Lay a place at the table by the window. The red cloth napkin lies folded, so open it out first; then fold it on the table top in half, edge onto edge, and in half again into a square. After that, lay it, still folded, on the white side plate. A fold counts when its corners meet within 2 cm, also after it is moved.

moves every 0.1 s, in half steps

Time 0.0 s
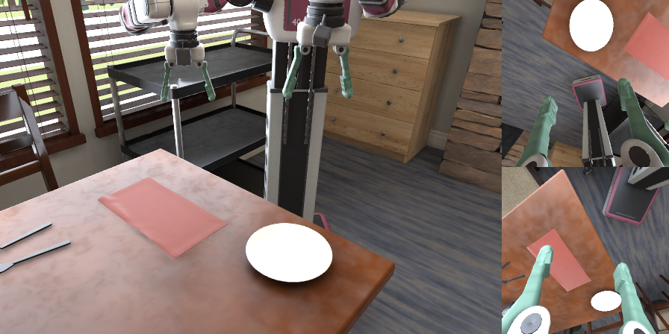C529 R463581476500600500600500506100e424539519 L533561426500600500400500494100e571520471

hold
R500504500 L500504500
R500518500e500518500 L500518500e500518500
R500536500e500536500 L500536500e500538500
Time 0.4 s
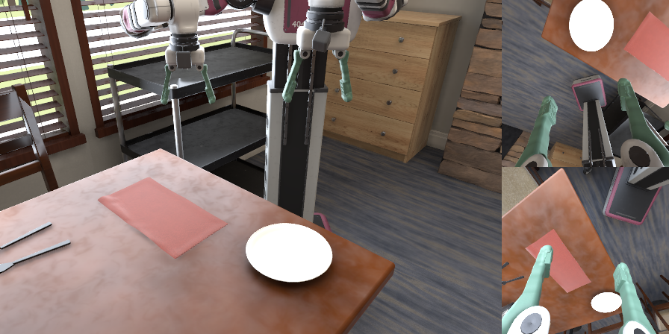C529 R463584476500600500600500506100e424541519 L533564426500600500400500494100e571522471

R500546500e500546500 L500548500e500548500
R501552498e502550501 L500552500e500550500
R500548500e502548501 L500548500e500546500
R501540503e500542500 L502540501e500542500
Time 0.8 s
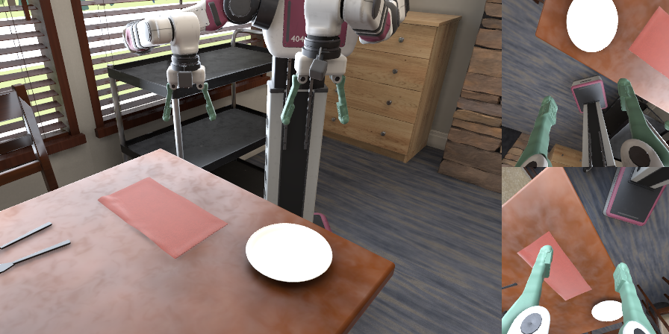C529 R463595476500600500600500506100e425552519 L533575426500600500400500494100e571533471

R502532501e498534499 L502532501e500536500
R500518500e497520496 L502518501e500522500
hold
hold
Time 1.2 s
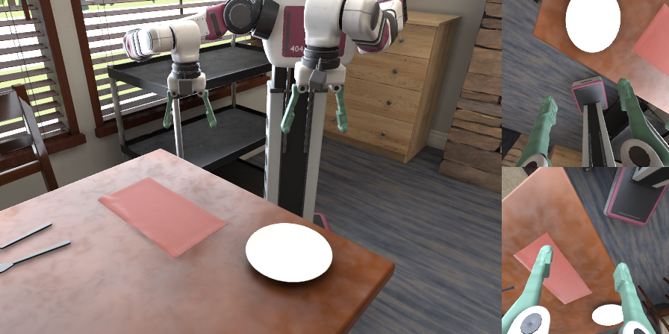C529 R463598476500600500600500506100e424556519 L533579426500600500400500494100e571538471

hold
hold
R501502498
R499508493500504500500 L504500495500498500500
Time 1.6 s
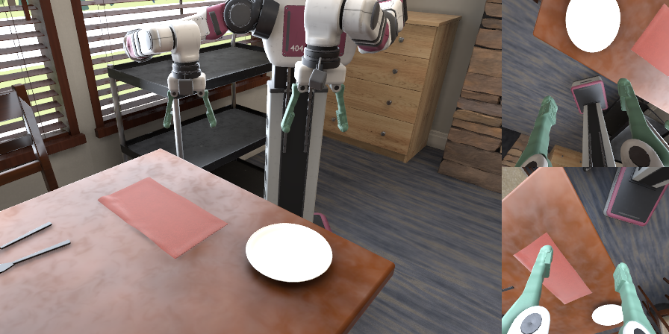C529 R463599475500600500600500506100e424557519 L533579426500600500400500494100e571538471

R497514483500510500500 L513496491
R497526470500520500500 L523492484497494501500
R495536458500526500500 L532492480497492501500
R494542451500530500500 L543490474498490499500
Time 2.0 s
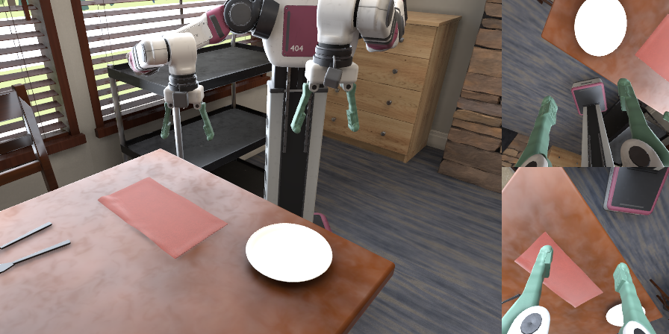C529 R462604469501600500600499492100e428565515 L537577423500600499401500490100e574537470

R493544448499532502500 L551486471496488498500
R492544447499532502500 L556484471496486500500
R493542446497532501500 L560484471496486500500
R493542448497532501500 L562482472496486498500
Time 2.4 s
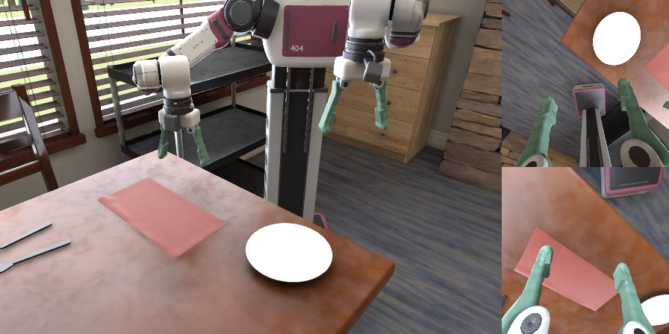C529 R460615456501600501594500465100e436575509 L551573415500600496402500479100e581535468

R493544448497532501500 L561482474495486497500
R493544446497534501500 L558482476495486497500
R492542447499532502500 L556484480496488500500
R492538452499530502500 L550486484497490501500
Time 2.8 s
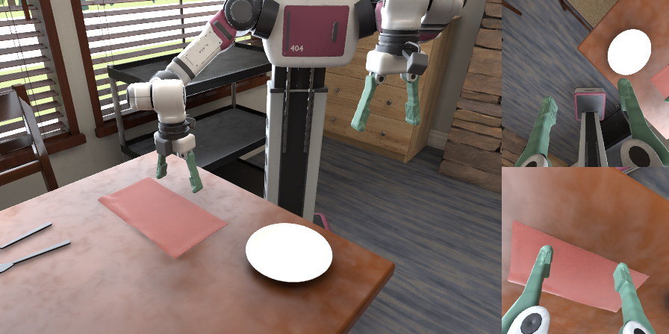C529 R458625445500600501583500444100e443581502 L564570410501600492405499469100e588533466

R493532459497526501500 L542490487498492499500
R496522471497518501500 L528490491498494499500
R497514483497510501500 L518492495498496499500
R497506492
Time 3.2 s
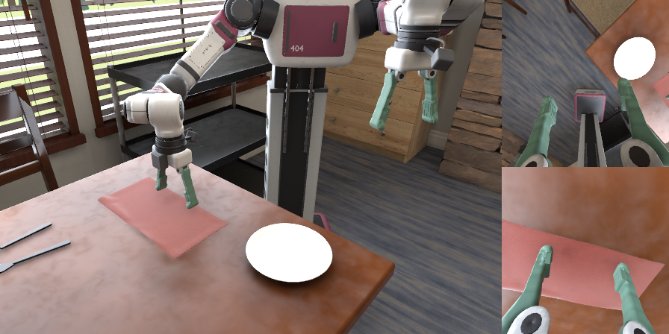C529 R457629440500600501575500434100e448582498 L570568408502600491406499465100e592531466

hold
hold
R500500500
R498504499
R498508499
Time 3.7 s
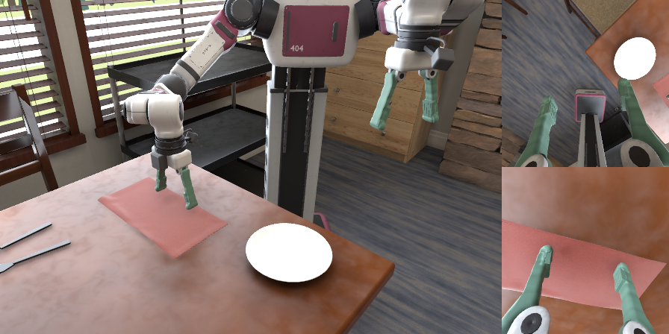C529 R457630439500600500575500434100e448582498 L570568408502600491406499465100e592531466

R498510499
R498510499
R498510499
R500510500
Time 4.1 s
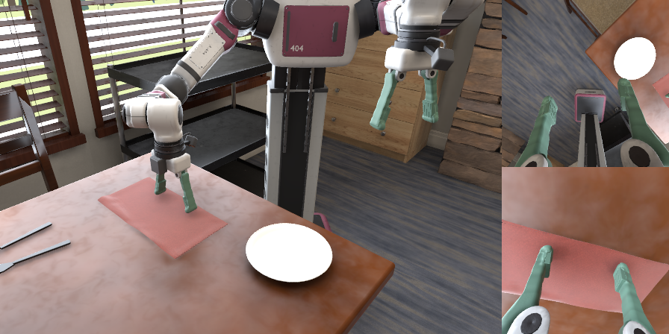C529 R457632439500600500575500434100e448582498 L570568408502600491406499465100e592531466

R500510500
R499508502
R500500500
R500500500
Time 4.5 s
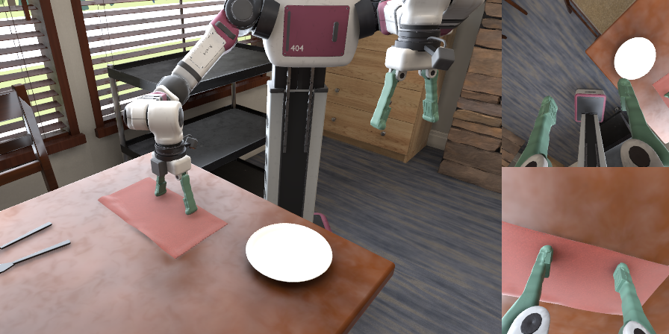C529 R457633439500600500575500434100e449583498 L570568408502600491406499465100e592531466

hold
hold
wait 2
R500502500
R501504503500502500500
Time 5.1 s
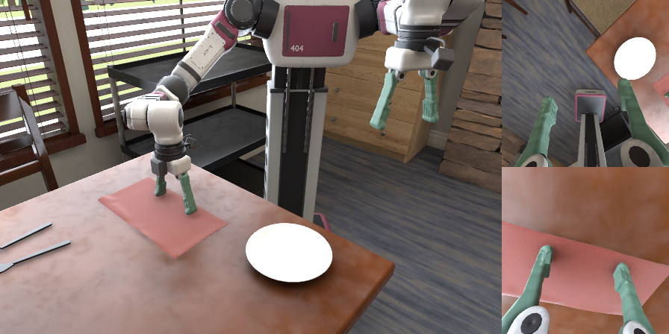C529 R457633439500600500575500434100e448583498 L570568408502600491406499465100e592531466

R508504511
R518504522
R529504536500500500500
R538504547
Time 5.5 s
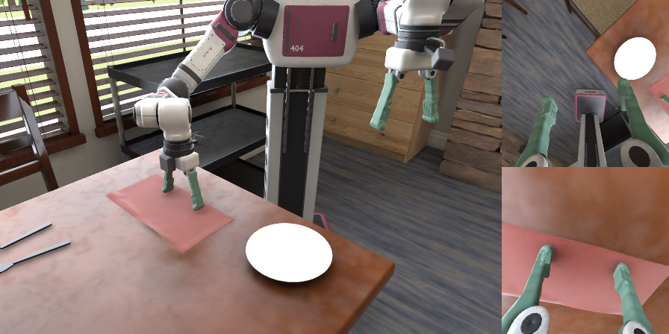C529 R462633445499600499575500434100e448585502 L570568408502600491406499465100e592531466

R542504551
R543504549
R541504548
R539504545
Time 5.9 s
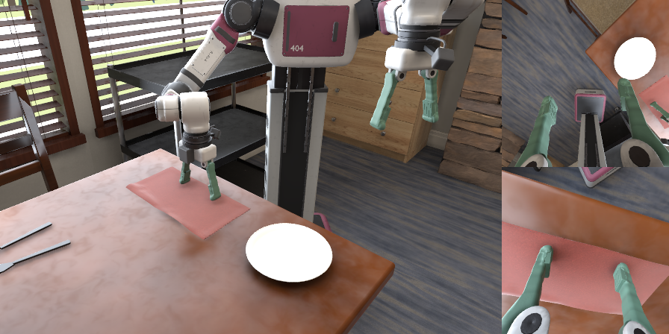C529 R470633455499600499575500434100e449590509 L570568408502600491406499465100e592531466

R530504534
R518502522
R510498511
R504492506
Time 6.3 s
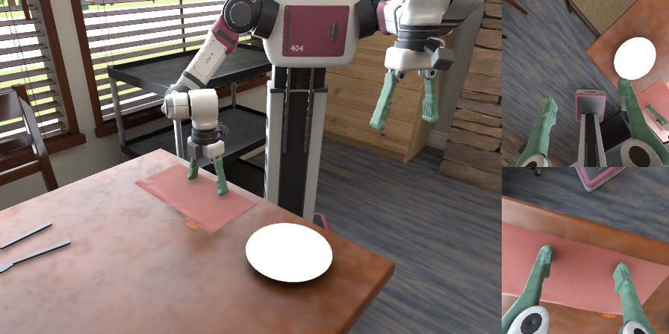C529 R474633459500600500575500434100e450593512 L570568408502600491406499465100e592531466

R493480510
R485472513
R489482510
hold
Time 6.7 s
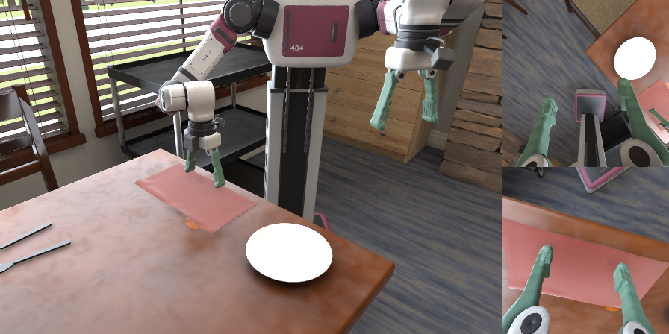C529 R472629461500600500575500434100e447590513 L570568408502600491406499465100e592531466

hold
R500500500
R499500502500500500460
R496500505500504500460
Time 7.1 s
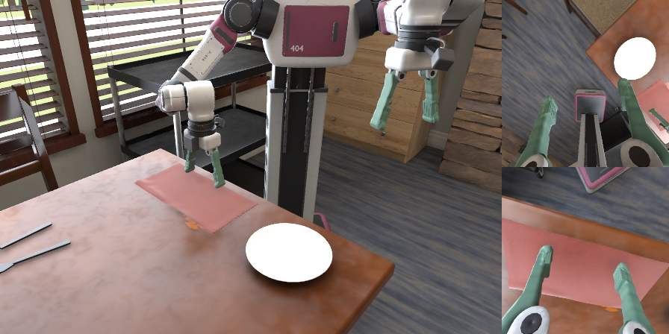C529 R472629461500600500575500433100e446590513 L570568408502600491406499465100e592531466

R490498511500510500460
R483498518500520500500
R475498526500526500500
R470496530500530500460
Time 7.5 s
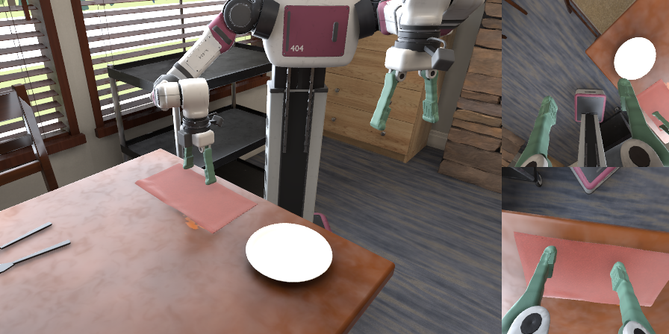C529 R467628466500600500563500422086e442587517 L570568408502600491406499465100e592531466

R469496532500532500460
R469496532500532500460
R469496532500532500460
R469496532501532498460
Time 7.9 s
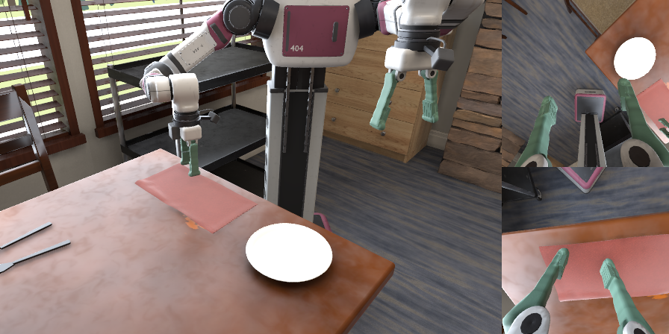C529 R461627472500600499544500410054e434580525 L570568408502600491406499465100e592531466

R469498532501532498462
R469498532502532501500
R471496533502532501500
R473496529500528500500
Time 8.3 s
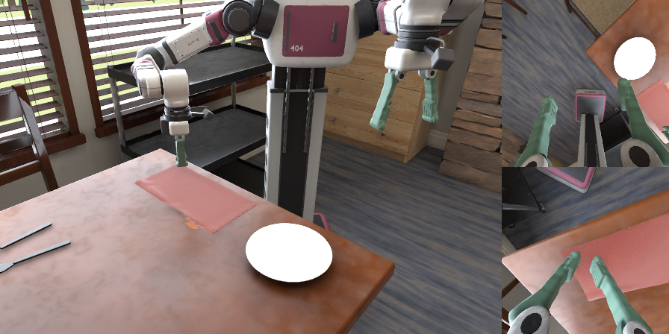C529 R454627479500600500521500402018e428571532 L570568408502600491406499465100e592531466

R477498525500524500500
R485498517500518500500
R490498511500510500500
R496500505500504500500
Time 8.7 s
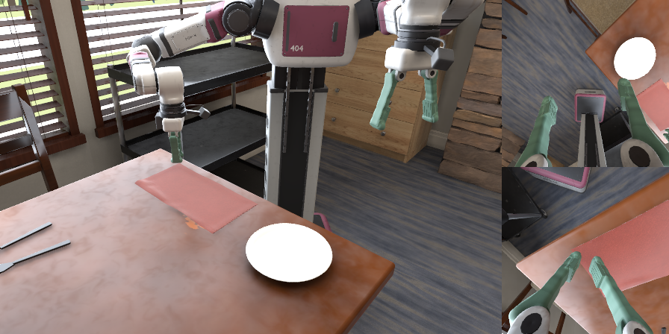C529 R450626483500600500507500400016e424563536 L570568408502600491406499465100e592531466

hold
hold
hold
R499510497
R499520497
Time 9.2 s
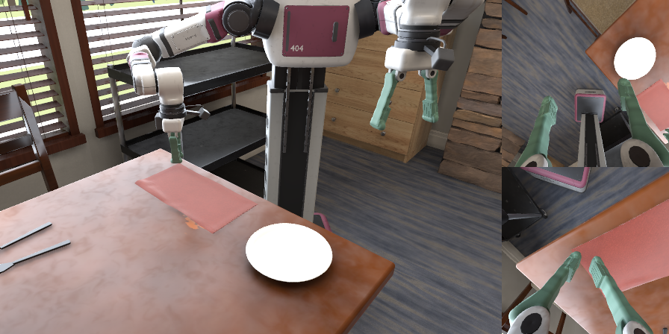C529 R450627483500600500506500400016e425565536 L570568408502600491406499465100e592531466

R499524497
R498524499
R500518500
R500510500
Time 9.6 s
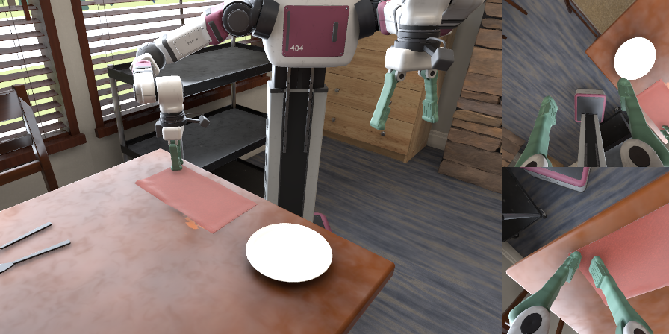C529 R450632483500600500506500400016e427570537 L570568408502600491406499465100e592531466

R500504500
hold
hold
R500504500500500500492
R500504500498500499492
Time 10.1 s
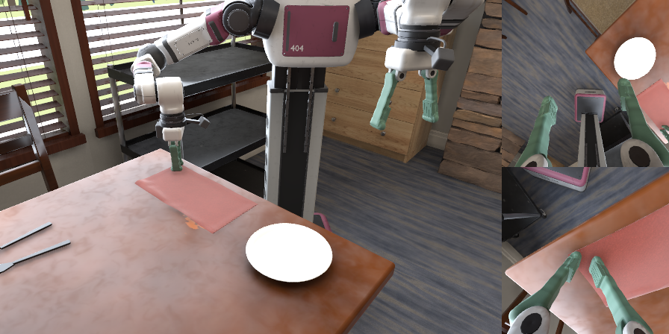C529 R450632483500600500506500400016e427570537 L570568408502600491406499465100e592531466

R500504500498500499492
hold
R500504500500502500493
hold
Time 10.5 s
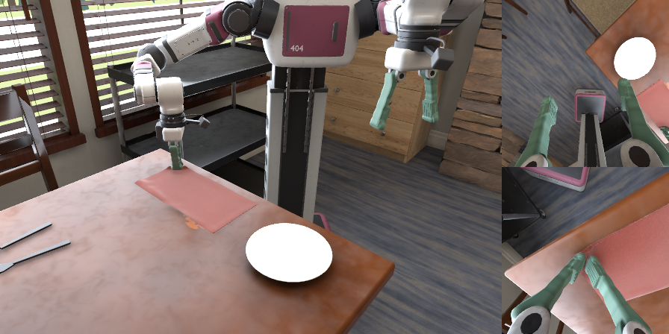C529 R450633483500600500506500400003e427570537 L570568408502600491406499465100e592531466

R501502498500500500495
hold
hold
hold
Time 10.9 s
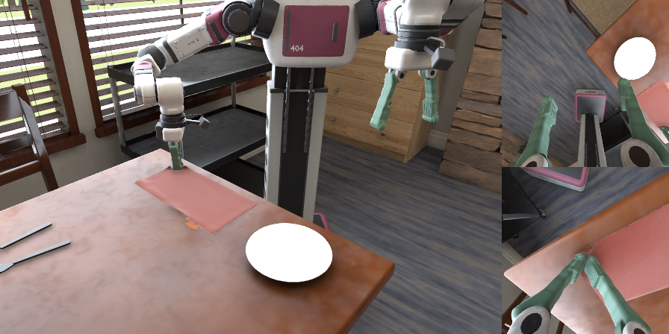C529 R450633483500600500506500400001e427570537 L570568408502600491406499465100e592531466

hold
hold
R500502500
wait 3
R500498500
R500492500
R500484496
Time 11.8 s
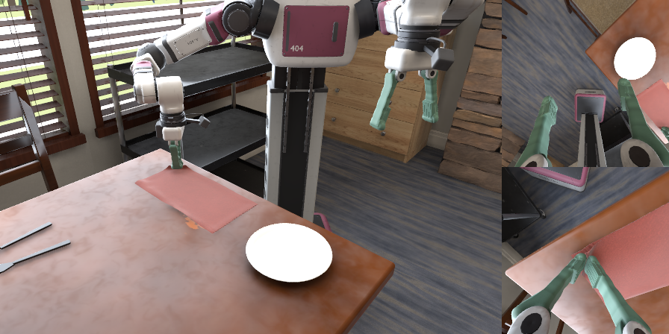C529 R450632483500600500506500400001e427569537 L570568408502600491406499465100e592531466

R501478489
R502478481
R501482478
R502490486
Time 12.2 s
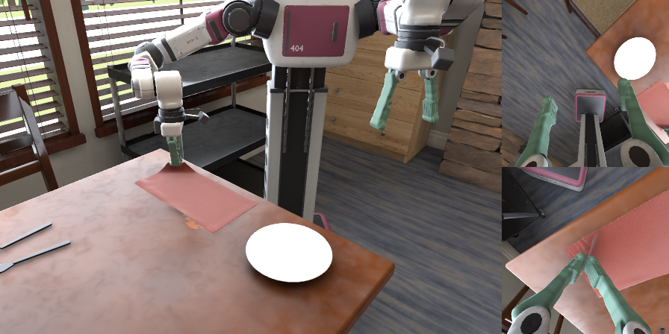C529 R450627479500600500506500400001e426568533 L570568408502600491406499465100e592531466

hold
R500500500
hold
R500500500
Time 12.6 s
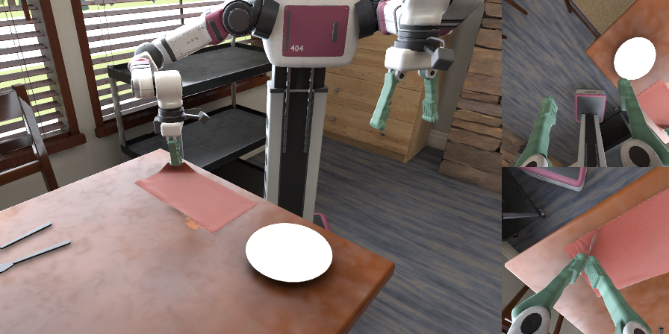C529 R451627479500600500506500400001e426568533 L570568408502600491406499465100e592531466

R502498487
R502496472
R501494452500508500500
R503494433500516500500
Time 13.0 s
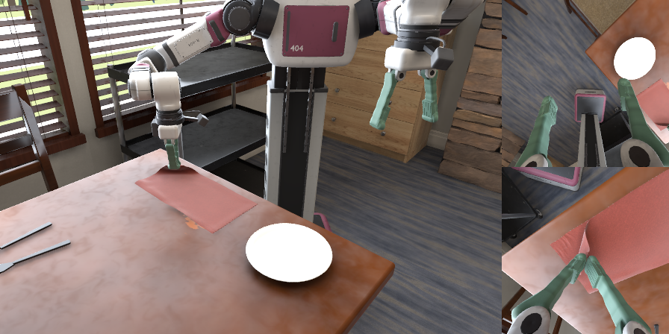C529 R451626471500600500502500400001e429572528 L570568408502600491406499465100e592531466

R505496429500526500500
R505498434500534500500
R503500437499536502500
R502500439499536502500
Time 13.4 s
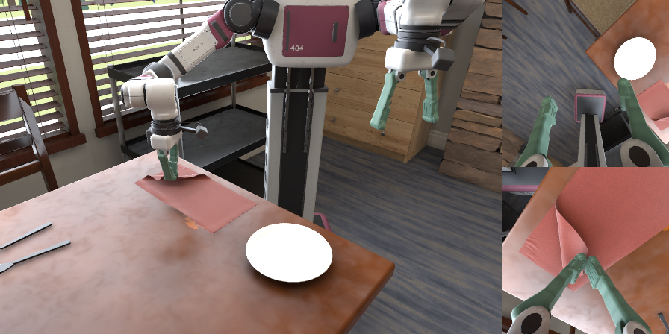C529 R452626456500600501477501403001e436578514 L570568408502600491406499465100e592531466

R502498439498536499500
R498498439497536501500
R487500443499536502500
R476502449499536502500
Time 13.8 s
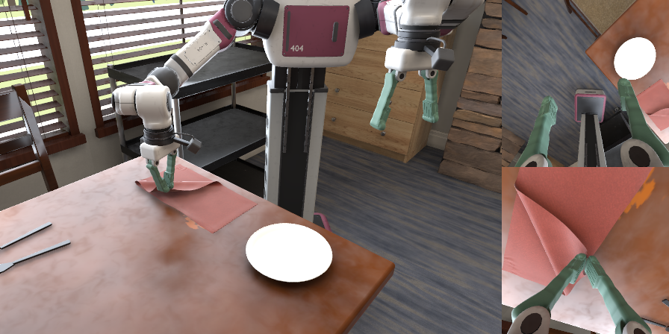C529 R450626443500600501451501413001e442578502 L570568408502600491406499465100e592531466

R464502454497536501500
R456502457497536501500
R449504463499536502500
R446504470497536501500
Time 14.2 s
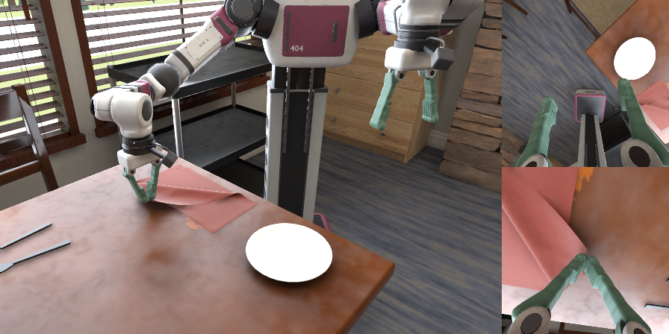C529 R440627434501600501429501429000e444574494 L570568408502600491406499465100e592531466

R440502476497536501500
R438500482497536501500
R435498487499536502500
R435498493498536504500
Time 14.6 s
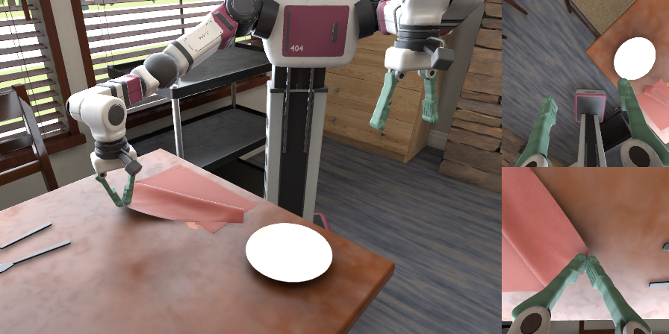C529 R427627430501600501412501452000e445566487 L570568408502600491406499465100e592531466

R436500501496536505500
R437502508493536506500
R438506509490534506500
R441510512489532510500
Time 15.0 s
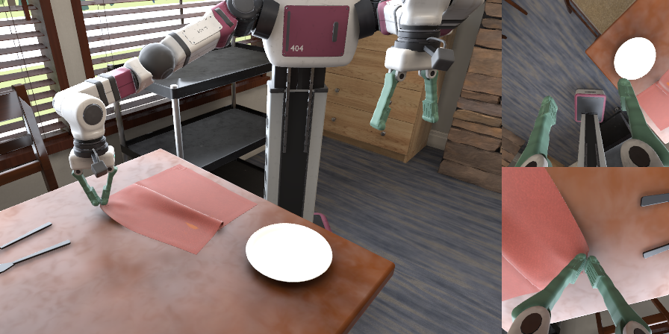C529 R414629432497600496403496477000e443559485 L570568408502600491406499465100e592531466

R448510511489528510500
R456510508489524508500
R471510506490518506500
R483506503494510504500
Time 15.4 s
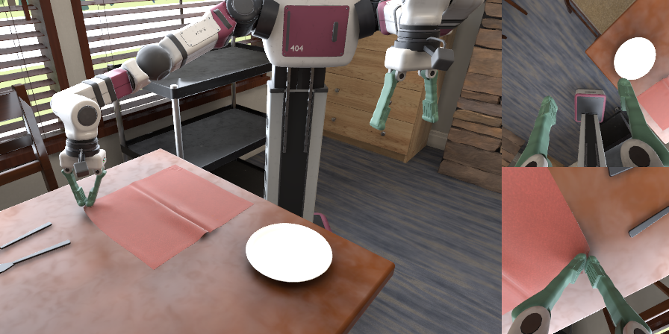C529 R406631434490599490401489493000e440561489 L570568408502600491406499465100e592531466

R490502502
R497498501499502502500
hold
R500500500
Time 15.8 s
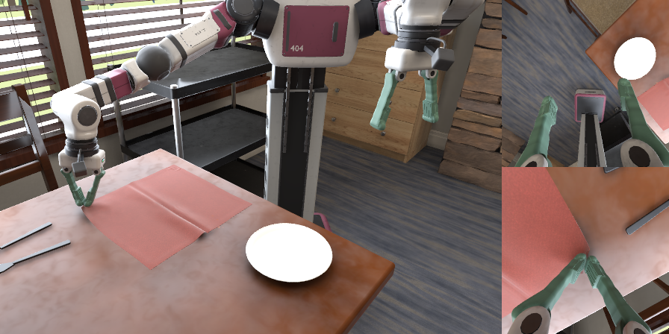C529 R405631434489599489401488495000e440562490 L570568408502600491406499465100e592531466

hold
hold
R502498501500500500540
R502498501500500500540
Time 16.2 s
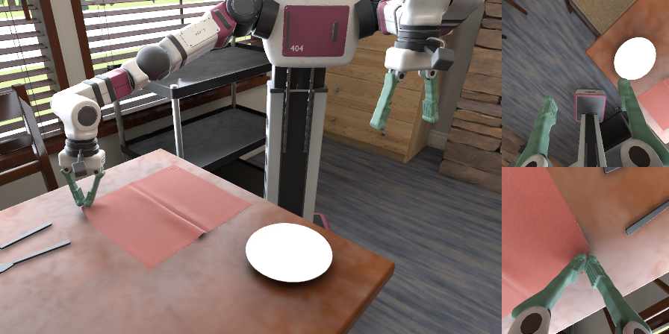C529 R405631434489599489401488495000e440562490 L570568408502600491406499465100e592531466

R500498500500500500540
R500498500500500500540
R500494500500500500538
R500486500
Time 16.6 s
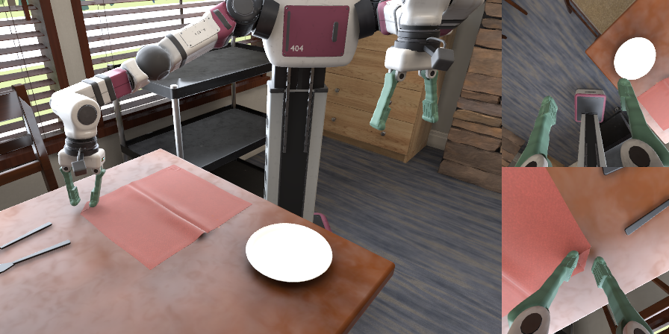C529 R405630434489599489401489495029e440561490 L570568408502600491406499465100e592531466

R500476500
R501468503
R501474503
R500482500
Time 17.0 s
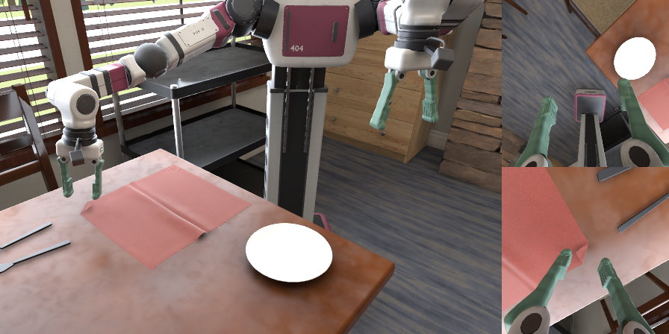C529 R405624434489599489401488495046e438561493 L570568408502600491406499465100e592531466

hold
hold
hold
R501512498500498504500
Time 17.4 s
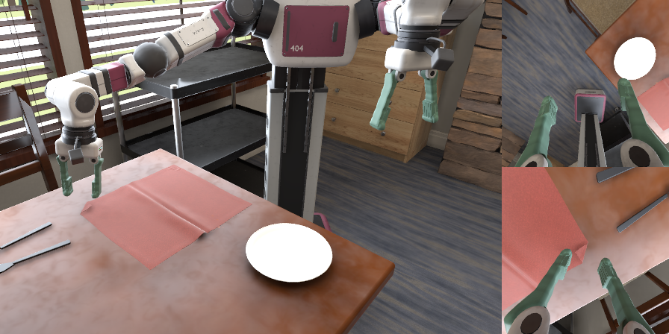C529 R405624434489599489401488495046e438560493 L570568408502600491406499465100e592531466

R501524498502498510500
R501528498503500508500
R501528498502500505500
R500520500
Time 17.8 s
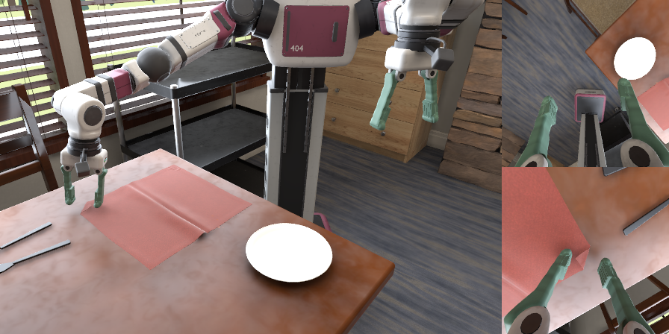C529 R405630433484598491402483494046e440563491 L570568408502600491406499465100e592531466

R500508500
R500502500
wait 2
R500500500500500500467
hold
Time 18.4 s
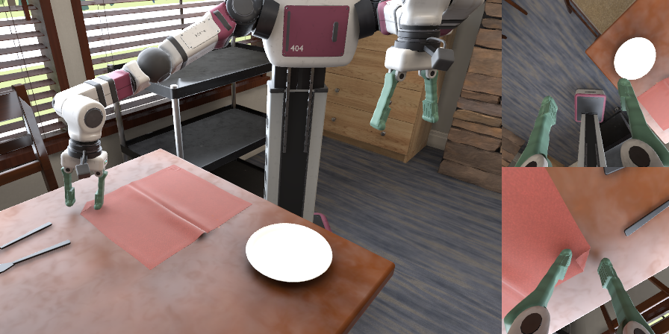C529 R405631433484598491402483494046e440563491 L570568408502600491406499465100e592531466

hold
hold
hold
hold
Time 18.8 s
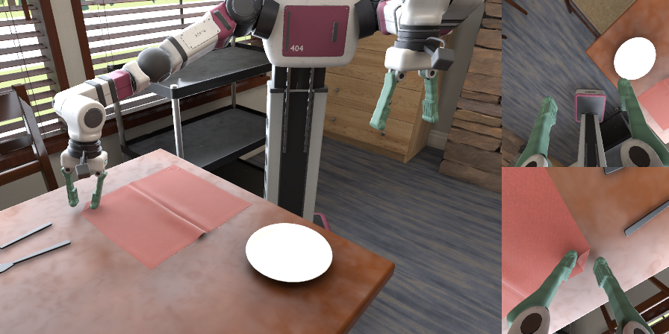C529 R405631433484598491402483494025e440563491 L570568408502600491406499465100e592531466

hold
hold
hold
R502504501
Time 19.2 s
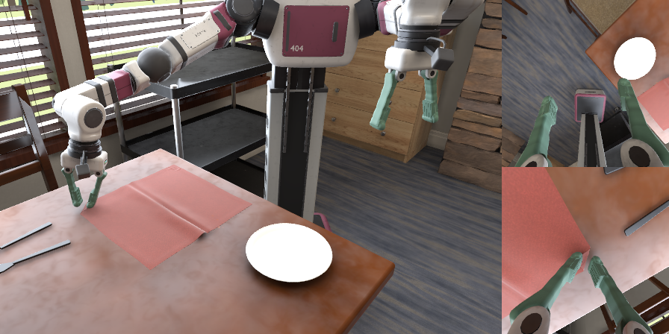C529 R405631433484598491402483494013e440563491 L570568408502600491406499465100e592531466

R502508501
R500506500
hold
hold
hold
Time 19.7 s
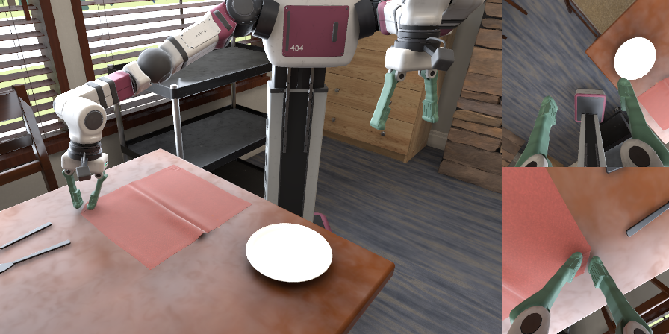C529 R405632433484598491402483494013e441563490 L570568408502600491406499465100e592531466

R499502502500500500487
hold
R500502500
hold
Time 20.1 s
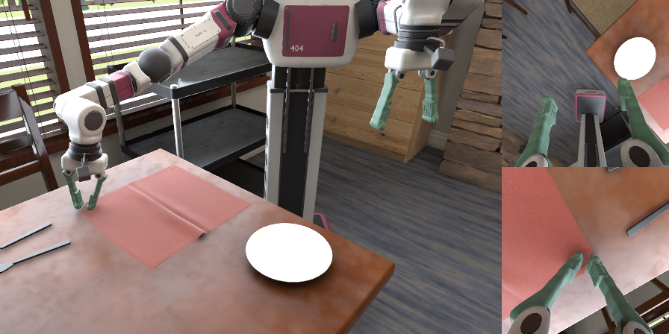C529 R405632433484598491402483494008e441563490 L570568408502600491406499465100e592531466

R500502500
hold
hold
R502498501
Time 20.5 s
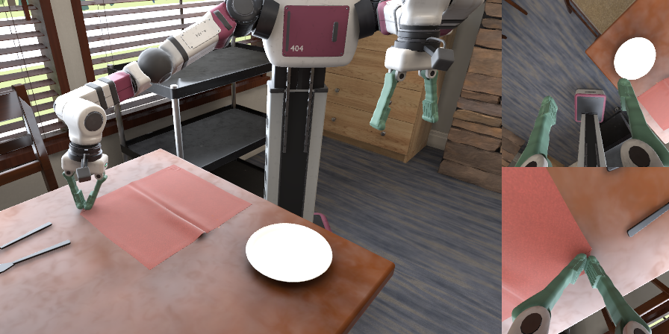C529 R405632433484598491402483494000e441563490 L570568408502600491406499465100e592531466

R502494501
R500490500
R503484499
R504482500
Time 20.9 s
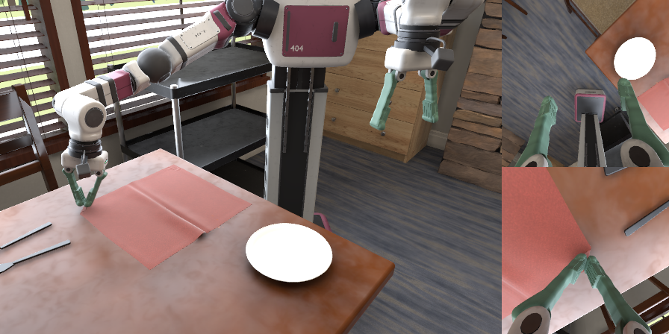C529 R405630433484598491402483494000e440563491 L570568408502600491406499465100e592531466

R504488502
hold
hold
hold
R493496501499500506522
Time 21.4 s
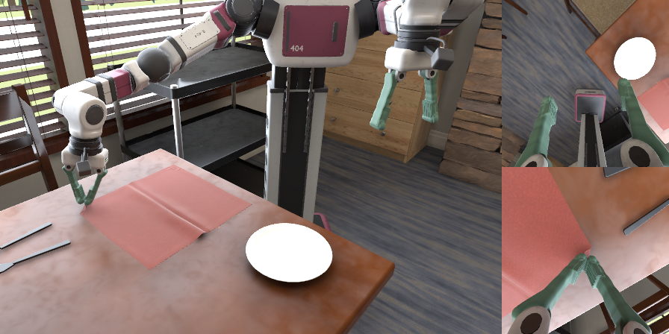C529 R406629433484598491402483494000e439563492 L570568408502600491406499465100e592531466

R488494501499500511500
R495502502498502508500
R502512501
R504514502500500500500
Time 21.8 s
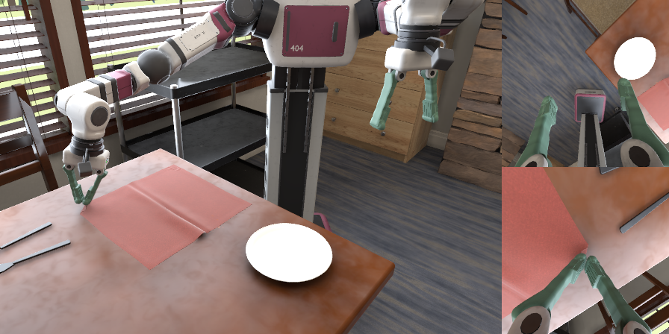C529 R404630434478597490403478495003e439565494 L570568408502600491406499465100e592531466

R502510501
R498506499
R494502499
R491500500
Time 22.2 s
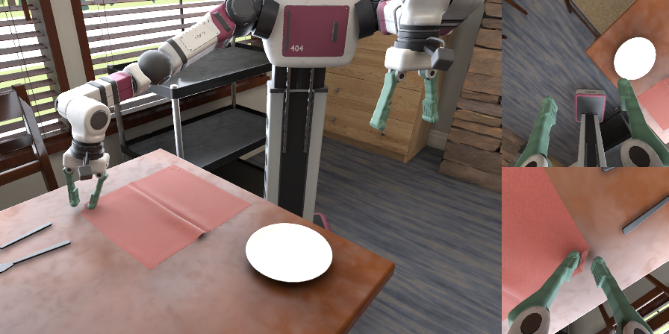C529 R404631434478597490403478495022e440565493 L570568408502600491406499465100e592531466

R489498499
R489498499
R489496499
R489496499
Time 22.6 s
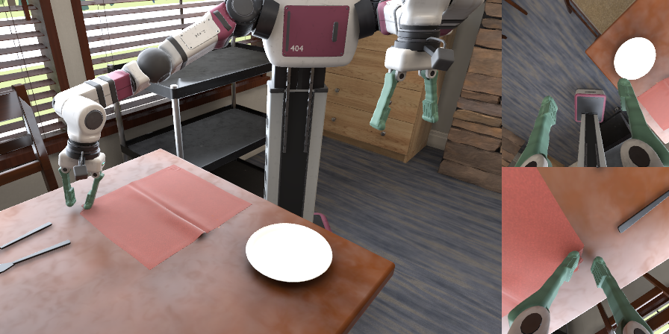C529 R402631434479597490403478495022e440563491 L570568408502600491406499465100e592531466

R489496499
hold
hold
hold
R500494500500500500510
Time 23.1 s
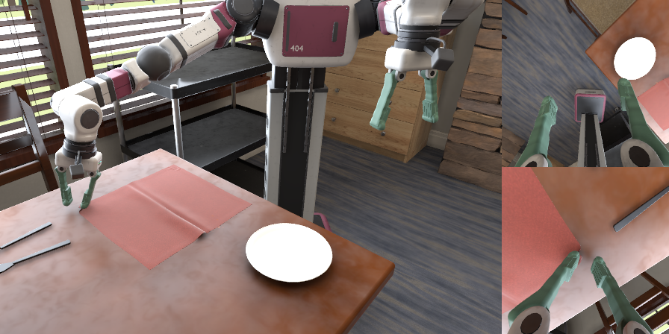C529 R400630434478597490403478495022e440561490 L570568408502600491406499465100e592531466

R503490499
R504486500
R508486502
R512494503
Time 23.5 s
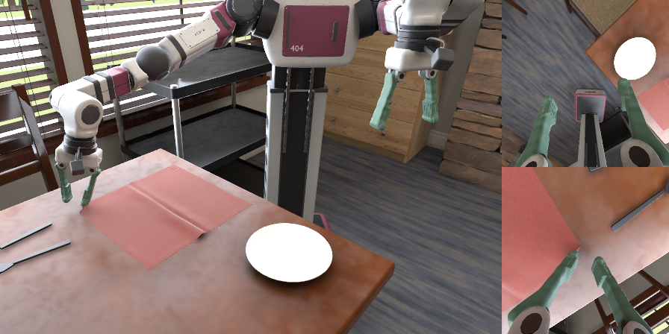C529 R401628433478597490403478495027e439562492 L570568408502600491406499465100e592531466

R513504502
R511510501
R507512499
R504510500
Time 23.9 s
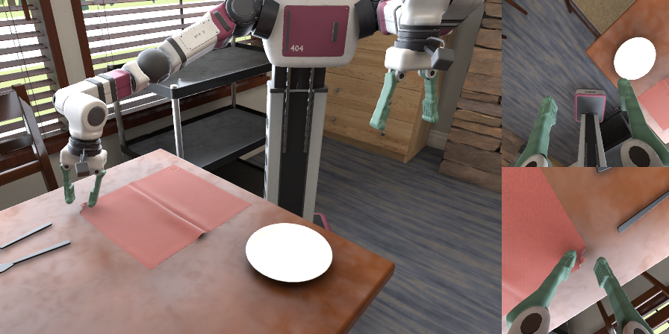C529 R403630434478597490403478495032e439564493 L570568408502600491406499465100e592531466

R502508501
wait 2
R500500500
hold
R500500500498500499486
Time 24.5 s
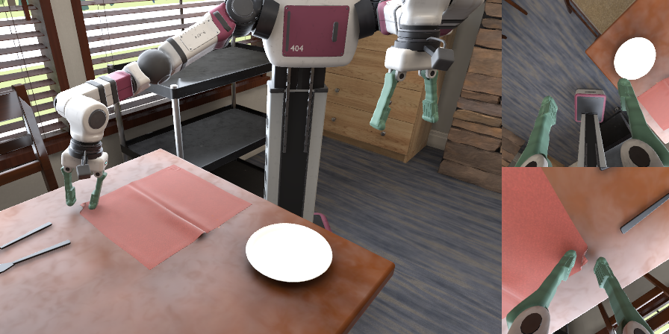C529 R403631434478597490403478495032e440565493 L570568408502600491406499465100e592531466

R501498498494498495500
R502498496486496487500
R502498496480496482500
R502500496474494476500
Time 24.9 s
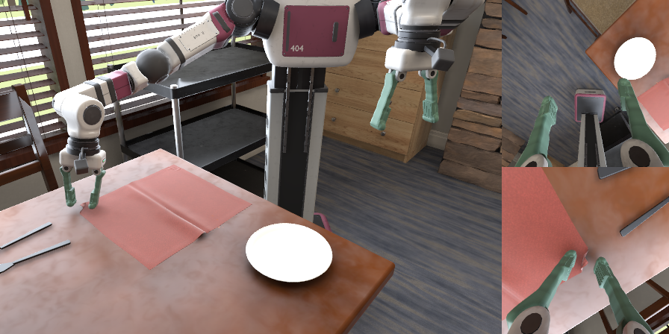C529 R404630433487597481401486494029e437565496 L570568408502600491406499465100e592531466

R503502495472494476500
R501502494473496478500
R501504494481496484500
R502504496487498490500
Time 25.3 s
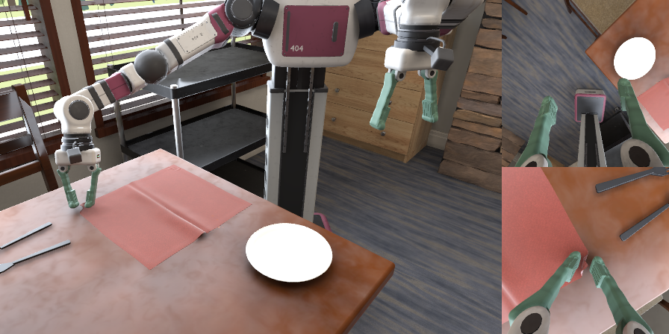C529 R404631432503593463400500492018e436566499 L570568408502600491406499465100e592531466

hold
R500502500
R500502500
hold
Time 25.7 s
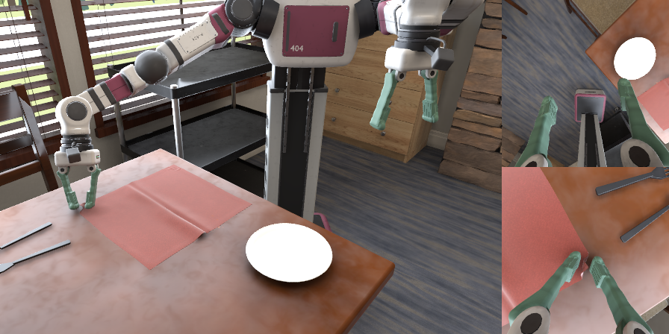C529 R404632432505592460400502492018e436567499 L570568408502600491406499465100e592531466

hold
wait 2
R500502500
hold
hold
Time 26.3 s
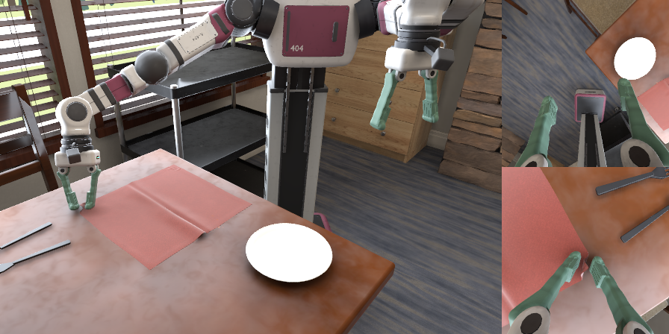C529 R404632431505592460400502492018e436567499 L570568408502600491406499465100e592531466

R502500501500500500482
hold
R500502500
hold
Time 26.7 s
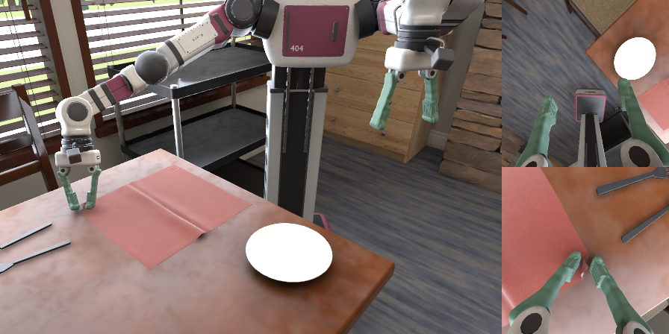C529 R404632431506592460400502492016e436567499 L570568408502600491406499465100e592531466

hold
hold
hold
R500498500
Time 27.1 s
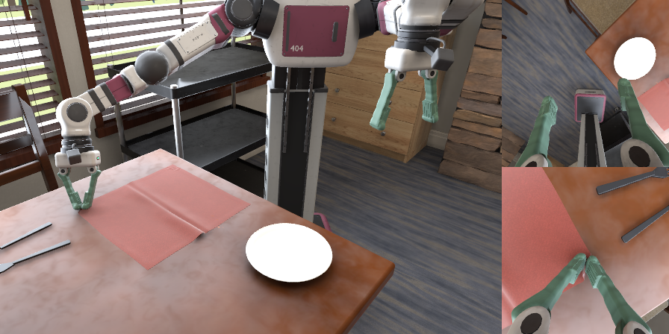C529 R404632431505592460400502492002e436567499 L570568408502600491406499465100e592531466

hold
hold
R500500500
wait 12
R504490500
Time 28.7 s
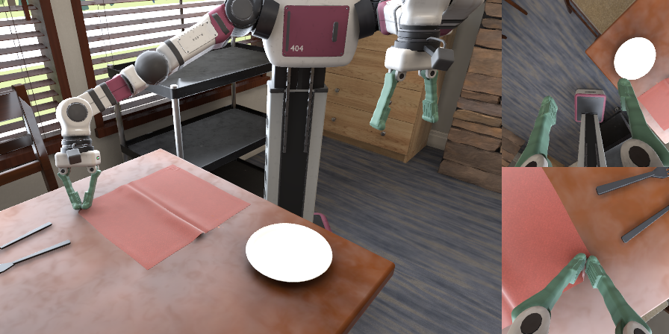C529 R404632431505592460400502492002e436567499 L570568408502600491406499465100e592531466

R515478501504498500500
R540474504514496502500
R564474506521494503500
R574482508522484504500
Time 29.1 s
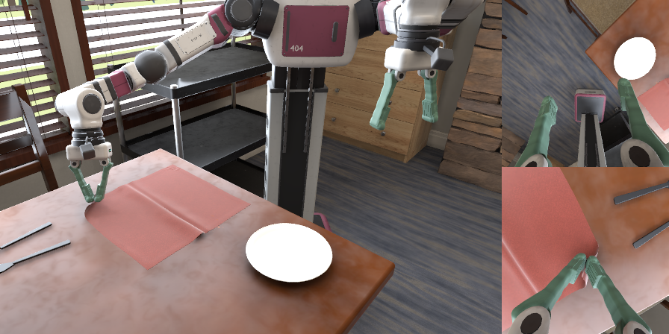C529 R412627432504595468401501489002e434568503 L570568408502600491406499465100e592531466

R574492506520472505500
R571498505515466505500
R568500506514464504500
R566500505514464504500
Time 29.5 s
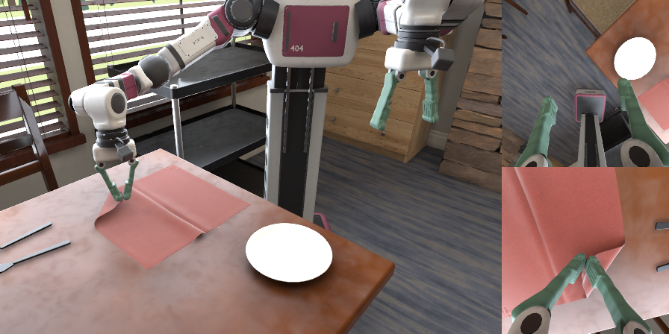C529 R430626433506598483407499463002e437570502 L570568408502600491406499465100e592531466

R566500505515466505500
R565500508515466505500
R561500516513466506500
R553502527512466508500
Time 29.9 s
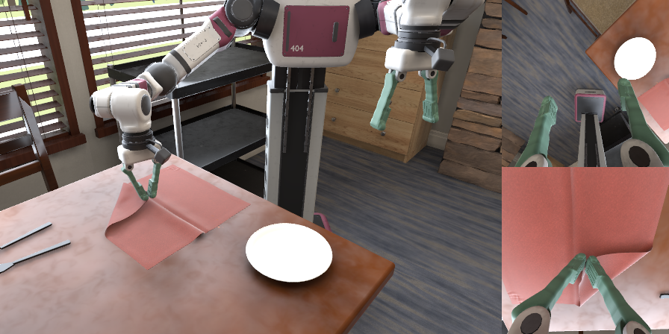C529 R444626436504600494420499440002e441574498 L570568408502600491406499465100e592531466

R547506540512466508500
R541508550509464504500
R534510558505464503500
R529510565504464502500
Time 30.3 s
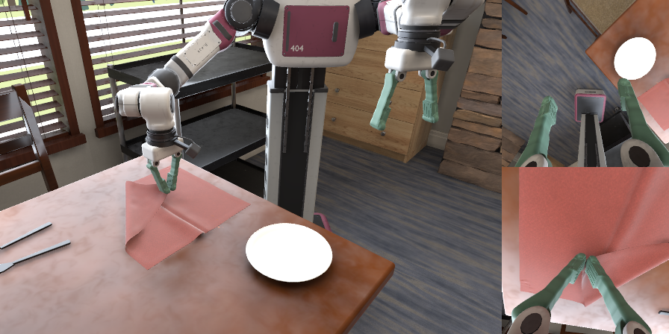C529 R452628447500600500439499421002e442580504 L570568408502600491406499465100e592531466

R521508568502462501500
R512506568501462498500
R505504569501464498500
R498502570503464499500
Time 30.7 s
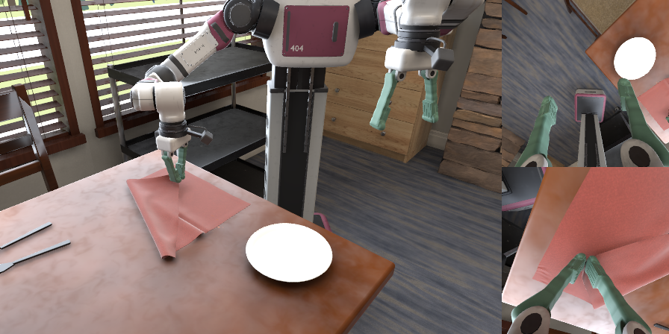C529 R455629462499600499464499407002e437581517 L570568408502600491406499465100e592531466

R491500571503462499500
R485502568501462498500
R482504567501464498500
R481506559500468500500
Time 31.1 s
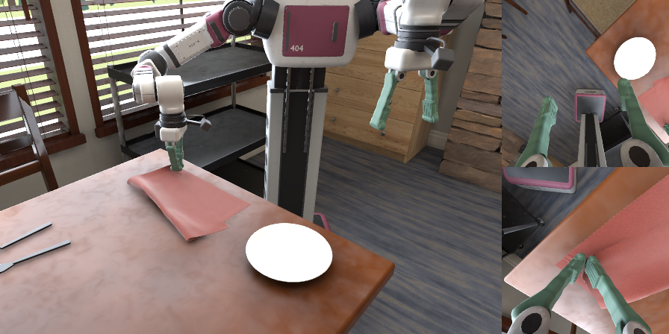C529 R452630475500600500488500401002e429573530 L570568408502600491406499465100e592531466

R482508551502472501500
R489506537503480499500
R494502522501488498500
R498502510500494500500
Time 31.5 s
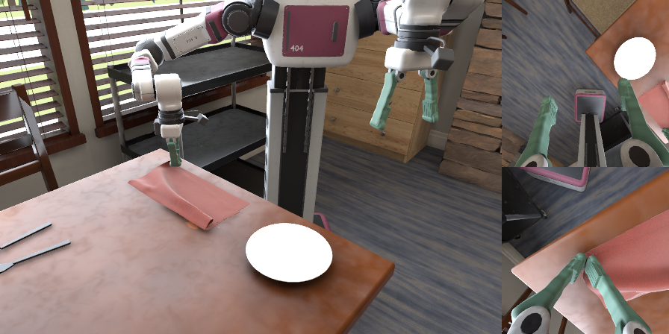C529 R449631484500600500505500400002e426567538 L570568408502600491406499465100e592531466

R499500502
hold
hold
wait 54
R500502500500500500514
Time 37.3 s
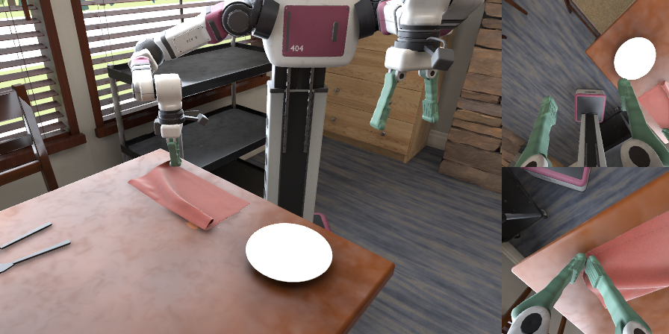C529 R449631484500600500505500400002e425566538 L570568408502600491406499465100e592531466

R500504500
R500504500
R499504502
R500504504
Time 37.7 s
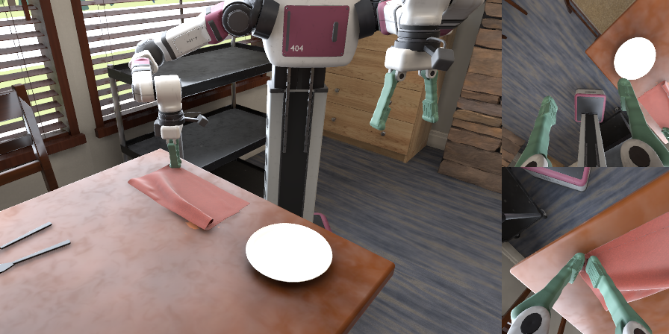C529 R449632484500600500505500400009e426567538 L570568408502600491406499465100e592531466

R501502512
R500500520
R499500526
R499498530
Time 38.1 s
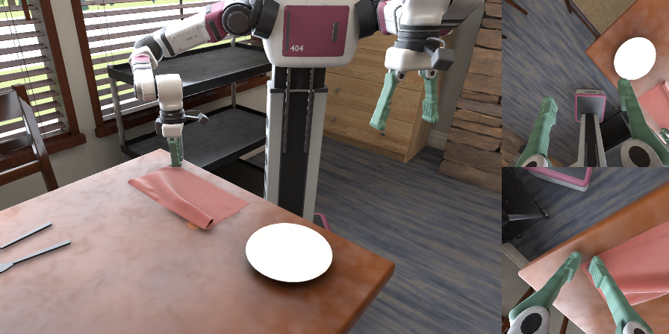C529 R449632488500600500505500400016e425564541 L570568408502600491406499465100e592531466

R499494530
R500484520
R501476507
R500478487
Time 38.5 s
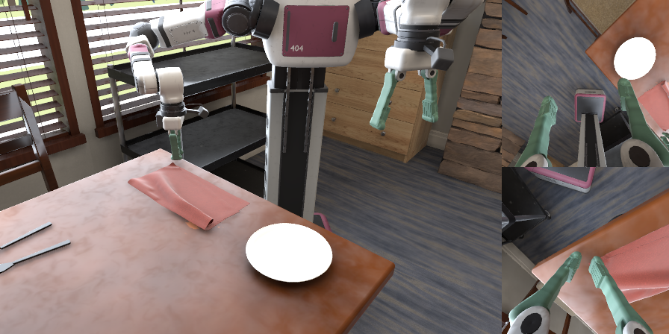C529 R449628492500600500505500400016e422556542 L570568408502600491406499465100e592531466

R503482466
R514480438500490500500
R529478414500476500500
R547486409500460500500
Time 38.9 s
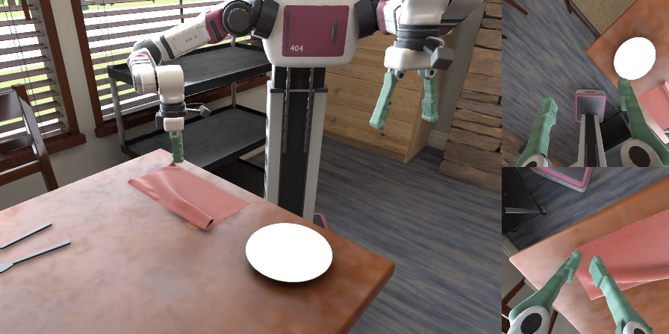C529 R453624477500600500518500402016e425566533 L570568408502600491406499465100e592531466

R563498413499444502500
R572502417499438502500
R572500421500438500500
R572500423496436498500
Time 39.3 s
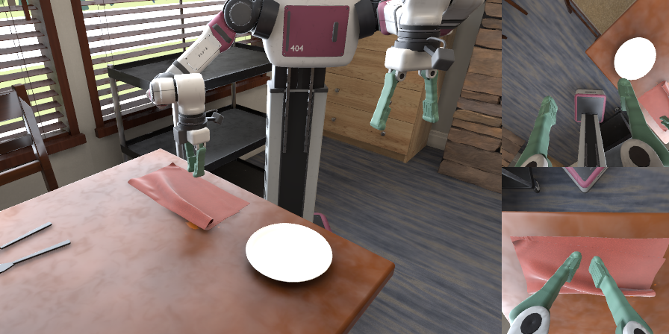C529 R469624459500600500561500421016e442585512 L570568408502600491406499465100e592531466

R572502423493436497500
R570504422491438496500
R569504424491438496500
R564502431494444499500
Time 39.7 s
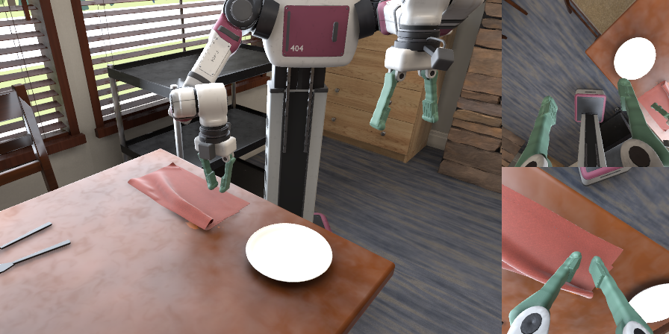C529 R484625442504600497590495458016e458590498 L570568408502600491406499465100e592531466

R552500441496452503500
R536500457498466504500
R520502476499480502500
R509502491
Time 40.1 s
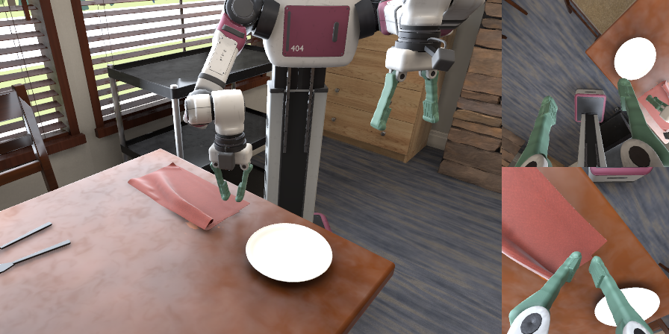C529 R492625434503600497598496479016e469589489 L570568408502600491406499465100e592531466

R501500498498498499500
hold
R500500500500500500500
hold
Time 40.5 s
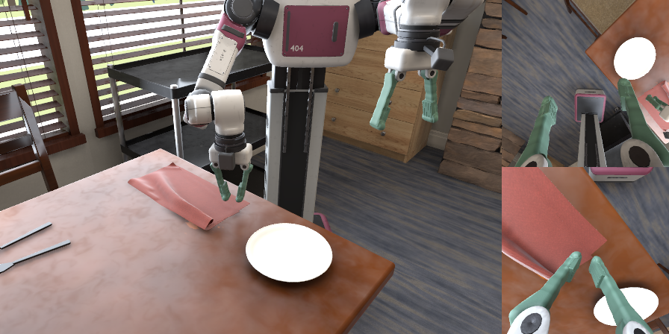C529 R492625434503600497598496480016e469589488 L570568408502600491406499465100e592531466

hold
R502504496501496503500
R503510493501490503500
R507518490503486504500
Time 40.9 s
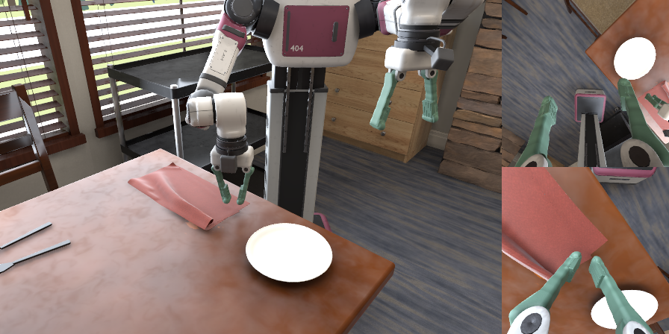C529 R492627433502600498599498485016e470589488 L570568408502600491406499465100e592531466

R510522489505484504500
R509520491503488504500
R503518495499494502500
R500516500
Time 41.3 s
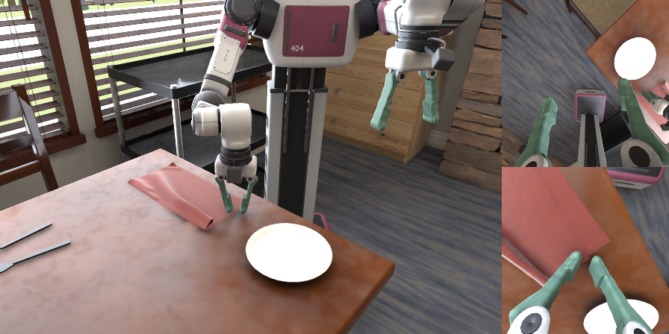C529 R494632431500600500600500492016e474589486 L570568408502600491406499465100e592531466

R499512502
R500506500500500500500
hold
hold
hold
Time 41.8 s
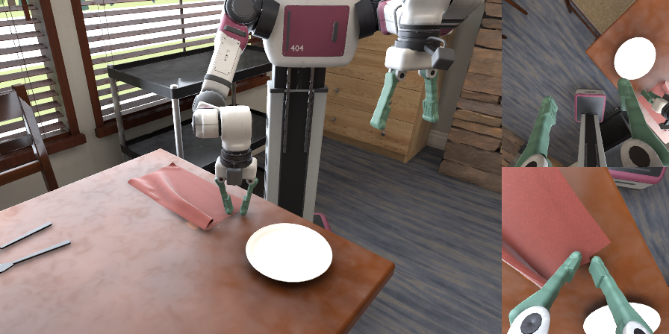C529 R494633431500600500600500492016e474589487 L570568408502600491406499465100e592531466

R500502500500500500485
hold
hold
hold
hold
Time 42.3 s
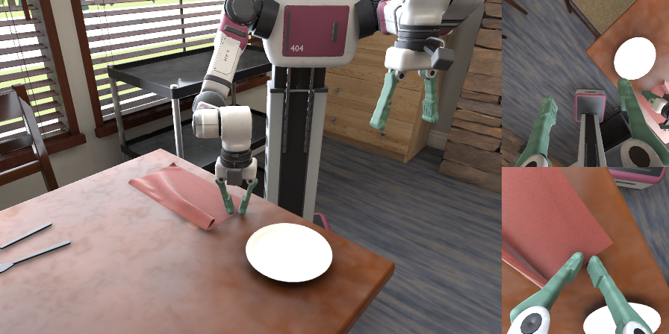C529 R494633431499600500600501492005e474590487 L570568408502600491406499465100e592531466

hold
hold
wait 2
R500502500
hold
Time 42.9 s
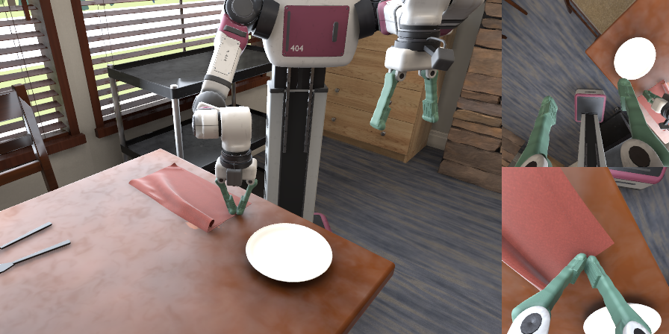C529 R494633431500600500600500492000e474590487 L570568408502600491406499465100e592531466

hold
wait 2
R500496500
R500492500
R500490500
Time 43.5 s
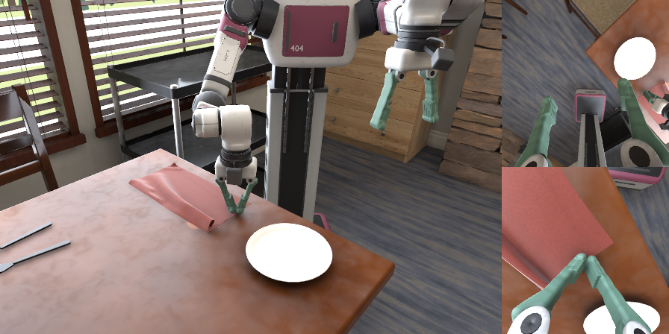C529 R494632431500600500600500492000e474589487 L570568408502600491406499465100e592531466

R500488500
hold
hold
hold
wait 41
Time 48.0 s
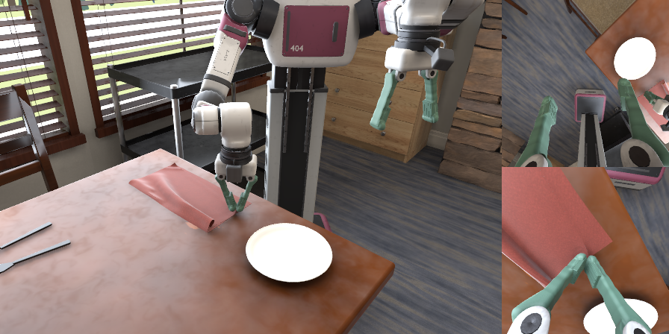C529 R494631431500600500600500492000e474589486 L570568408502600491406499465100e592531466

R506498507
R513500515
R520502523499500497500
R525502527497500496500
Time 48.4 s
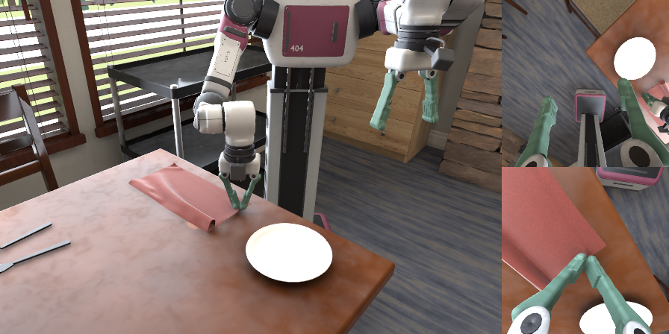C529 R496631434500600499600500492000e475591488 L570568408502600491406499465100e592531466

R526502530496500494500
R525502527494500493500
R518502522494500493500
R511500514
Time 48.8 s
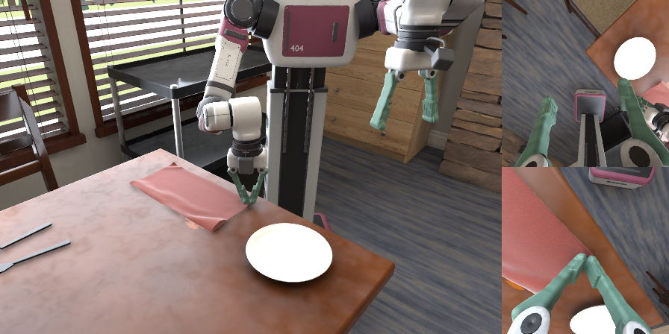C529 R501631440505600495600495492000e475596494 L570568408502600491406499465100e592531466

hold
R502500501
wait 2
R500500500
hold
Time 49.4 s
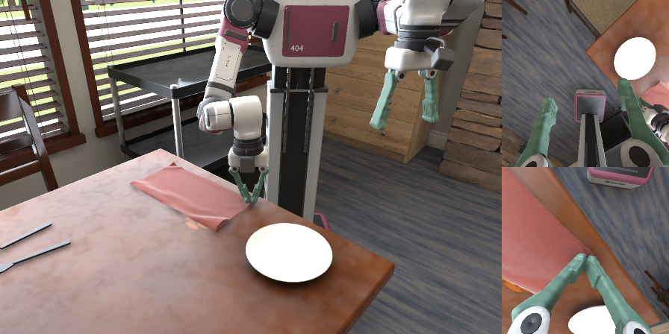C529 R502631440505600495600494492000e476596495 L570568408502600491406499465100e592531466

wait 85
R500500500500500500516
hold
R502502501
R504502502
R506502501
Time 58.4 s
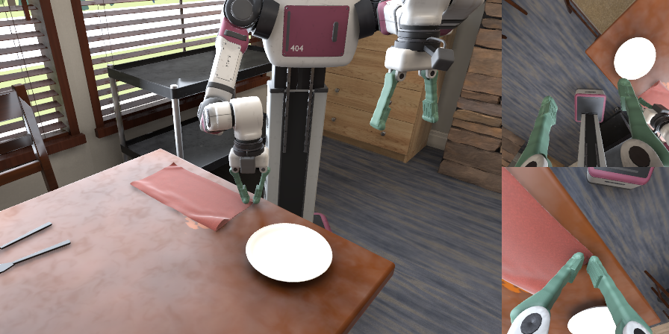C529 R502632440505600495600494492012e476597495 L570568408502600491406499465100e592531466

R510502502
R516502503498500499500
R522500506499500497500
R523498507497500496500
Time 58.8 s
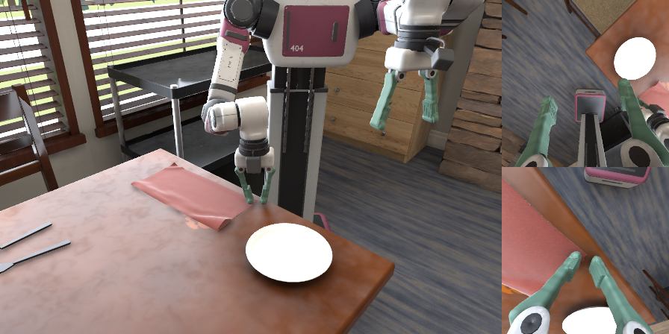C529 R506632441507600494599493492016e479598495 L570568408502600491406499465100e592531466

R520494505495500496500
R514484502494500493500
R506474501495500491500
R488476497496500494500
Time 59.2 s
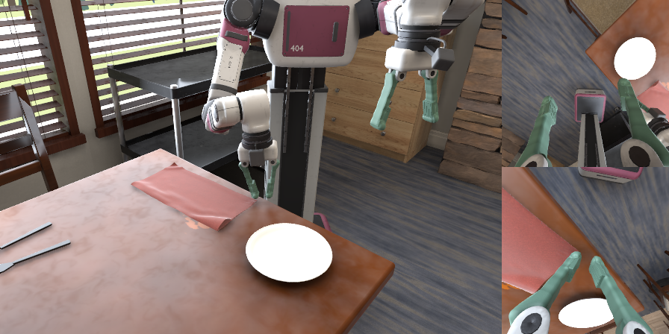C529 R508628441512599490599488493016e478598496 L570568408502600491406499465100e592531466

R469484494499500497500
R443484495502506501500
R420482500505512504500
R418488510506522505500
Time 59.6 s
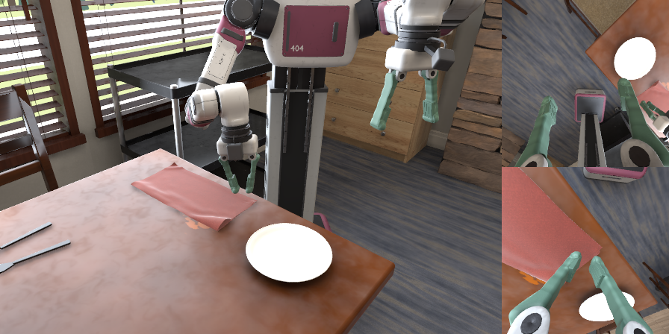C529 R495624441510599492598489486016e468594495 L570568408502600491406499465100e592531466

R424496520507532503500
R430498522509534504500
R432500523508534506500
R433502524509534509500
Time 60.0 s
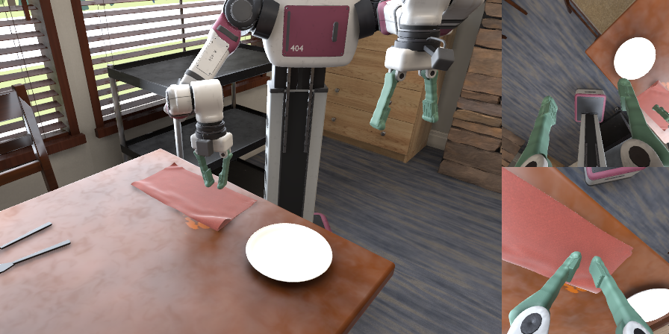C529 R479624446504600496591494460016e455589500 L570568408502600491406499465100e592531466

R436500523509534509500
R441500521506532505500
R449500518505526504500
R463498513503518504500
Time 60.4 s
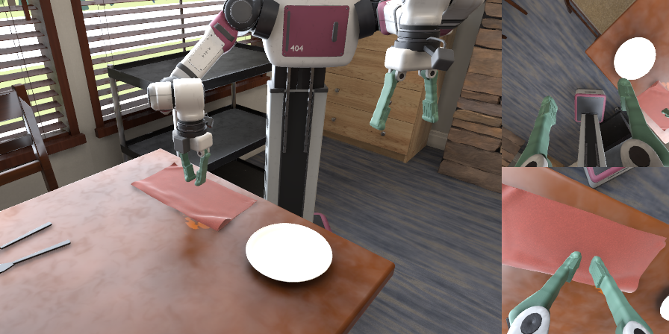C529 R467624450500600500580500441016e447585504 L570568408502600491406499465100e592531466

R478500509500512500500
R489500504
hold
hold
hold
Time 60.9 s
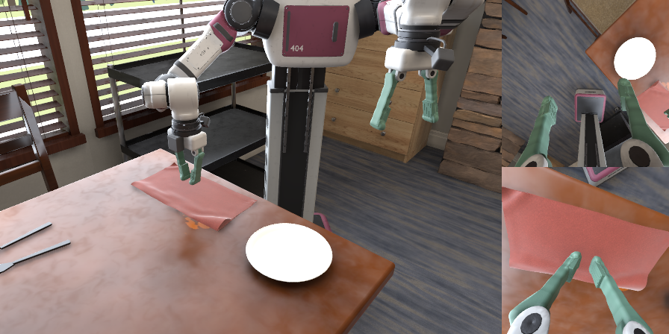C529 R464624451500600500578500438016e444584506 L570568408502600491406499465100e592531466

R504514502502500501530
R505528503
R504534502
R502532501
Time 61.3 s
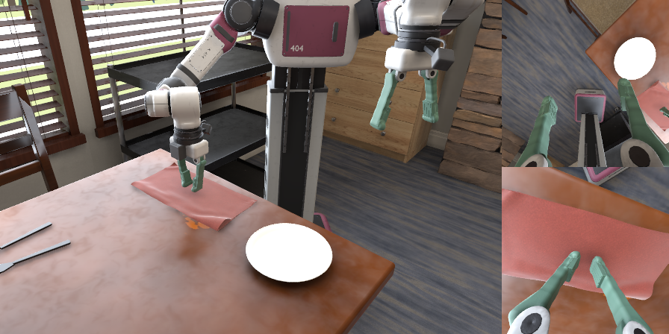C529 R465629451500600501578501438019e446586506 L570568408502600491406499465100e592531466

R502524501
R500514500
R499506502
hold
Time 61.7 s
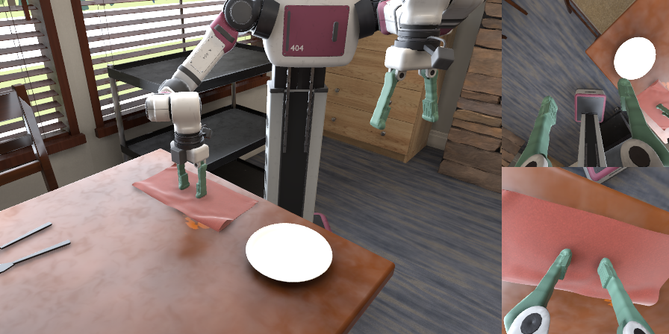C529 R465632452500600500578500438046e447588507 L570568409502600491406499465100e592531466

hold
R500506500500500500490
R500506500500500500490
R500504500502500501490
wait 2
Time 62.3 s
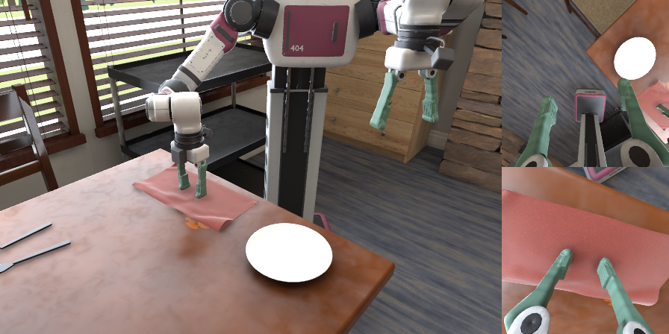C529 R465632452500600500578500438042e447588507 L570568408502600491406499465100e592531466

R499504502500500500490
R499504502500500500490
R497504501502500501490
R497504501502500501490
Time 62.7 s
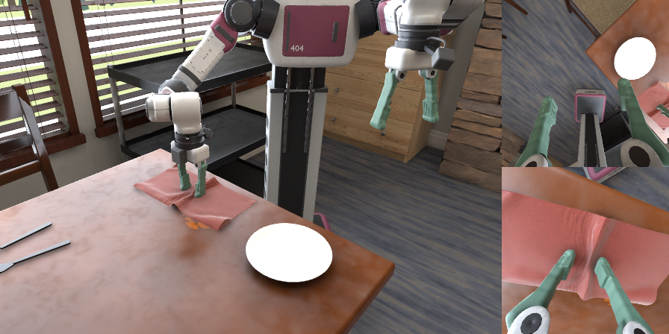C529 R465632452500600500578500438034e447588507 L570568408502600491406499465100e592531466

R499504502500500500490
R499504502500500500490
R499504502500500500490
R500502500500500500490
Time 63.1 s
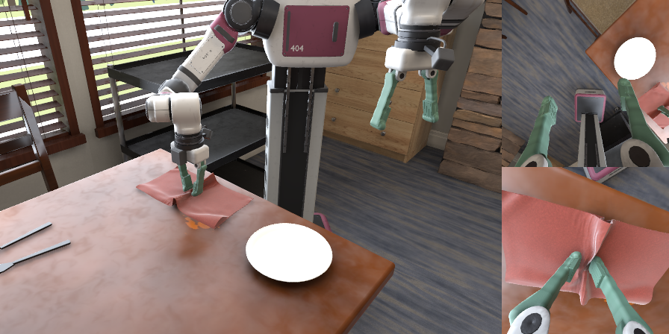C529 R465633452500600500578500438016e447588508 L570568408502600491406499465100e592531466

R500502500502500501493
R500500500502500501495
R500500500
hold
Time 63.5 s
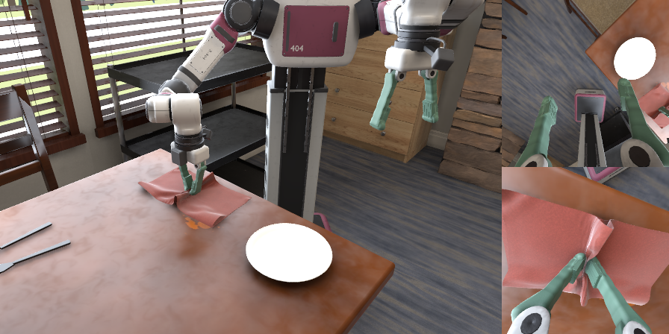C529 R465633452500600501578501438003e448588507 L570568408502600491406499465100e592531466

hold
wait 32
R500498500
R499488502
R496472503499500502500
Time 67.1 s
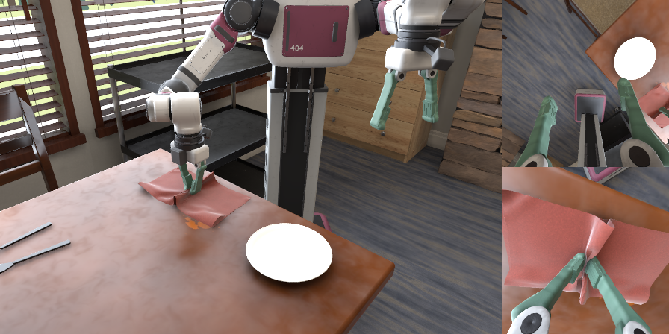C529 R465632452500600501578501438002e447588507 L570568408502600491406499465100e592531466

R489448508501500503500
R481430517503498504500
R469424523503498504500
R462426529503500504500
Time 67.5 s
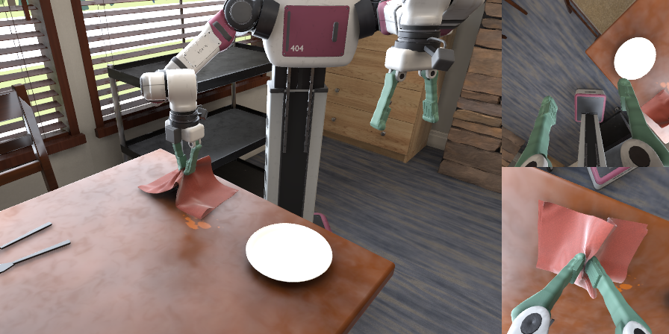C529 R461618455497600502579503439002e440579507 L570568408502600491406499465100e592531466

R458428533505500504500
R457430535505500504500
R461436530505500504500
R468444527
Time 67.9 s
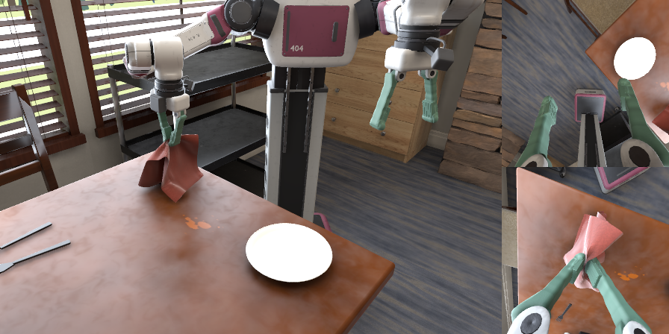C529 R452602462494600504579507439002e430565510 L570568408502600491406499465100e592531466

R478460518504500502500
R488478512
R499498502499500497500
R511512492496500494500
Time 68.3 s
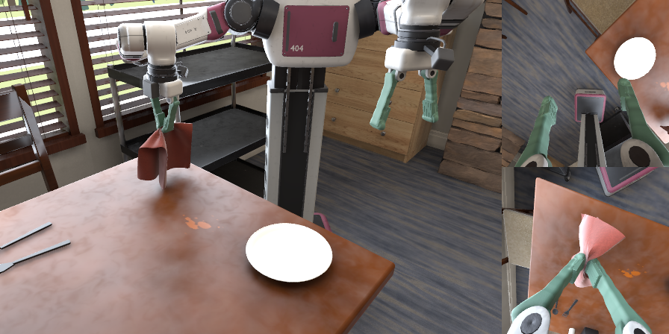C529 R449597465494600505579508439002e426558513 L570568408502600491406499465100e592531466

R525524479492500489500
R537532469486500482500
R549534461482500478500
R555532458481500475500
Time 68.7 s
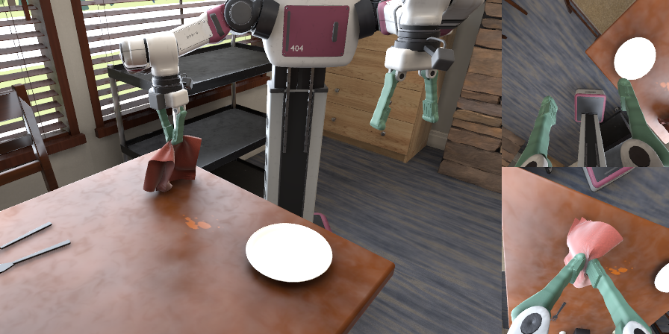C529 R457603458506600495579493439002e429565512 L570568408502600491406499465100e592531466

R559536455484500482500
R557544454490500489500
R554548455497500496500
R552552460503502504500
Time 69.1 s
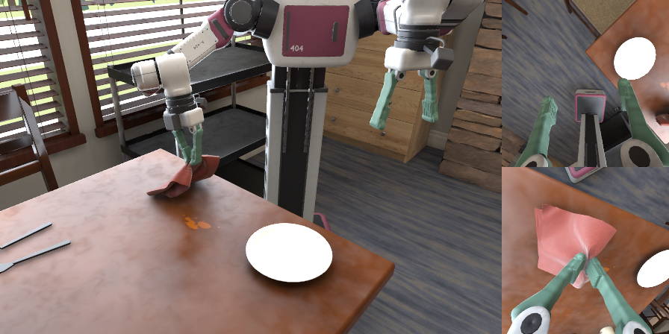C529 R469613448515598488577481440002e439578507 L570568408502600491406499465100e592531466

R548556463506500510500
R542558467509500513500
R538554471510500516500
R531546477510500516500
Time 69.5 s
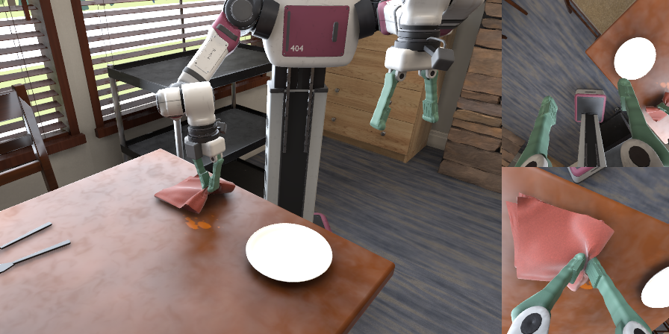C529 R479626441506600496579492439002e456588497 L570568408502600491406499465100e592531466

R520532485507500512500
R511520492505500509500
R504508495
hold
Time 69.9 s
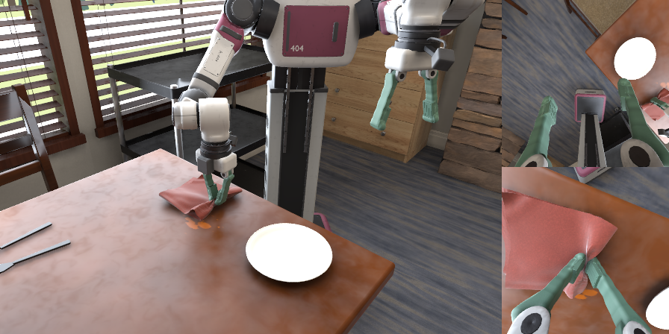C529 R482631438499600500579501439002e463590493 L570568408502600491406499465100e592531466

R500500500
hold
R499498502
R496488503
R493474506499500497500
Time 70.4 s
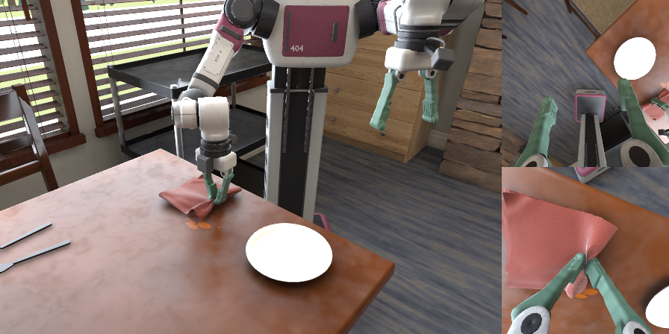C529 R482630439500600500579500438002e463590494 L570568408502600491406499465100e592531466

R488452512494500493500
R482436516492500489500
R475428521492500489500
R468428525493500492500
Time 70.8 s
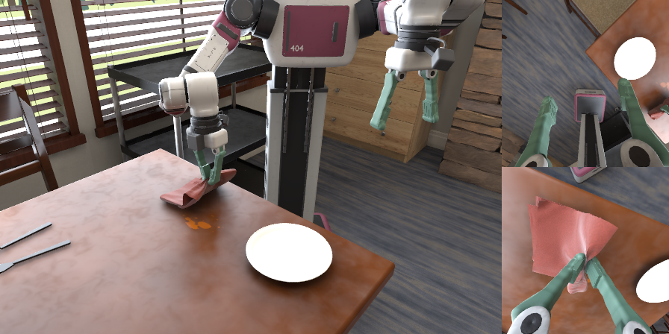C529 R478617442506600494579492439002e452584496 L570568408502600491406499465100e592531466

R462432529495500496500
R457436535
R453442540504500502500
R446450543506500505500
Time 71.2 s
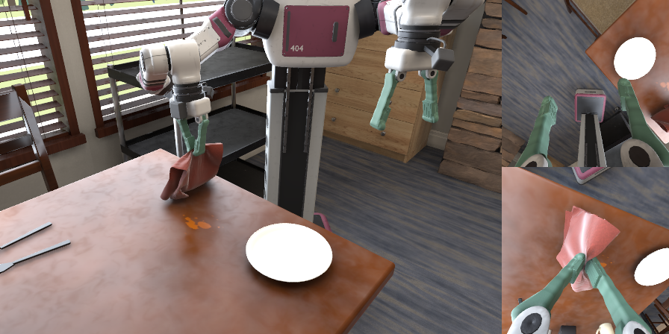C529 R468603449507599492578490439002e439573501 L570568408502600491406499465100e592531466

R440462547509500509500
R437474550510500511500
R440484547512500512500
R450488541512500512500
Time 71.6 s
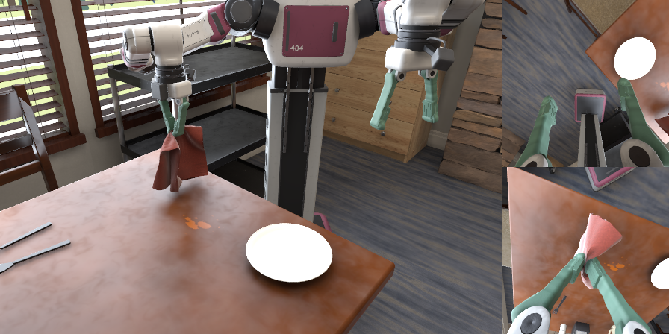C529 R455596460499600499579500438002e429561509 L570568408502600491406499465100e592531466

R464492529511500510500
R478496518506500507500
R489498508503500504500
hold
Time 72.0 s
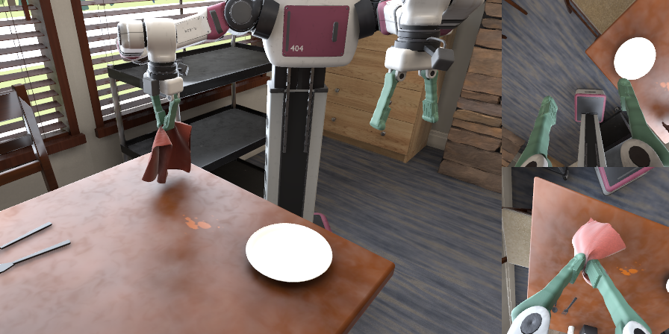C529 R449595464494600504579507439002e426557512 L570568408502600491406499465100e592531466

hold
hold
hold
hold
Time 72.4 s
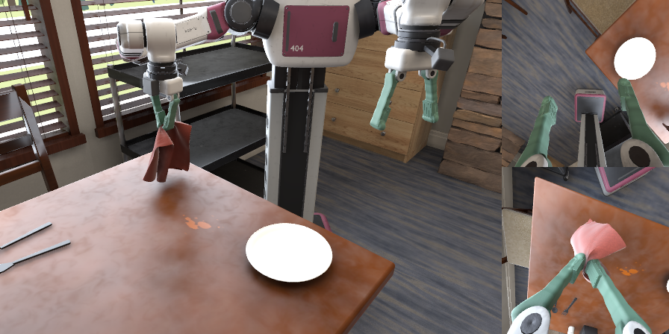C529 R449595464494600504579507439002e426557512 L570568408502600491406499465100e592531466

hold
hold
hold
hold
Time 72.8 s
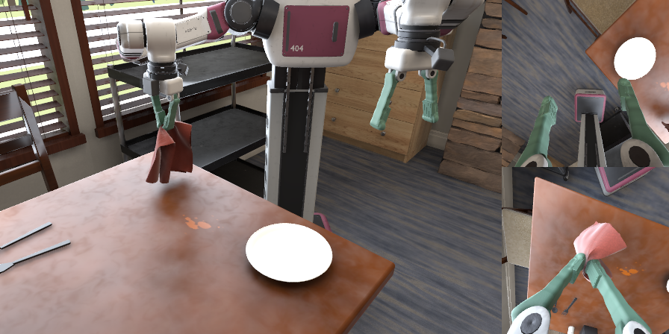C529 R449595464494600504579507439002e426557512 L570568408502600491406499465100e592531466

hold
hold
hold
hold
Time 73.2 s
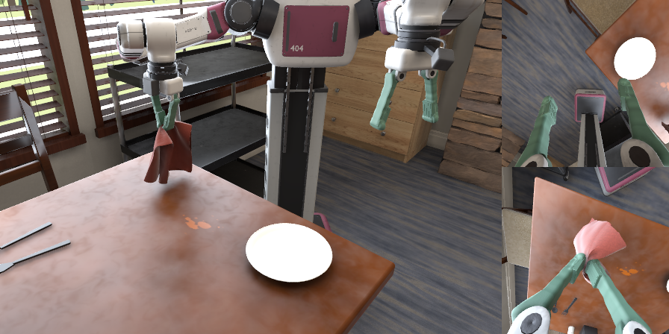C529 R449595464494600504579507439002e426557512 L570568408502600491406499465100e592531466

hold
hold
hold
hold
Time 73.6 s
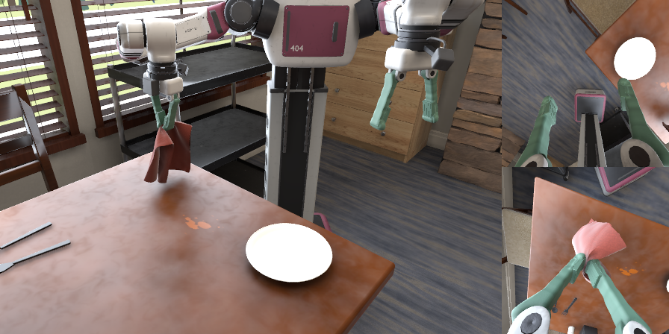C529 R449595464494600504579507439002e426557512 L570568408502600491406499465100e592531466

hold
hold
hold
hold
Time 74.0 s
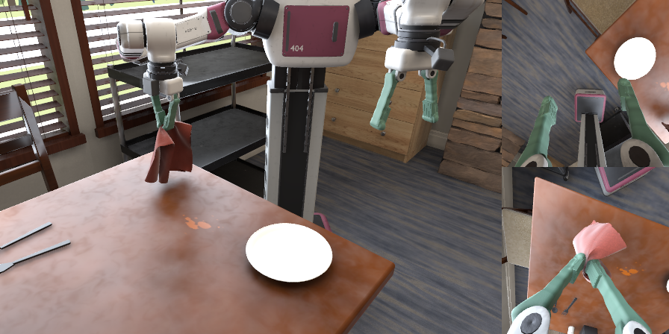C529 R449595464494600504579507439002e426557512 L570568408502600491406499465100e592531466

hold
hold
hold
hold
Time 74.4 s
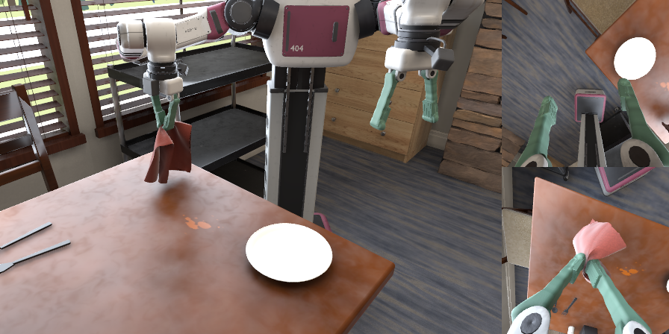C529 R449595464494600504579507439002e426557512 L570568408502600491406499465100e592531466

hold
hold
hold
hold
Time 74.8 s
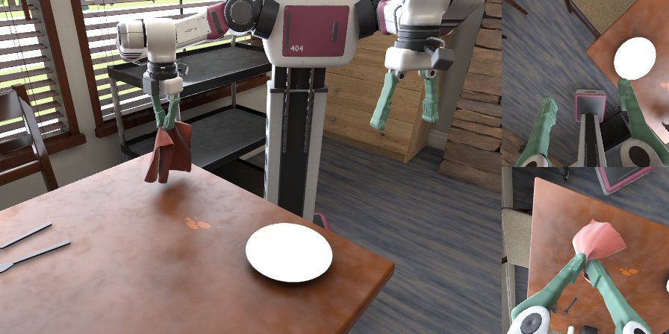C529 R449595464494600504579507439002e426557512 L570568408502600491406499465100e592531466

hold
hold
R500500500499516502500
R497500501499534502500
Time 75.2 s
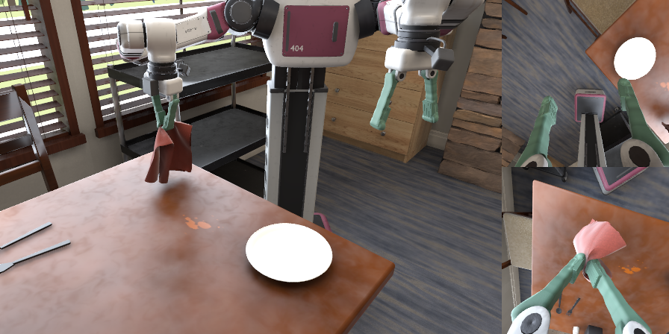C529 R449595464494600504573507432002e426557512 L570568408502600491406499465100e592531466

R496498500497554501500
R495496502496572503500
R493496501496586505500
R493496501496594505500
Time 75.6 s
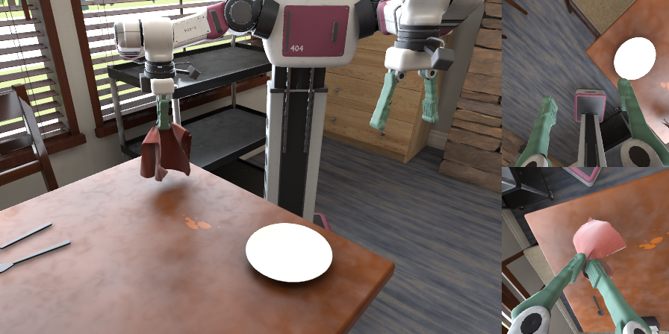C529 R448594464494600505524506403002e426556513 L570568408502600491406499465100e592531466

R493498501494596504500
R493498501493598506500
R492498503494598504500
R492500503494598504500
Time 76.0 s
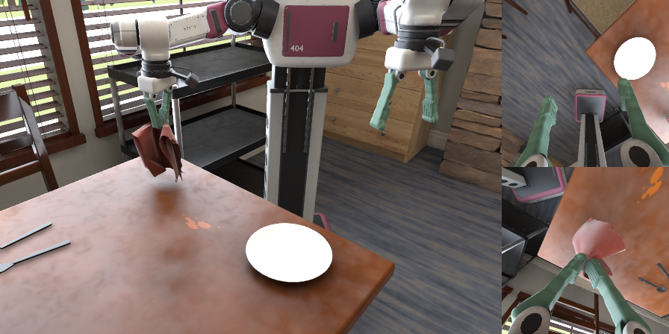C529 R446594465495600505460502408002e425554514 L570568408502600491406499465100e592531466

R491500500496598505500
R492500498496598505500
R494500499494598504500
R493500501494598504500
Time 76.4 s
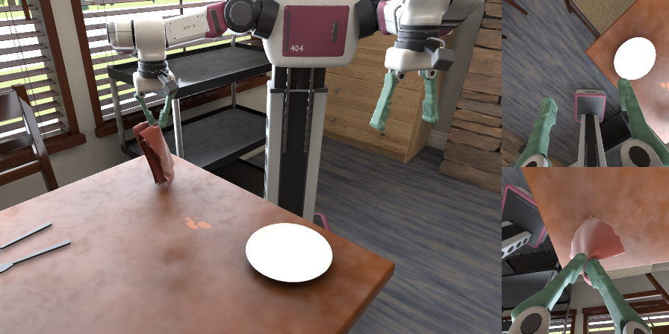C529 R444594465495600505405497469002e424553515 L570568408502600491406499465100e592531466

R492498503494598504500
R492498503495596506500
R493500501496588505500
R496500500495578502500
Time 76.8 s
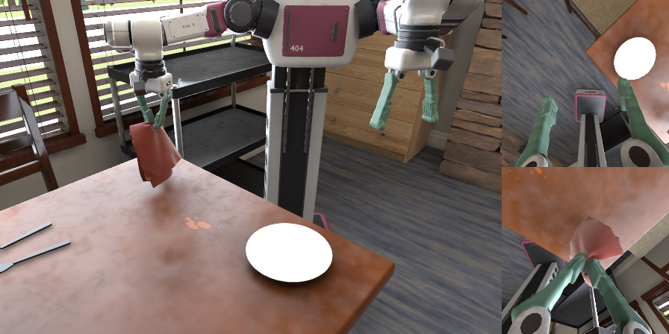C529 R443594465495600504408494538002e424551516 L570568408502600491406499465100e592531466

R496500500496562503500
R497500501498542504500
R499500502499522502500
R500498500
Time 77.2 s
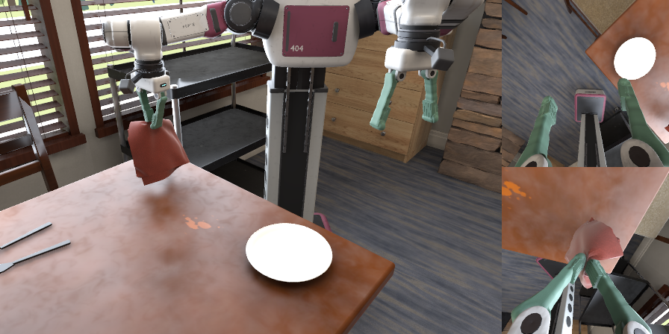C529 R442594465495600504422493562002e424551517 L570568408502600491406499465100e592531466

hold
hold
hold
hold
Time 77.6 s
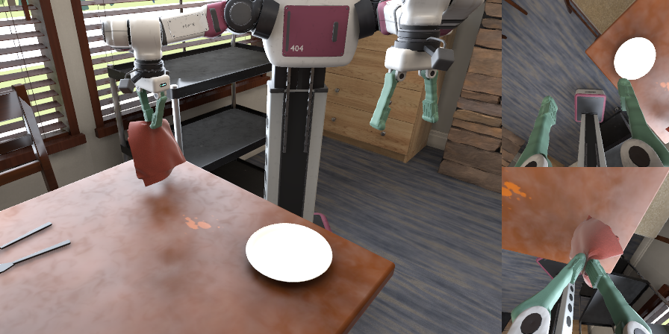C529 R442594465495600504421493561002e424551517 L570568408502600491406499465100e592531466

hold
hold
hold
hold
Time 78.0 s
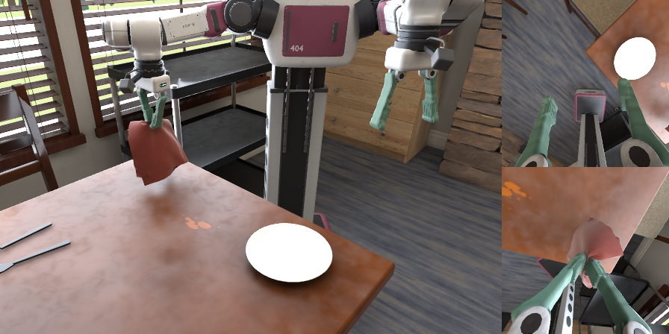C529 R442594465495600504421493561002e424551517 L570568408502600491406499465100e592531466

hold
hold
hold
hold
hold
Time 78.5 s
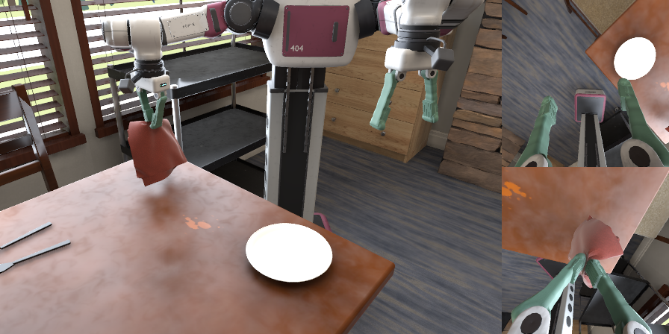C529 R442594465495600504421493561002e424551517 L570568408502600491406499465100e592531466

hold
hold
hold
R496500503
R493500506
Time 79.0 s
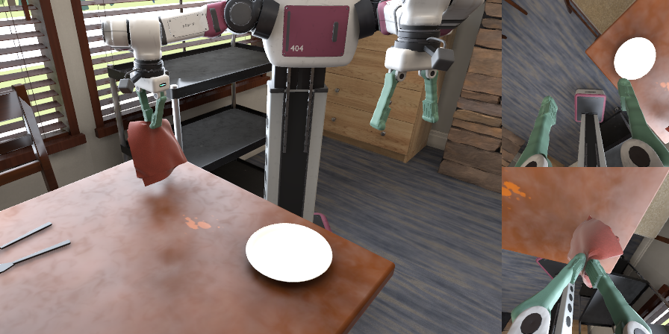C529 R442594465495600504421493561002e423550517 L570568408502600491406499465100e592531466

R488500512501500503500
R482498516503500504500
R475498519505500504500
R472498522505500504500
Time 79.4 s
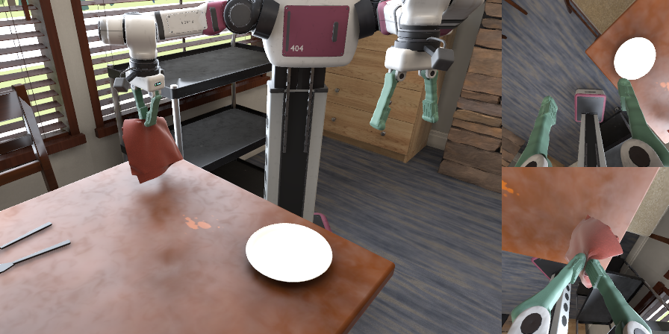C529 R437594469492599507422490561002e422546520 L570568408502600491406499465100e592531466

R475500521503500504500
R478500518503500504500
R485498513
R493498506
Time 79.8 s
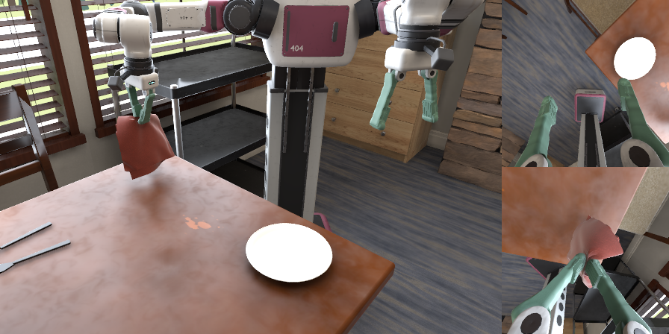C529 R433594472490599508422487561002e421539524 L570568408502600491406499465100e592531466

R504502497
R514506489498500499500
R528512478495500496500
R541518469494500493500
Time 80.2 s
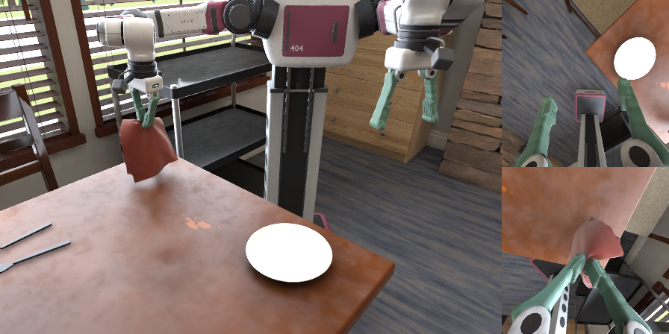C529 R437596469492600506422490561002e422545522 L570568408502600491406499465100e592531466

R549526461493500492500
R556530456494500490500
R558534457494500490500
R555538458494500493500
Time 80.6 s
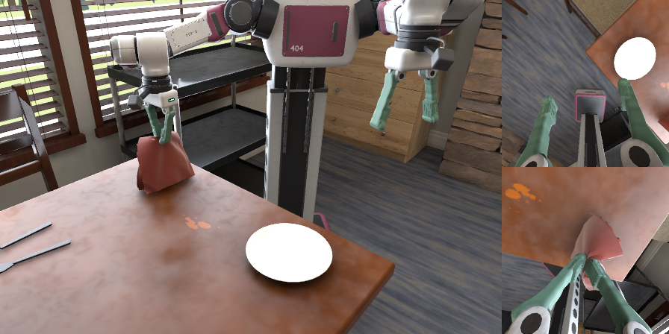C529 R448602460499600502421498561002e427561513 L570568408502600491406499465100e592531466

R552544460
R549548461496500498500
R547550462
R545554466
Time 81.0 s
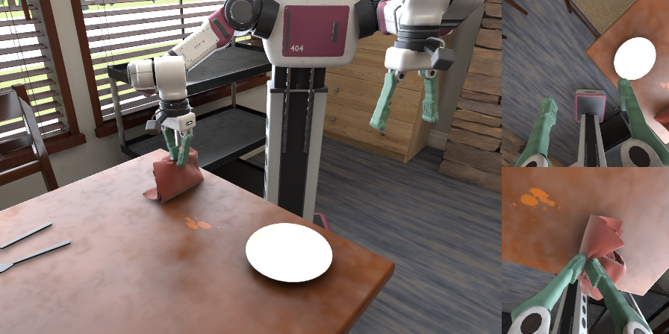C529 R459613452501600500421500562002e438575505 L570568408502600491406499465100e592531466

R541558469
R539558470
R532554473
R525548479
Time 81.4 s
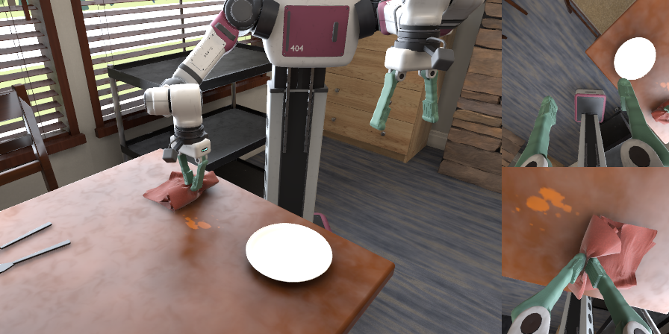C529 R468627444500600500421500561002e449585500 L570568408502600491406499465100e592531466

R518534486
R511520492
R506508496
hold
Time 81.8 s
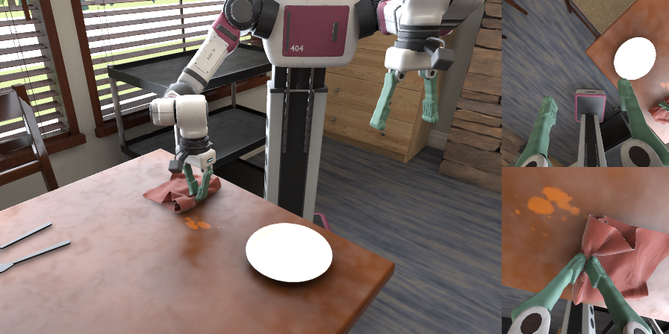C529 R470631443500600500421500561002e453588499 L570568408502600491406499465100e592531466

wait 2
R499498502500500500528
hold
R501496498
R504492497
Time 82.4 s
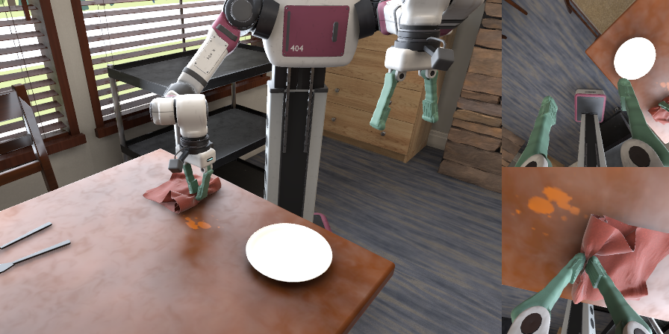C529 R470631443500600500421501561004e453588499 L570568408502600491406499465100e592531466

R504488497
R503484499
R499474502
R496464503
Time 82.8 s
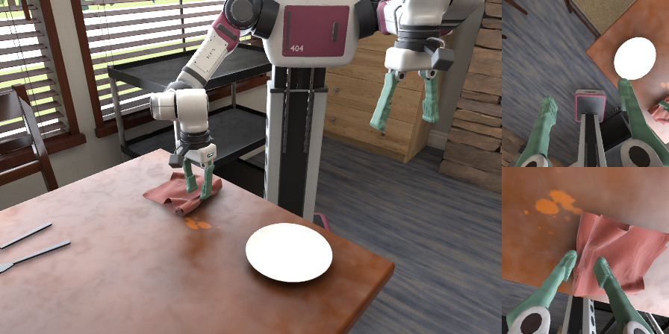C529 R471628442500600500421501561030e452586498 L570568408502600491406499465100e592531466

R492460507498502499500
R489464510497500496500
R486476511499500497500
R490484506
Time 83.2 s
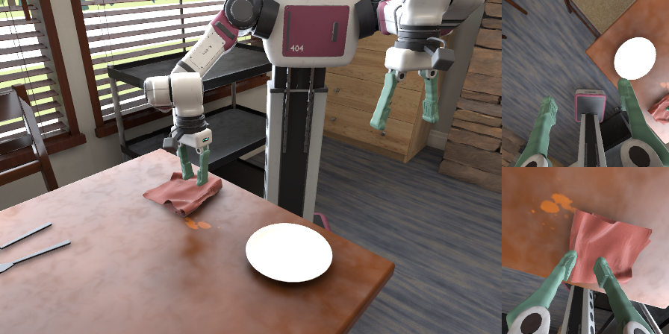C529 R468619444502600498421503562030e448582499 L570568408502600491406499465100e592531466

R496492503
hold
hold
R497500505500504500506
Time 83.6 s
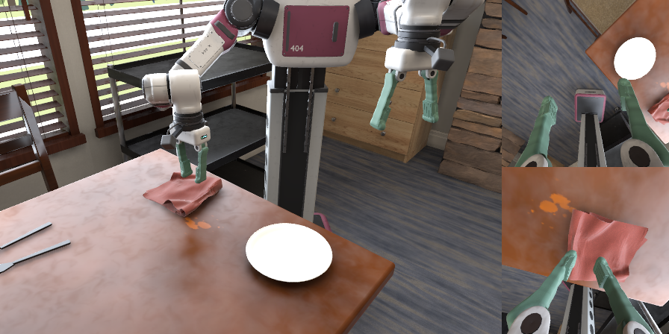C529 R468618444502600498421502562030e447582499 L570568408502600491406499465100e592531466

R493502514500510500500
R488502525500520500500
R485504533500526500500
R482504538500530500500
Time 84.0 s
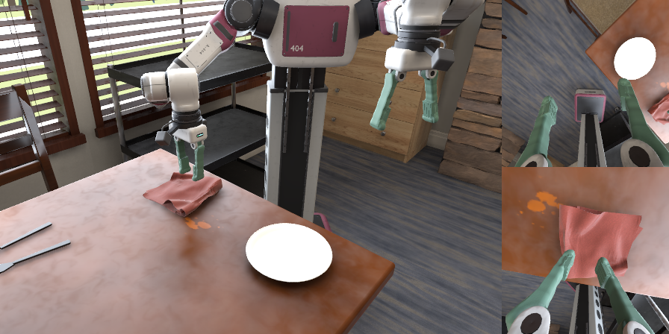C529 R465619449501600498431503572036e443581503 L570568408502600491406499465100e592531466

R483504541502532501500
R481504540502532501500
R481504540503532499500
R481504540503532499500
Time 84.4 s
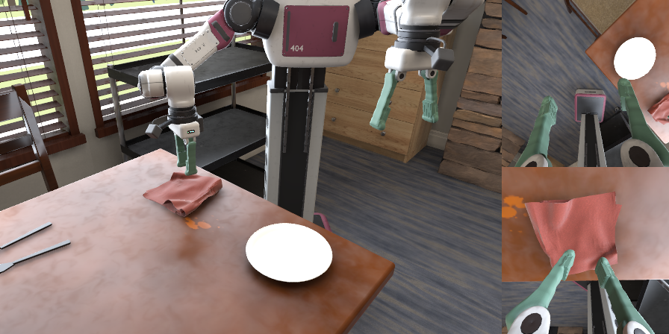C529 R462619457501600498448502585036e437579512 L570568408502600491406499465100e592531466

R481504540502532501500
R481504540502532501500
R481504540500532500500
R483504536500530500500
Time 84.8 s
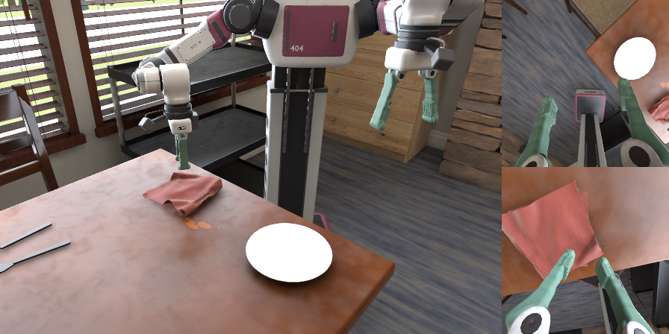C529 R457621467500600499474501596036e431574521 L570568408502600491406499465100e592531466

R485504531503524499500
R490502522503518499500
R494502513502510501500
R499500506500504500500
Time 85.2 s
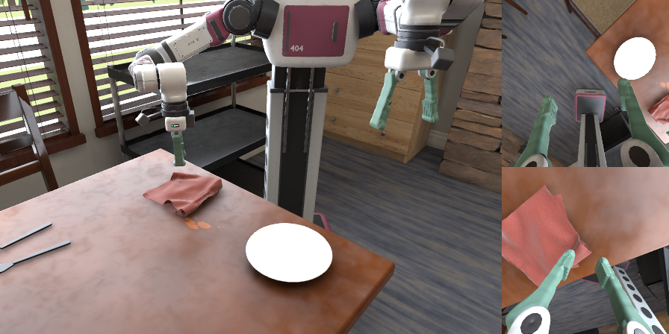C529 R455621472500600500488500599036e428571525 L570568408502600491406499465100e592531466

hold
R500500500
hold
R499500497500500500519
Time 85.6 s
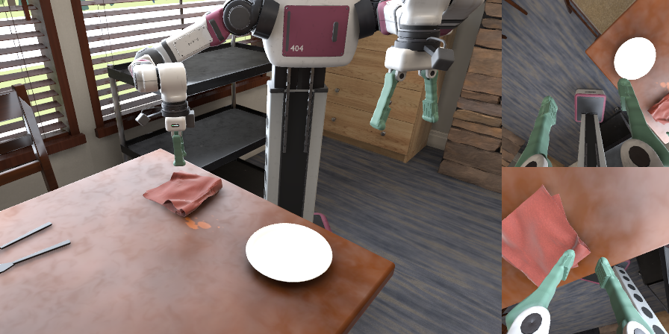C529 R455621472500600500488500599036e428570526 L570568408502600491406499465100e592531466

R497502488
R496504476
R495508460
R492512447497500501500
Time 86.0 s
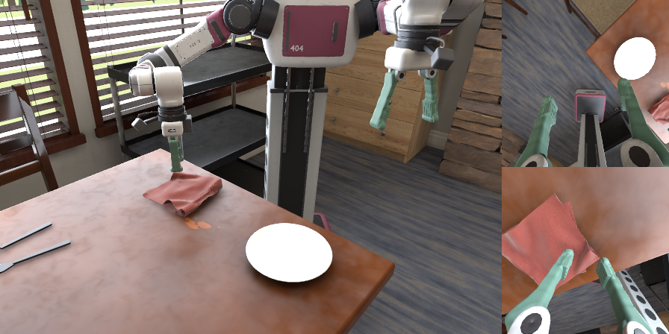C529 R454622467500600500488500599041e430573522 L570568408502600491406499465100e592531466

R490512442
R490514442
R493524455
R496532467
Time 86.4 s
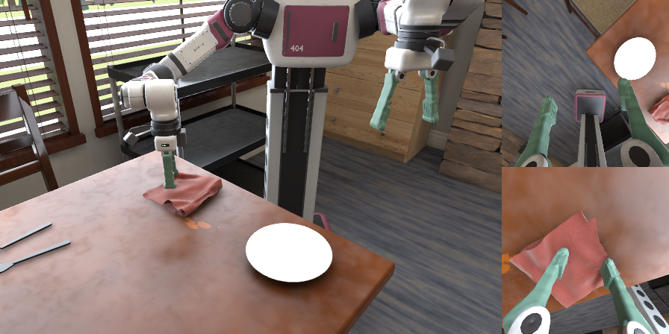C529 R452626455500600499488501599055e436578513 L570568408502600491406499465100e592531466

R498530481
R498522495
R498516499
R499512502
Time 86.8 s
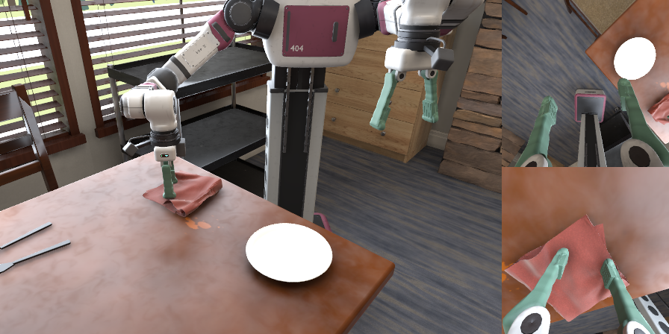C529 R451632453500600499488501599055e439581512 L570568408502600491406499465100e592531466

R495506506
R486506511
R475506519
R465504528
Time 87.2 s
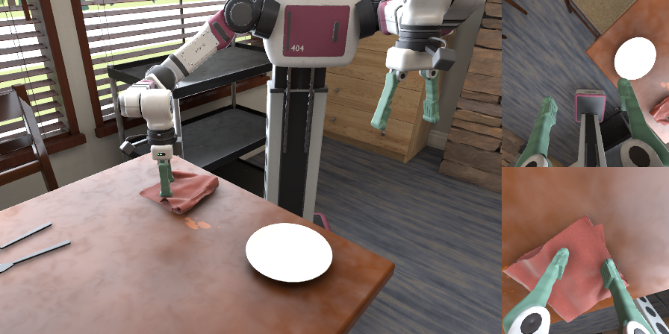C529 R448632456500600499488501599055e437580514 L570568408502600491406499465100e592531466

R459504531
R456504532
R458504533
R461504530
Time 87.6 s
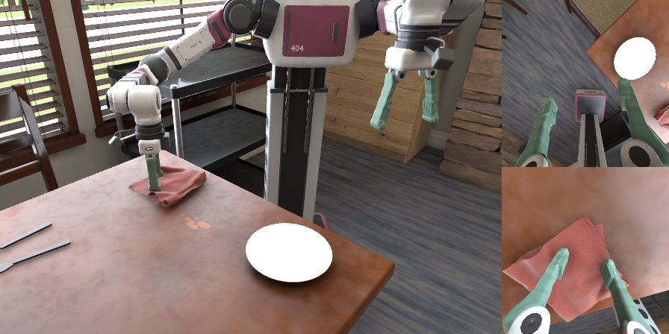C529 R439632463500600499488501599055e431575521 L570568408502600491406499465100e592531466

R472506522
R482504516
R489496508
R496484505
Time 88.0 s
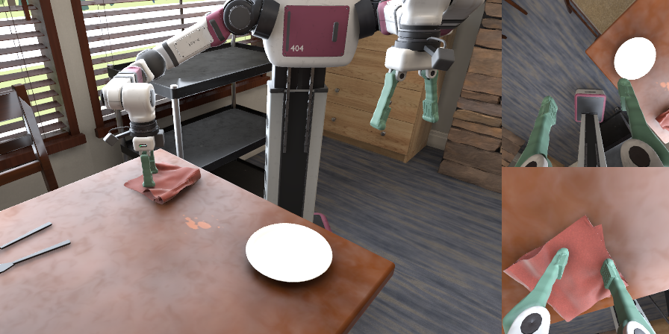C529 R436632465500600499488501599055e429571525 L570568408502600491406499465100e592531466

R502464510
R503452521
R506464543
R509482560
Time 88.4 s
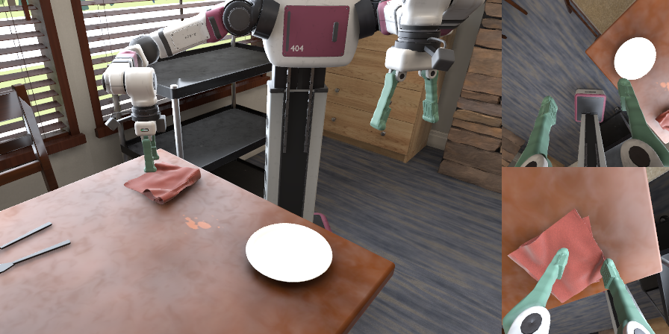C529 R437623472499600498488502599055e424562529 L570568408502600491406499465100e592531466

R510492567503500499500
R510496562
R507496545
R507496528503500499500
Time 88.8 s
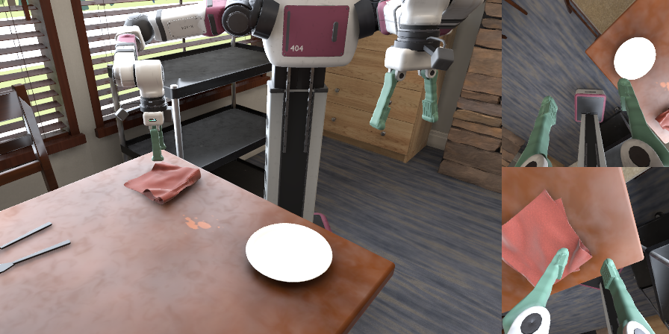C529 R438622484499600499488501599055e421549537 L570568408502600491406499465100e592531466

R503498512
hold
hold
hold
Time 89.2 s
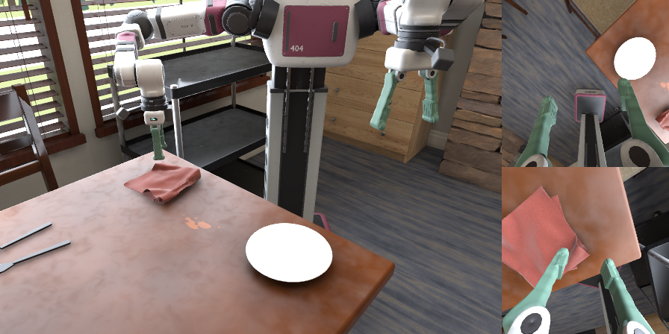C529 R439622485500600500488500599055e420547538 L570568408502600491406499465100e592531466

R502506501494500499479
R503512499485500499500
R505516498478500499500
R508520497473500496500
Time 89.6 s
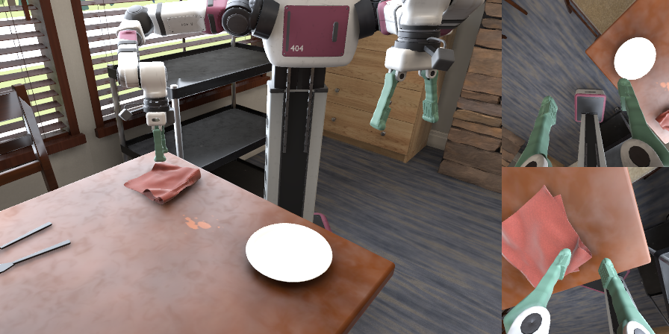C529 R440625484501599488488512599044e420544540 L570568408502600491406499465100e592531466

R508526497473500496500
R505528498478500496500
R503524499486500498500
R501516498
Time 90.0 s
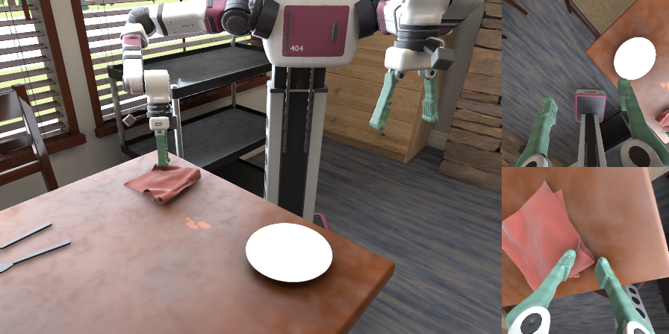C529 R440630484503597474489526596034e421546546 L570568408502600491406499465100e592531466

R500508500
R500502500
hold
R500502500
R500502500501500498466
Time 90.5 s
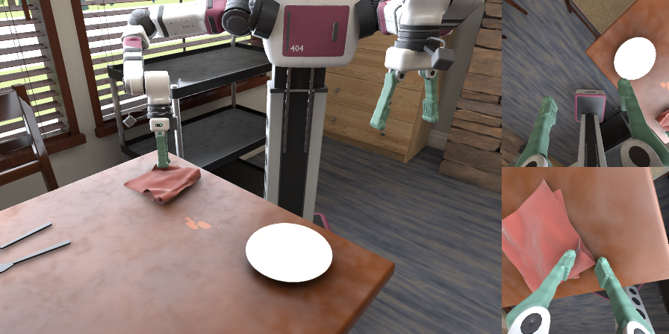C529 R440631484503597474489526596034e421547546 L570568408502600491406499465100e592531466

hold
R500504500500500500500
hold
hold
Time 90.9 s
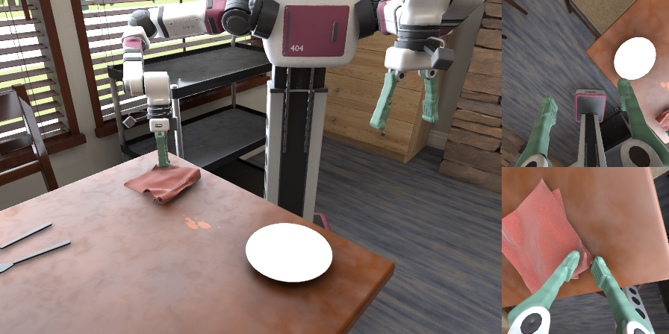C529 R440631484503597474489526596017e421548546 L570568408502600491406499465100e592531466

hold
hold
hold
hold
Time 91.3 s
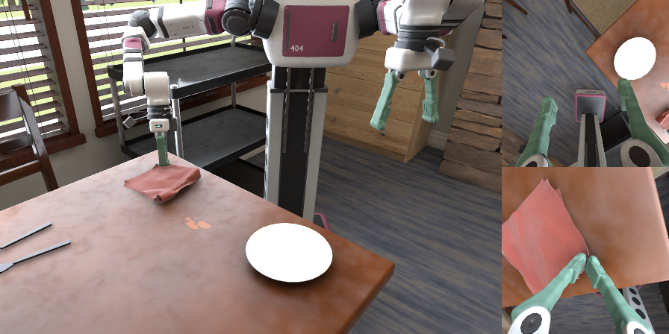C529 R440631484503597474489526596002e421548546 L570568408502600491406499465100e592531466

hold
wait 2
R500502500
hold
R500502500
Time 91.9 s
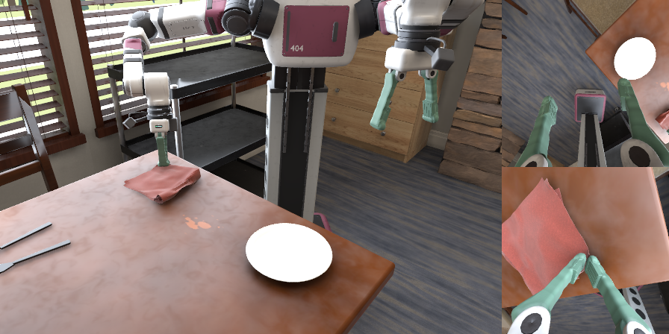C529 R440632484503597474489526596002e421549547 L570568408502600491406499465100e592531466

hold
hold
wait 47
R500498500
R502492496504500502500
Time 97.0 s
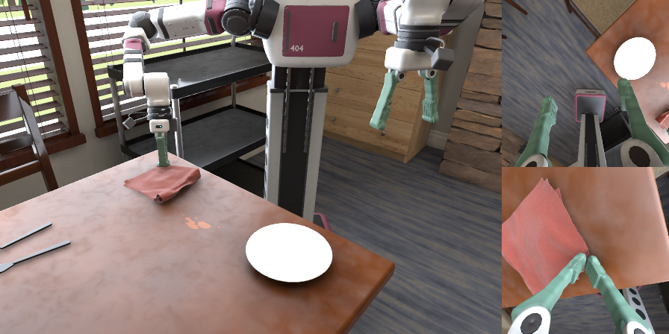C529 R440632484503597474489526596002e421549547 L570568408502600491406499465100e592531466

R503484488508500502500
R506476474514498502500
R507470457518494504500
R508472446518490504500
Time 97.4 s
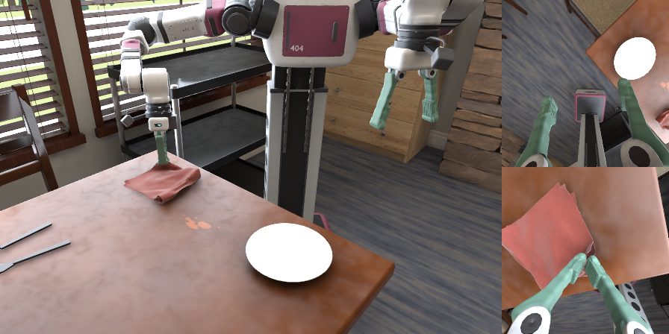C529 R441628480502598482487518597002e421553540 L570568408502600491406499465100e592531466

R508480440516488503500
R512488437512484503500
R513492435509480504500
R513496435507478503500
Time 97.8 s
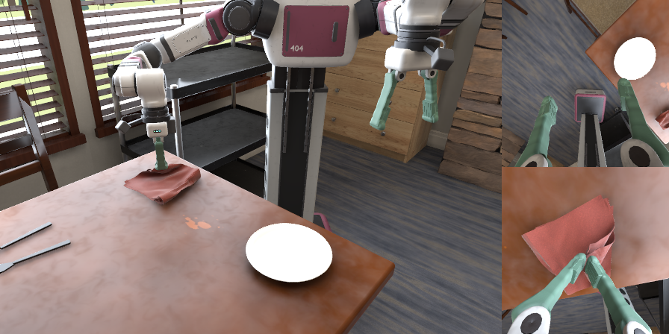C529 R444624464501600494474506596002e427568525 L570568408502600491406499465100e592531466

R513498435505476503500
R515498436505476503500
R519498436505474503500
R525500439503472504500
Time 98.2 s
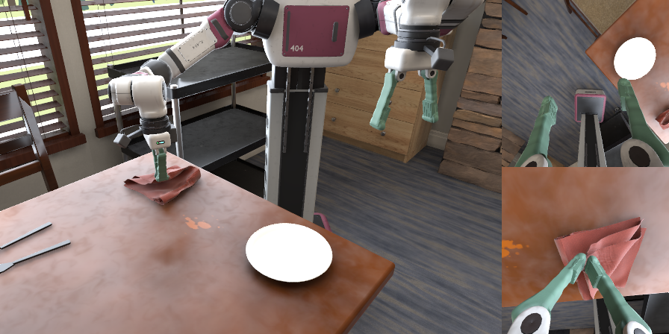C529 R447623450501600500456501590002e437576508 L570568408502600491406499465100e592531466

R529500443501470503500
R528500449499470502500
R527500457498474499500
R520500472498482499500
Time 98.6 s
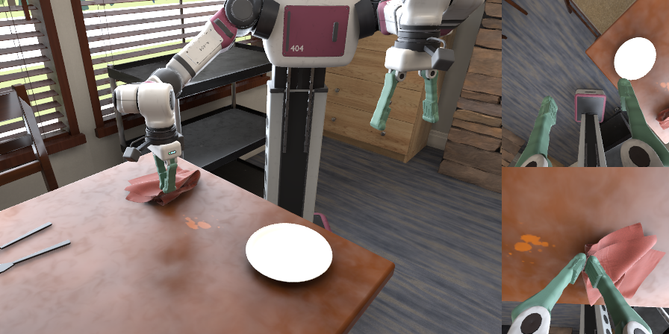C529 R454624438500600501437500578002e445578497 L570568408502600491406499465100e592531466

R512500484497490501500
hold
R501500498500498500500
hold
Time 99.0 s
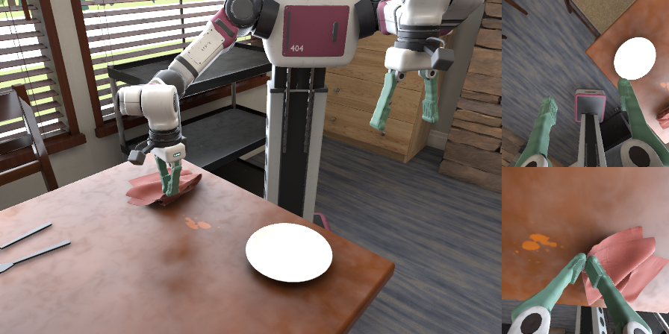C529 R455624436500600500434500575002e447578495 L570568408502600491406499465100e592531466

hold
hold
hold
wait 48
R507500494500496500500
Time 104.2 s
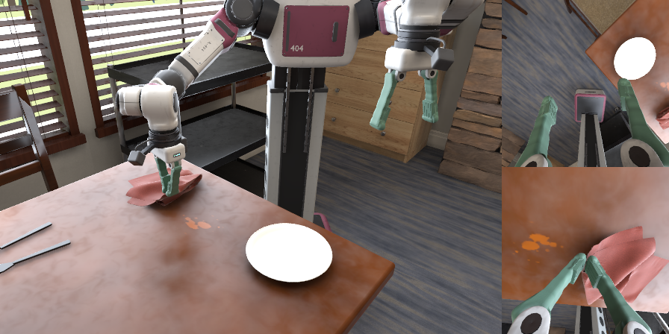C529 R455624436500600500433500575002e447578495 L570568408502600491406499465100e592531466

R519502487500490500500
R536504475500482500500
R548504463500474500500
R558504461500470500500
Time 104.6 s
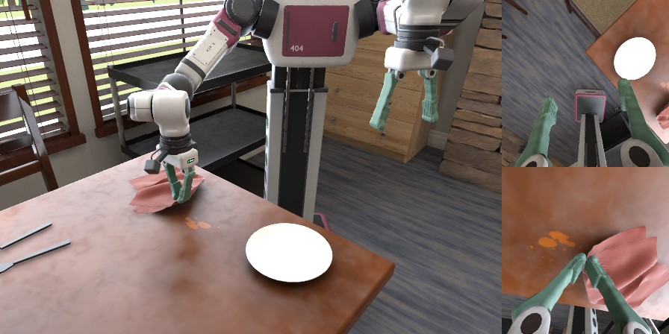C529 R462625431500600501424500565002e453579489 L570568408502600491406499465100e592531466

R564506464498468499500
R566506472498468499500
R568506479499468502500
R569508486499466502500
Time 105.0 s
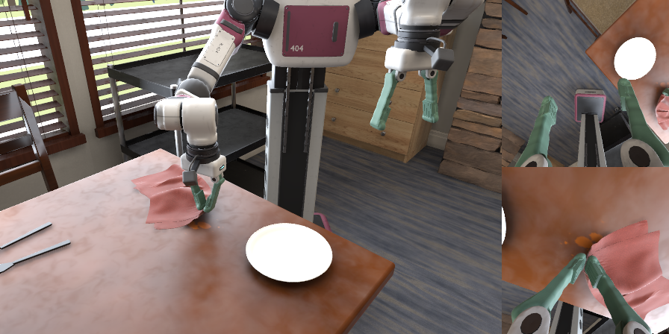C529 R479626424499600500409499541002e464580482 L570568408502600491406499465100e592531466

R572508492498464499500
R570506502499464497500
R566506509501464498500
R565508517500464500500
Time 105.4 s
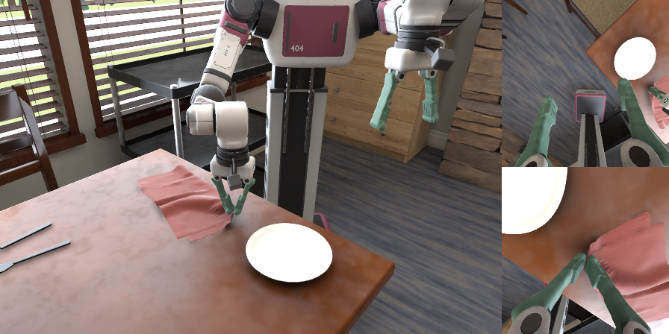C529 R494628424500600500401500514002e474583481 L570568408502600491406499465100e592531466

R563508525500464500500
R557508529502468496500
R547508527501474494500
R530506521501482494500
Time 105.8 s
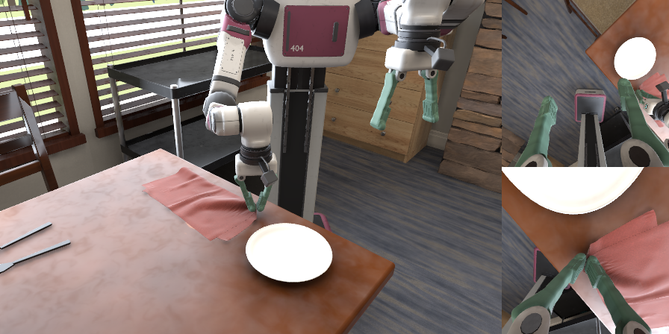C529 R506630430503600500400503492002e481589484 L570568408502600491406499465100e592531466

R518504513500490496500
R508502506501494498500
hold
hold
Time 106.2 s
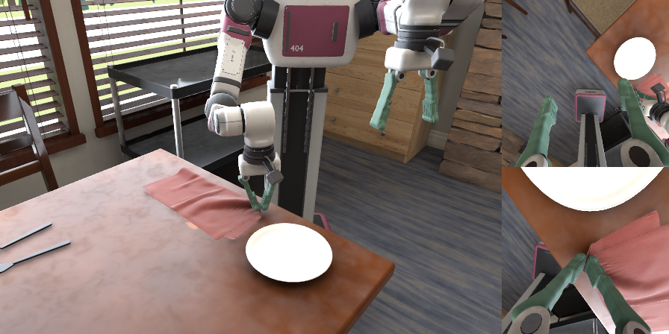C529 R507630431504600501401504488002e482590485 L570568408502600491406499465100e592531466

R500506500501502498514
R500512500
hold
R500504500
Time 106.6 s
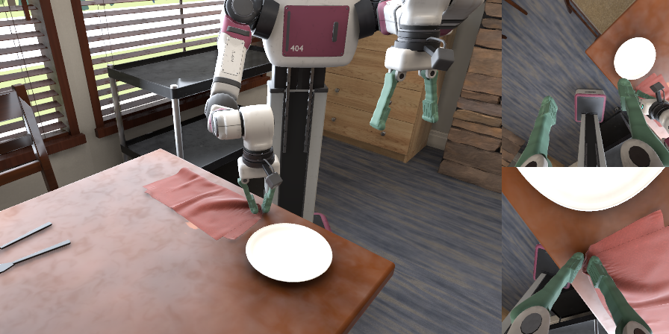C529 R507632431505600501401505489013e482590485 L570568408502600491406499465100e592531466

R504502502
R508502502
R513502502499500497500
R519500502500500496500
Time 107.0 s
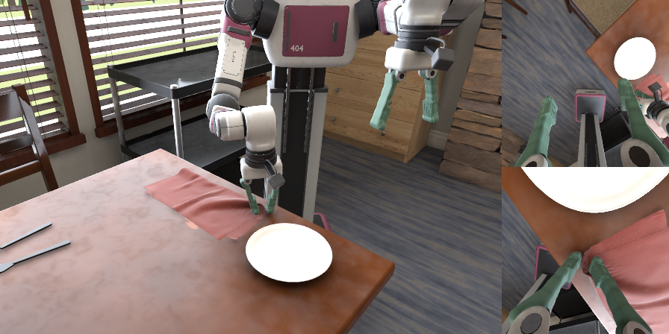C529 R509632432506600501401506489016e483591485 L570568408502600491406499465100e592531466

R521498503
R519496502501500498500
R513486502
R504476500
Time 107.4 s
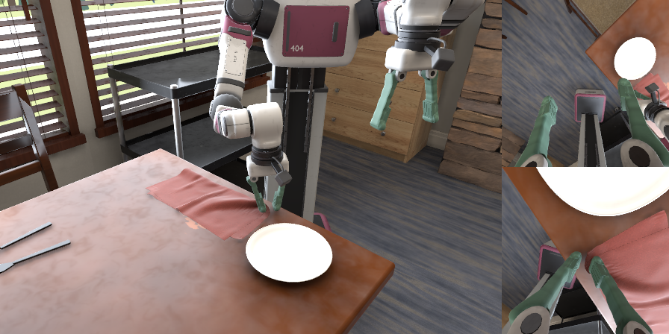C529 R513630432507600501401507489016e485591485 L570568408502600491406499465100e592531466

R493472497499500497500
R482472491497502496500
R467470480500518500500
R459468470502538501500
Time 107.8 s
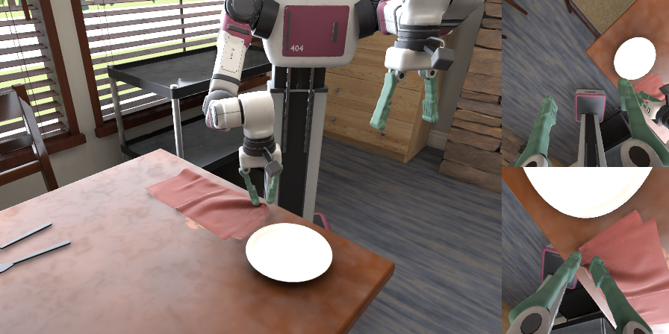C529 R508624429508600500400508499016e481588482 L570568408502600491406499465100e592531466

R460476468503552504500
R464484470505558504500
R467488471503560504500
R469490472501560503500
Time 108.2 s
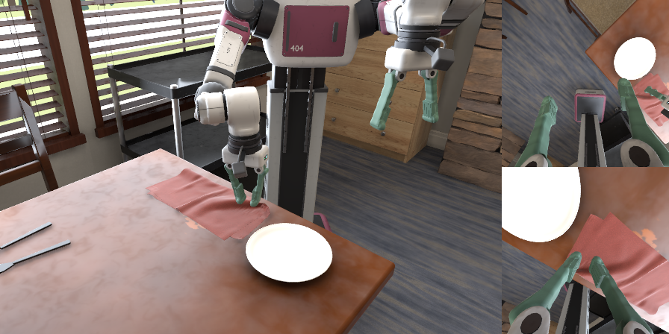C529 R500620422505600500409505542016e477581477 L570568408502600491406499465100e592531466

R471492473501560503500
R471492473501558503500
R470492470501558503500
R472490471501560503500
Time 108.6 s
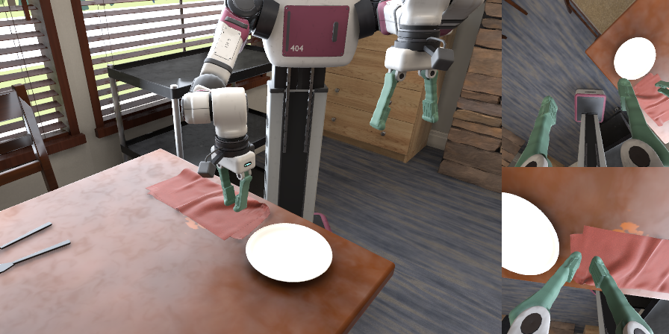C529 R493618416503600499437503578016e475575474 L570568408502600491406499465100e592531466

R471490473500560504500
R471492473501560503500
R474494475501554503500
R477494478501546503500
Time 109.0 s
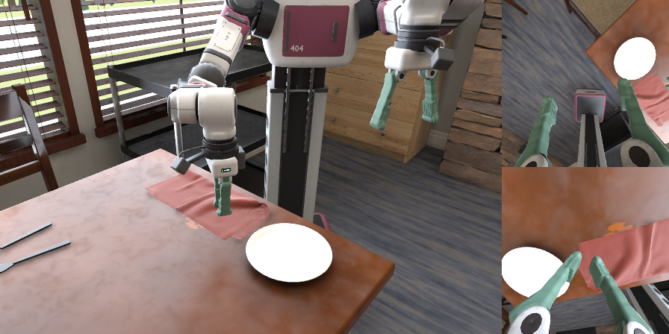C529 R487617410501600500476500597016e475567470 L570568408502600491406499465100e592531466

R483494485501532503500
R491496491499518502500
R497498496500508500500
R498500499500502500500
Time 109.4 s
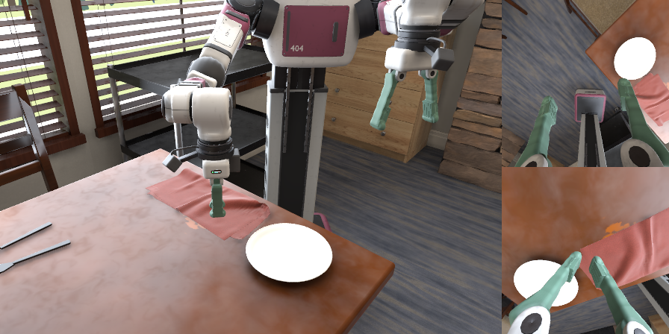C529 R485616408500600500489500599016e475563468 L570568408502600491406499465100e592531466

R500500500
hold
hold
R499510502e500512500 L500510500e500510500
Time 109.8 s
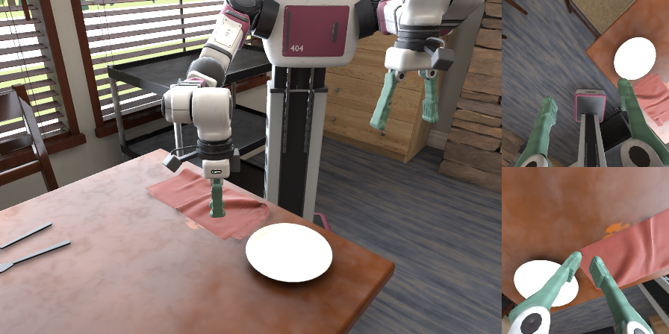C529 R485616408500600500488500599016e475563468 L570568408502600491406499465100e592531466

R500526500e500528500 L500526500e500526500
R500538500e500538500 L500538500e500538500
R501536498e500538500 L500536500e500538500
R500526500e500528500 L500528500e500528500
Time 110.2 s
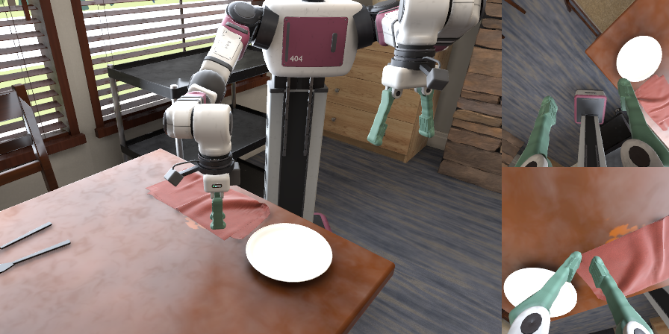C529 R485624408500600500488500599016e475571468 L570576408502600491406499465100e592539466

R499510502
hold
hold
hold
hold
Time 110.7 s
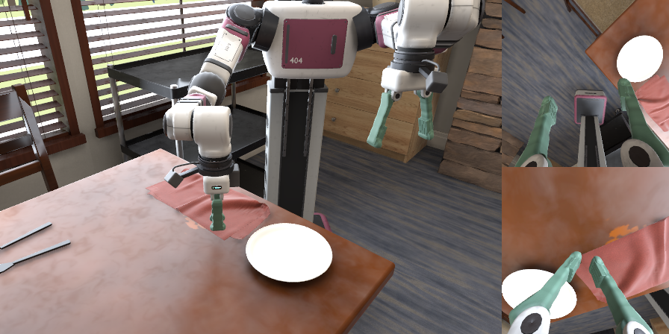C529 R485625408500600500488500599016e475572468 L570577408502600491406499465100e592540466

R494502513
R483500527
R466500548
R451500570
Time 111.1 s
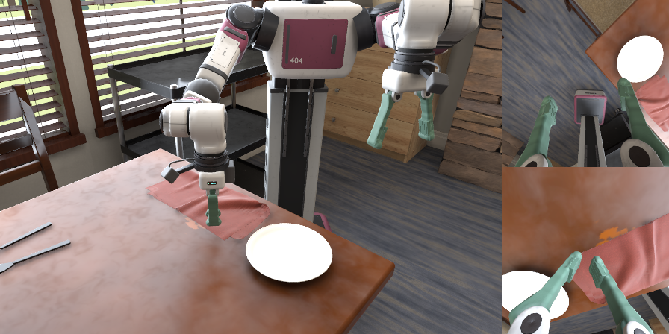C529 R482625412500600500488500599016e470579473 L570577408502600491406499465100e592540466

R446502583
R444502586
R444500586
R444500586 L502500501
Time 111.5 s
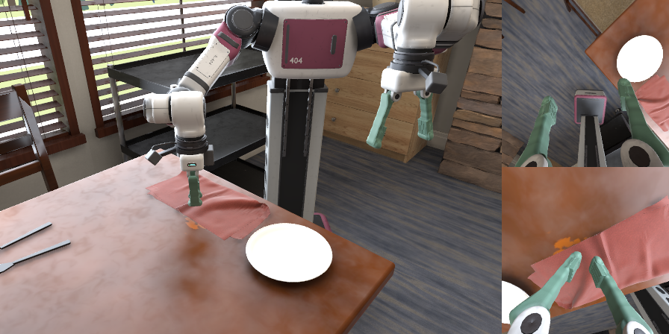C529 R469625432500600499488501599016e454587488 L570577408502600491406499465100e592540466

R442502585
R443504584
R447512579
R454522569
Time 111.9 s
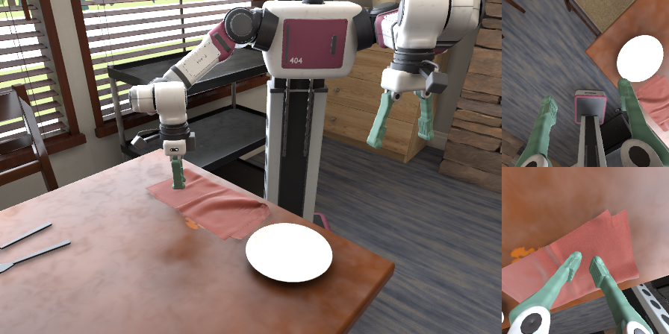C529 R456626451500600499488501599016e438586506 L570577408502600491406499465100e592540466

R471530542
R488530516
R496524503
R500514500
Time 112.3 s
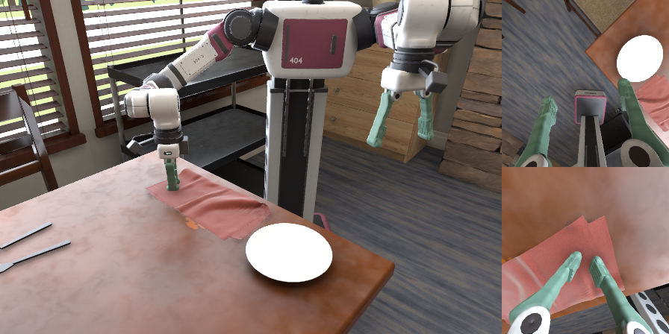C529 R452633457500600500488500599016e435586513 L570577408502600491406499465100e592540466

hold
R500504500
hold
hold
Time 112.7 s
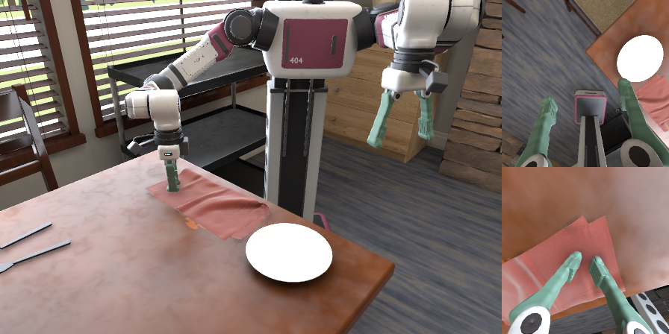C529 R452633457500600500488500599015e436586513 L570577408502600491406499465100e592540466

R490504506
R476504513
R461504521
R451504528
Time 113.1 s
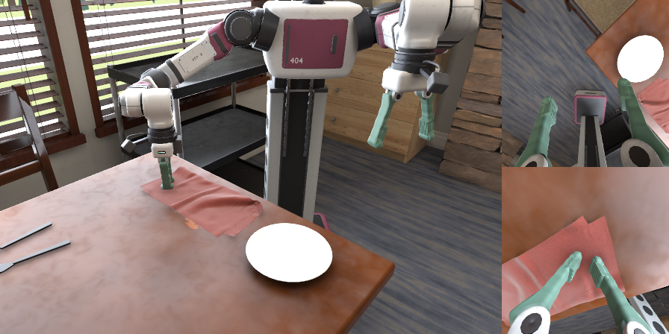C529 R447633460500600500488500599015e433583517 L570577408502600491406499465100e592540466

R449504529
R452504526
R465504519 L500500500
R476504513
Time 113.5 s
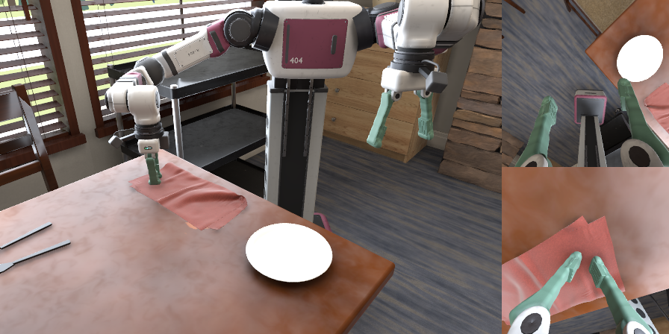C529 R439633465500600500489500599015e427577523 L570577408502600491406499465100e592540466

R486498507
R496488500
R507466490
R517450477 L500500500
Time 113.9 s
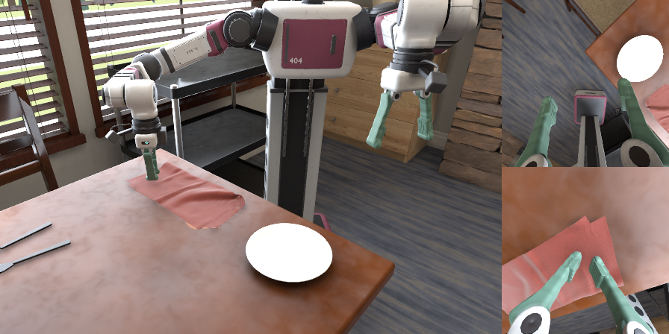C529 R438628464500600500489500599016e426574523 L569577408502600491406499465100e592540466

R537464454
R554488428
R562500416
R562502416
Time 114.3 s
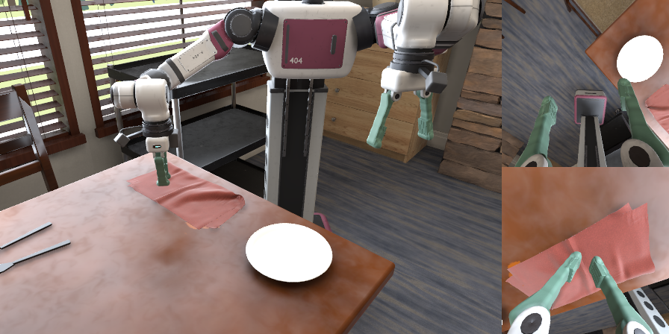C529 R450625448500600500488500599016e435581507 L570577408502600491406499465100e592540466

R561500418
R563500419
R563500419
R560502420
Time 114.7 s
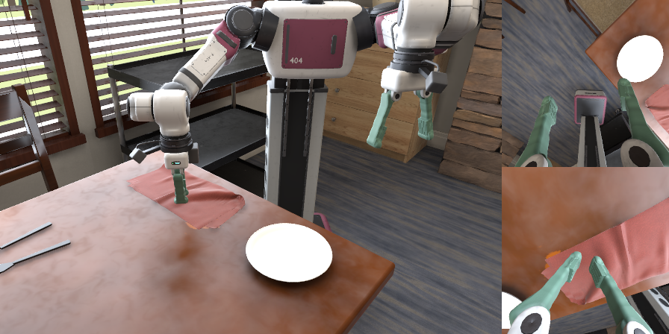C529 R464625430500600501488499599016e451585489 L570577408502600491406499465100e592540466

R553502425
R546500435
R532500455
R516500475
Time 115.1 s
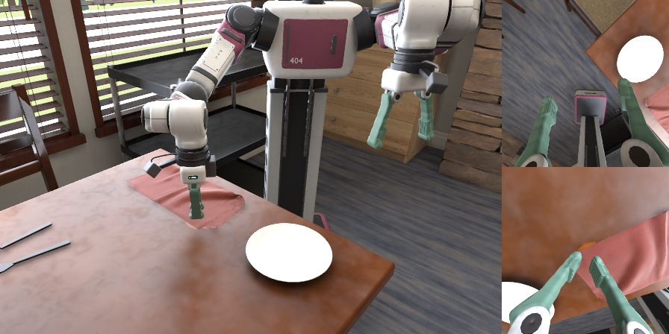C529 R473625418500600501488499599016e463580477 L570577408502600491406499465100e592540466

R506500487
hold
hold
hold
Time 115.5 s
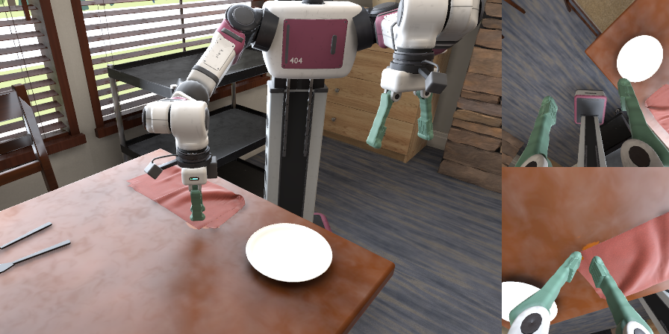C529 R473625417500600500488500599016e464579476 L570577408502600491406499465100e592540466

R497506505
R498514510502500501500
R498522514504500500500
R499526517
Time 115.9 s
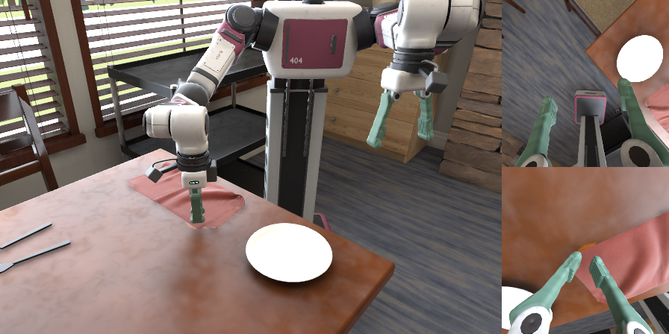C529 R473629419500600502488498599016e464581477 L570577408502600491406499465100e592540466

R499524511
R500518504
R499514502
R499510502
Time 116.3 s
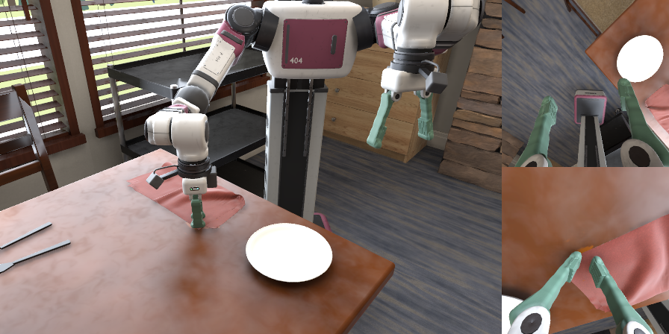C529 R473633420500600502488498599016e464584479 L570577408502600491406499465100e592540466

R500506500
hold
hold
hold
R500504500502500501492
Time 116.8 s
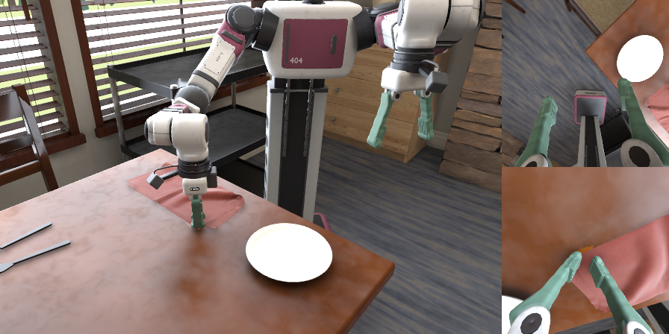C529 R473633420500600502488498599016e464584479 L570577408502600491406499465100e592540466

R500506500502500501492
R500506500500502500492
hold
hold
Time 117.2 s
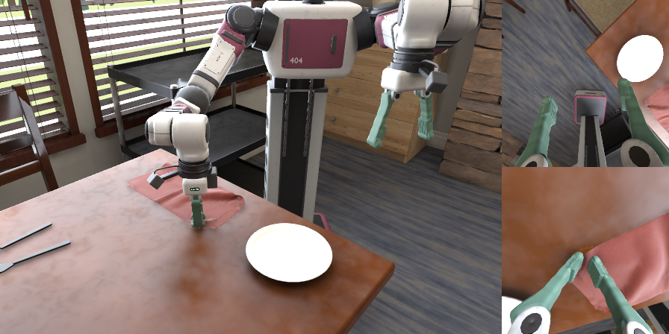C529 R473633420500600502489498599006e464584479 L570577408502600491406499465100e592540466

R500504500503500499495
hold
R500504500500500500500
hold
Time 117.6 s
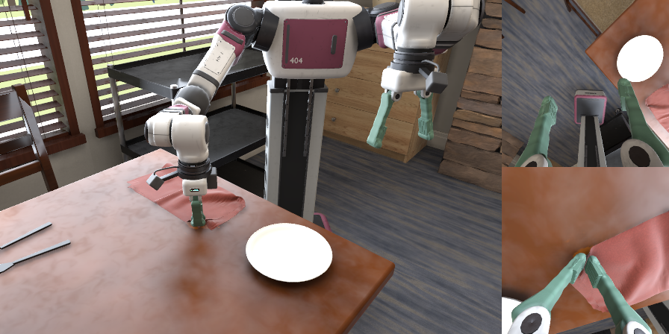C529 R473633420500600502489498599002e464583478 L570577408502600491406499465100e592540466

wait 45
R500504500
hold
hold
R500500500
R500496500
R500490500
R500488500
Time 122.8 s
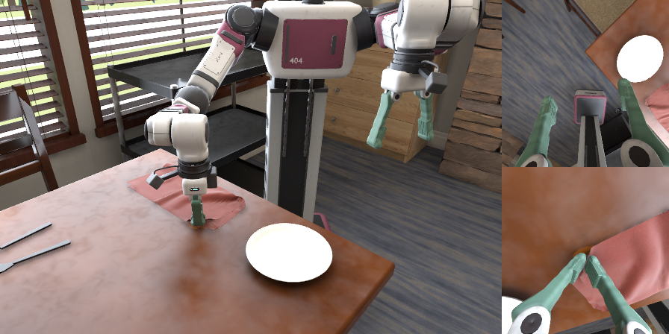C529 R473632420500600502489498599002e464583478 L570577408502600491406499465100e592540466

hold
hold
R500498500
hold
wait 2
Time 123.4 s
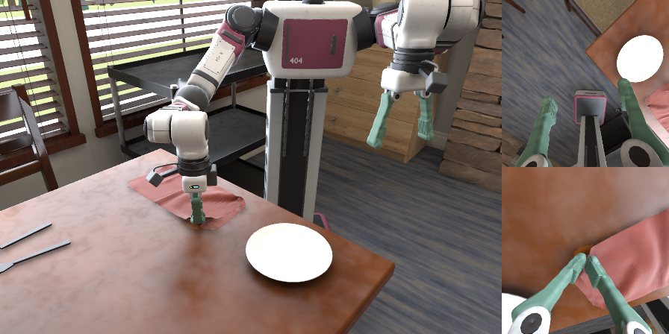C529 R473631420500600502489498599002e464583478 L570577408502600491406499465100e592540466

R504500500500502500500
R511500501500504500500
R518500500500508500500
R522502499500510500500
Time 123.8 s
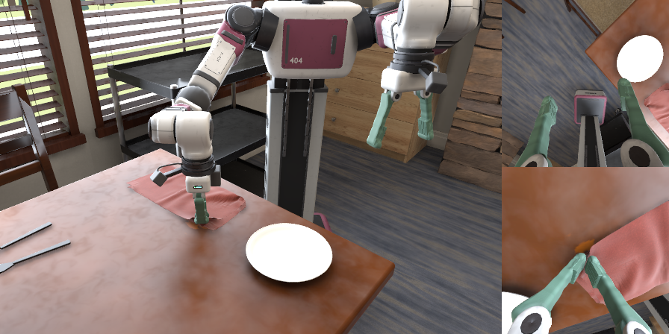C529 R475631420500600502493498600002e465583478 L570577408502600491406499465100e592540466

R525500499500510500500
R522500499500510500500
R516500499500508500500
R509500500500506500500
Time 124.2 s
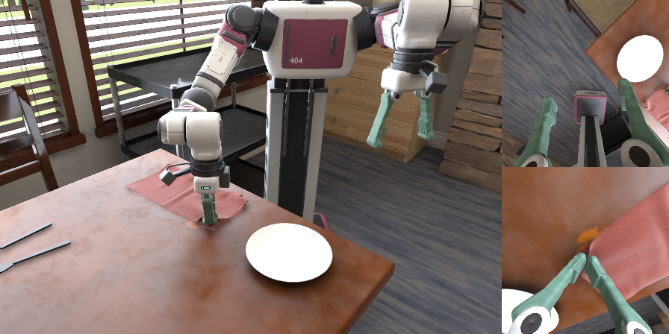C529 R480631420500600502500498600002e468584477 L570577408502600491406499465100e592540466

R504500500
hold
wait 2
R501500498
R503502495
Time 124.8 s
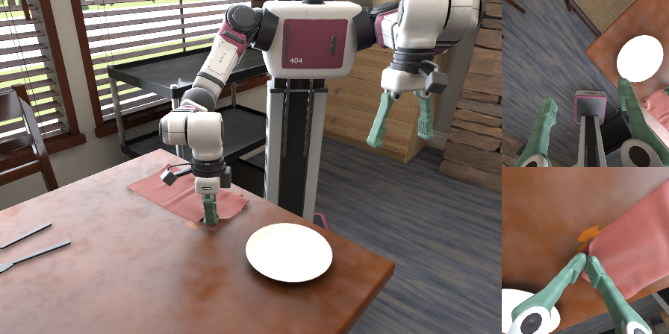C529 R480631420500600502501498600002e468584477 L570577408502600491406499465100e592540466

R503502493
R503500495
R502500496
hold
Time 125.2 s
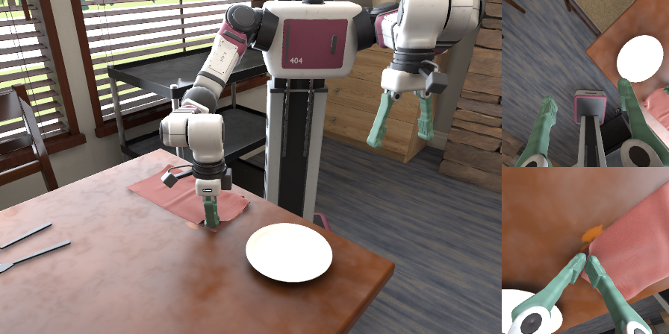C529 R481632418500600502501498600002e469583476 L570577408502600491406499465100e592540466

hold
R502498501500500500528
hold
R500500500
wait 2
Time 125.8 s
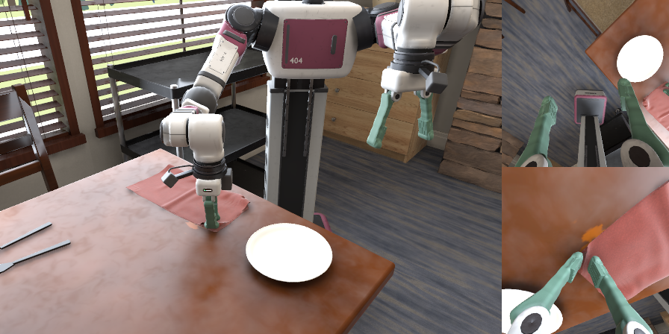C529 R481632418500600503501497600015e469583476 L570577408502600491406499465100e592540466

hold
hold
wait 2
R500498500
R501496498
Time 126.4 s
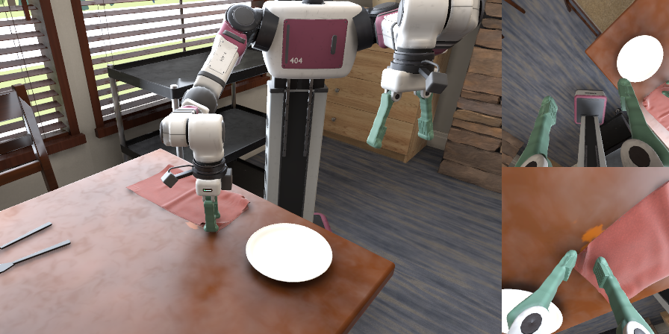C529 R481632418500600503501497600030e469583476 L570577408502600491406499465100e592540466

R501492498500496500500
R501486498500492500500
R500482496500490500500
R500484496502492501500
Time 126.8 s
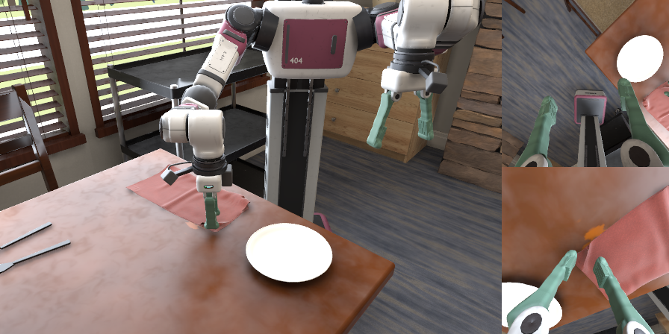C529 R481629418500600503496497600030e469582475 L570577408502600491406499465100e592540466

R499490497
R501496498500498500500
hold
hold
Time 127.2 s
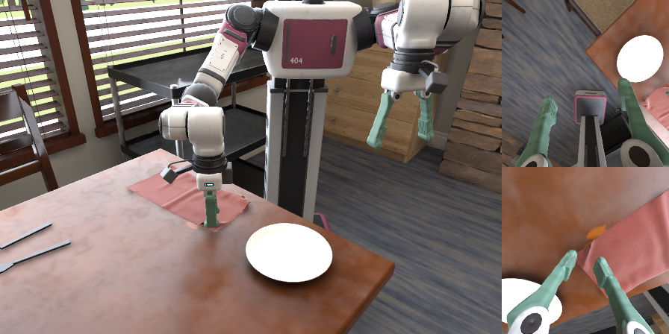C529 R481628417500600503494497600030e470581474 L570577408502600491406499465100e592540466

R500510496500500500504
R500518491
R502518492
R503514495
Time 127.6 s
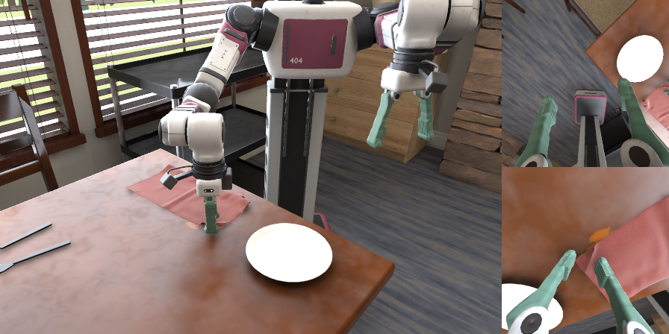C529 R481631416500600503494497600034e471580473 L570577408502600491406499465100e592540466

R501510494
R501506494
R501504494
R500504496
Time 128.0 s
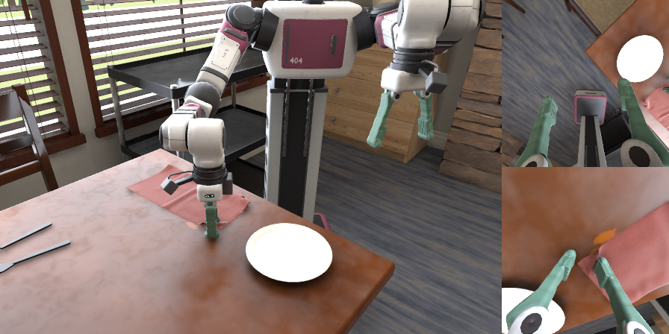C529 R481632415500600503494497600034e472579472 L570577408502600491406499465100e592540466

hold
hold
R500496500
R502486501
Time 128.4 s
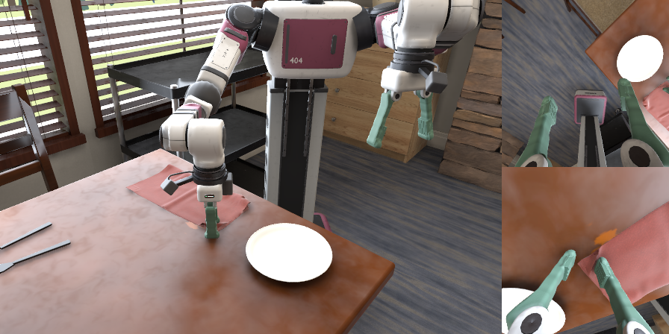C529 R481632414500600503494497600034e472579472 L570577408502600491406499465100e592540466

R505466509502492501500
R511452519502480501500
R516462527500464500500
R518480533496448498500
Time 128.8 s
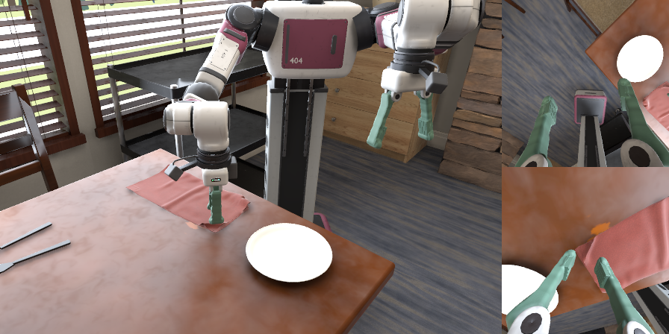C529 R483624418499600503478497598034e470581474 L570577408502600491406499465100e592540466

R520492532490442493500
R519496531486442491500
R519498531483444494500
R519500531483444499500
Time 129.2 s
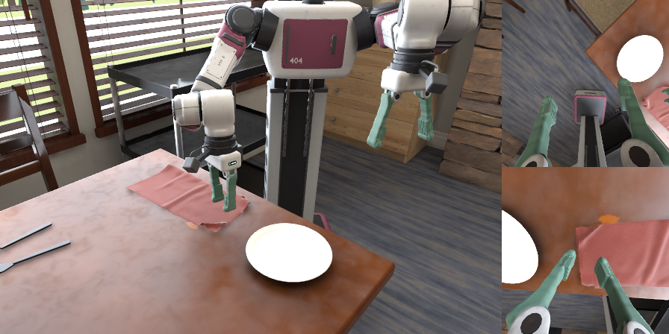C529 R488623425504600493439508579034e466589482 L570577408502600491406499465100e592540466

R519500531484442501500
R519498531486442502500
R517498530486442507500
R518500528485442508500
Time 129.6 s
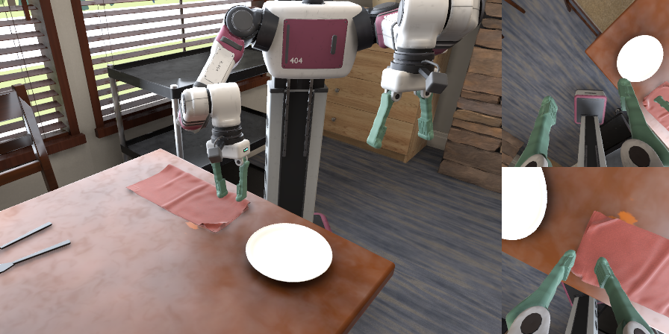C529 R492622431506598482411513543034e464595489 L570577408502600491406499465100e592540466

R519500529485442508500
R519498531487444509500
R516498527488450512500
R514500522489458510500
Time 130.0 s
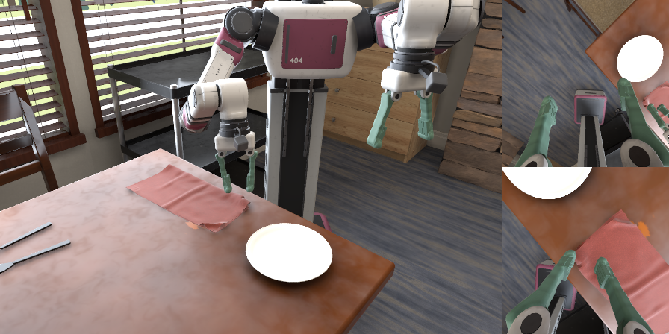C529 R495622438508596474400508501034e463600495 L570577408502600491406499465100e592540466

R510500516492470507500
R505500509496480505500
R503500504
hold
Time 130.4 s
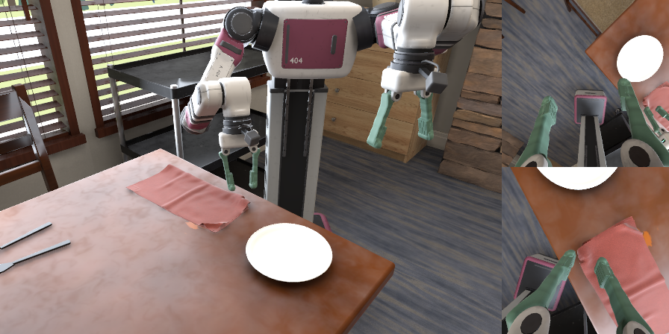C529 R497622440509595471401504484034e463602498 L570577408502600491406499465100e592540466

hold
hold
R505508498503502499488
R510518494507504499500
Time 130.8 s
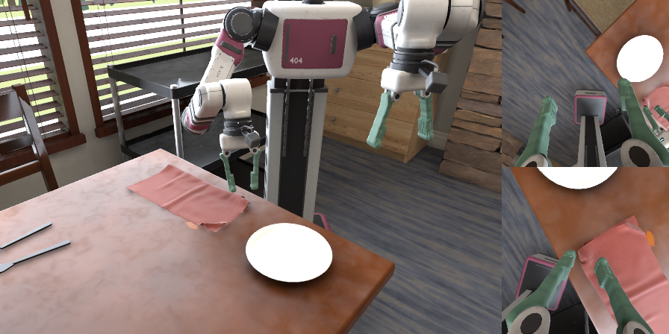C529 R498624440509596473401505485034e464602497 L570577408502600491406499465100e592540466

R512530493510504502500
R513538495509504504500
R508532497507504503500
R502520501505502504500
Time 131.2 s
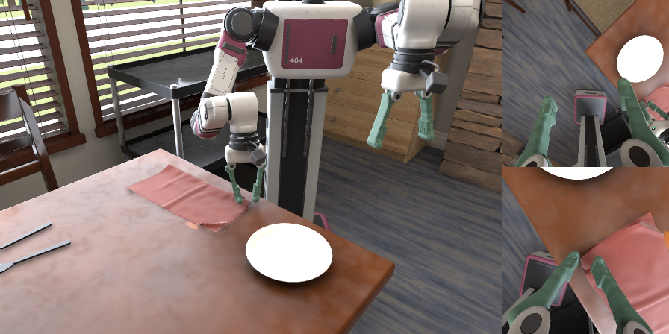C529 R500630439506598479401503488022e470604497 L570577408502600491406499465100e592540466

R499510502502500505500
R499508502505500504500
hold
hold
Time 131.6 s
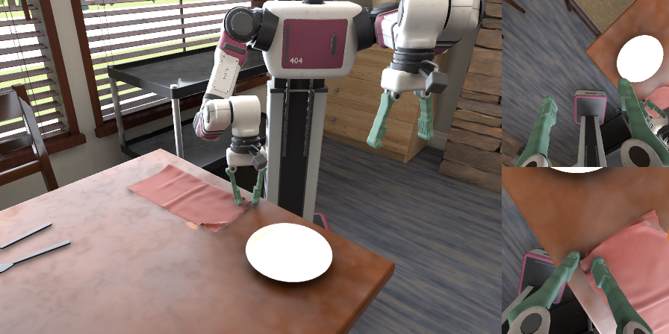C529 R500632439503598482401501488022e472605496 L570577408502600491406499465100e592540466

R500500500499500502500
hold
hold
R500500500500500500478
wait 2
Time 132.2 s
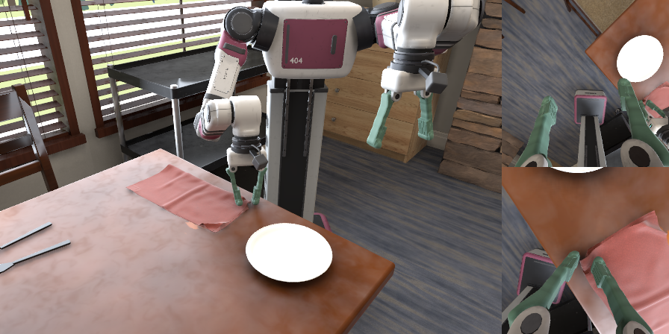C529 R500632439502598481401500488022e473605496 L570577408502600491406499465100e592540466

hold
hold
hold
hold
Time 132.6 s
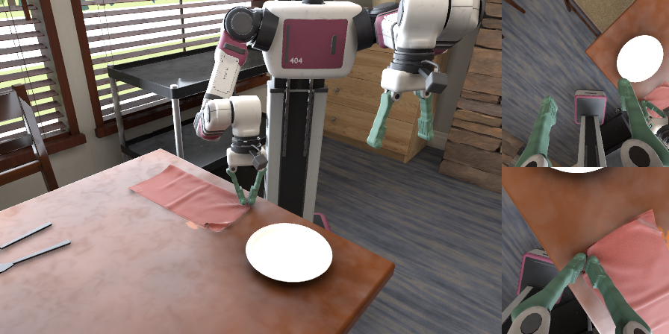C529 R500632439502598481401500488002e473605496 L570577408502600491406499465100e592540466

hold
hold
R500502500
hold
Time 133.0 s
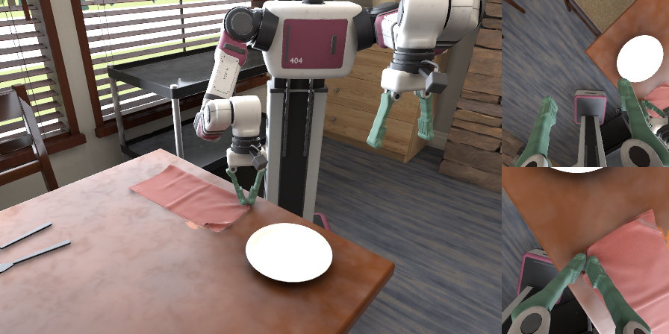C529 R500632439502598481401500488002e473605496 L570577408502600491406499465100e592540466

R499502502
hold
R500502500
hold
R500500500
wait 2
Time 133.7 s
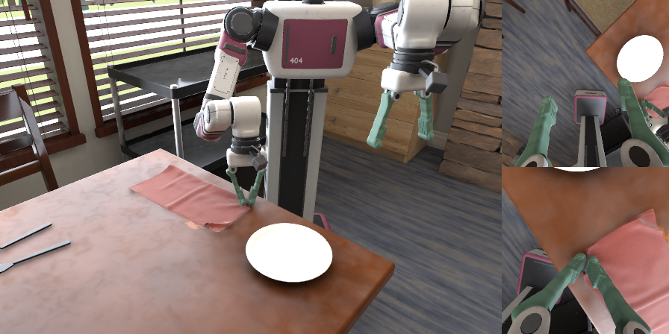C529 R500632439502598481401500488002e473605497 L570577408502600491406499465100e592540466

R498496499499500497500
R494488499495500496500
R479474497496502494500
R460462496501504494500
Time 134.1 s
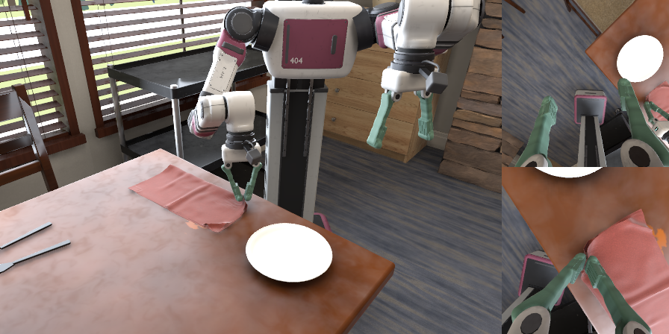C529 R496628438506598479401503489002e468604497 L570577408502600491406499465100e592540466

R444462496504508495500
R436470494507514499500
R430482494511520501500
R427492494514526502500
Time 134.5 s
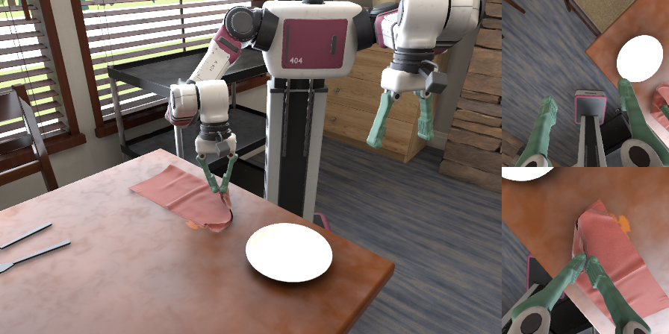C529 R484623438505599484400505499002e456595494 L570577408502600491406499465100e592540466

R426498494516530503500
R427502496516532503500
R428504502513534502500
R431504505508534502500
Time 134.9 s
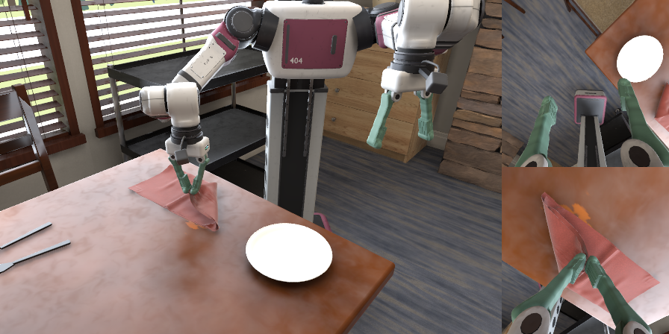C529 R467623437502600495403503524002e449587493 L570577408502600491406499465100e592540466

R438506509506532501500
R447506508506530501500
R462504506504522502500
R476502504502514501500
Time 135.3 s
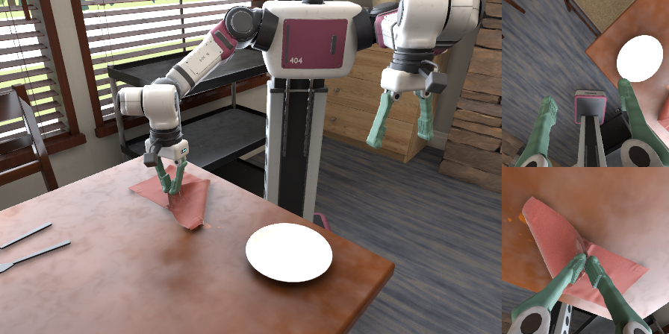C529 R455624438501600500411501546002e444584495 L570577408502600491406499465100e592540466

R489502504502508501500
hold
hold
hold
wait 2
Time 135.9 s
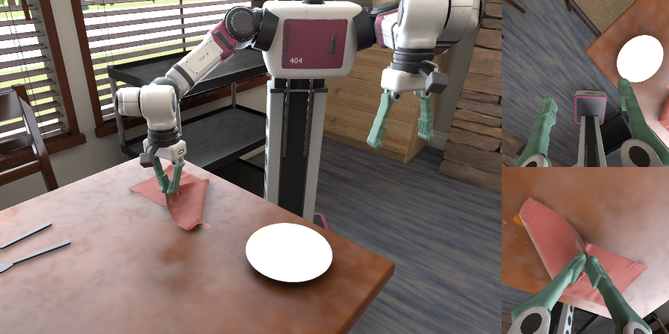C529 R454625439500600500412500548002e443583496 L570577408502600491406499465100e592540466

R494500504500504500500
R486502511500510500500
R476504522500520500500
R470506530500528500500
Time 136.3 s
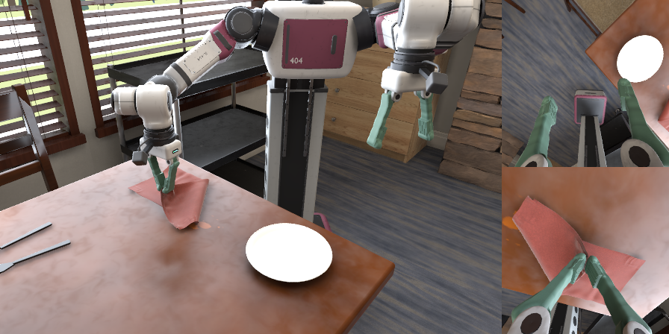C529 R450625442500600500418500557002e441583499 L570577408502600491406499465100e592540466

R467508537500532500500
R468508540500534500500
R472506544500534500500
R477504549500534500500
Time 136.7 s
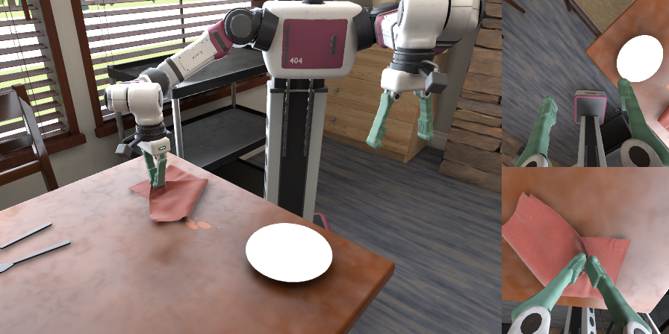C529 R444627451500600500436500576002e434580508 L570577408502600491406499465100e592540466

R483504554500534500500
R489504557501534498500
R493504557501534498500
R498504556500534500500
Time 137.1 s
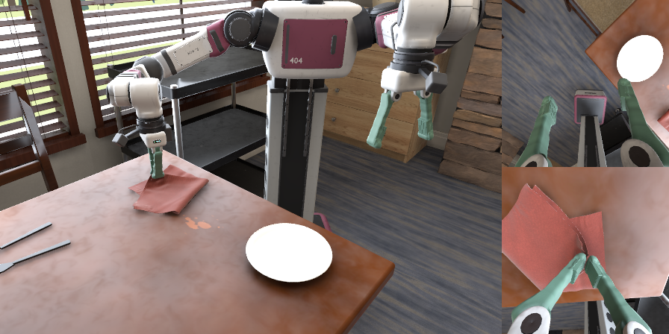C529 R441628464500600499458501591002e427575520 L570577408502600491406499465100e592540466

R505502555500534500500
R510502553501534498500
R515502547503530499500
R516502536503526499500
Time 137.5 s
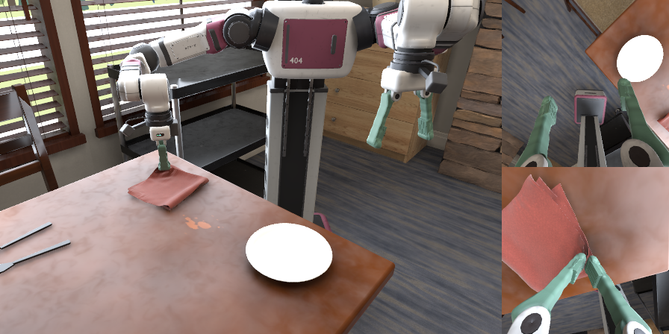C529 R444628475500600500481500598002e423568530 L570577408502600491406499465100e592540466

R510502525500520500500
R506502516500512500500
hold
hold
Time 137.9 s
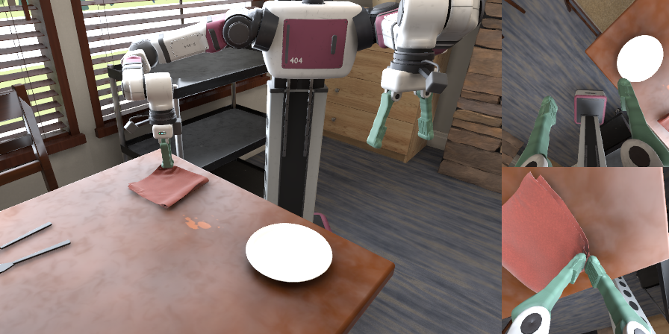C529 R445629478500600500488500599002e423566532 L570577408502600491406499465100e592540466

hold
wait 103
R500504504500500500536
R501508507
hold
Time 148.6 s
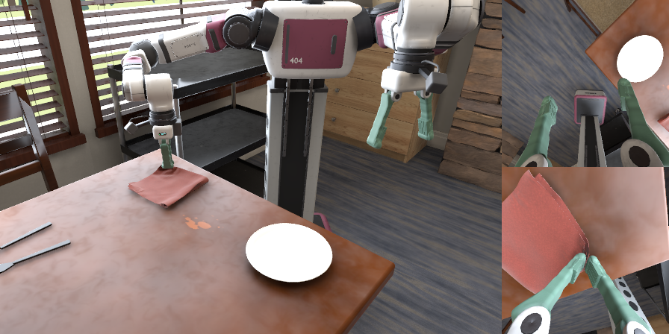C529 R445630478500600500488500599004e423566533 L570577408502600491406499465100e592540466

hold
R500498504
R500492509
R499476506
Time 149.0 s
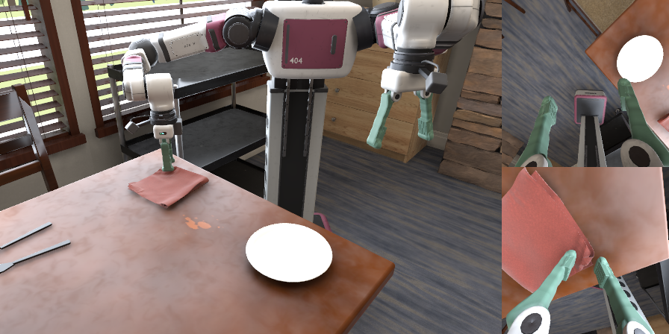C529 R445629479500600500488500599032e422565534 L570577408502600491406499465100e592540466

R501462498500498500500
R511462481500486500500
R522470464500474500500
R524486454500468500500
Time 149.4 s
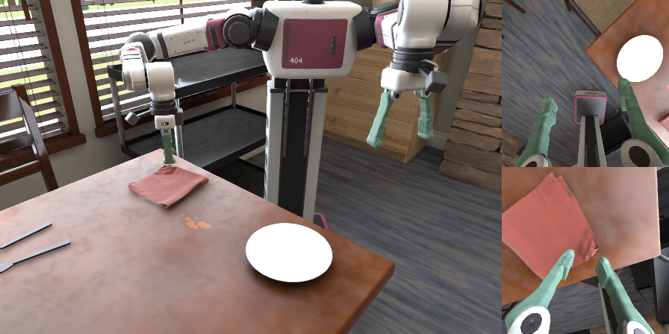C529 R447621476500600500478500598038e422563529 L570577408502600491406499465100e592540466

R525498452500466500500
R527502453500466500500
R528502454500466500500
R528502454500466500500
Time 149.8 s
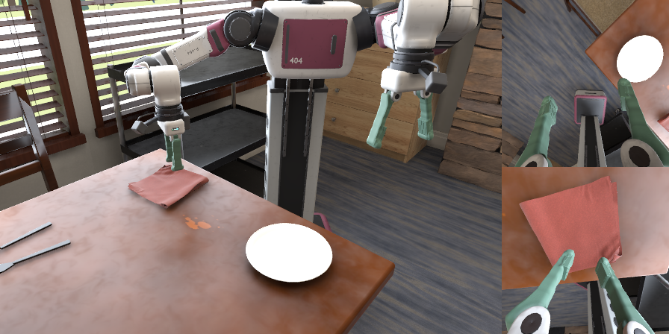C529 R453621465500600500453500588038e428576518 L570577408502600491406499465100e592540466

R526502455500466500500
R527502453497466501500
R526502455497468501500
R524500458498470499500
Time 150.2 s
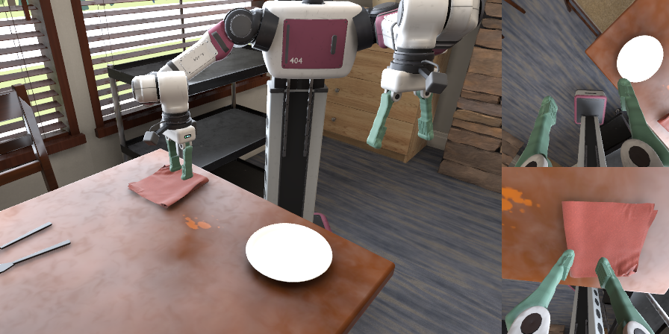C529 R459622455500600500432500573038e437584507 L570577408502600491406499465100e592540466

R522500464496474498500
R514500476496482498500
R509500486498490499500
hold
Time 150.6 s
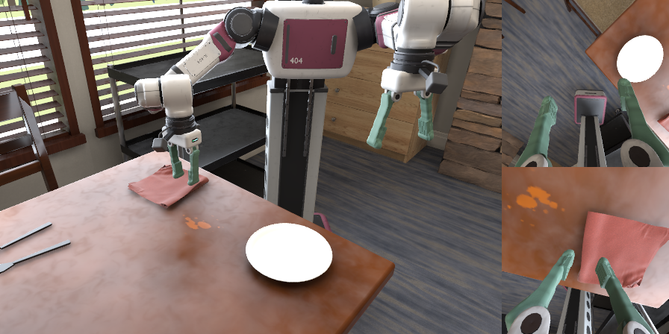C529 R462622449502600499422502562038e441586502 L570577408502600491406499465100e592540466

R501500498
hold
hold
R498500504500504500462
R494500508500512500500
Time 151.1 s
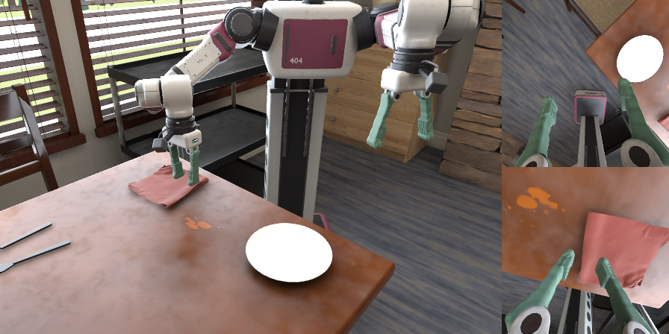C529 R462622449501600499423502564038e441586502 L570577408502600491406499465100e592540466

R486502516502522501500
R479502521502530501500
R477502525502534501500
R477502525504536502500
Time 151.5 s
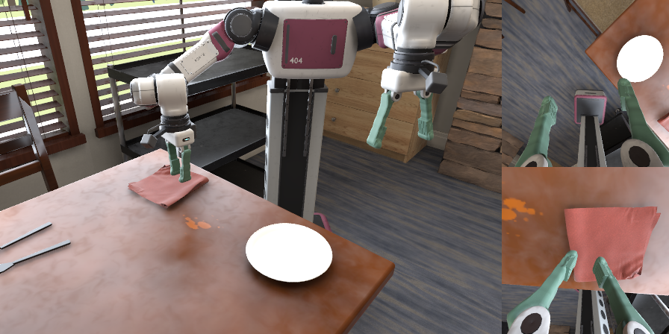C529 R458623454501600500440501580024e437584506 L570577408502600491406499465100e592540466

R477502525504536502500
R479504526504536502500
R477504525502536501500
R477502525503536499500
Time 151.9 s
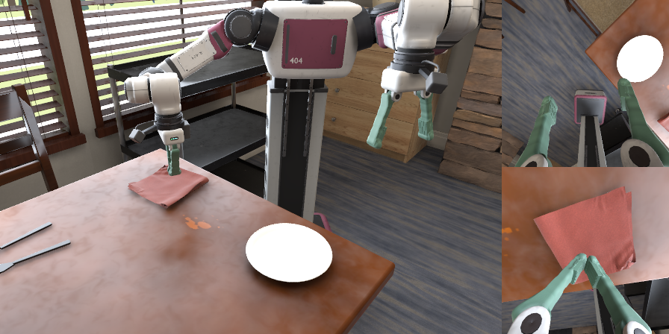C529 R453623459500600502465498594000e433581512 L570577408502600491406499465100e592540466

R477502525504536500500
R477502525504536502500
R477502525504536502500
R479502526504536502500
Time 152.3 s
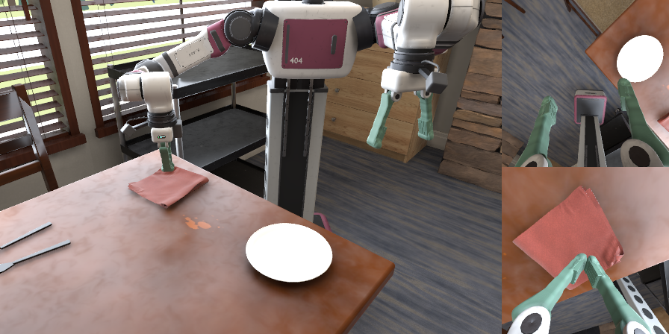C529 R448624465500600505493495600000e429577517 L570577408502600491406499465100e592540466

R477504525502538501500
R477508525502536501500
R482520525504532502500
R486532520502526501500
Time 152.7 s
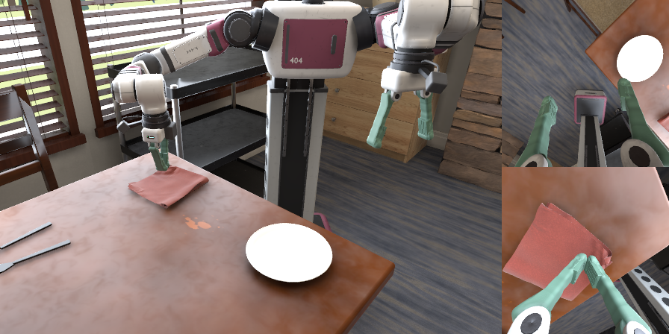C529 R443627470501600506519494598000e426573523 L570577408502600491406499465100e592540466

R492534512500514500500
R497528505
R500520500
R500512500
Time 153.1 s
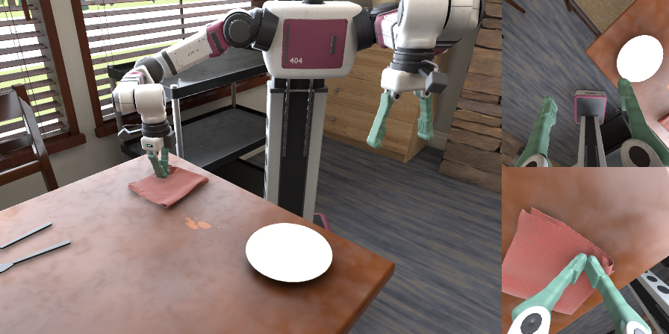C529 R442633471501600506523494597000e427577525 L570577408502600491406499465100e592540466

hold
hold
hold
R502502505503500499540
R503502512503500499540
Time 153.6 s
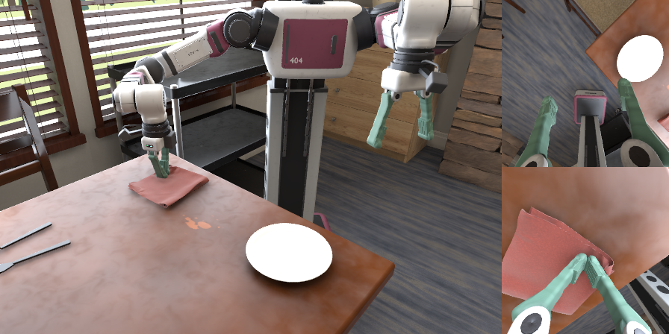C529 R443633472501600507523493597000e427577525 L570577408502600491406499465100e592540466

R505500518500500500540
R504500520500500500540
R504500520500500500540
R503500517
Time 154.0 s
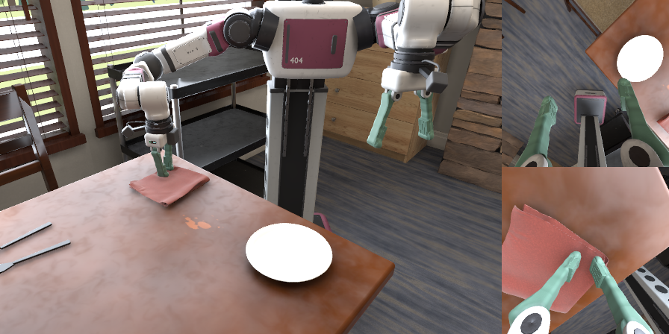C529 R444632476501600506523494597022e426574528 L570577408502600491406499465100e592540466

R503502512
R501502507
R499502502
hold
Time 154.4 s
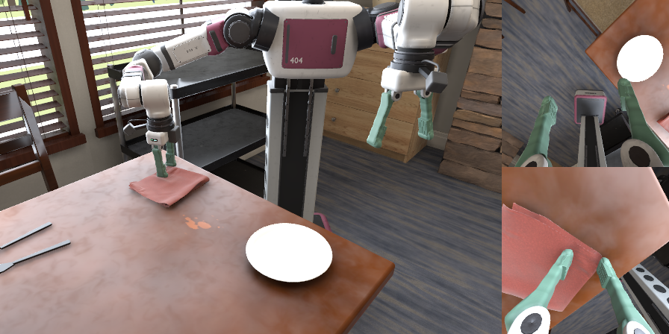C529 R444632477501600506523494597042e425573530 L570577408502600491406499465100e592540466

R498502499
hold
hold
R500498500
R500492500
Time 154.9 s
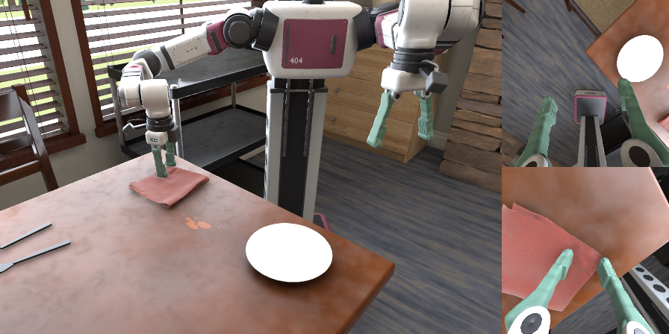C529 R444631477501600506523494597042e425572530 L570577408502600491406499465100e592540466

R498482499
R499472497
R496466494
R494468490
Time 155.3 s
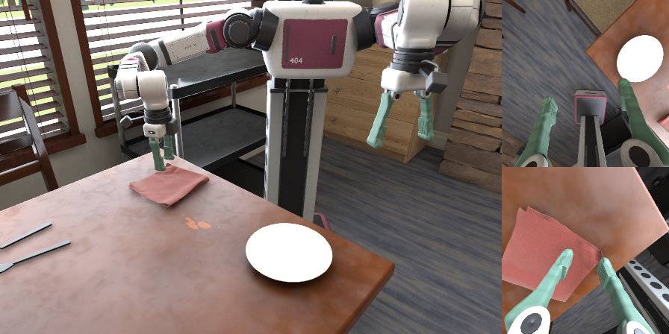C529 R443625476501600506523494597042e423568529 L570577408502600491406499465100e592540466

R494480493
hold
hold
hold
R504500497500494500496
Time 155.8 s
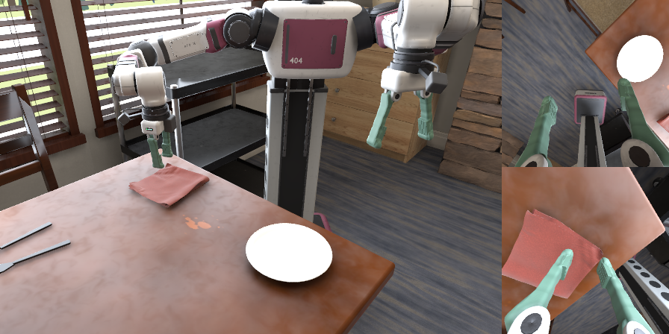C529 R443623475501600506523493597042e423566528 L570577408502600491406499465100e592540466

R509500491500488500500
R512500484498480499500
R517500477498472499500
R521500474498466499500
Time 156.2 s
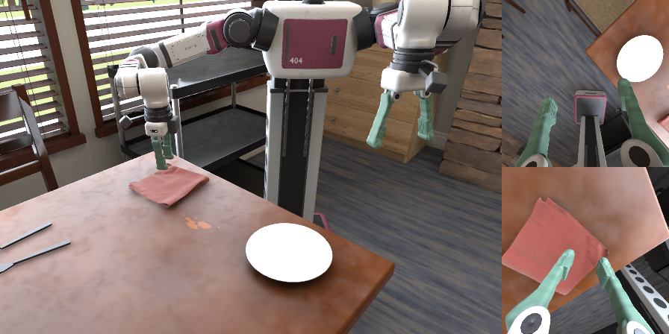C529 R445623472501600506508494600038e425570524 L570577408502600491406499465100e592540466

R522500473498464499500
R520500472498464499500
R519500474498466499500
R521500474498466499500
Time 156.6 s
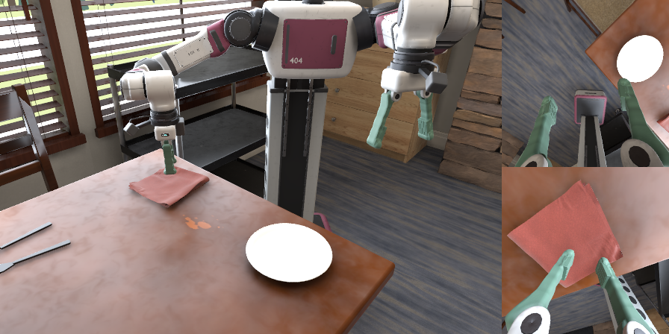C529 R449624466500600505484495599038e429577518 L570577408502600491406499465100e592540466

R522500473498464499500
R522500473498464499500
R522500473498466499500
R522500473496466500500
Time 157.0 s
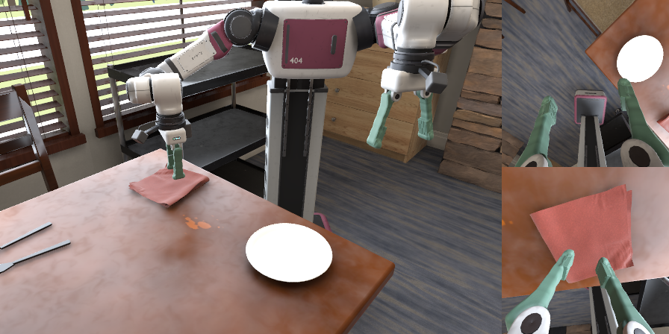C529 R455624460500600504455497589038e434582512 L570577408502600491406499465100e592540466

R522500473496464500500
R521500474498464499500
R519500474498466499500
R518498475498470499500
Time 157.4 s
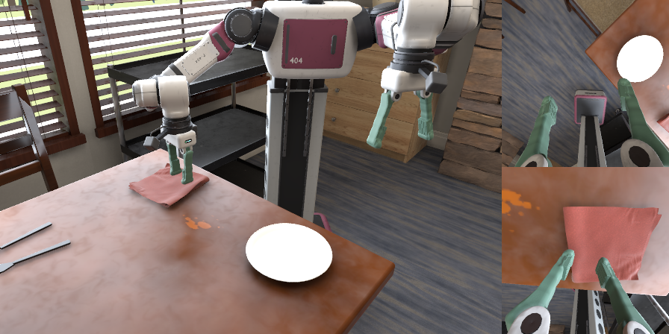C529 R459624454499600502435498576038e438585506 L570577408502600491406499465100e592540466

R517498479498474499500
R511500485496480498500
R506500492498488499500
R504500497
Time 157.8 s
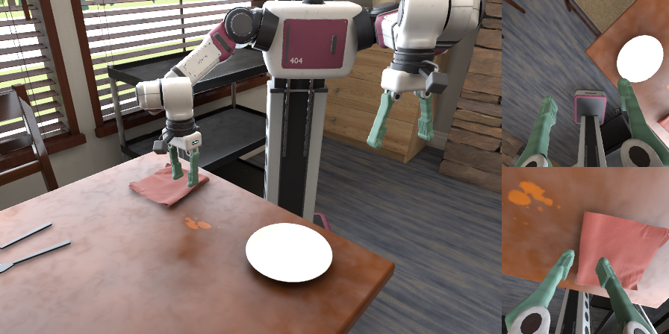C529 R462624450500600500422500562038e441587503 L570577408502600491406499465100e592540466

hold
hold
R500508500
R499516502
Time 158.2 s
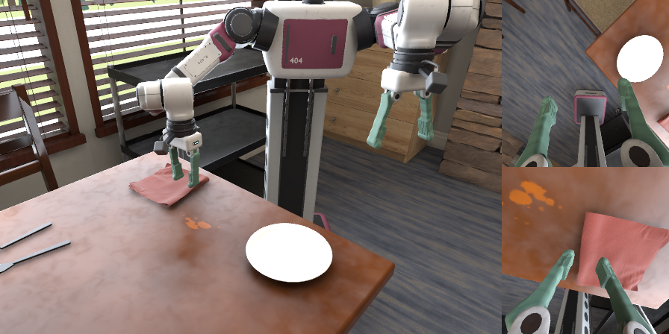C529 R462624450500600500421500562038e441587503 L570577408502600491406499465100e592540466

R497524501
R497530501
R499526502
R499520502
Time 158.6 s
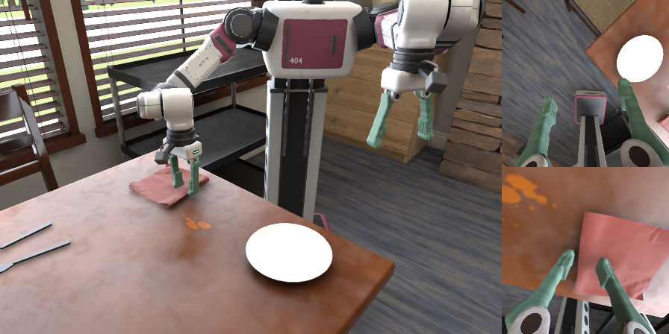C529 R462630450500600500421500562038e442590505 L570577408502600491406499465100e592540466

R500516500
R500512500
hold
hold
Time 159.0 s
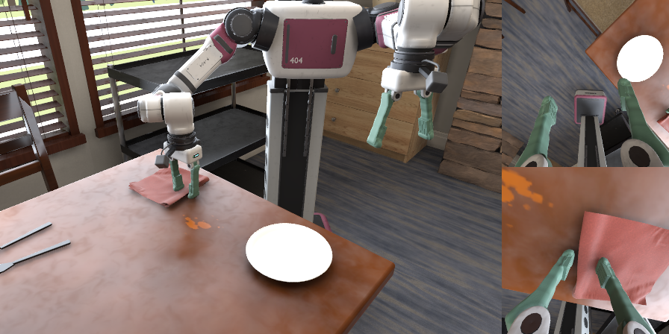C529 R461632450500600500421500562038e443591505 L570577408502600491406499465100e592540466

hold
R500504500498500499462
hold
hold
hold
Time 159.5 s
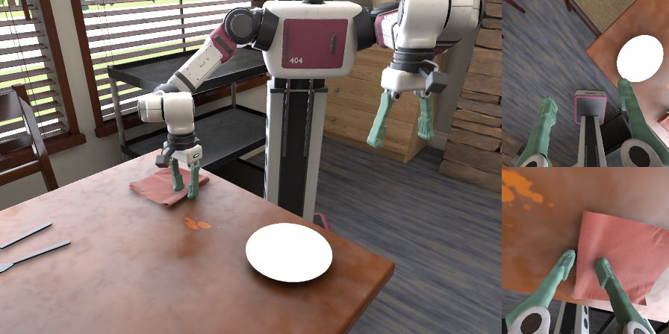C529 R461632450500600500421500562033e443591505 L570577409502600491406499465100e592540466

hold
hold
hold
hold
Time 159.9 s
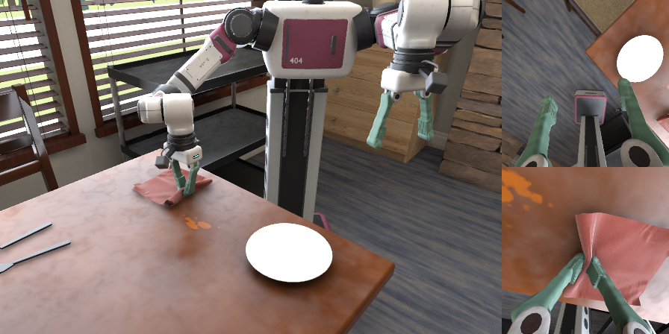C529 R461633450500600500421500562002e443591506 L570577408502600491406499465100e592540466

R500500500
hold
hold
hold
R506496496
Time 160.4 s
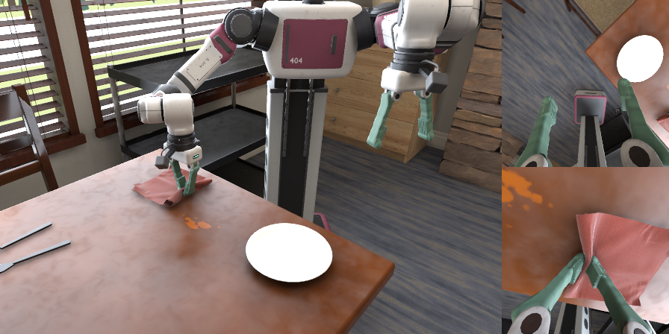C529 R461633450500600500421500562002e443591506 L570577408502600491406499465100e592540466

R514490489497500496500
R526482477494502493500
R540476468493502492500
R550472459492502489500
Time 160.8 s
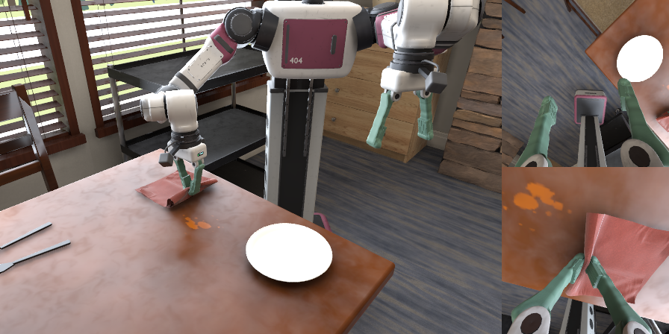C529 R467629446504600496422506562002e445591502 L570577408502600491406499465100e592540466

R555470453490504489500
R557474450489504486500
R559480446487502485500
R559484446487502485500
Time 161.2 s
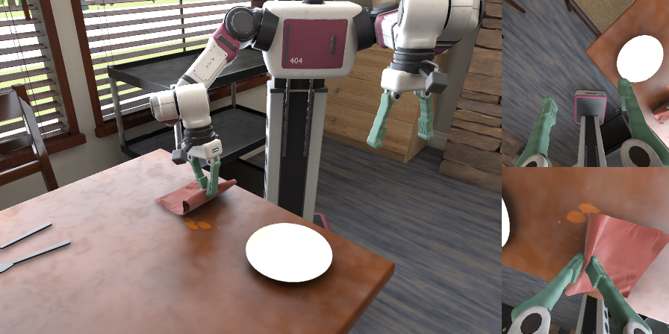C529 R478624436513599489425516563002e453591493 L570577408502600491406499465100e592540466

R561488447487504485500
R561492447487504485500
R561494445486502487500
R560496444486502487500
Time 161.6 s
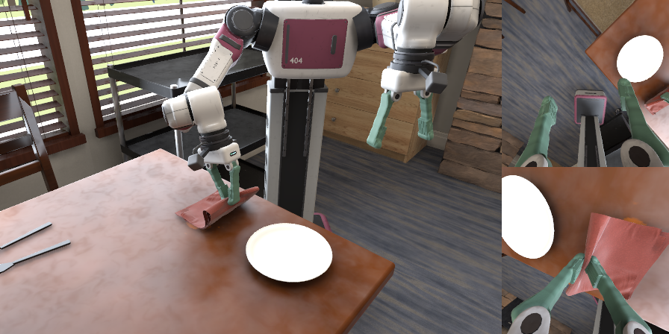C529 R493622422524595479429532563002e462591486 L570577408502600491406499465100e592540466

R559498446486502487500
R559500446486502487500
R560498444486502487500
R560498444486502487500
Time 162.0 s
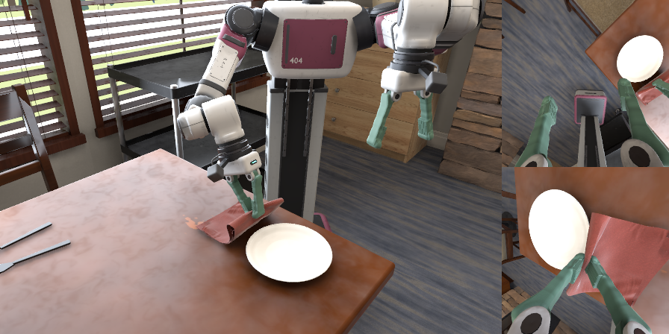C529 R506621410533590470433544560002e471590480 L570577408502600491406499465100e592540466

R559498446486502487500
R557500445487502485500
R557502445487500485500
R556510447488500488500
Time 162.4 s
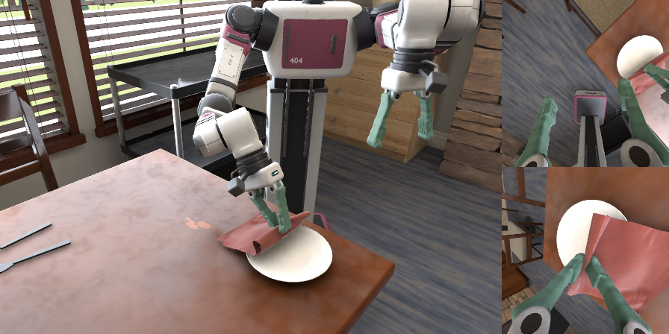C529 R518621399541584463439555557002e480587475 L570577408502600491406499465100e592540466

R553516450487502490500
R544520459489502490500
R532522469491502491500
R519518478
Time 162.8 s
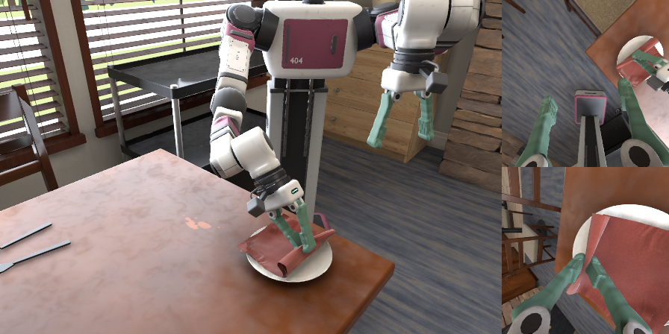C529 R530626388548577457444564552002e488582470 L570577408502600491406499465100e592540466

R509510486496502498500
R503504495
R500502500
hold
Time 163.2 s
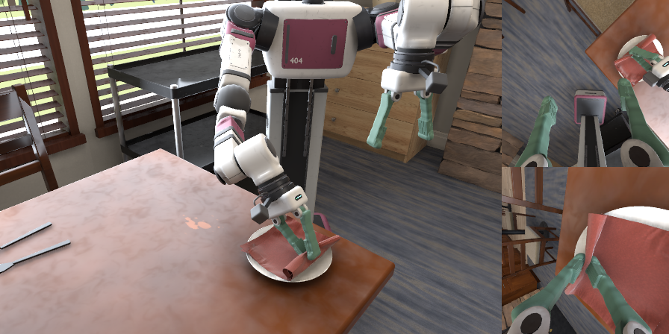C529 R531627387548576455445566552002e490580469 L570577408502600491406499465100e592540466

hold
R507498499499500497500
R512496497497500496500
R518494495494500495500
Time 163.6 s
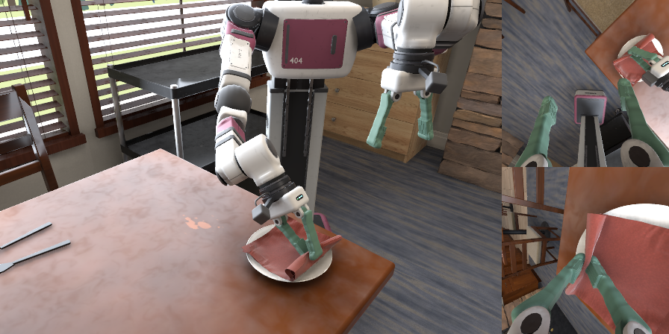C529 R532627386549575455446567551002e491580469 L570577408502600491406499465100e592540466

R520494496494500493500
R517496497496500494500
R512496497497500496500
hold
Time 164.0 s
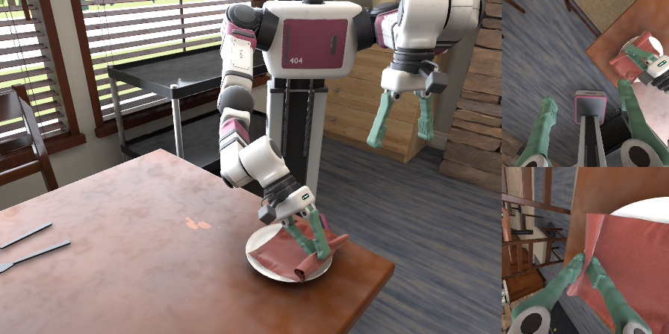C529 R536626385552571452448570549002e492580469 L570577408502600491406499465100e592540466

R502500501498500499500
hold
hold
R500498500500500500522
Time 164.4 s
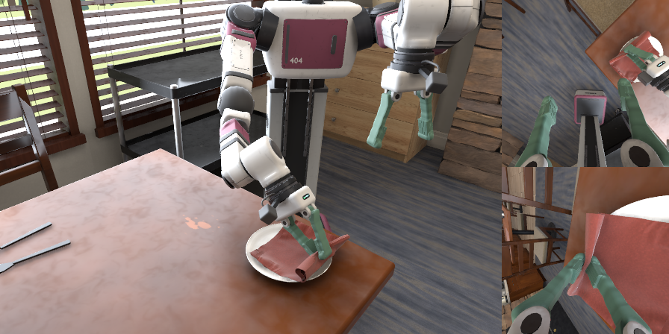C529 R536626386552570452449571548002e492581470 L570577408502600491406499465100e592540466

R500496500
R500494500
R497494501
R496492505
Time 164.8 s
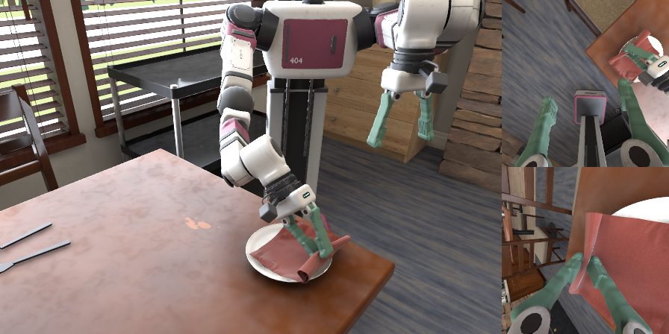C529 R536625385552571452449571548007e492581470 L570577408502600491406499465100e592540466

R492488507
R487482514503498504500
R483478518507498508500
R483478516510500511500
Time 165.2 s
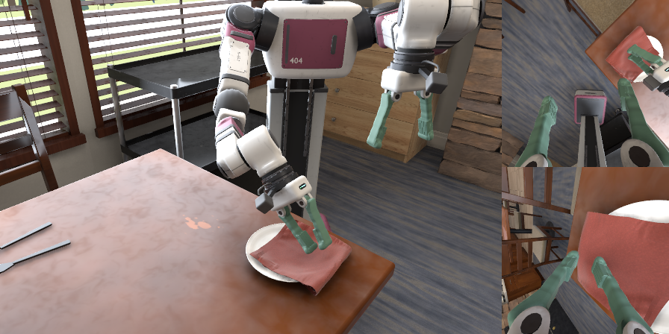C529 R533621388550573454446568550024e489583471 L570577408502600491406499465100e592540466

R484484515514500518500
R487484514515500520500
R488484512516500518500
R488486512516500518500
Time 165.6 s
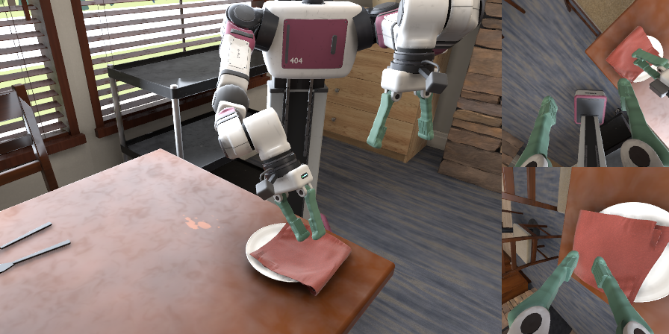C529 R530618391539584462438555556024e489579469 L570577408502600491406499465100e592540466

R490488511514500518500
R494492508511500514500
R495494506507500508500
R498496504503500504500
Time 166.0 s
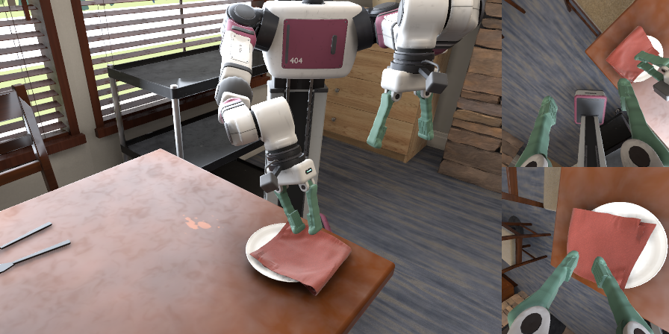C529 R529616393531590469433543561024e491574466 L570577408502600491406499465100e592540466

hold
hold
L500500500
Re501502498 L500506500e500506500
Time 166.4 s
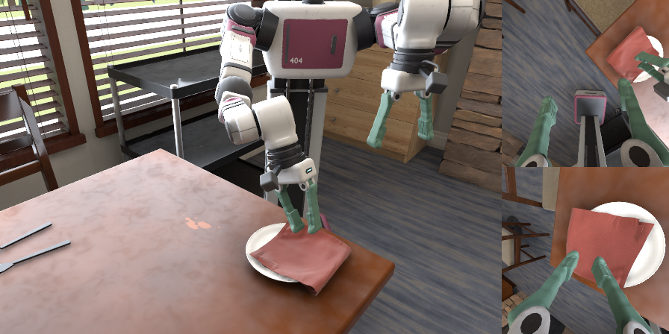C529 R528616393530590469433543561024e491574466 L570577408502600491406499465100e592540466

Re500506496 L500514500e500514500
R500498500e500512496 L500520500e500522500
Re498516495 L500526500e500526500
Re499518493 L502530501e500530500
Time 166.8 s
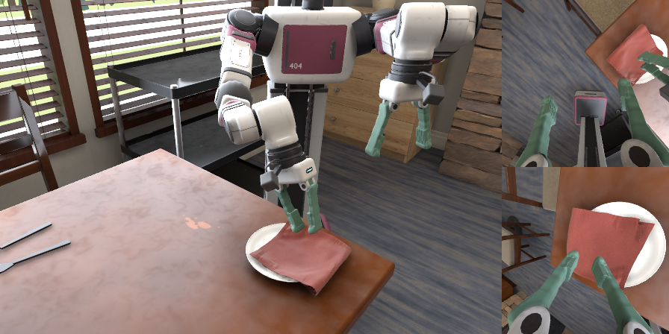C529 R529616393530590469433543561024e491576466 L570581408502600491406499465100e592544466

Re499518493 L502534501e500536500
Re499518493 L500536500e500538500
Re499516493 L500538500e500538500
Re501516494 L500536500e500536500
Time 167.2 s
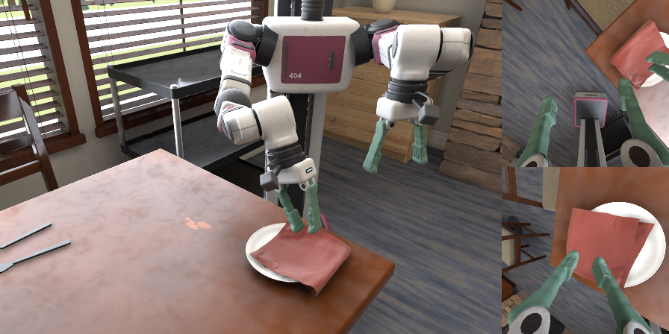C529 R528616393530590469433543561024e491581464 L570591408502600491406499465100e592553466

Re501514494 L500534500e497536501
Re501514494 L499530502e500532500
Re501514494 L499526502e500528500
R500500500e501514494 L500528500e500528500
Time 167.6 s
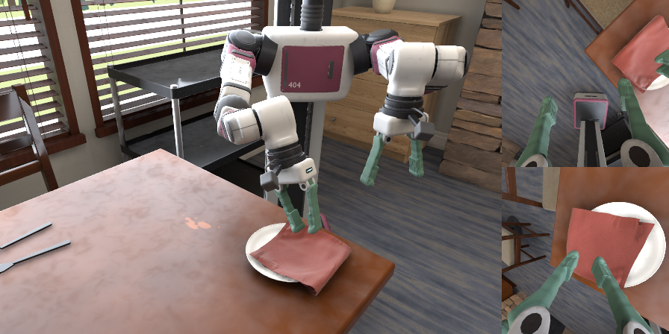C529 R528616393530590469433543561024e490584463 L570597408502600491406499465100e592560466

Re501514494 L500526500e500526500
Re501514494 L500520500e500522500
R500500500e502508496 L502514501e500514500
Re501504498 L502508501e500508500
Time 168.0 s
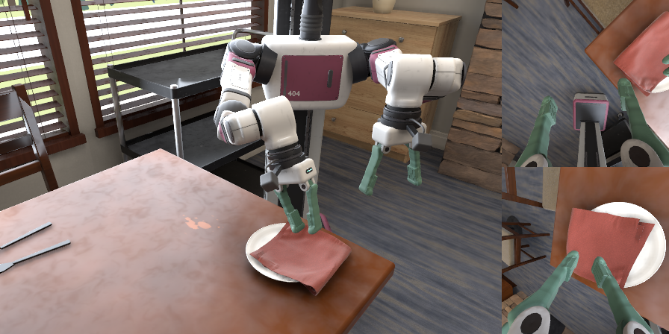C529 R528616393530590469433543561024e490587462 L570602408502600491406499465100e592565466

L500502500
hold
hold
hold
R496504503503498504494
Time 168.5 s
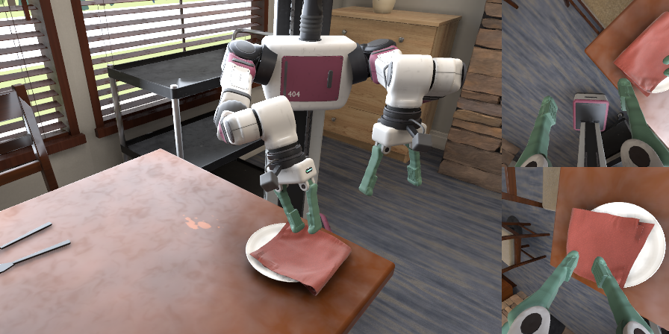C529 R528616393530590469433543561024e490587462 L570602408502600491406499465100e592565466

R490508506507498508500
R483514512510498511500
R477520516515496516500
R473522516517496519500
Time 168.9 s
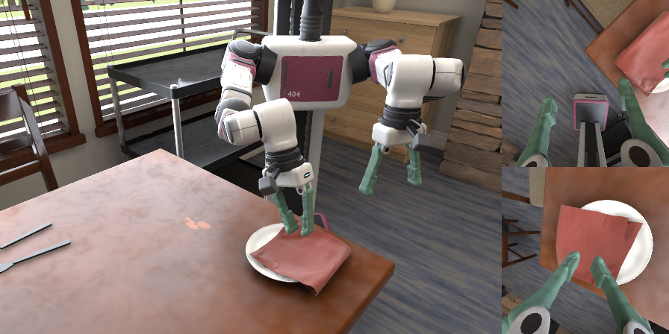C529 R525619395523595477428532562018e491585461 L570602408502600491406499465100e592565466

R473522516517496521500
R472524518517494521500
R472524518517494521500
R477528516516496518500
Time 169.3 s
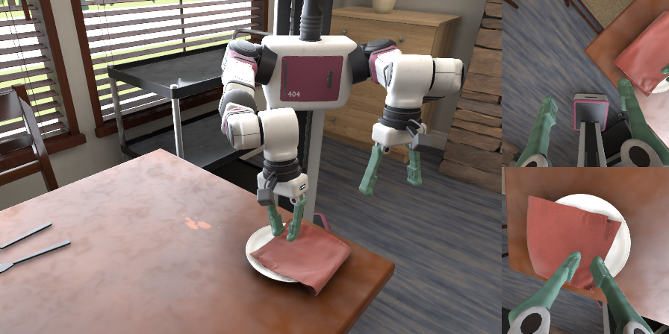C529 R519624399508599490422512562018e494579460 L570602408502600491406499465100e592565466

R481528511511498514500
R488522507507500508500
R494514504505500504500
hold
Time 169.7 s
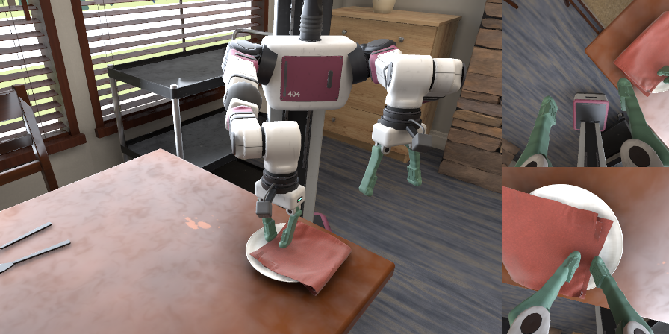C529 R516629401501600497421502562018e497575460 L570602408502600491406499465100e592565466

R500500500
hold
hold
R500504500
R500508500
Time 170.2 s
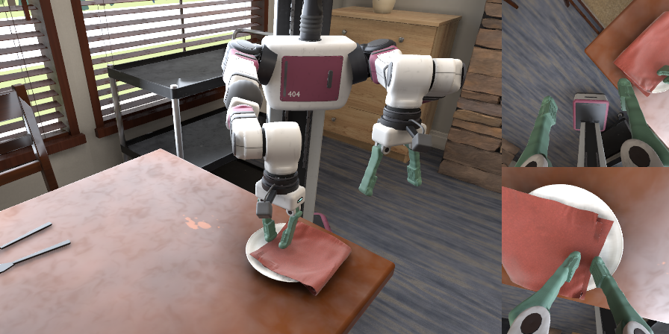C529 R516629401501600497421502562018e497574460 L570602408502600491406499465100e592565466

R500510500
R500506500
R500504500
hold
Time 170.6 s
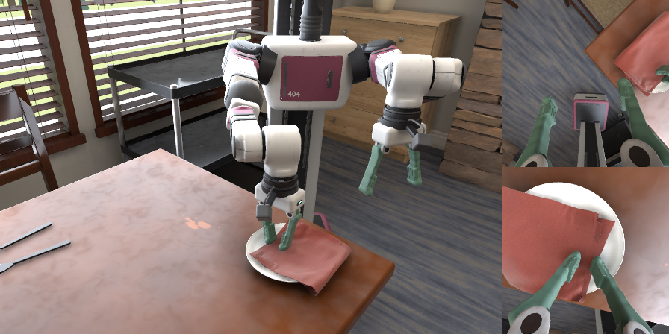C529 R516631401501600497421502562018e497574460 L570602408502600491406499465100e592565466

hold
R499504502500500500491
R496504503
R494504504
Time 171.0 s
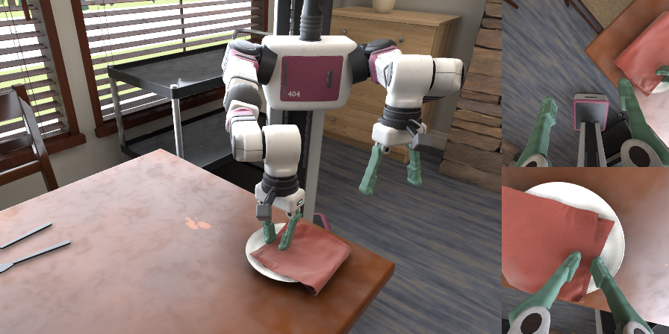C529 R515631401501600497421502561018e496577460 L570602408502600491406499465100e592565466

R493506506
hold
hold
R500504500502500501497
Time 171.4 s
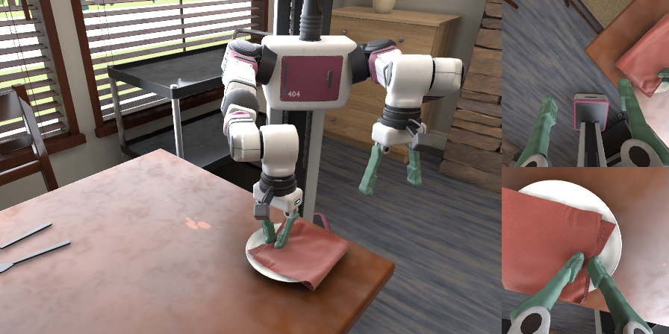C529 R515631402501600497421503562008e495579460 L570602408502600491406499465100e592565466

L500500500
R500504500500500500500
hold
hold
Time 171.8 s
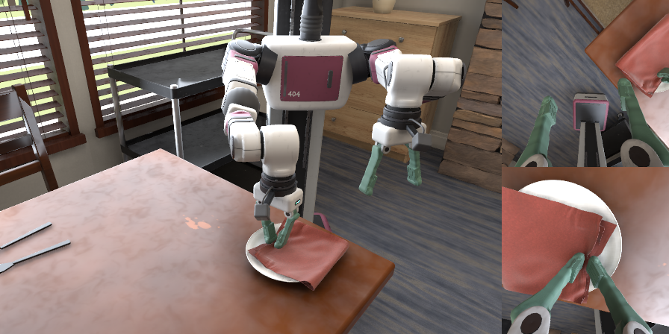C529 R515631402501600497421502562007e495579460 L570602408502600491406499465100e592565466

hold
R500500500
R500494500
R498488499
R498482499
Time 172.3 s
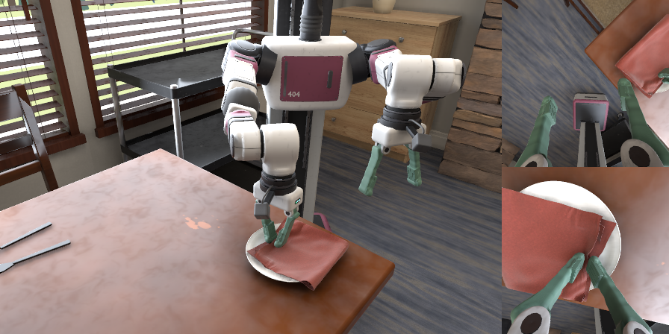C529 R515630401501600498421502562007e495578460 L570602408502600491406499465100e592565466

R499486502
hold
hold
hold
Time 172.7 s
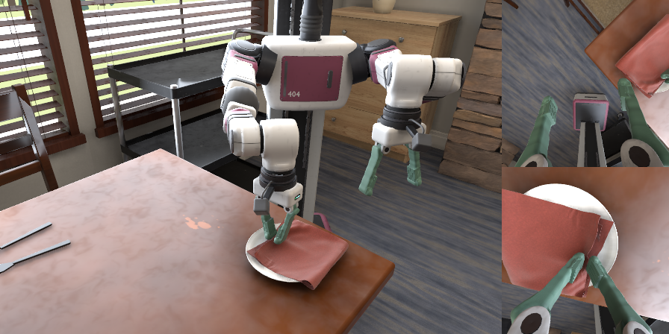C529 R514628402501600497421502562007e495578460 L570602408502600491406499465100e592565466

hold
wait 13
R499500502
R496500505
R492500507
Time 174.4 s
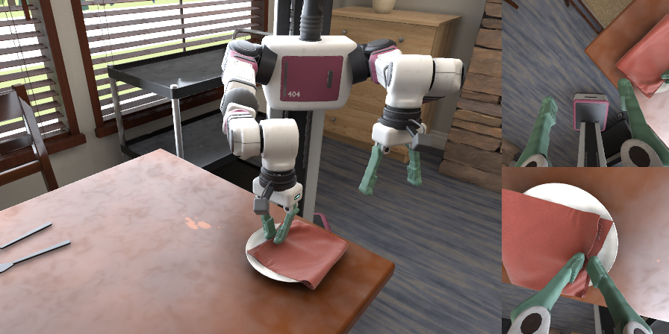C529 R514628402501600497421502562007e494579460 L570602408502600491406499465100e592565466

R492502507
R495502506
R496500505
R498500504
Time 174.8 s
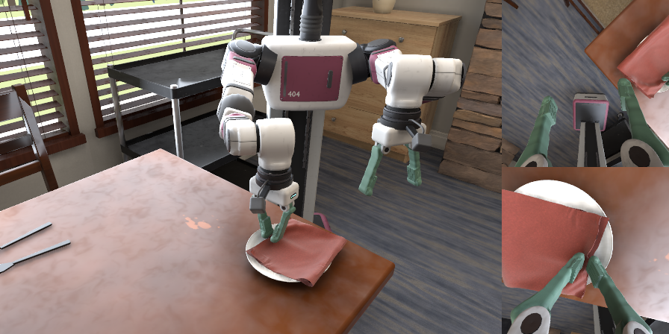C529 R513629403501600497421502562007e492583461 L570602408502600491406499465100e592565466

R499500502
hold
hold
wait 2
R499500502500500500509
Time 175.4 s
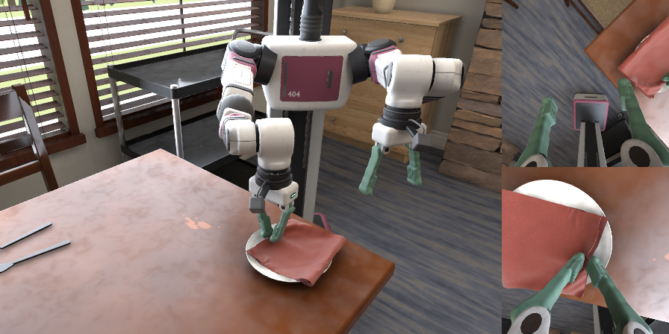C529 R513629403501600497421502562007e492583461 L570602408502600491406499465100e592565466

R498500504
R496500503
R496500503
R496496503
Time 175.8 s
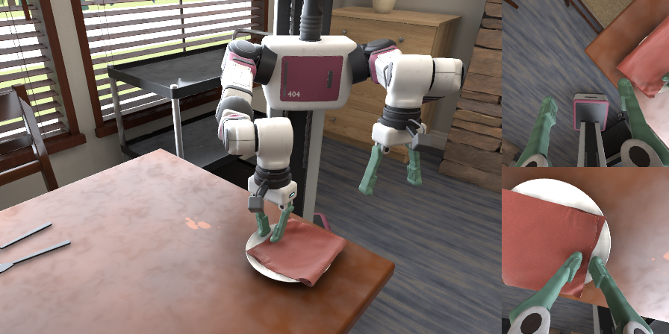C529 R512629404501600497421502562016e492584461 L570602408502600491406499465100e592565466

R499492502
R499484502498500499500
R497476501495500496500
R493462506491500491500
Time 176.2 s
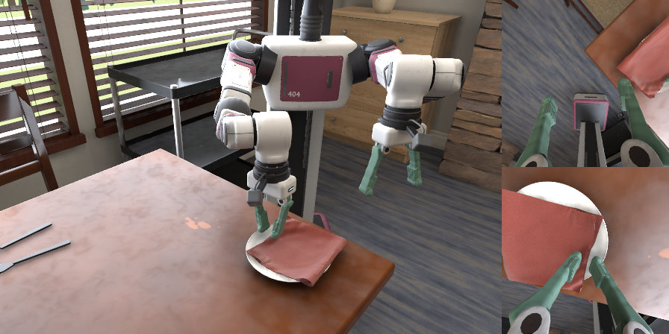C529 R512625404502600496421504562016e490585462 L570602408502600491406499465100e592565466

R489454510489500486500
R487460514484500482500
R486470516481500480500
R479468521477498483500
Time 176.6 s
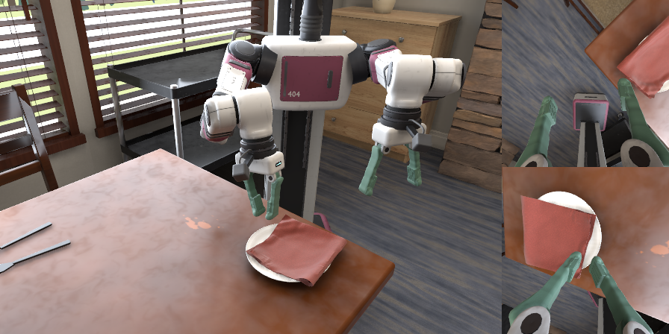C529 R509617407515597483423522560016e480592465 L570602408502600491406499465100e592565466

R471462528476498486500
R469462532478500490500
R470466530484500492500
R479474521491500496500
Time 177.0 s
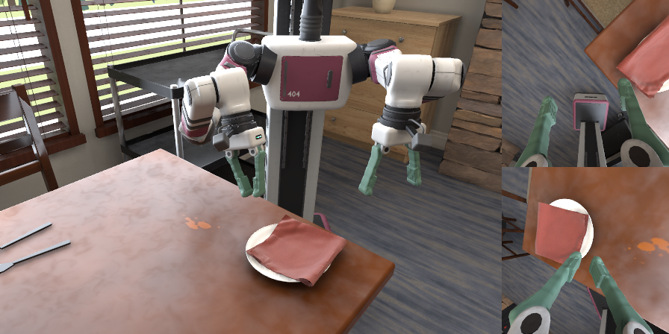C529 R502608413522592467425538554016e467597470 L570602408502600491406499465100e592565466

R488484512496500498500
R496494505498500499500
hold
hold
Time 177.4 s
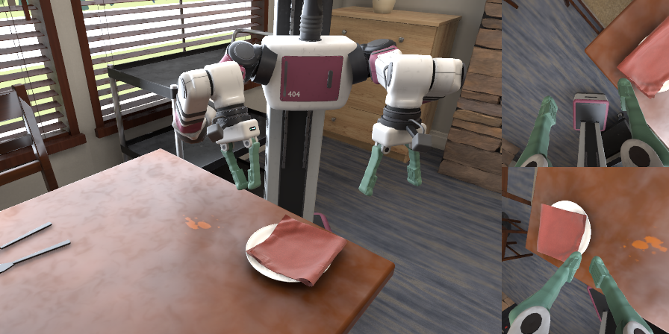C529 R501606415523591465426540554016e464596472 L570602408502600491406499465100e592565466

hold
R500498500500500500540
R500498500500500500540
R500500500500500500540
R500500500500500500540
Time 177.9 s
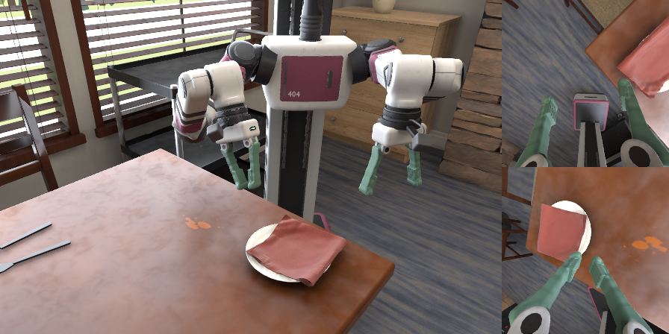C529 R501606415523591465426540554017e464596471 L570602408502600491406499465100e592565466

R500500500500500500540
R500500500500500500537
hold
hold
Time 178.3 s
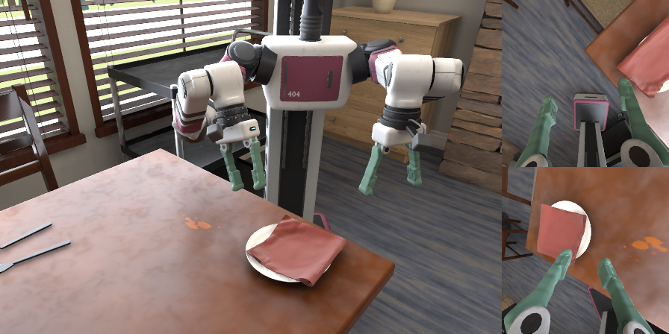C529 R501606415523591465426540554050e464596471 L570602408502600491406499465100e592565466

hold
hold
hold
hold
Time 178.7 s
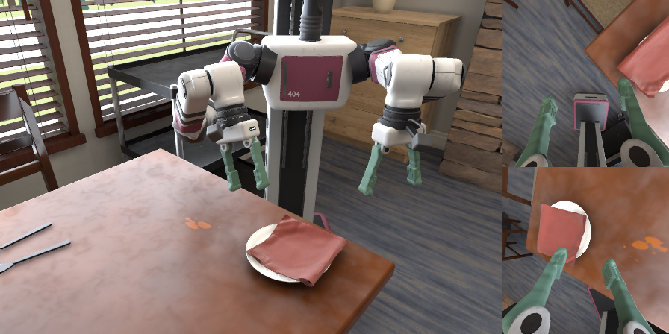C529 R501606415523591465426540554061e464596471 L570602408502600491406499465100e592565466

hold
hold
hold
hold
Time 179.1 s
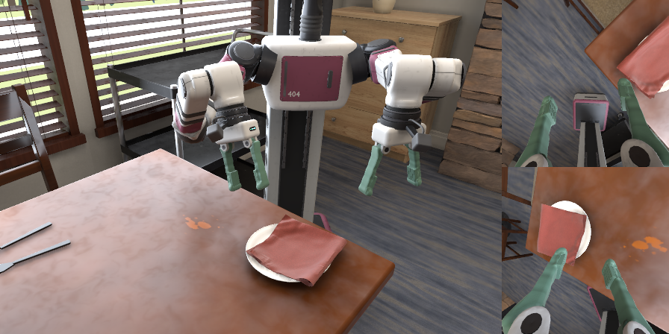C529 R501606415523591465426540554061e464596471 L570602408502600491406499465100e592565466

hold
hold
hold
hold
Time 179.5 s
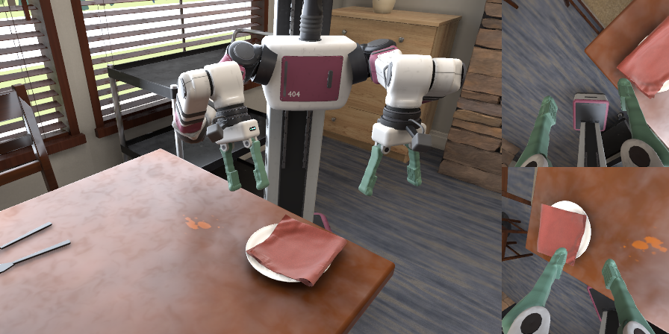C529 R501606415523591465426540554061e464596471 L570602408502600491406499465100e592565466

done
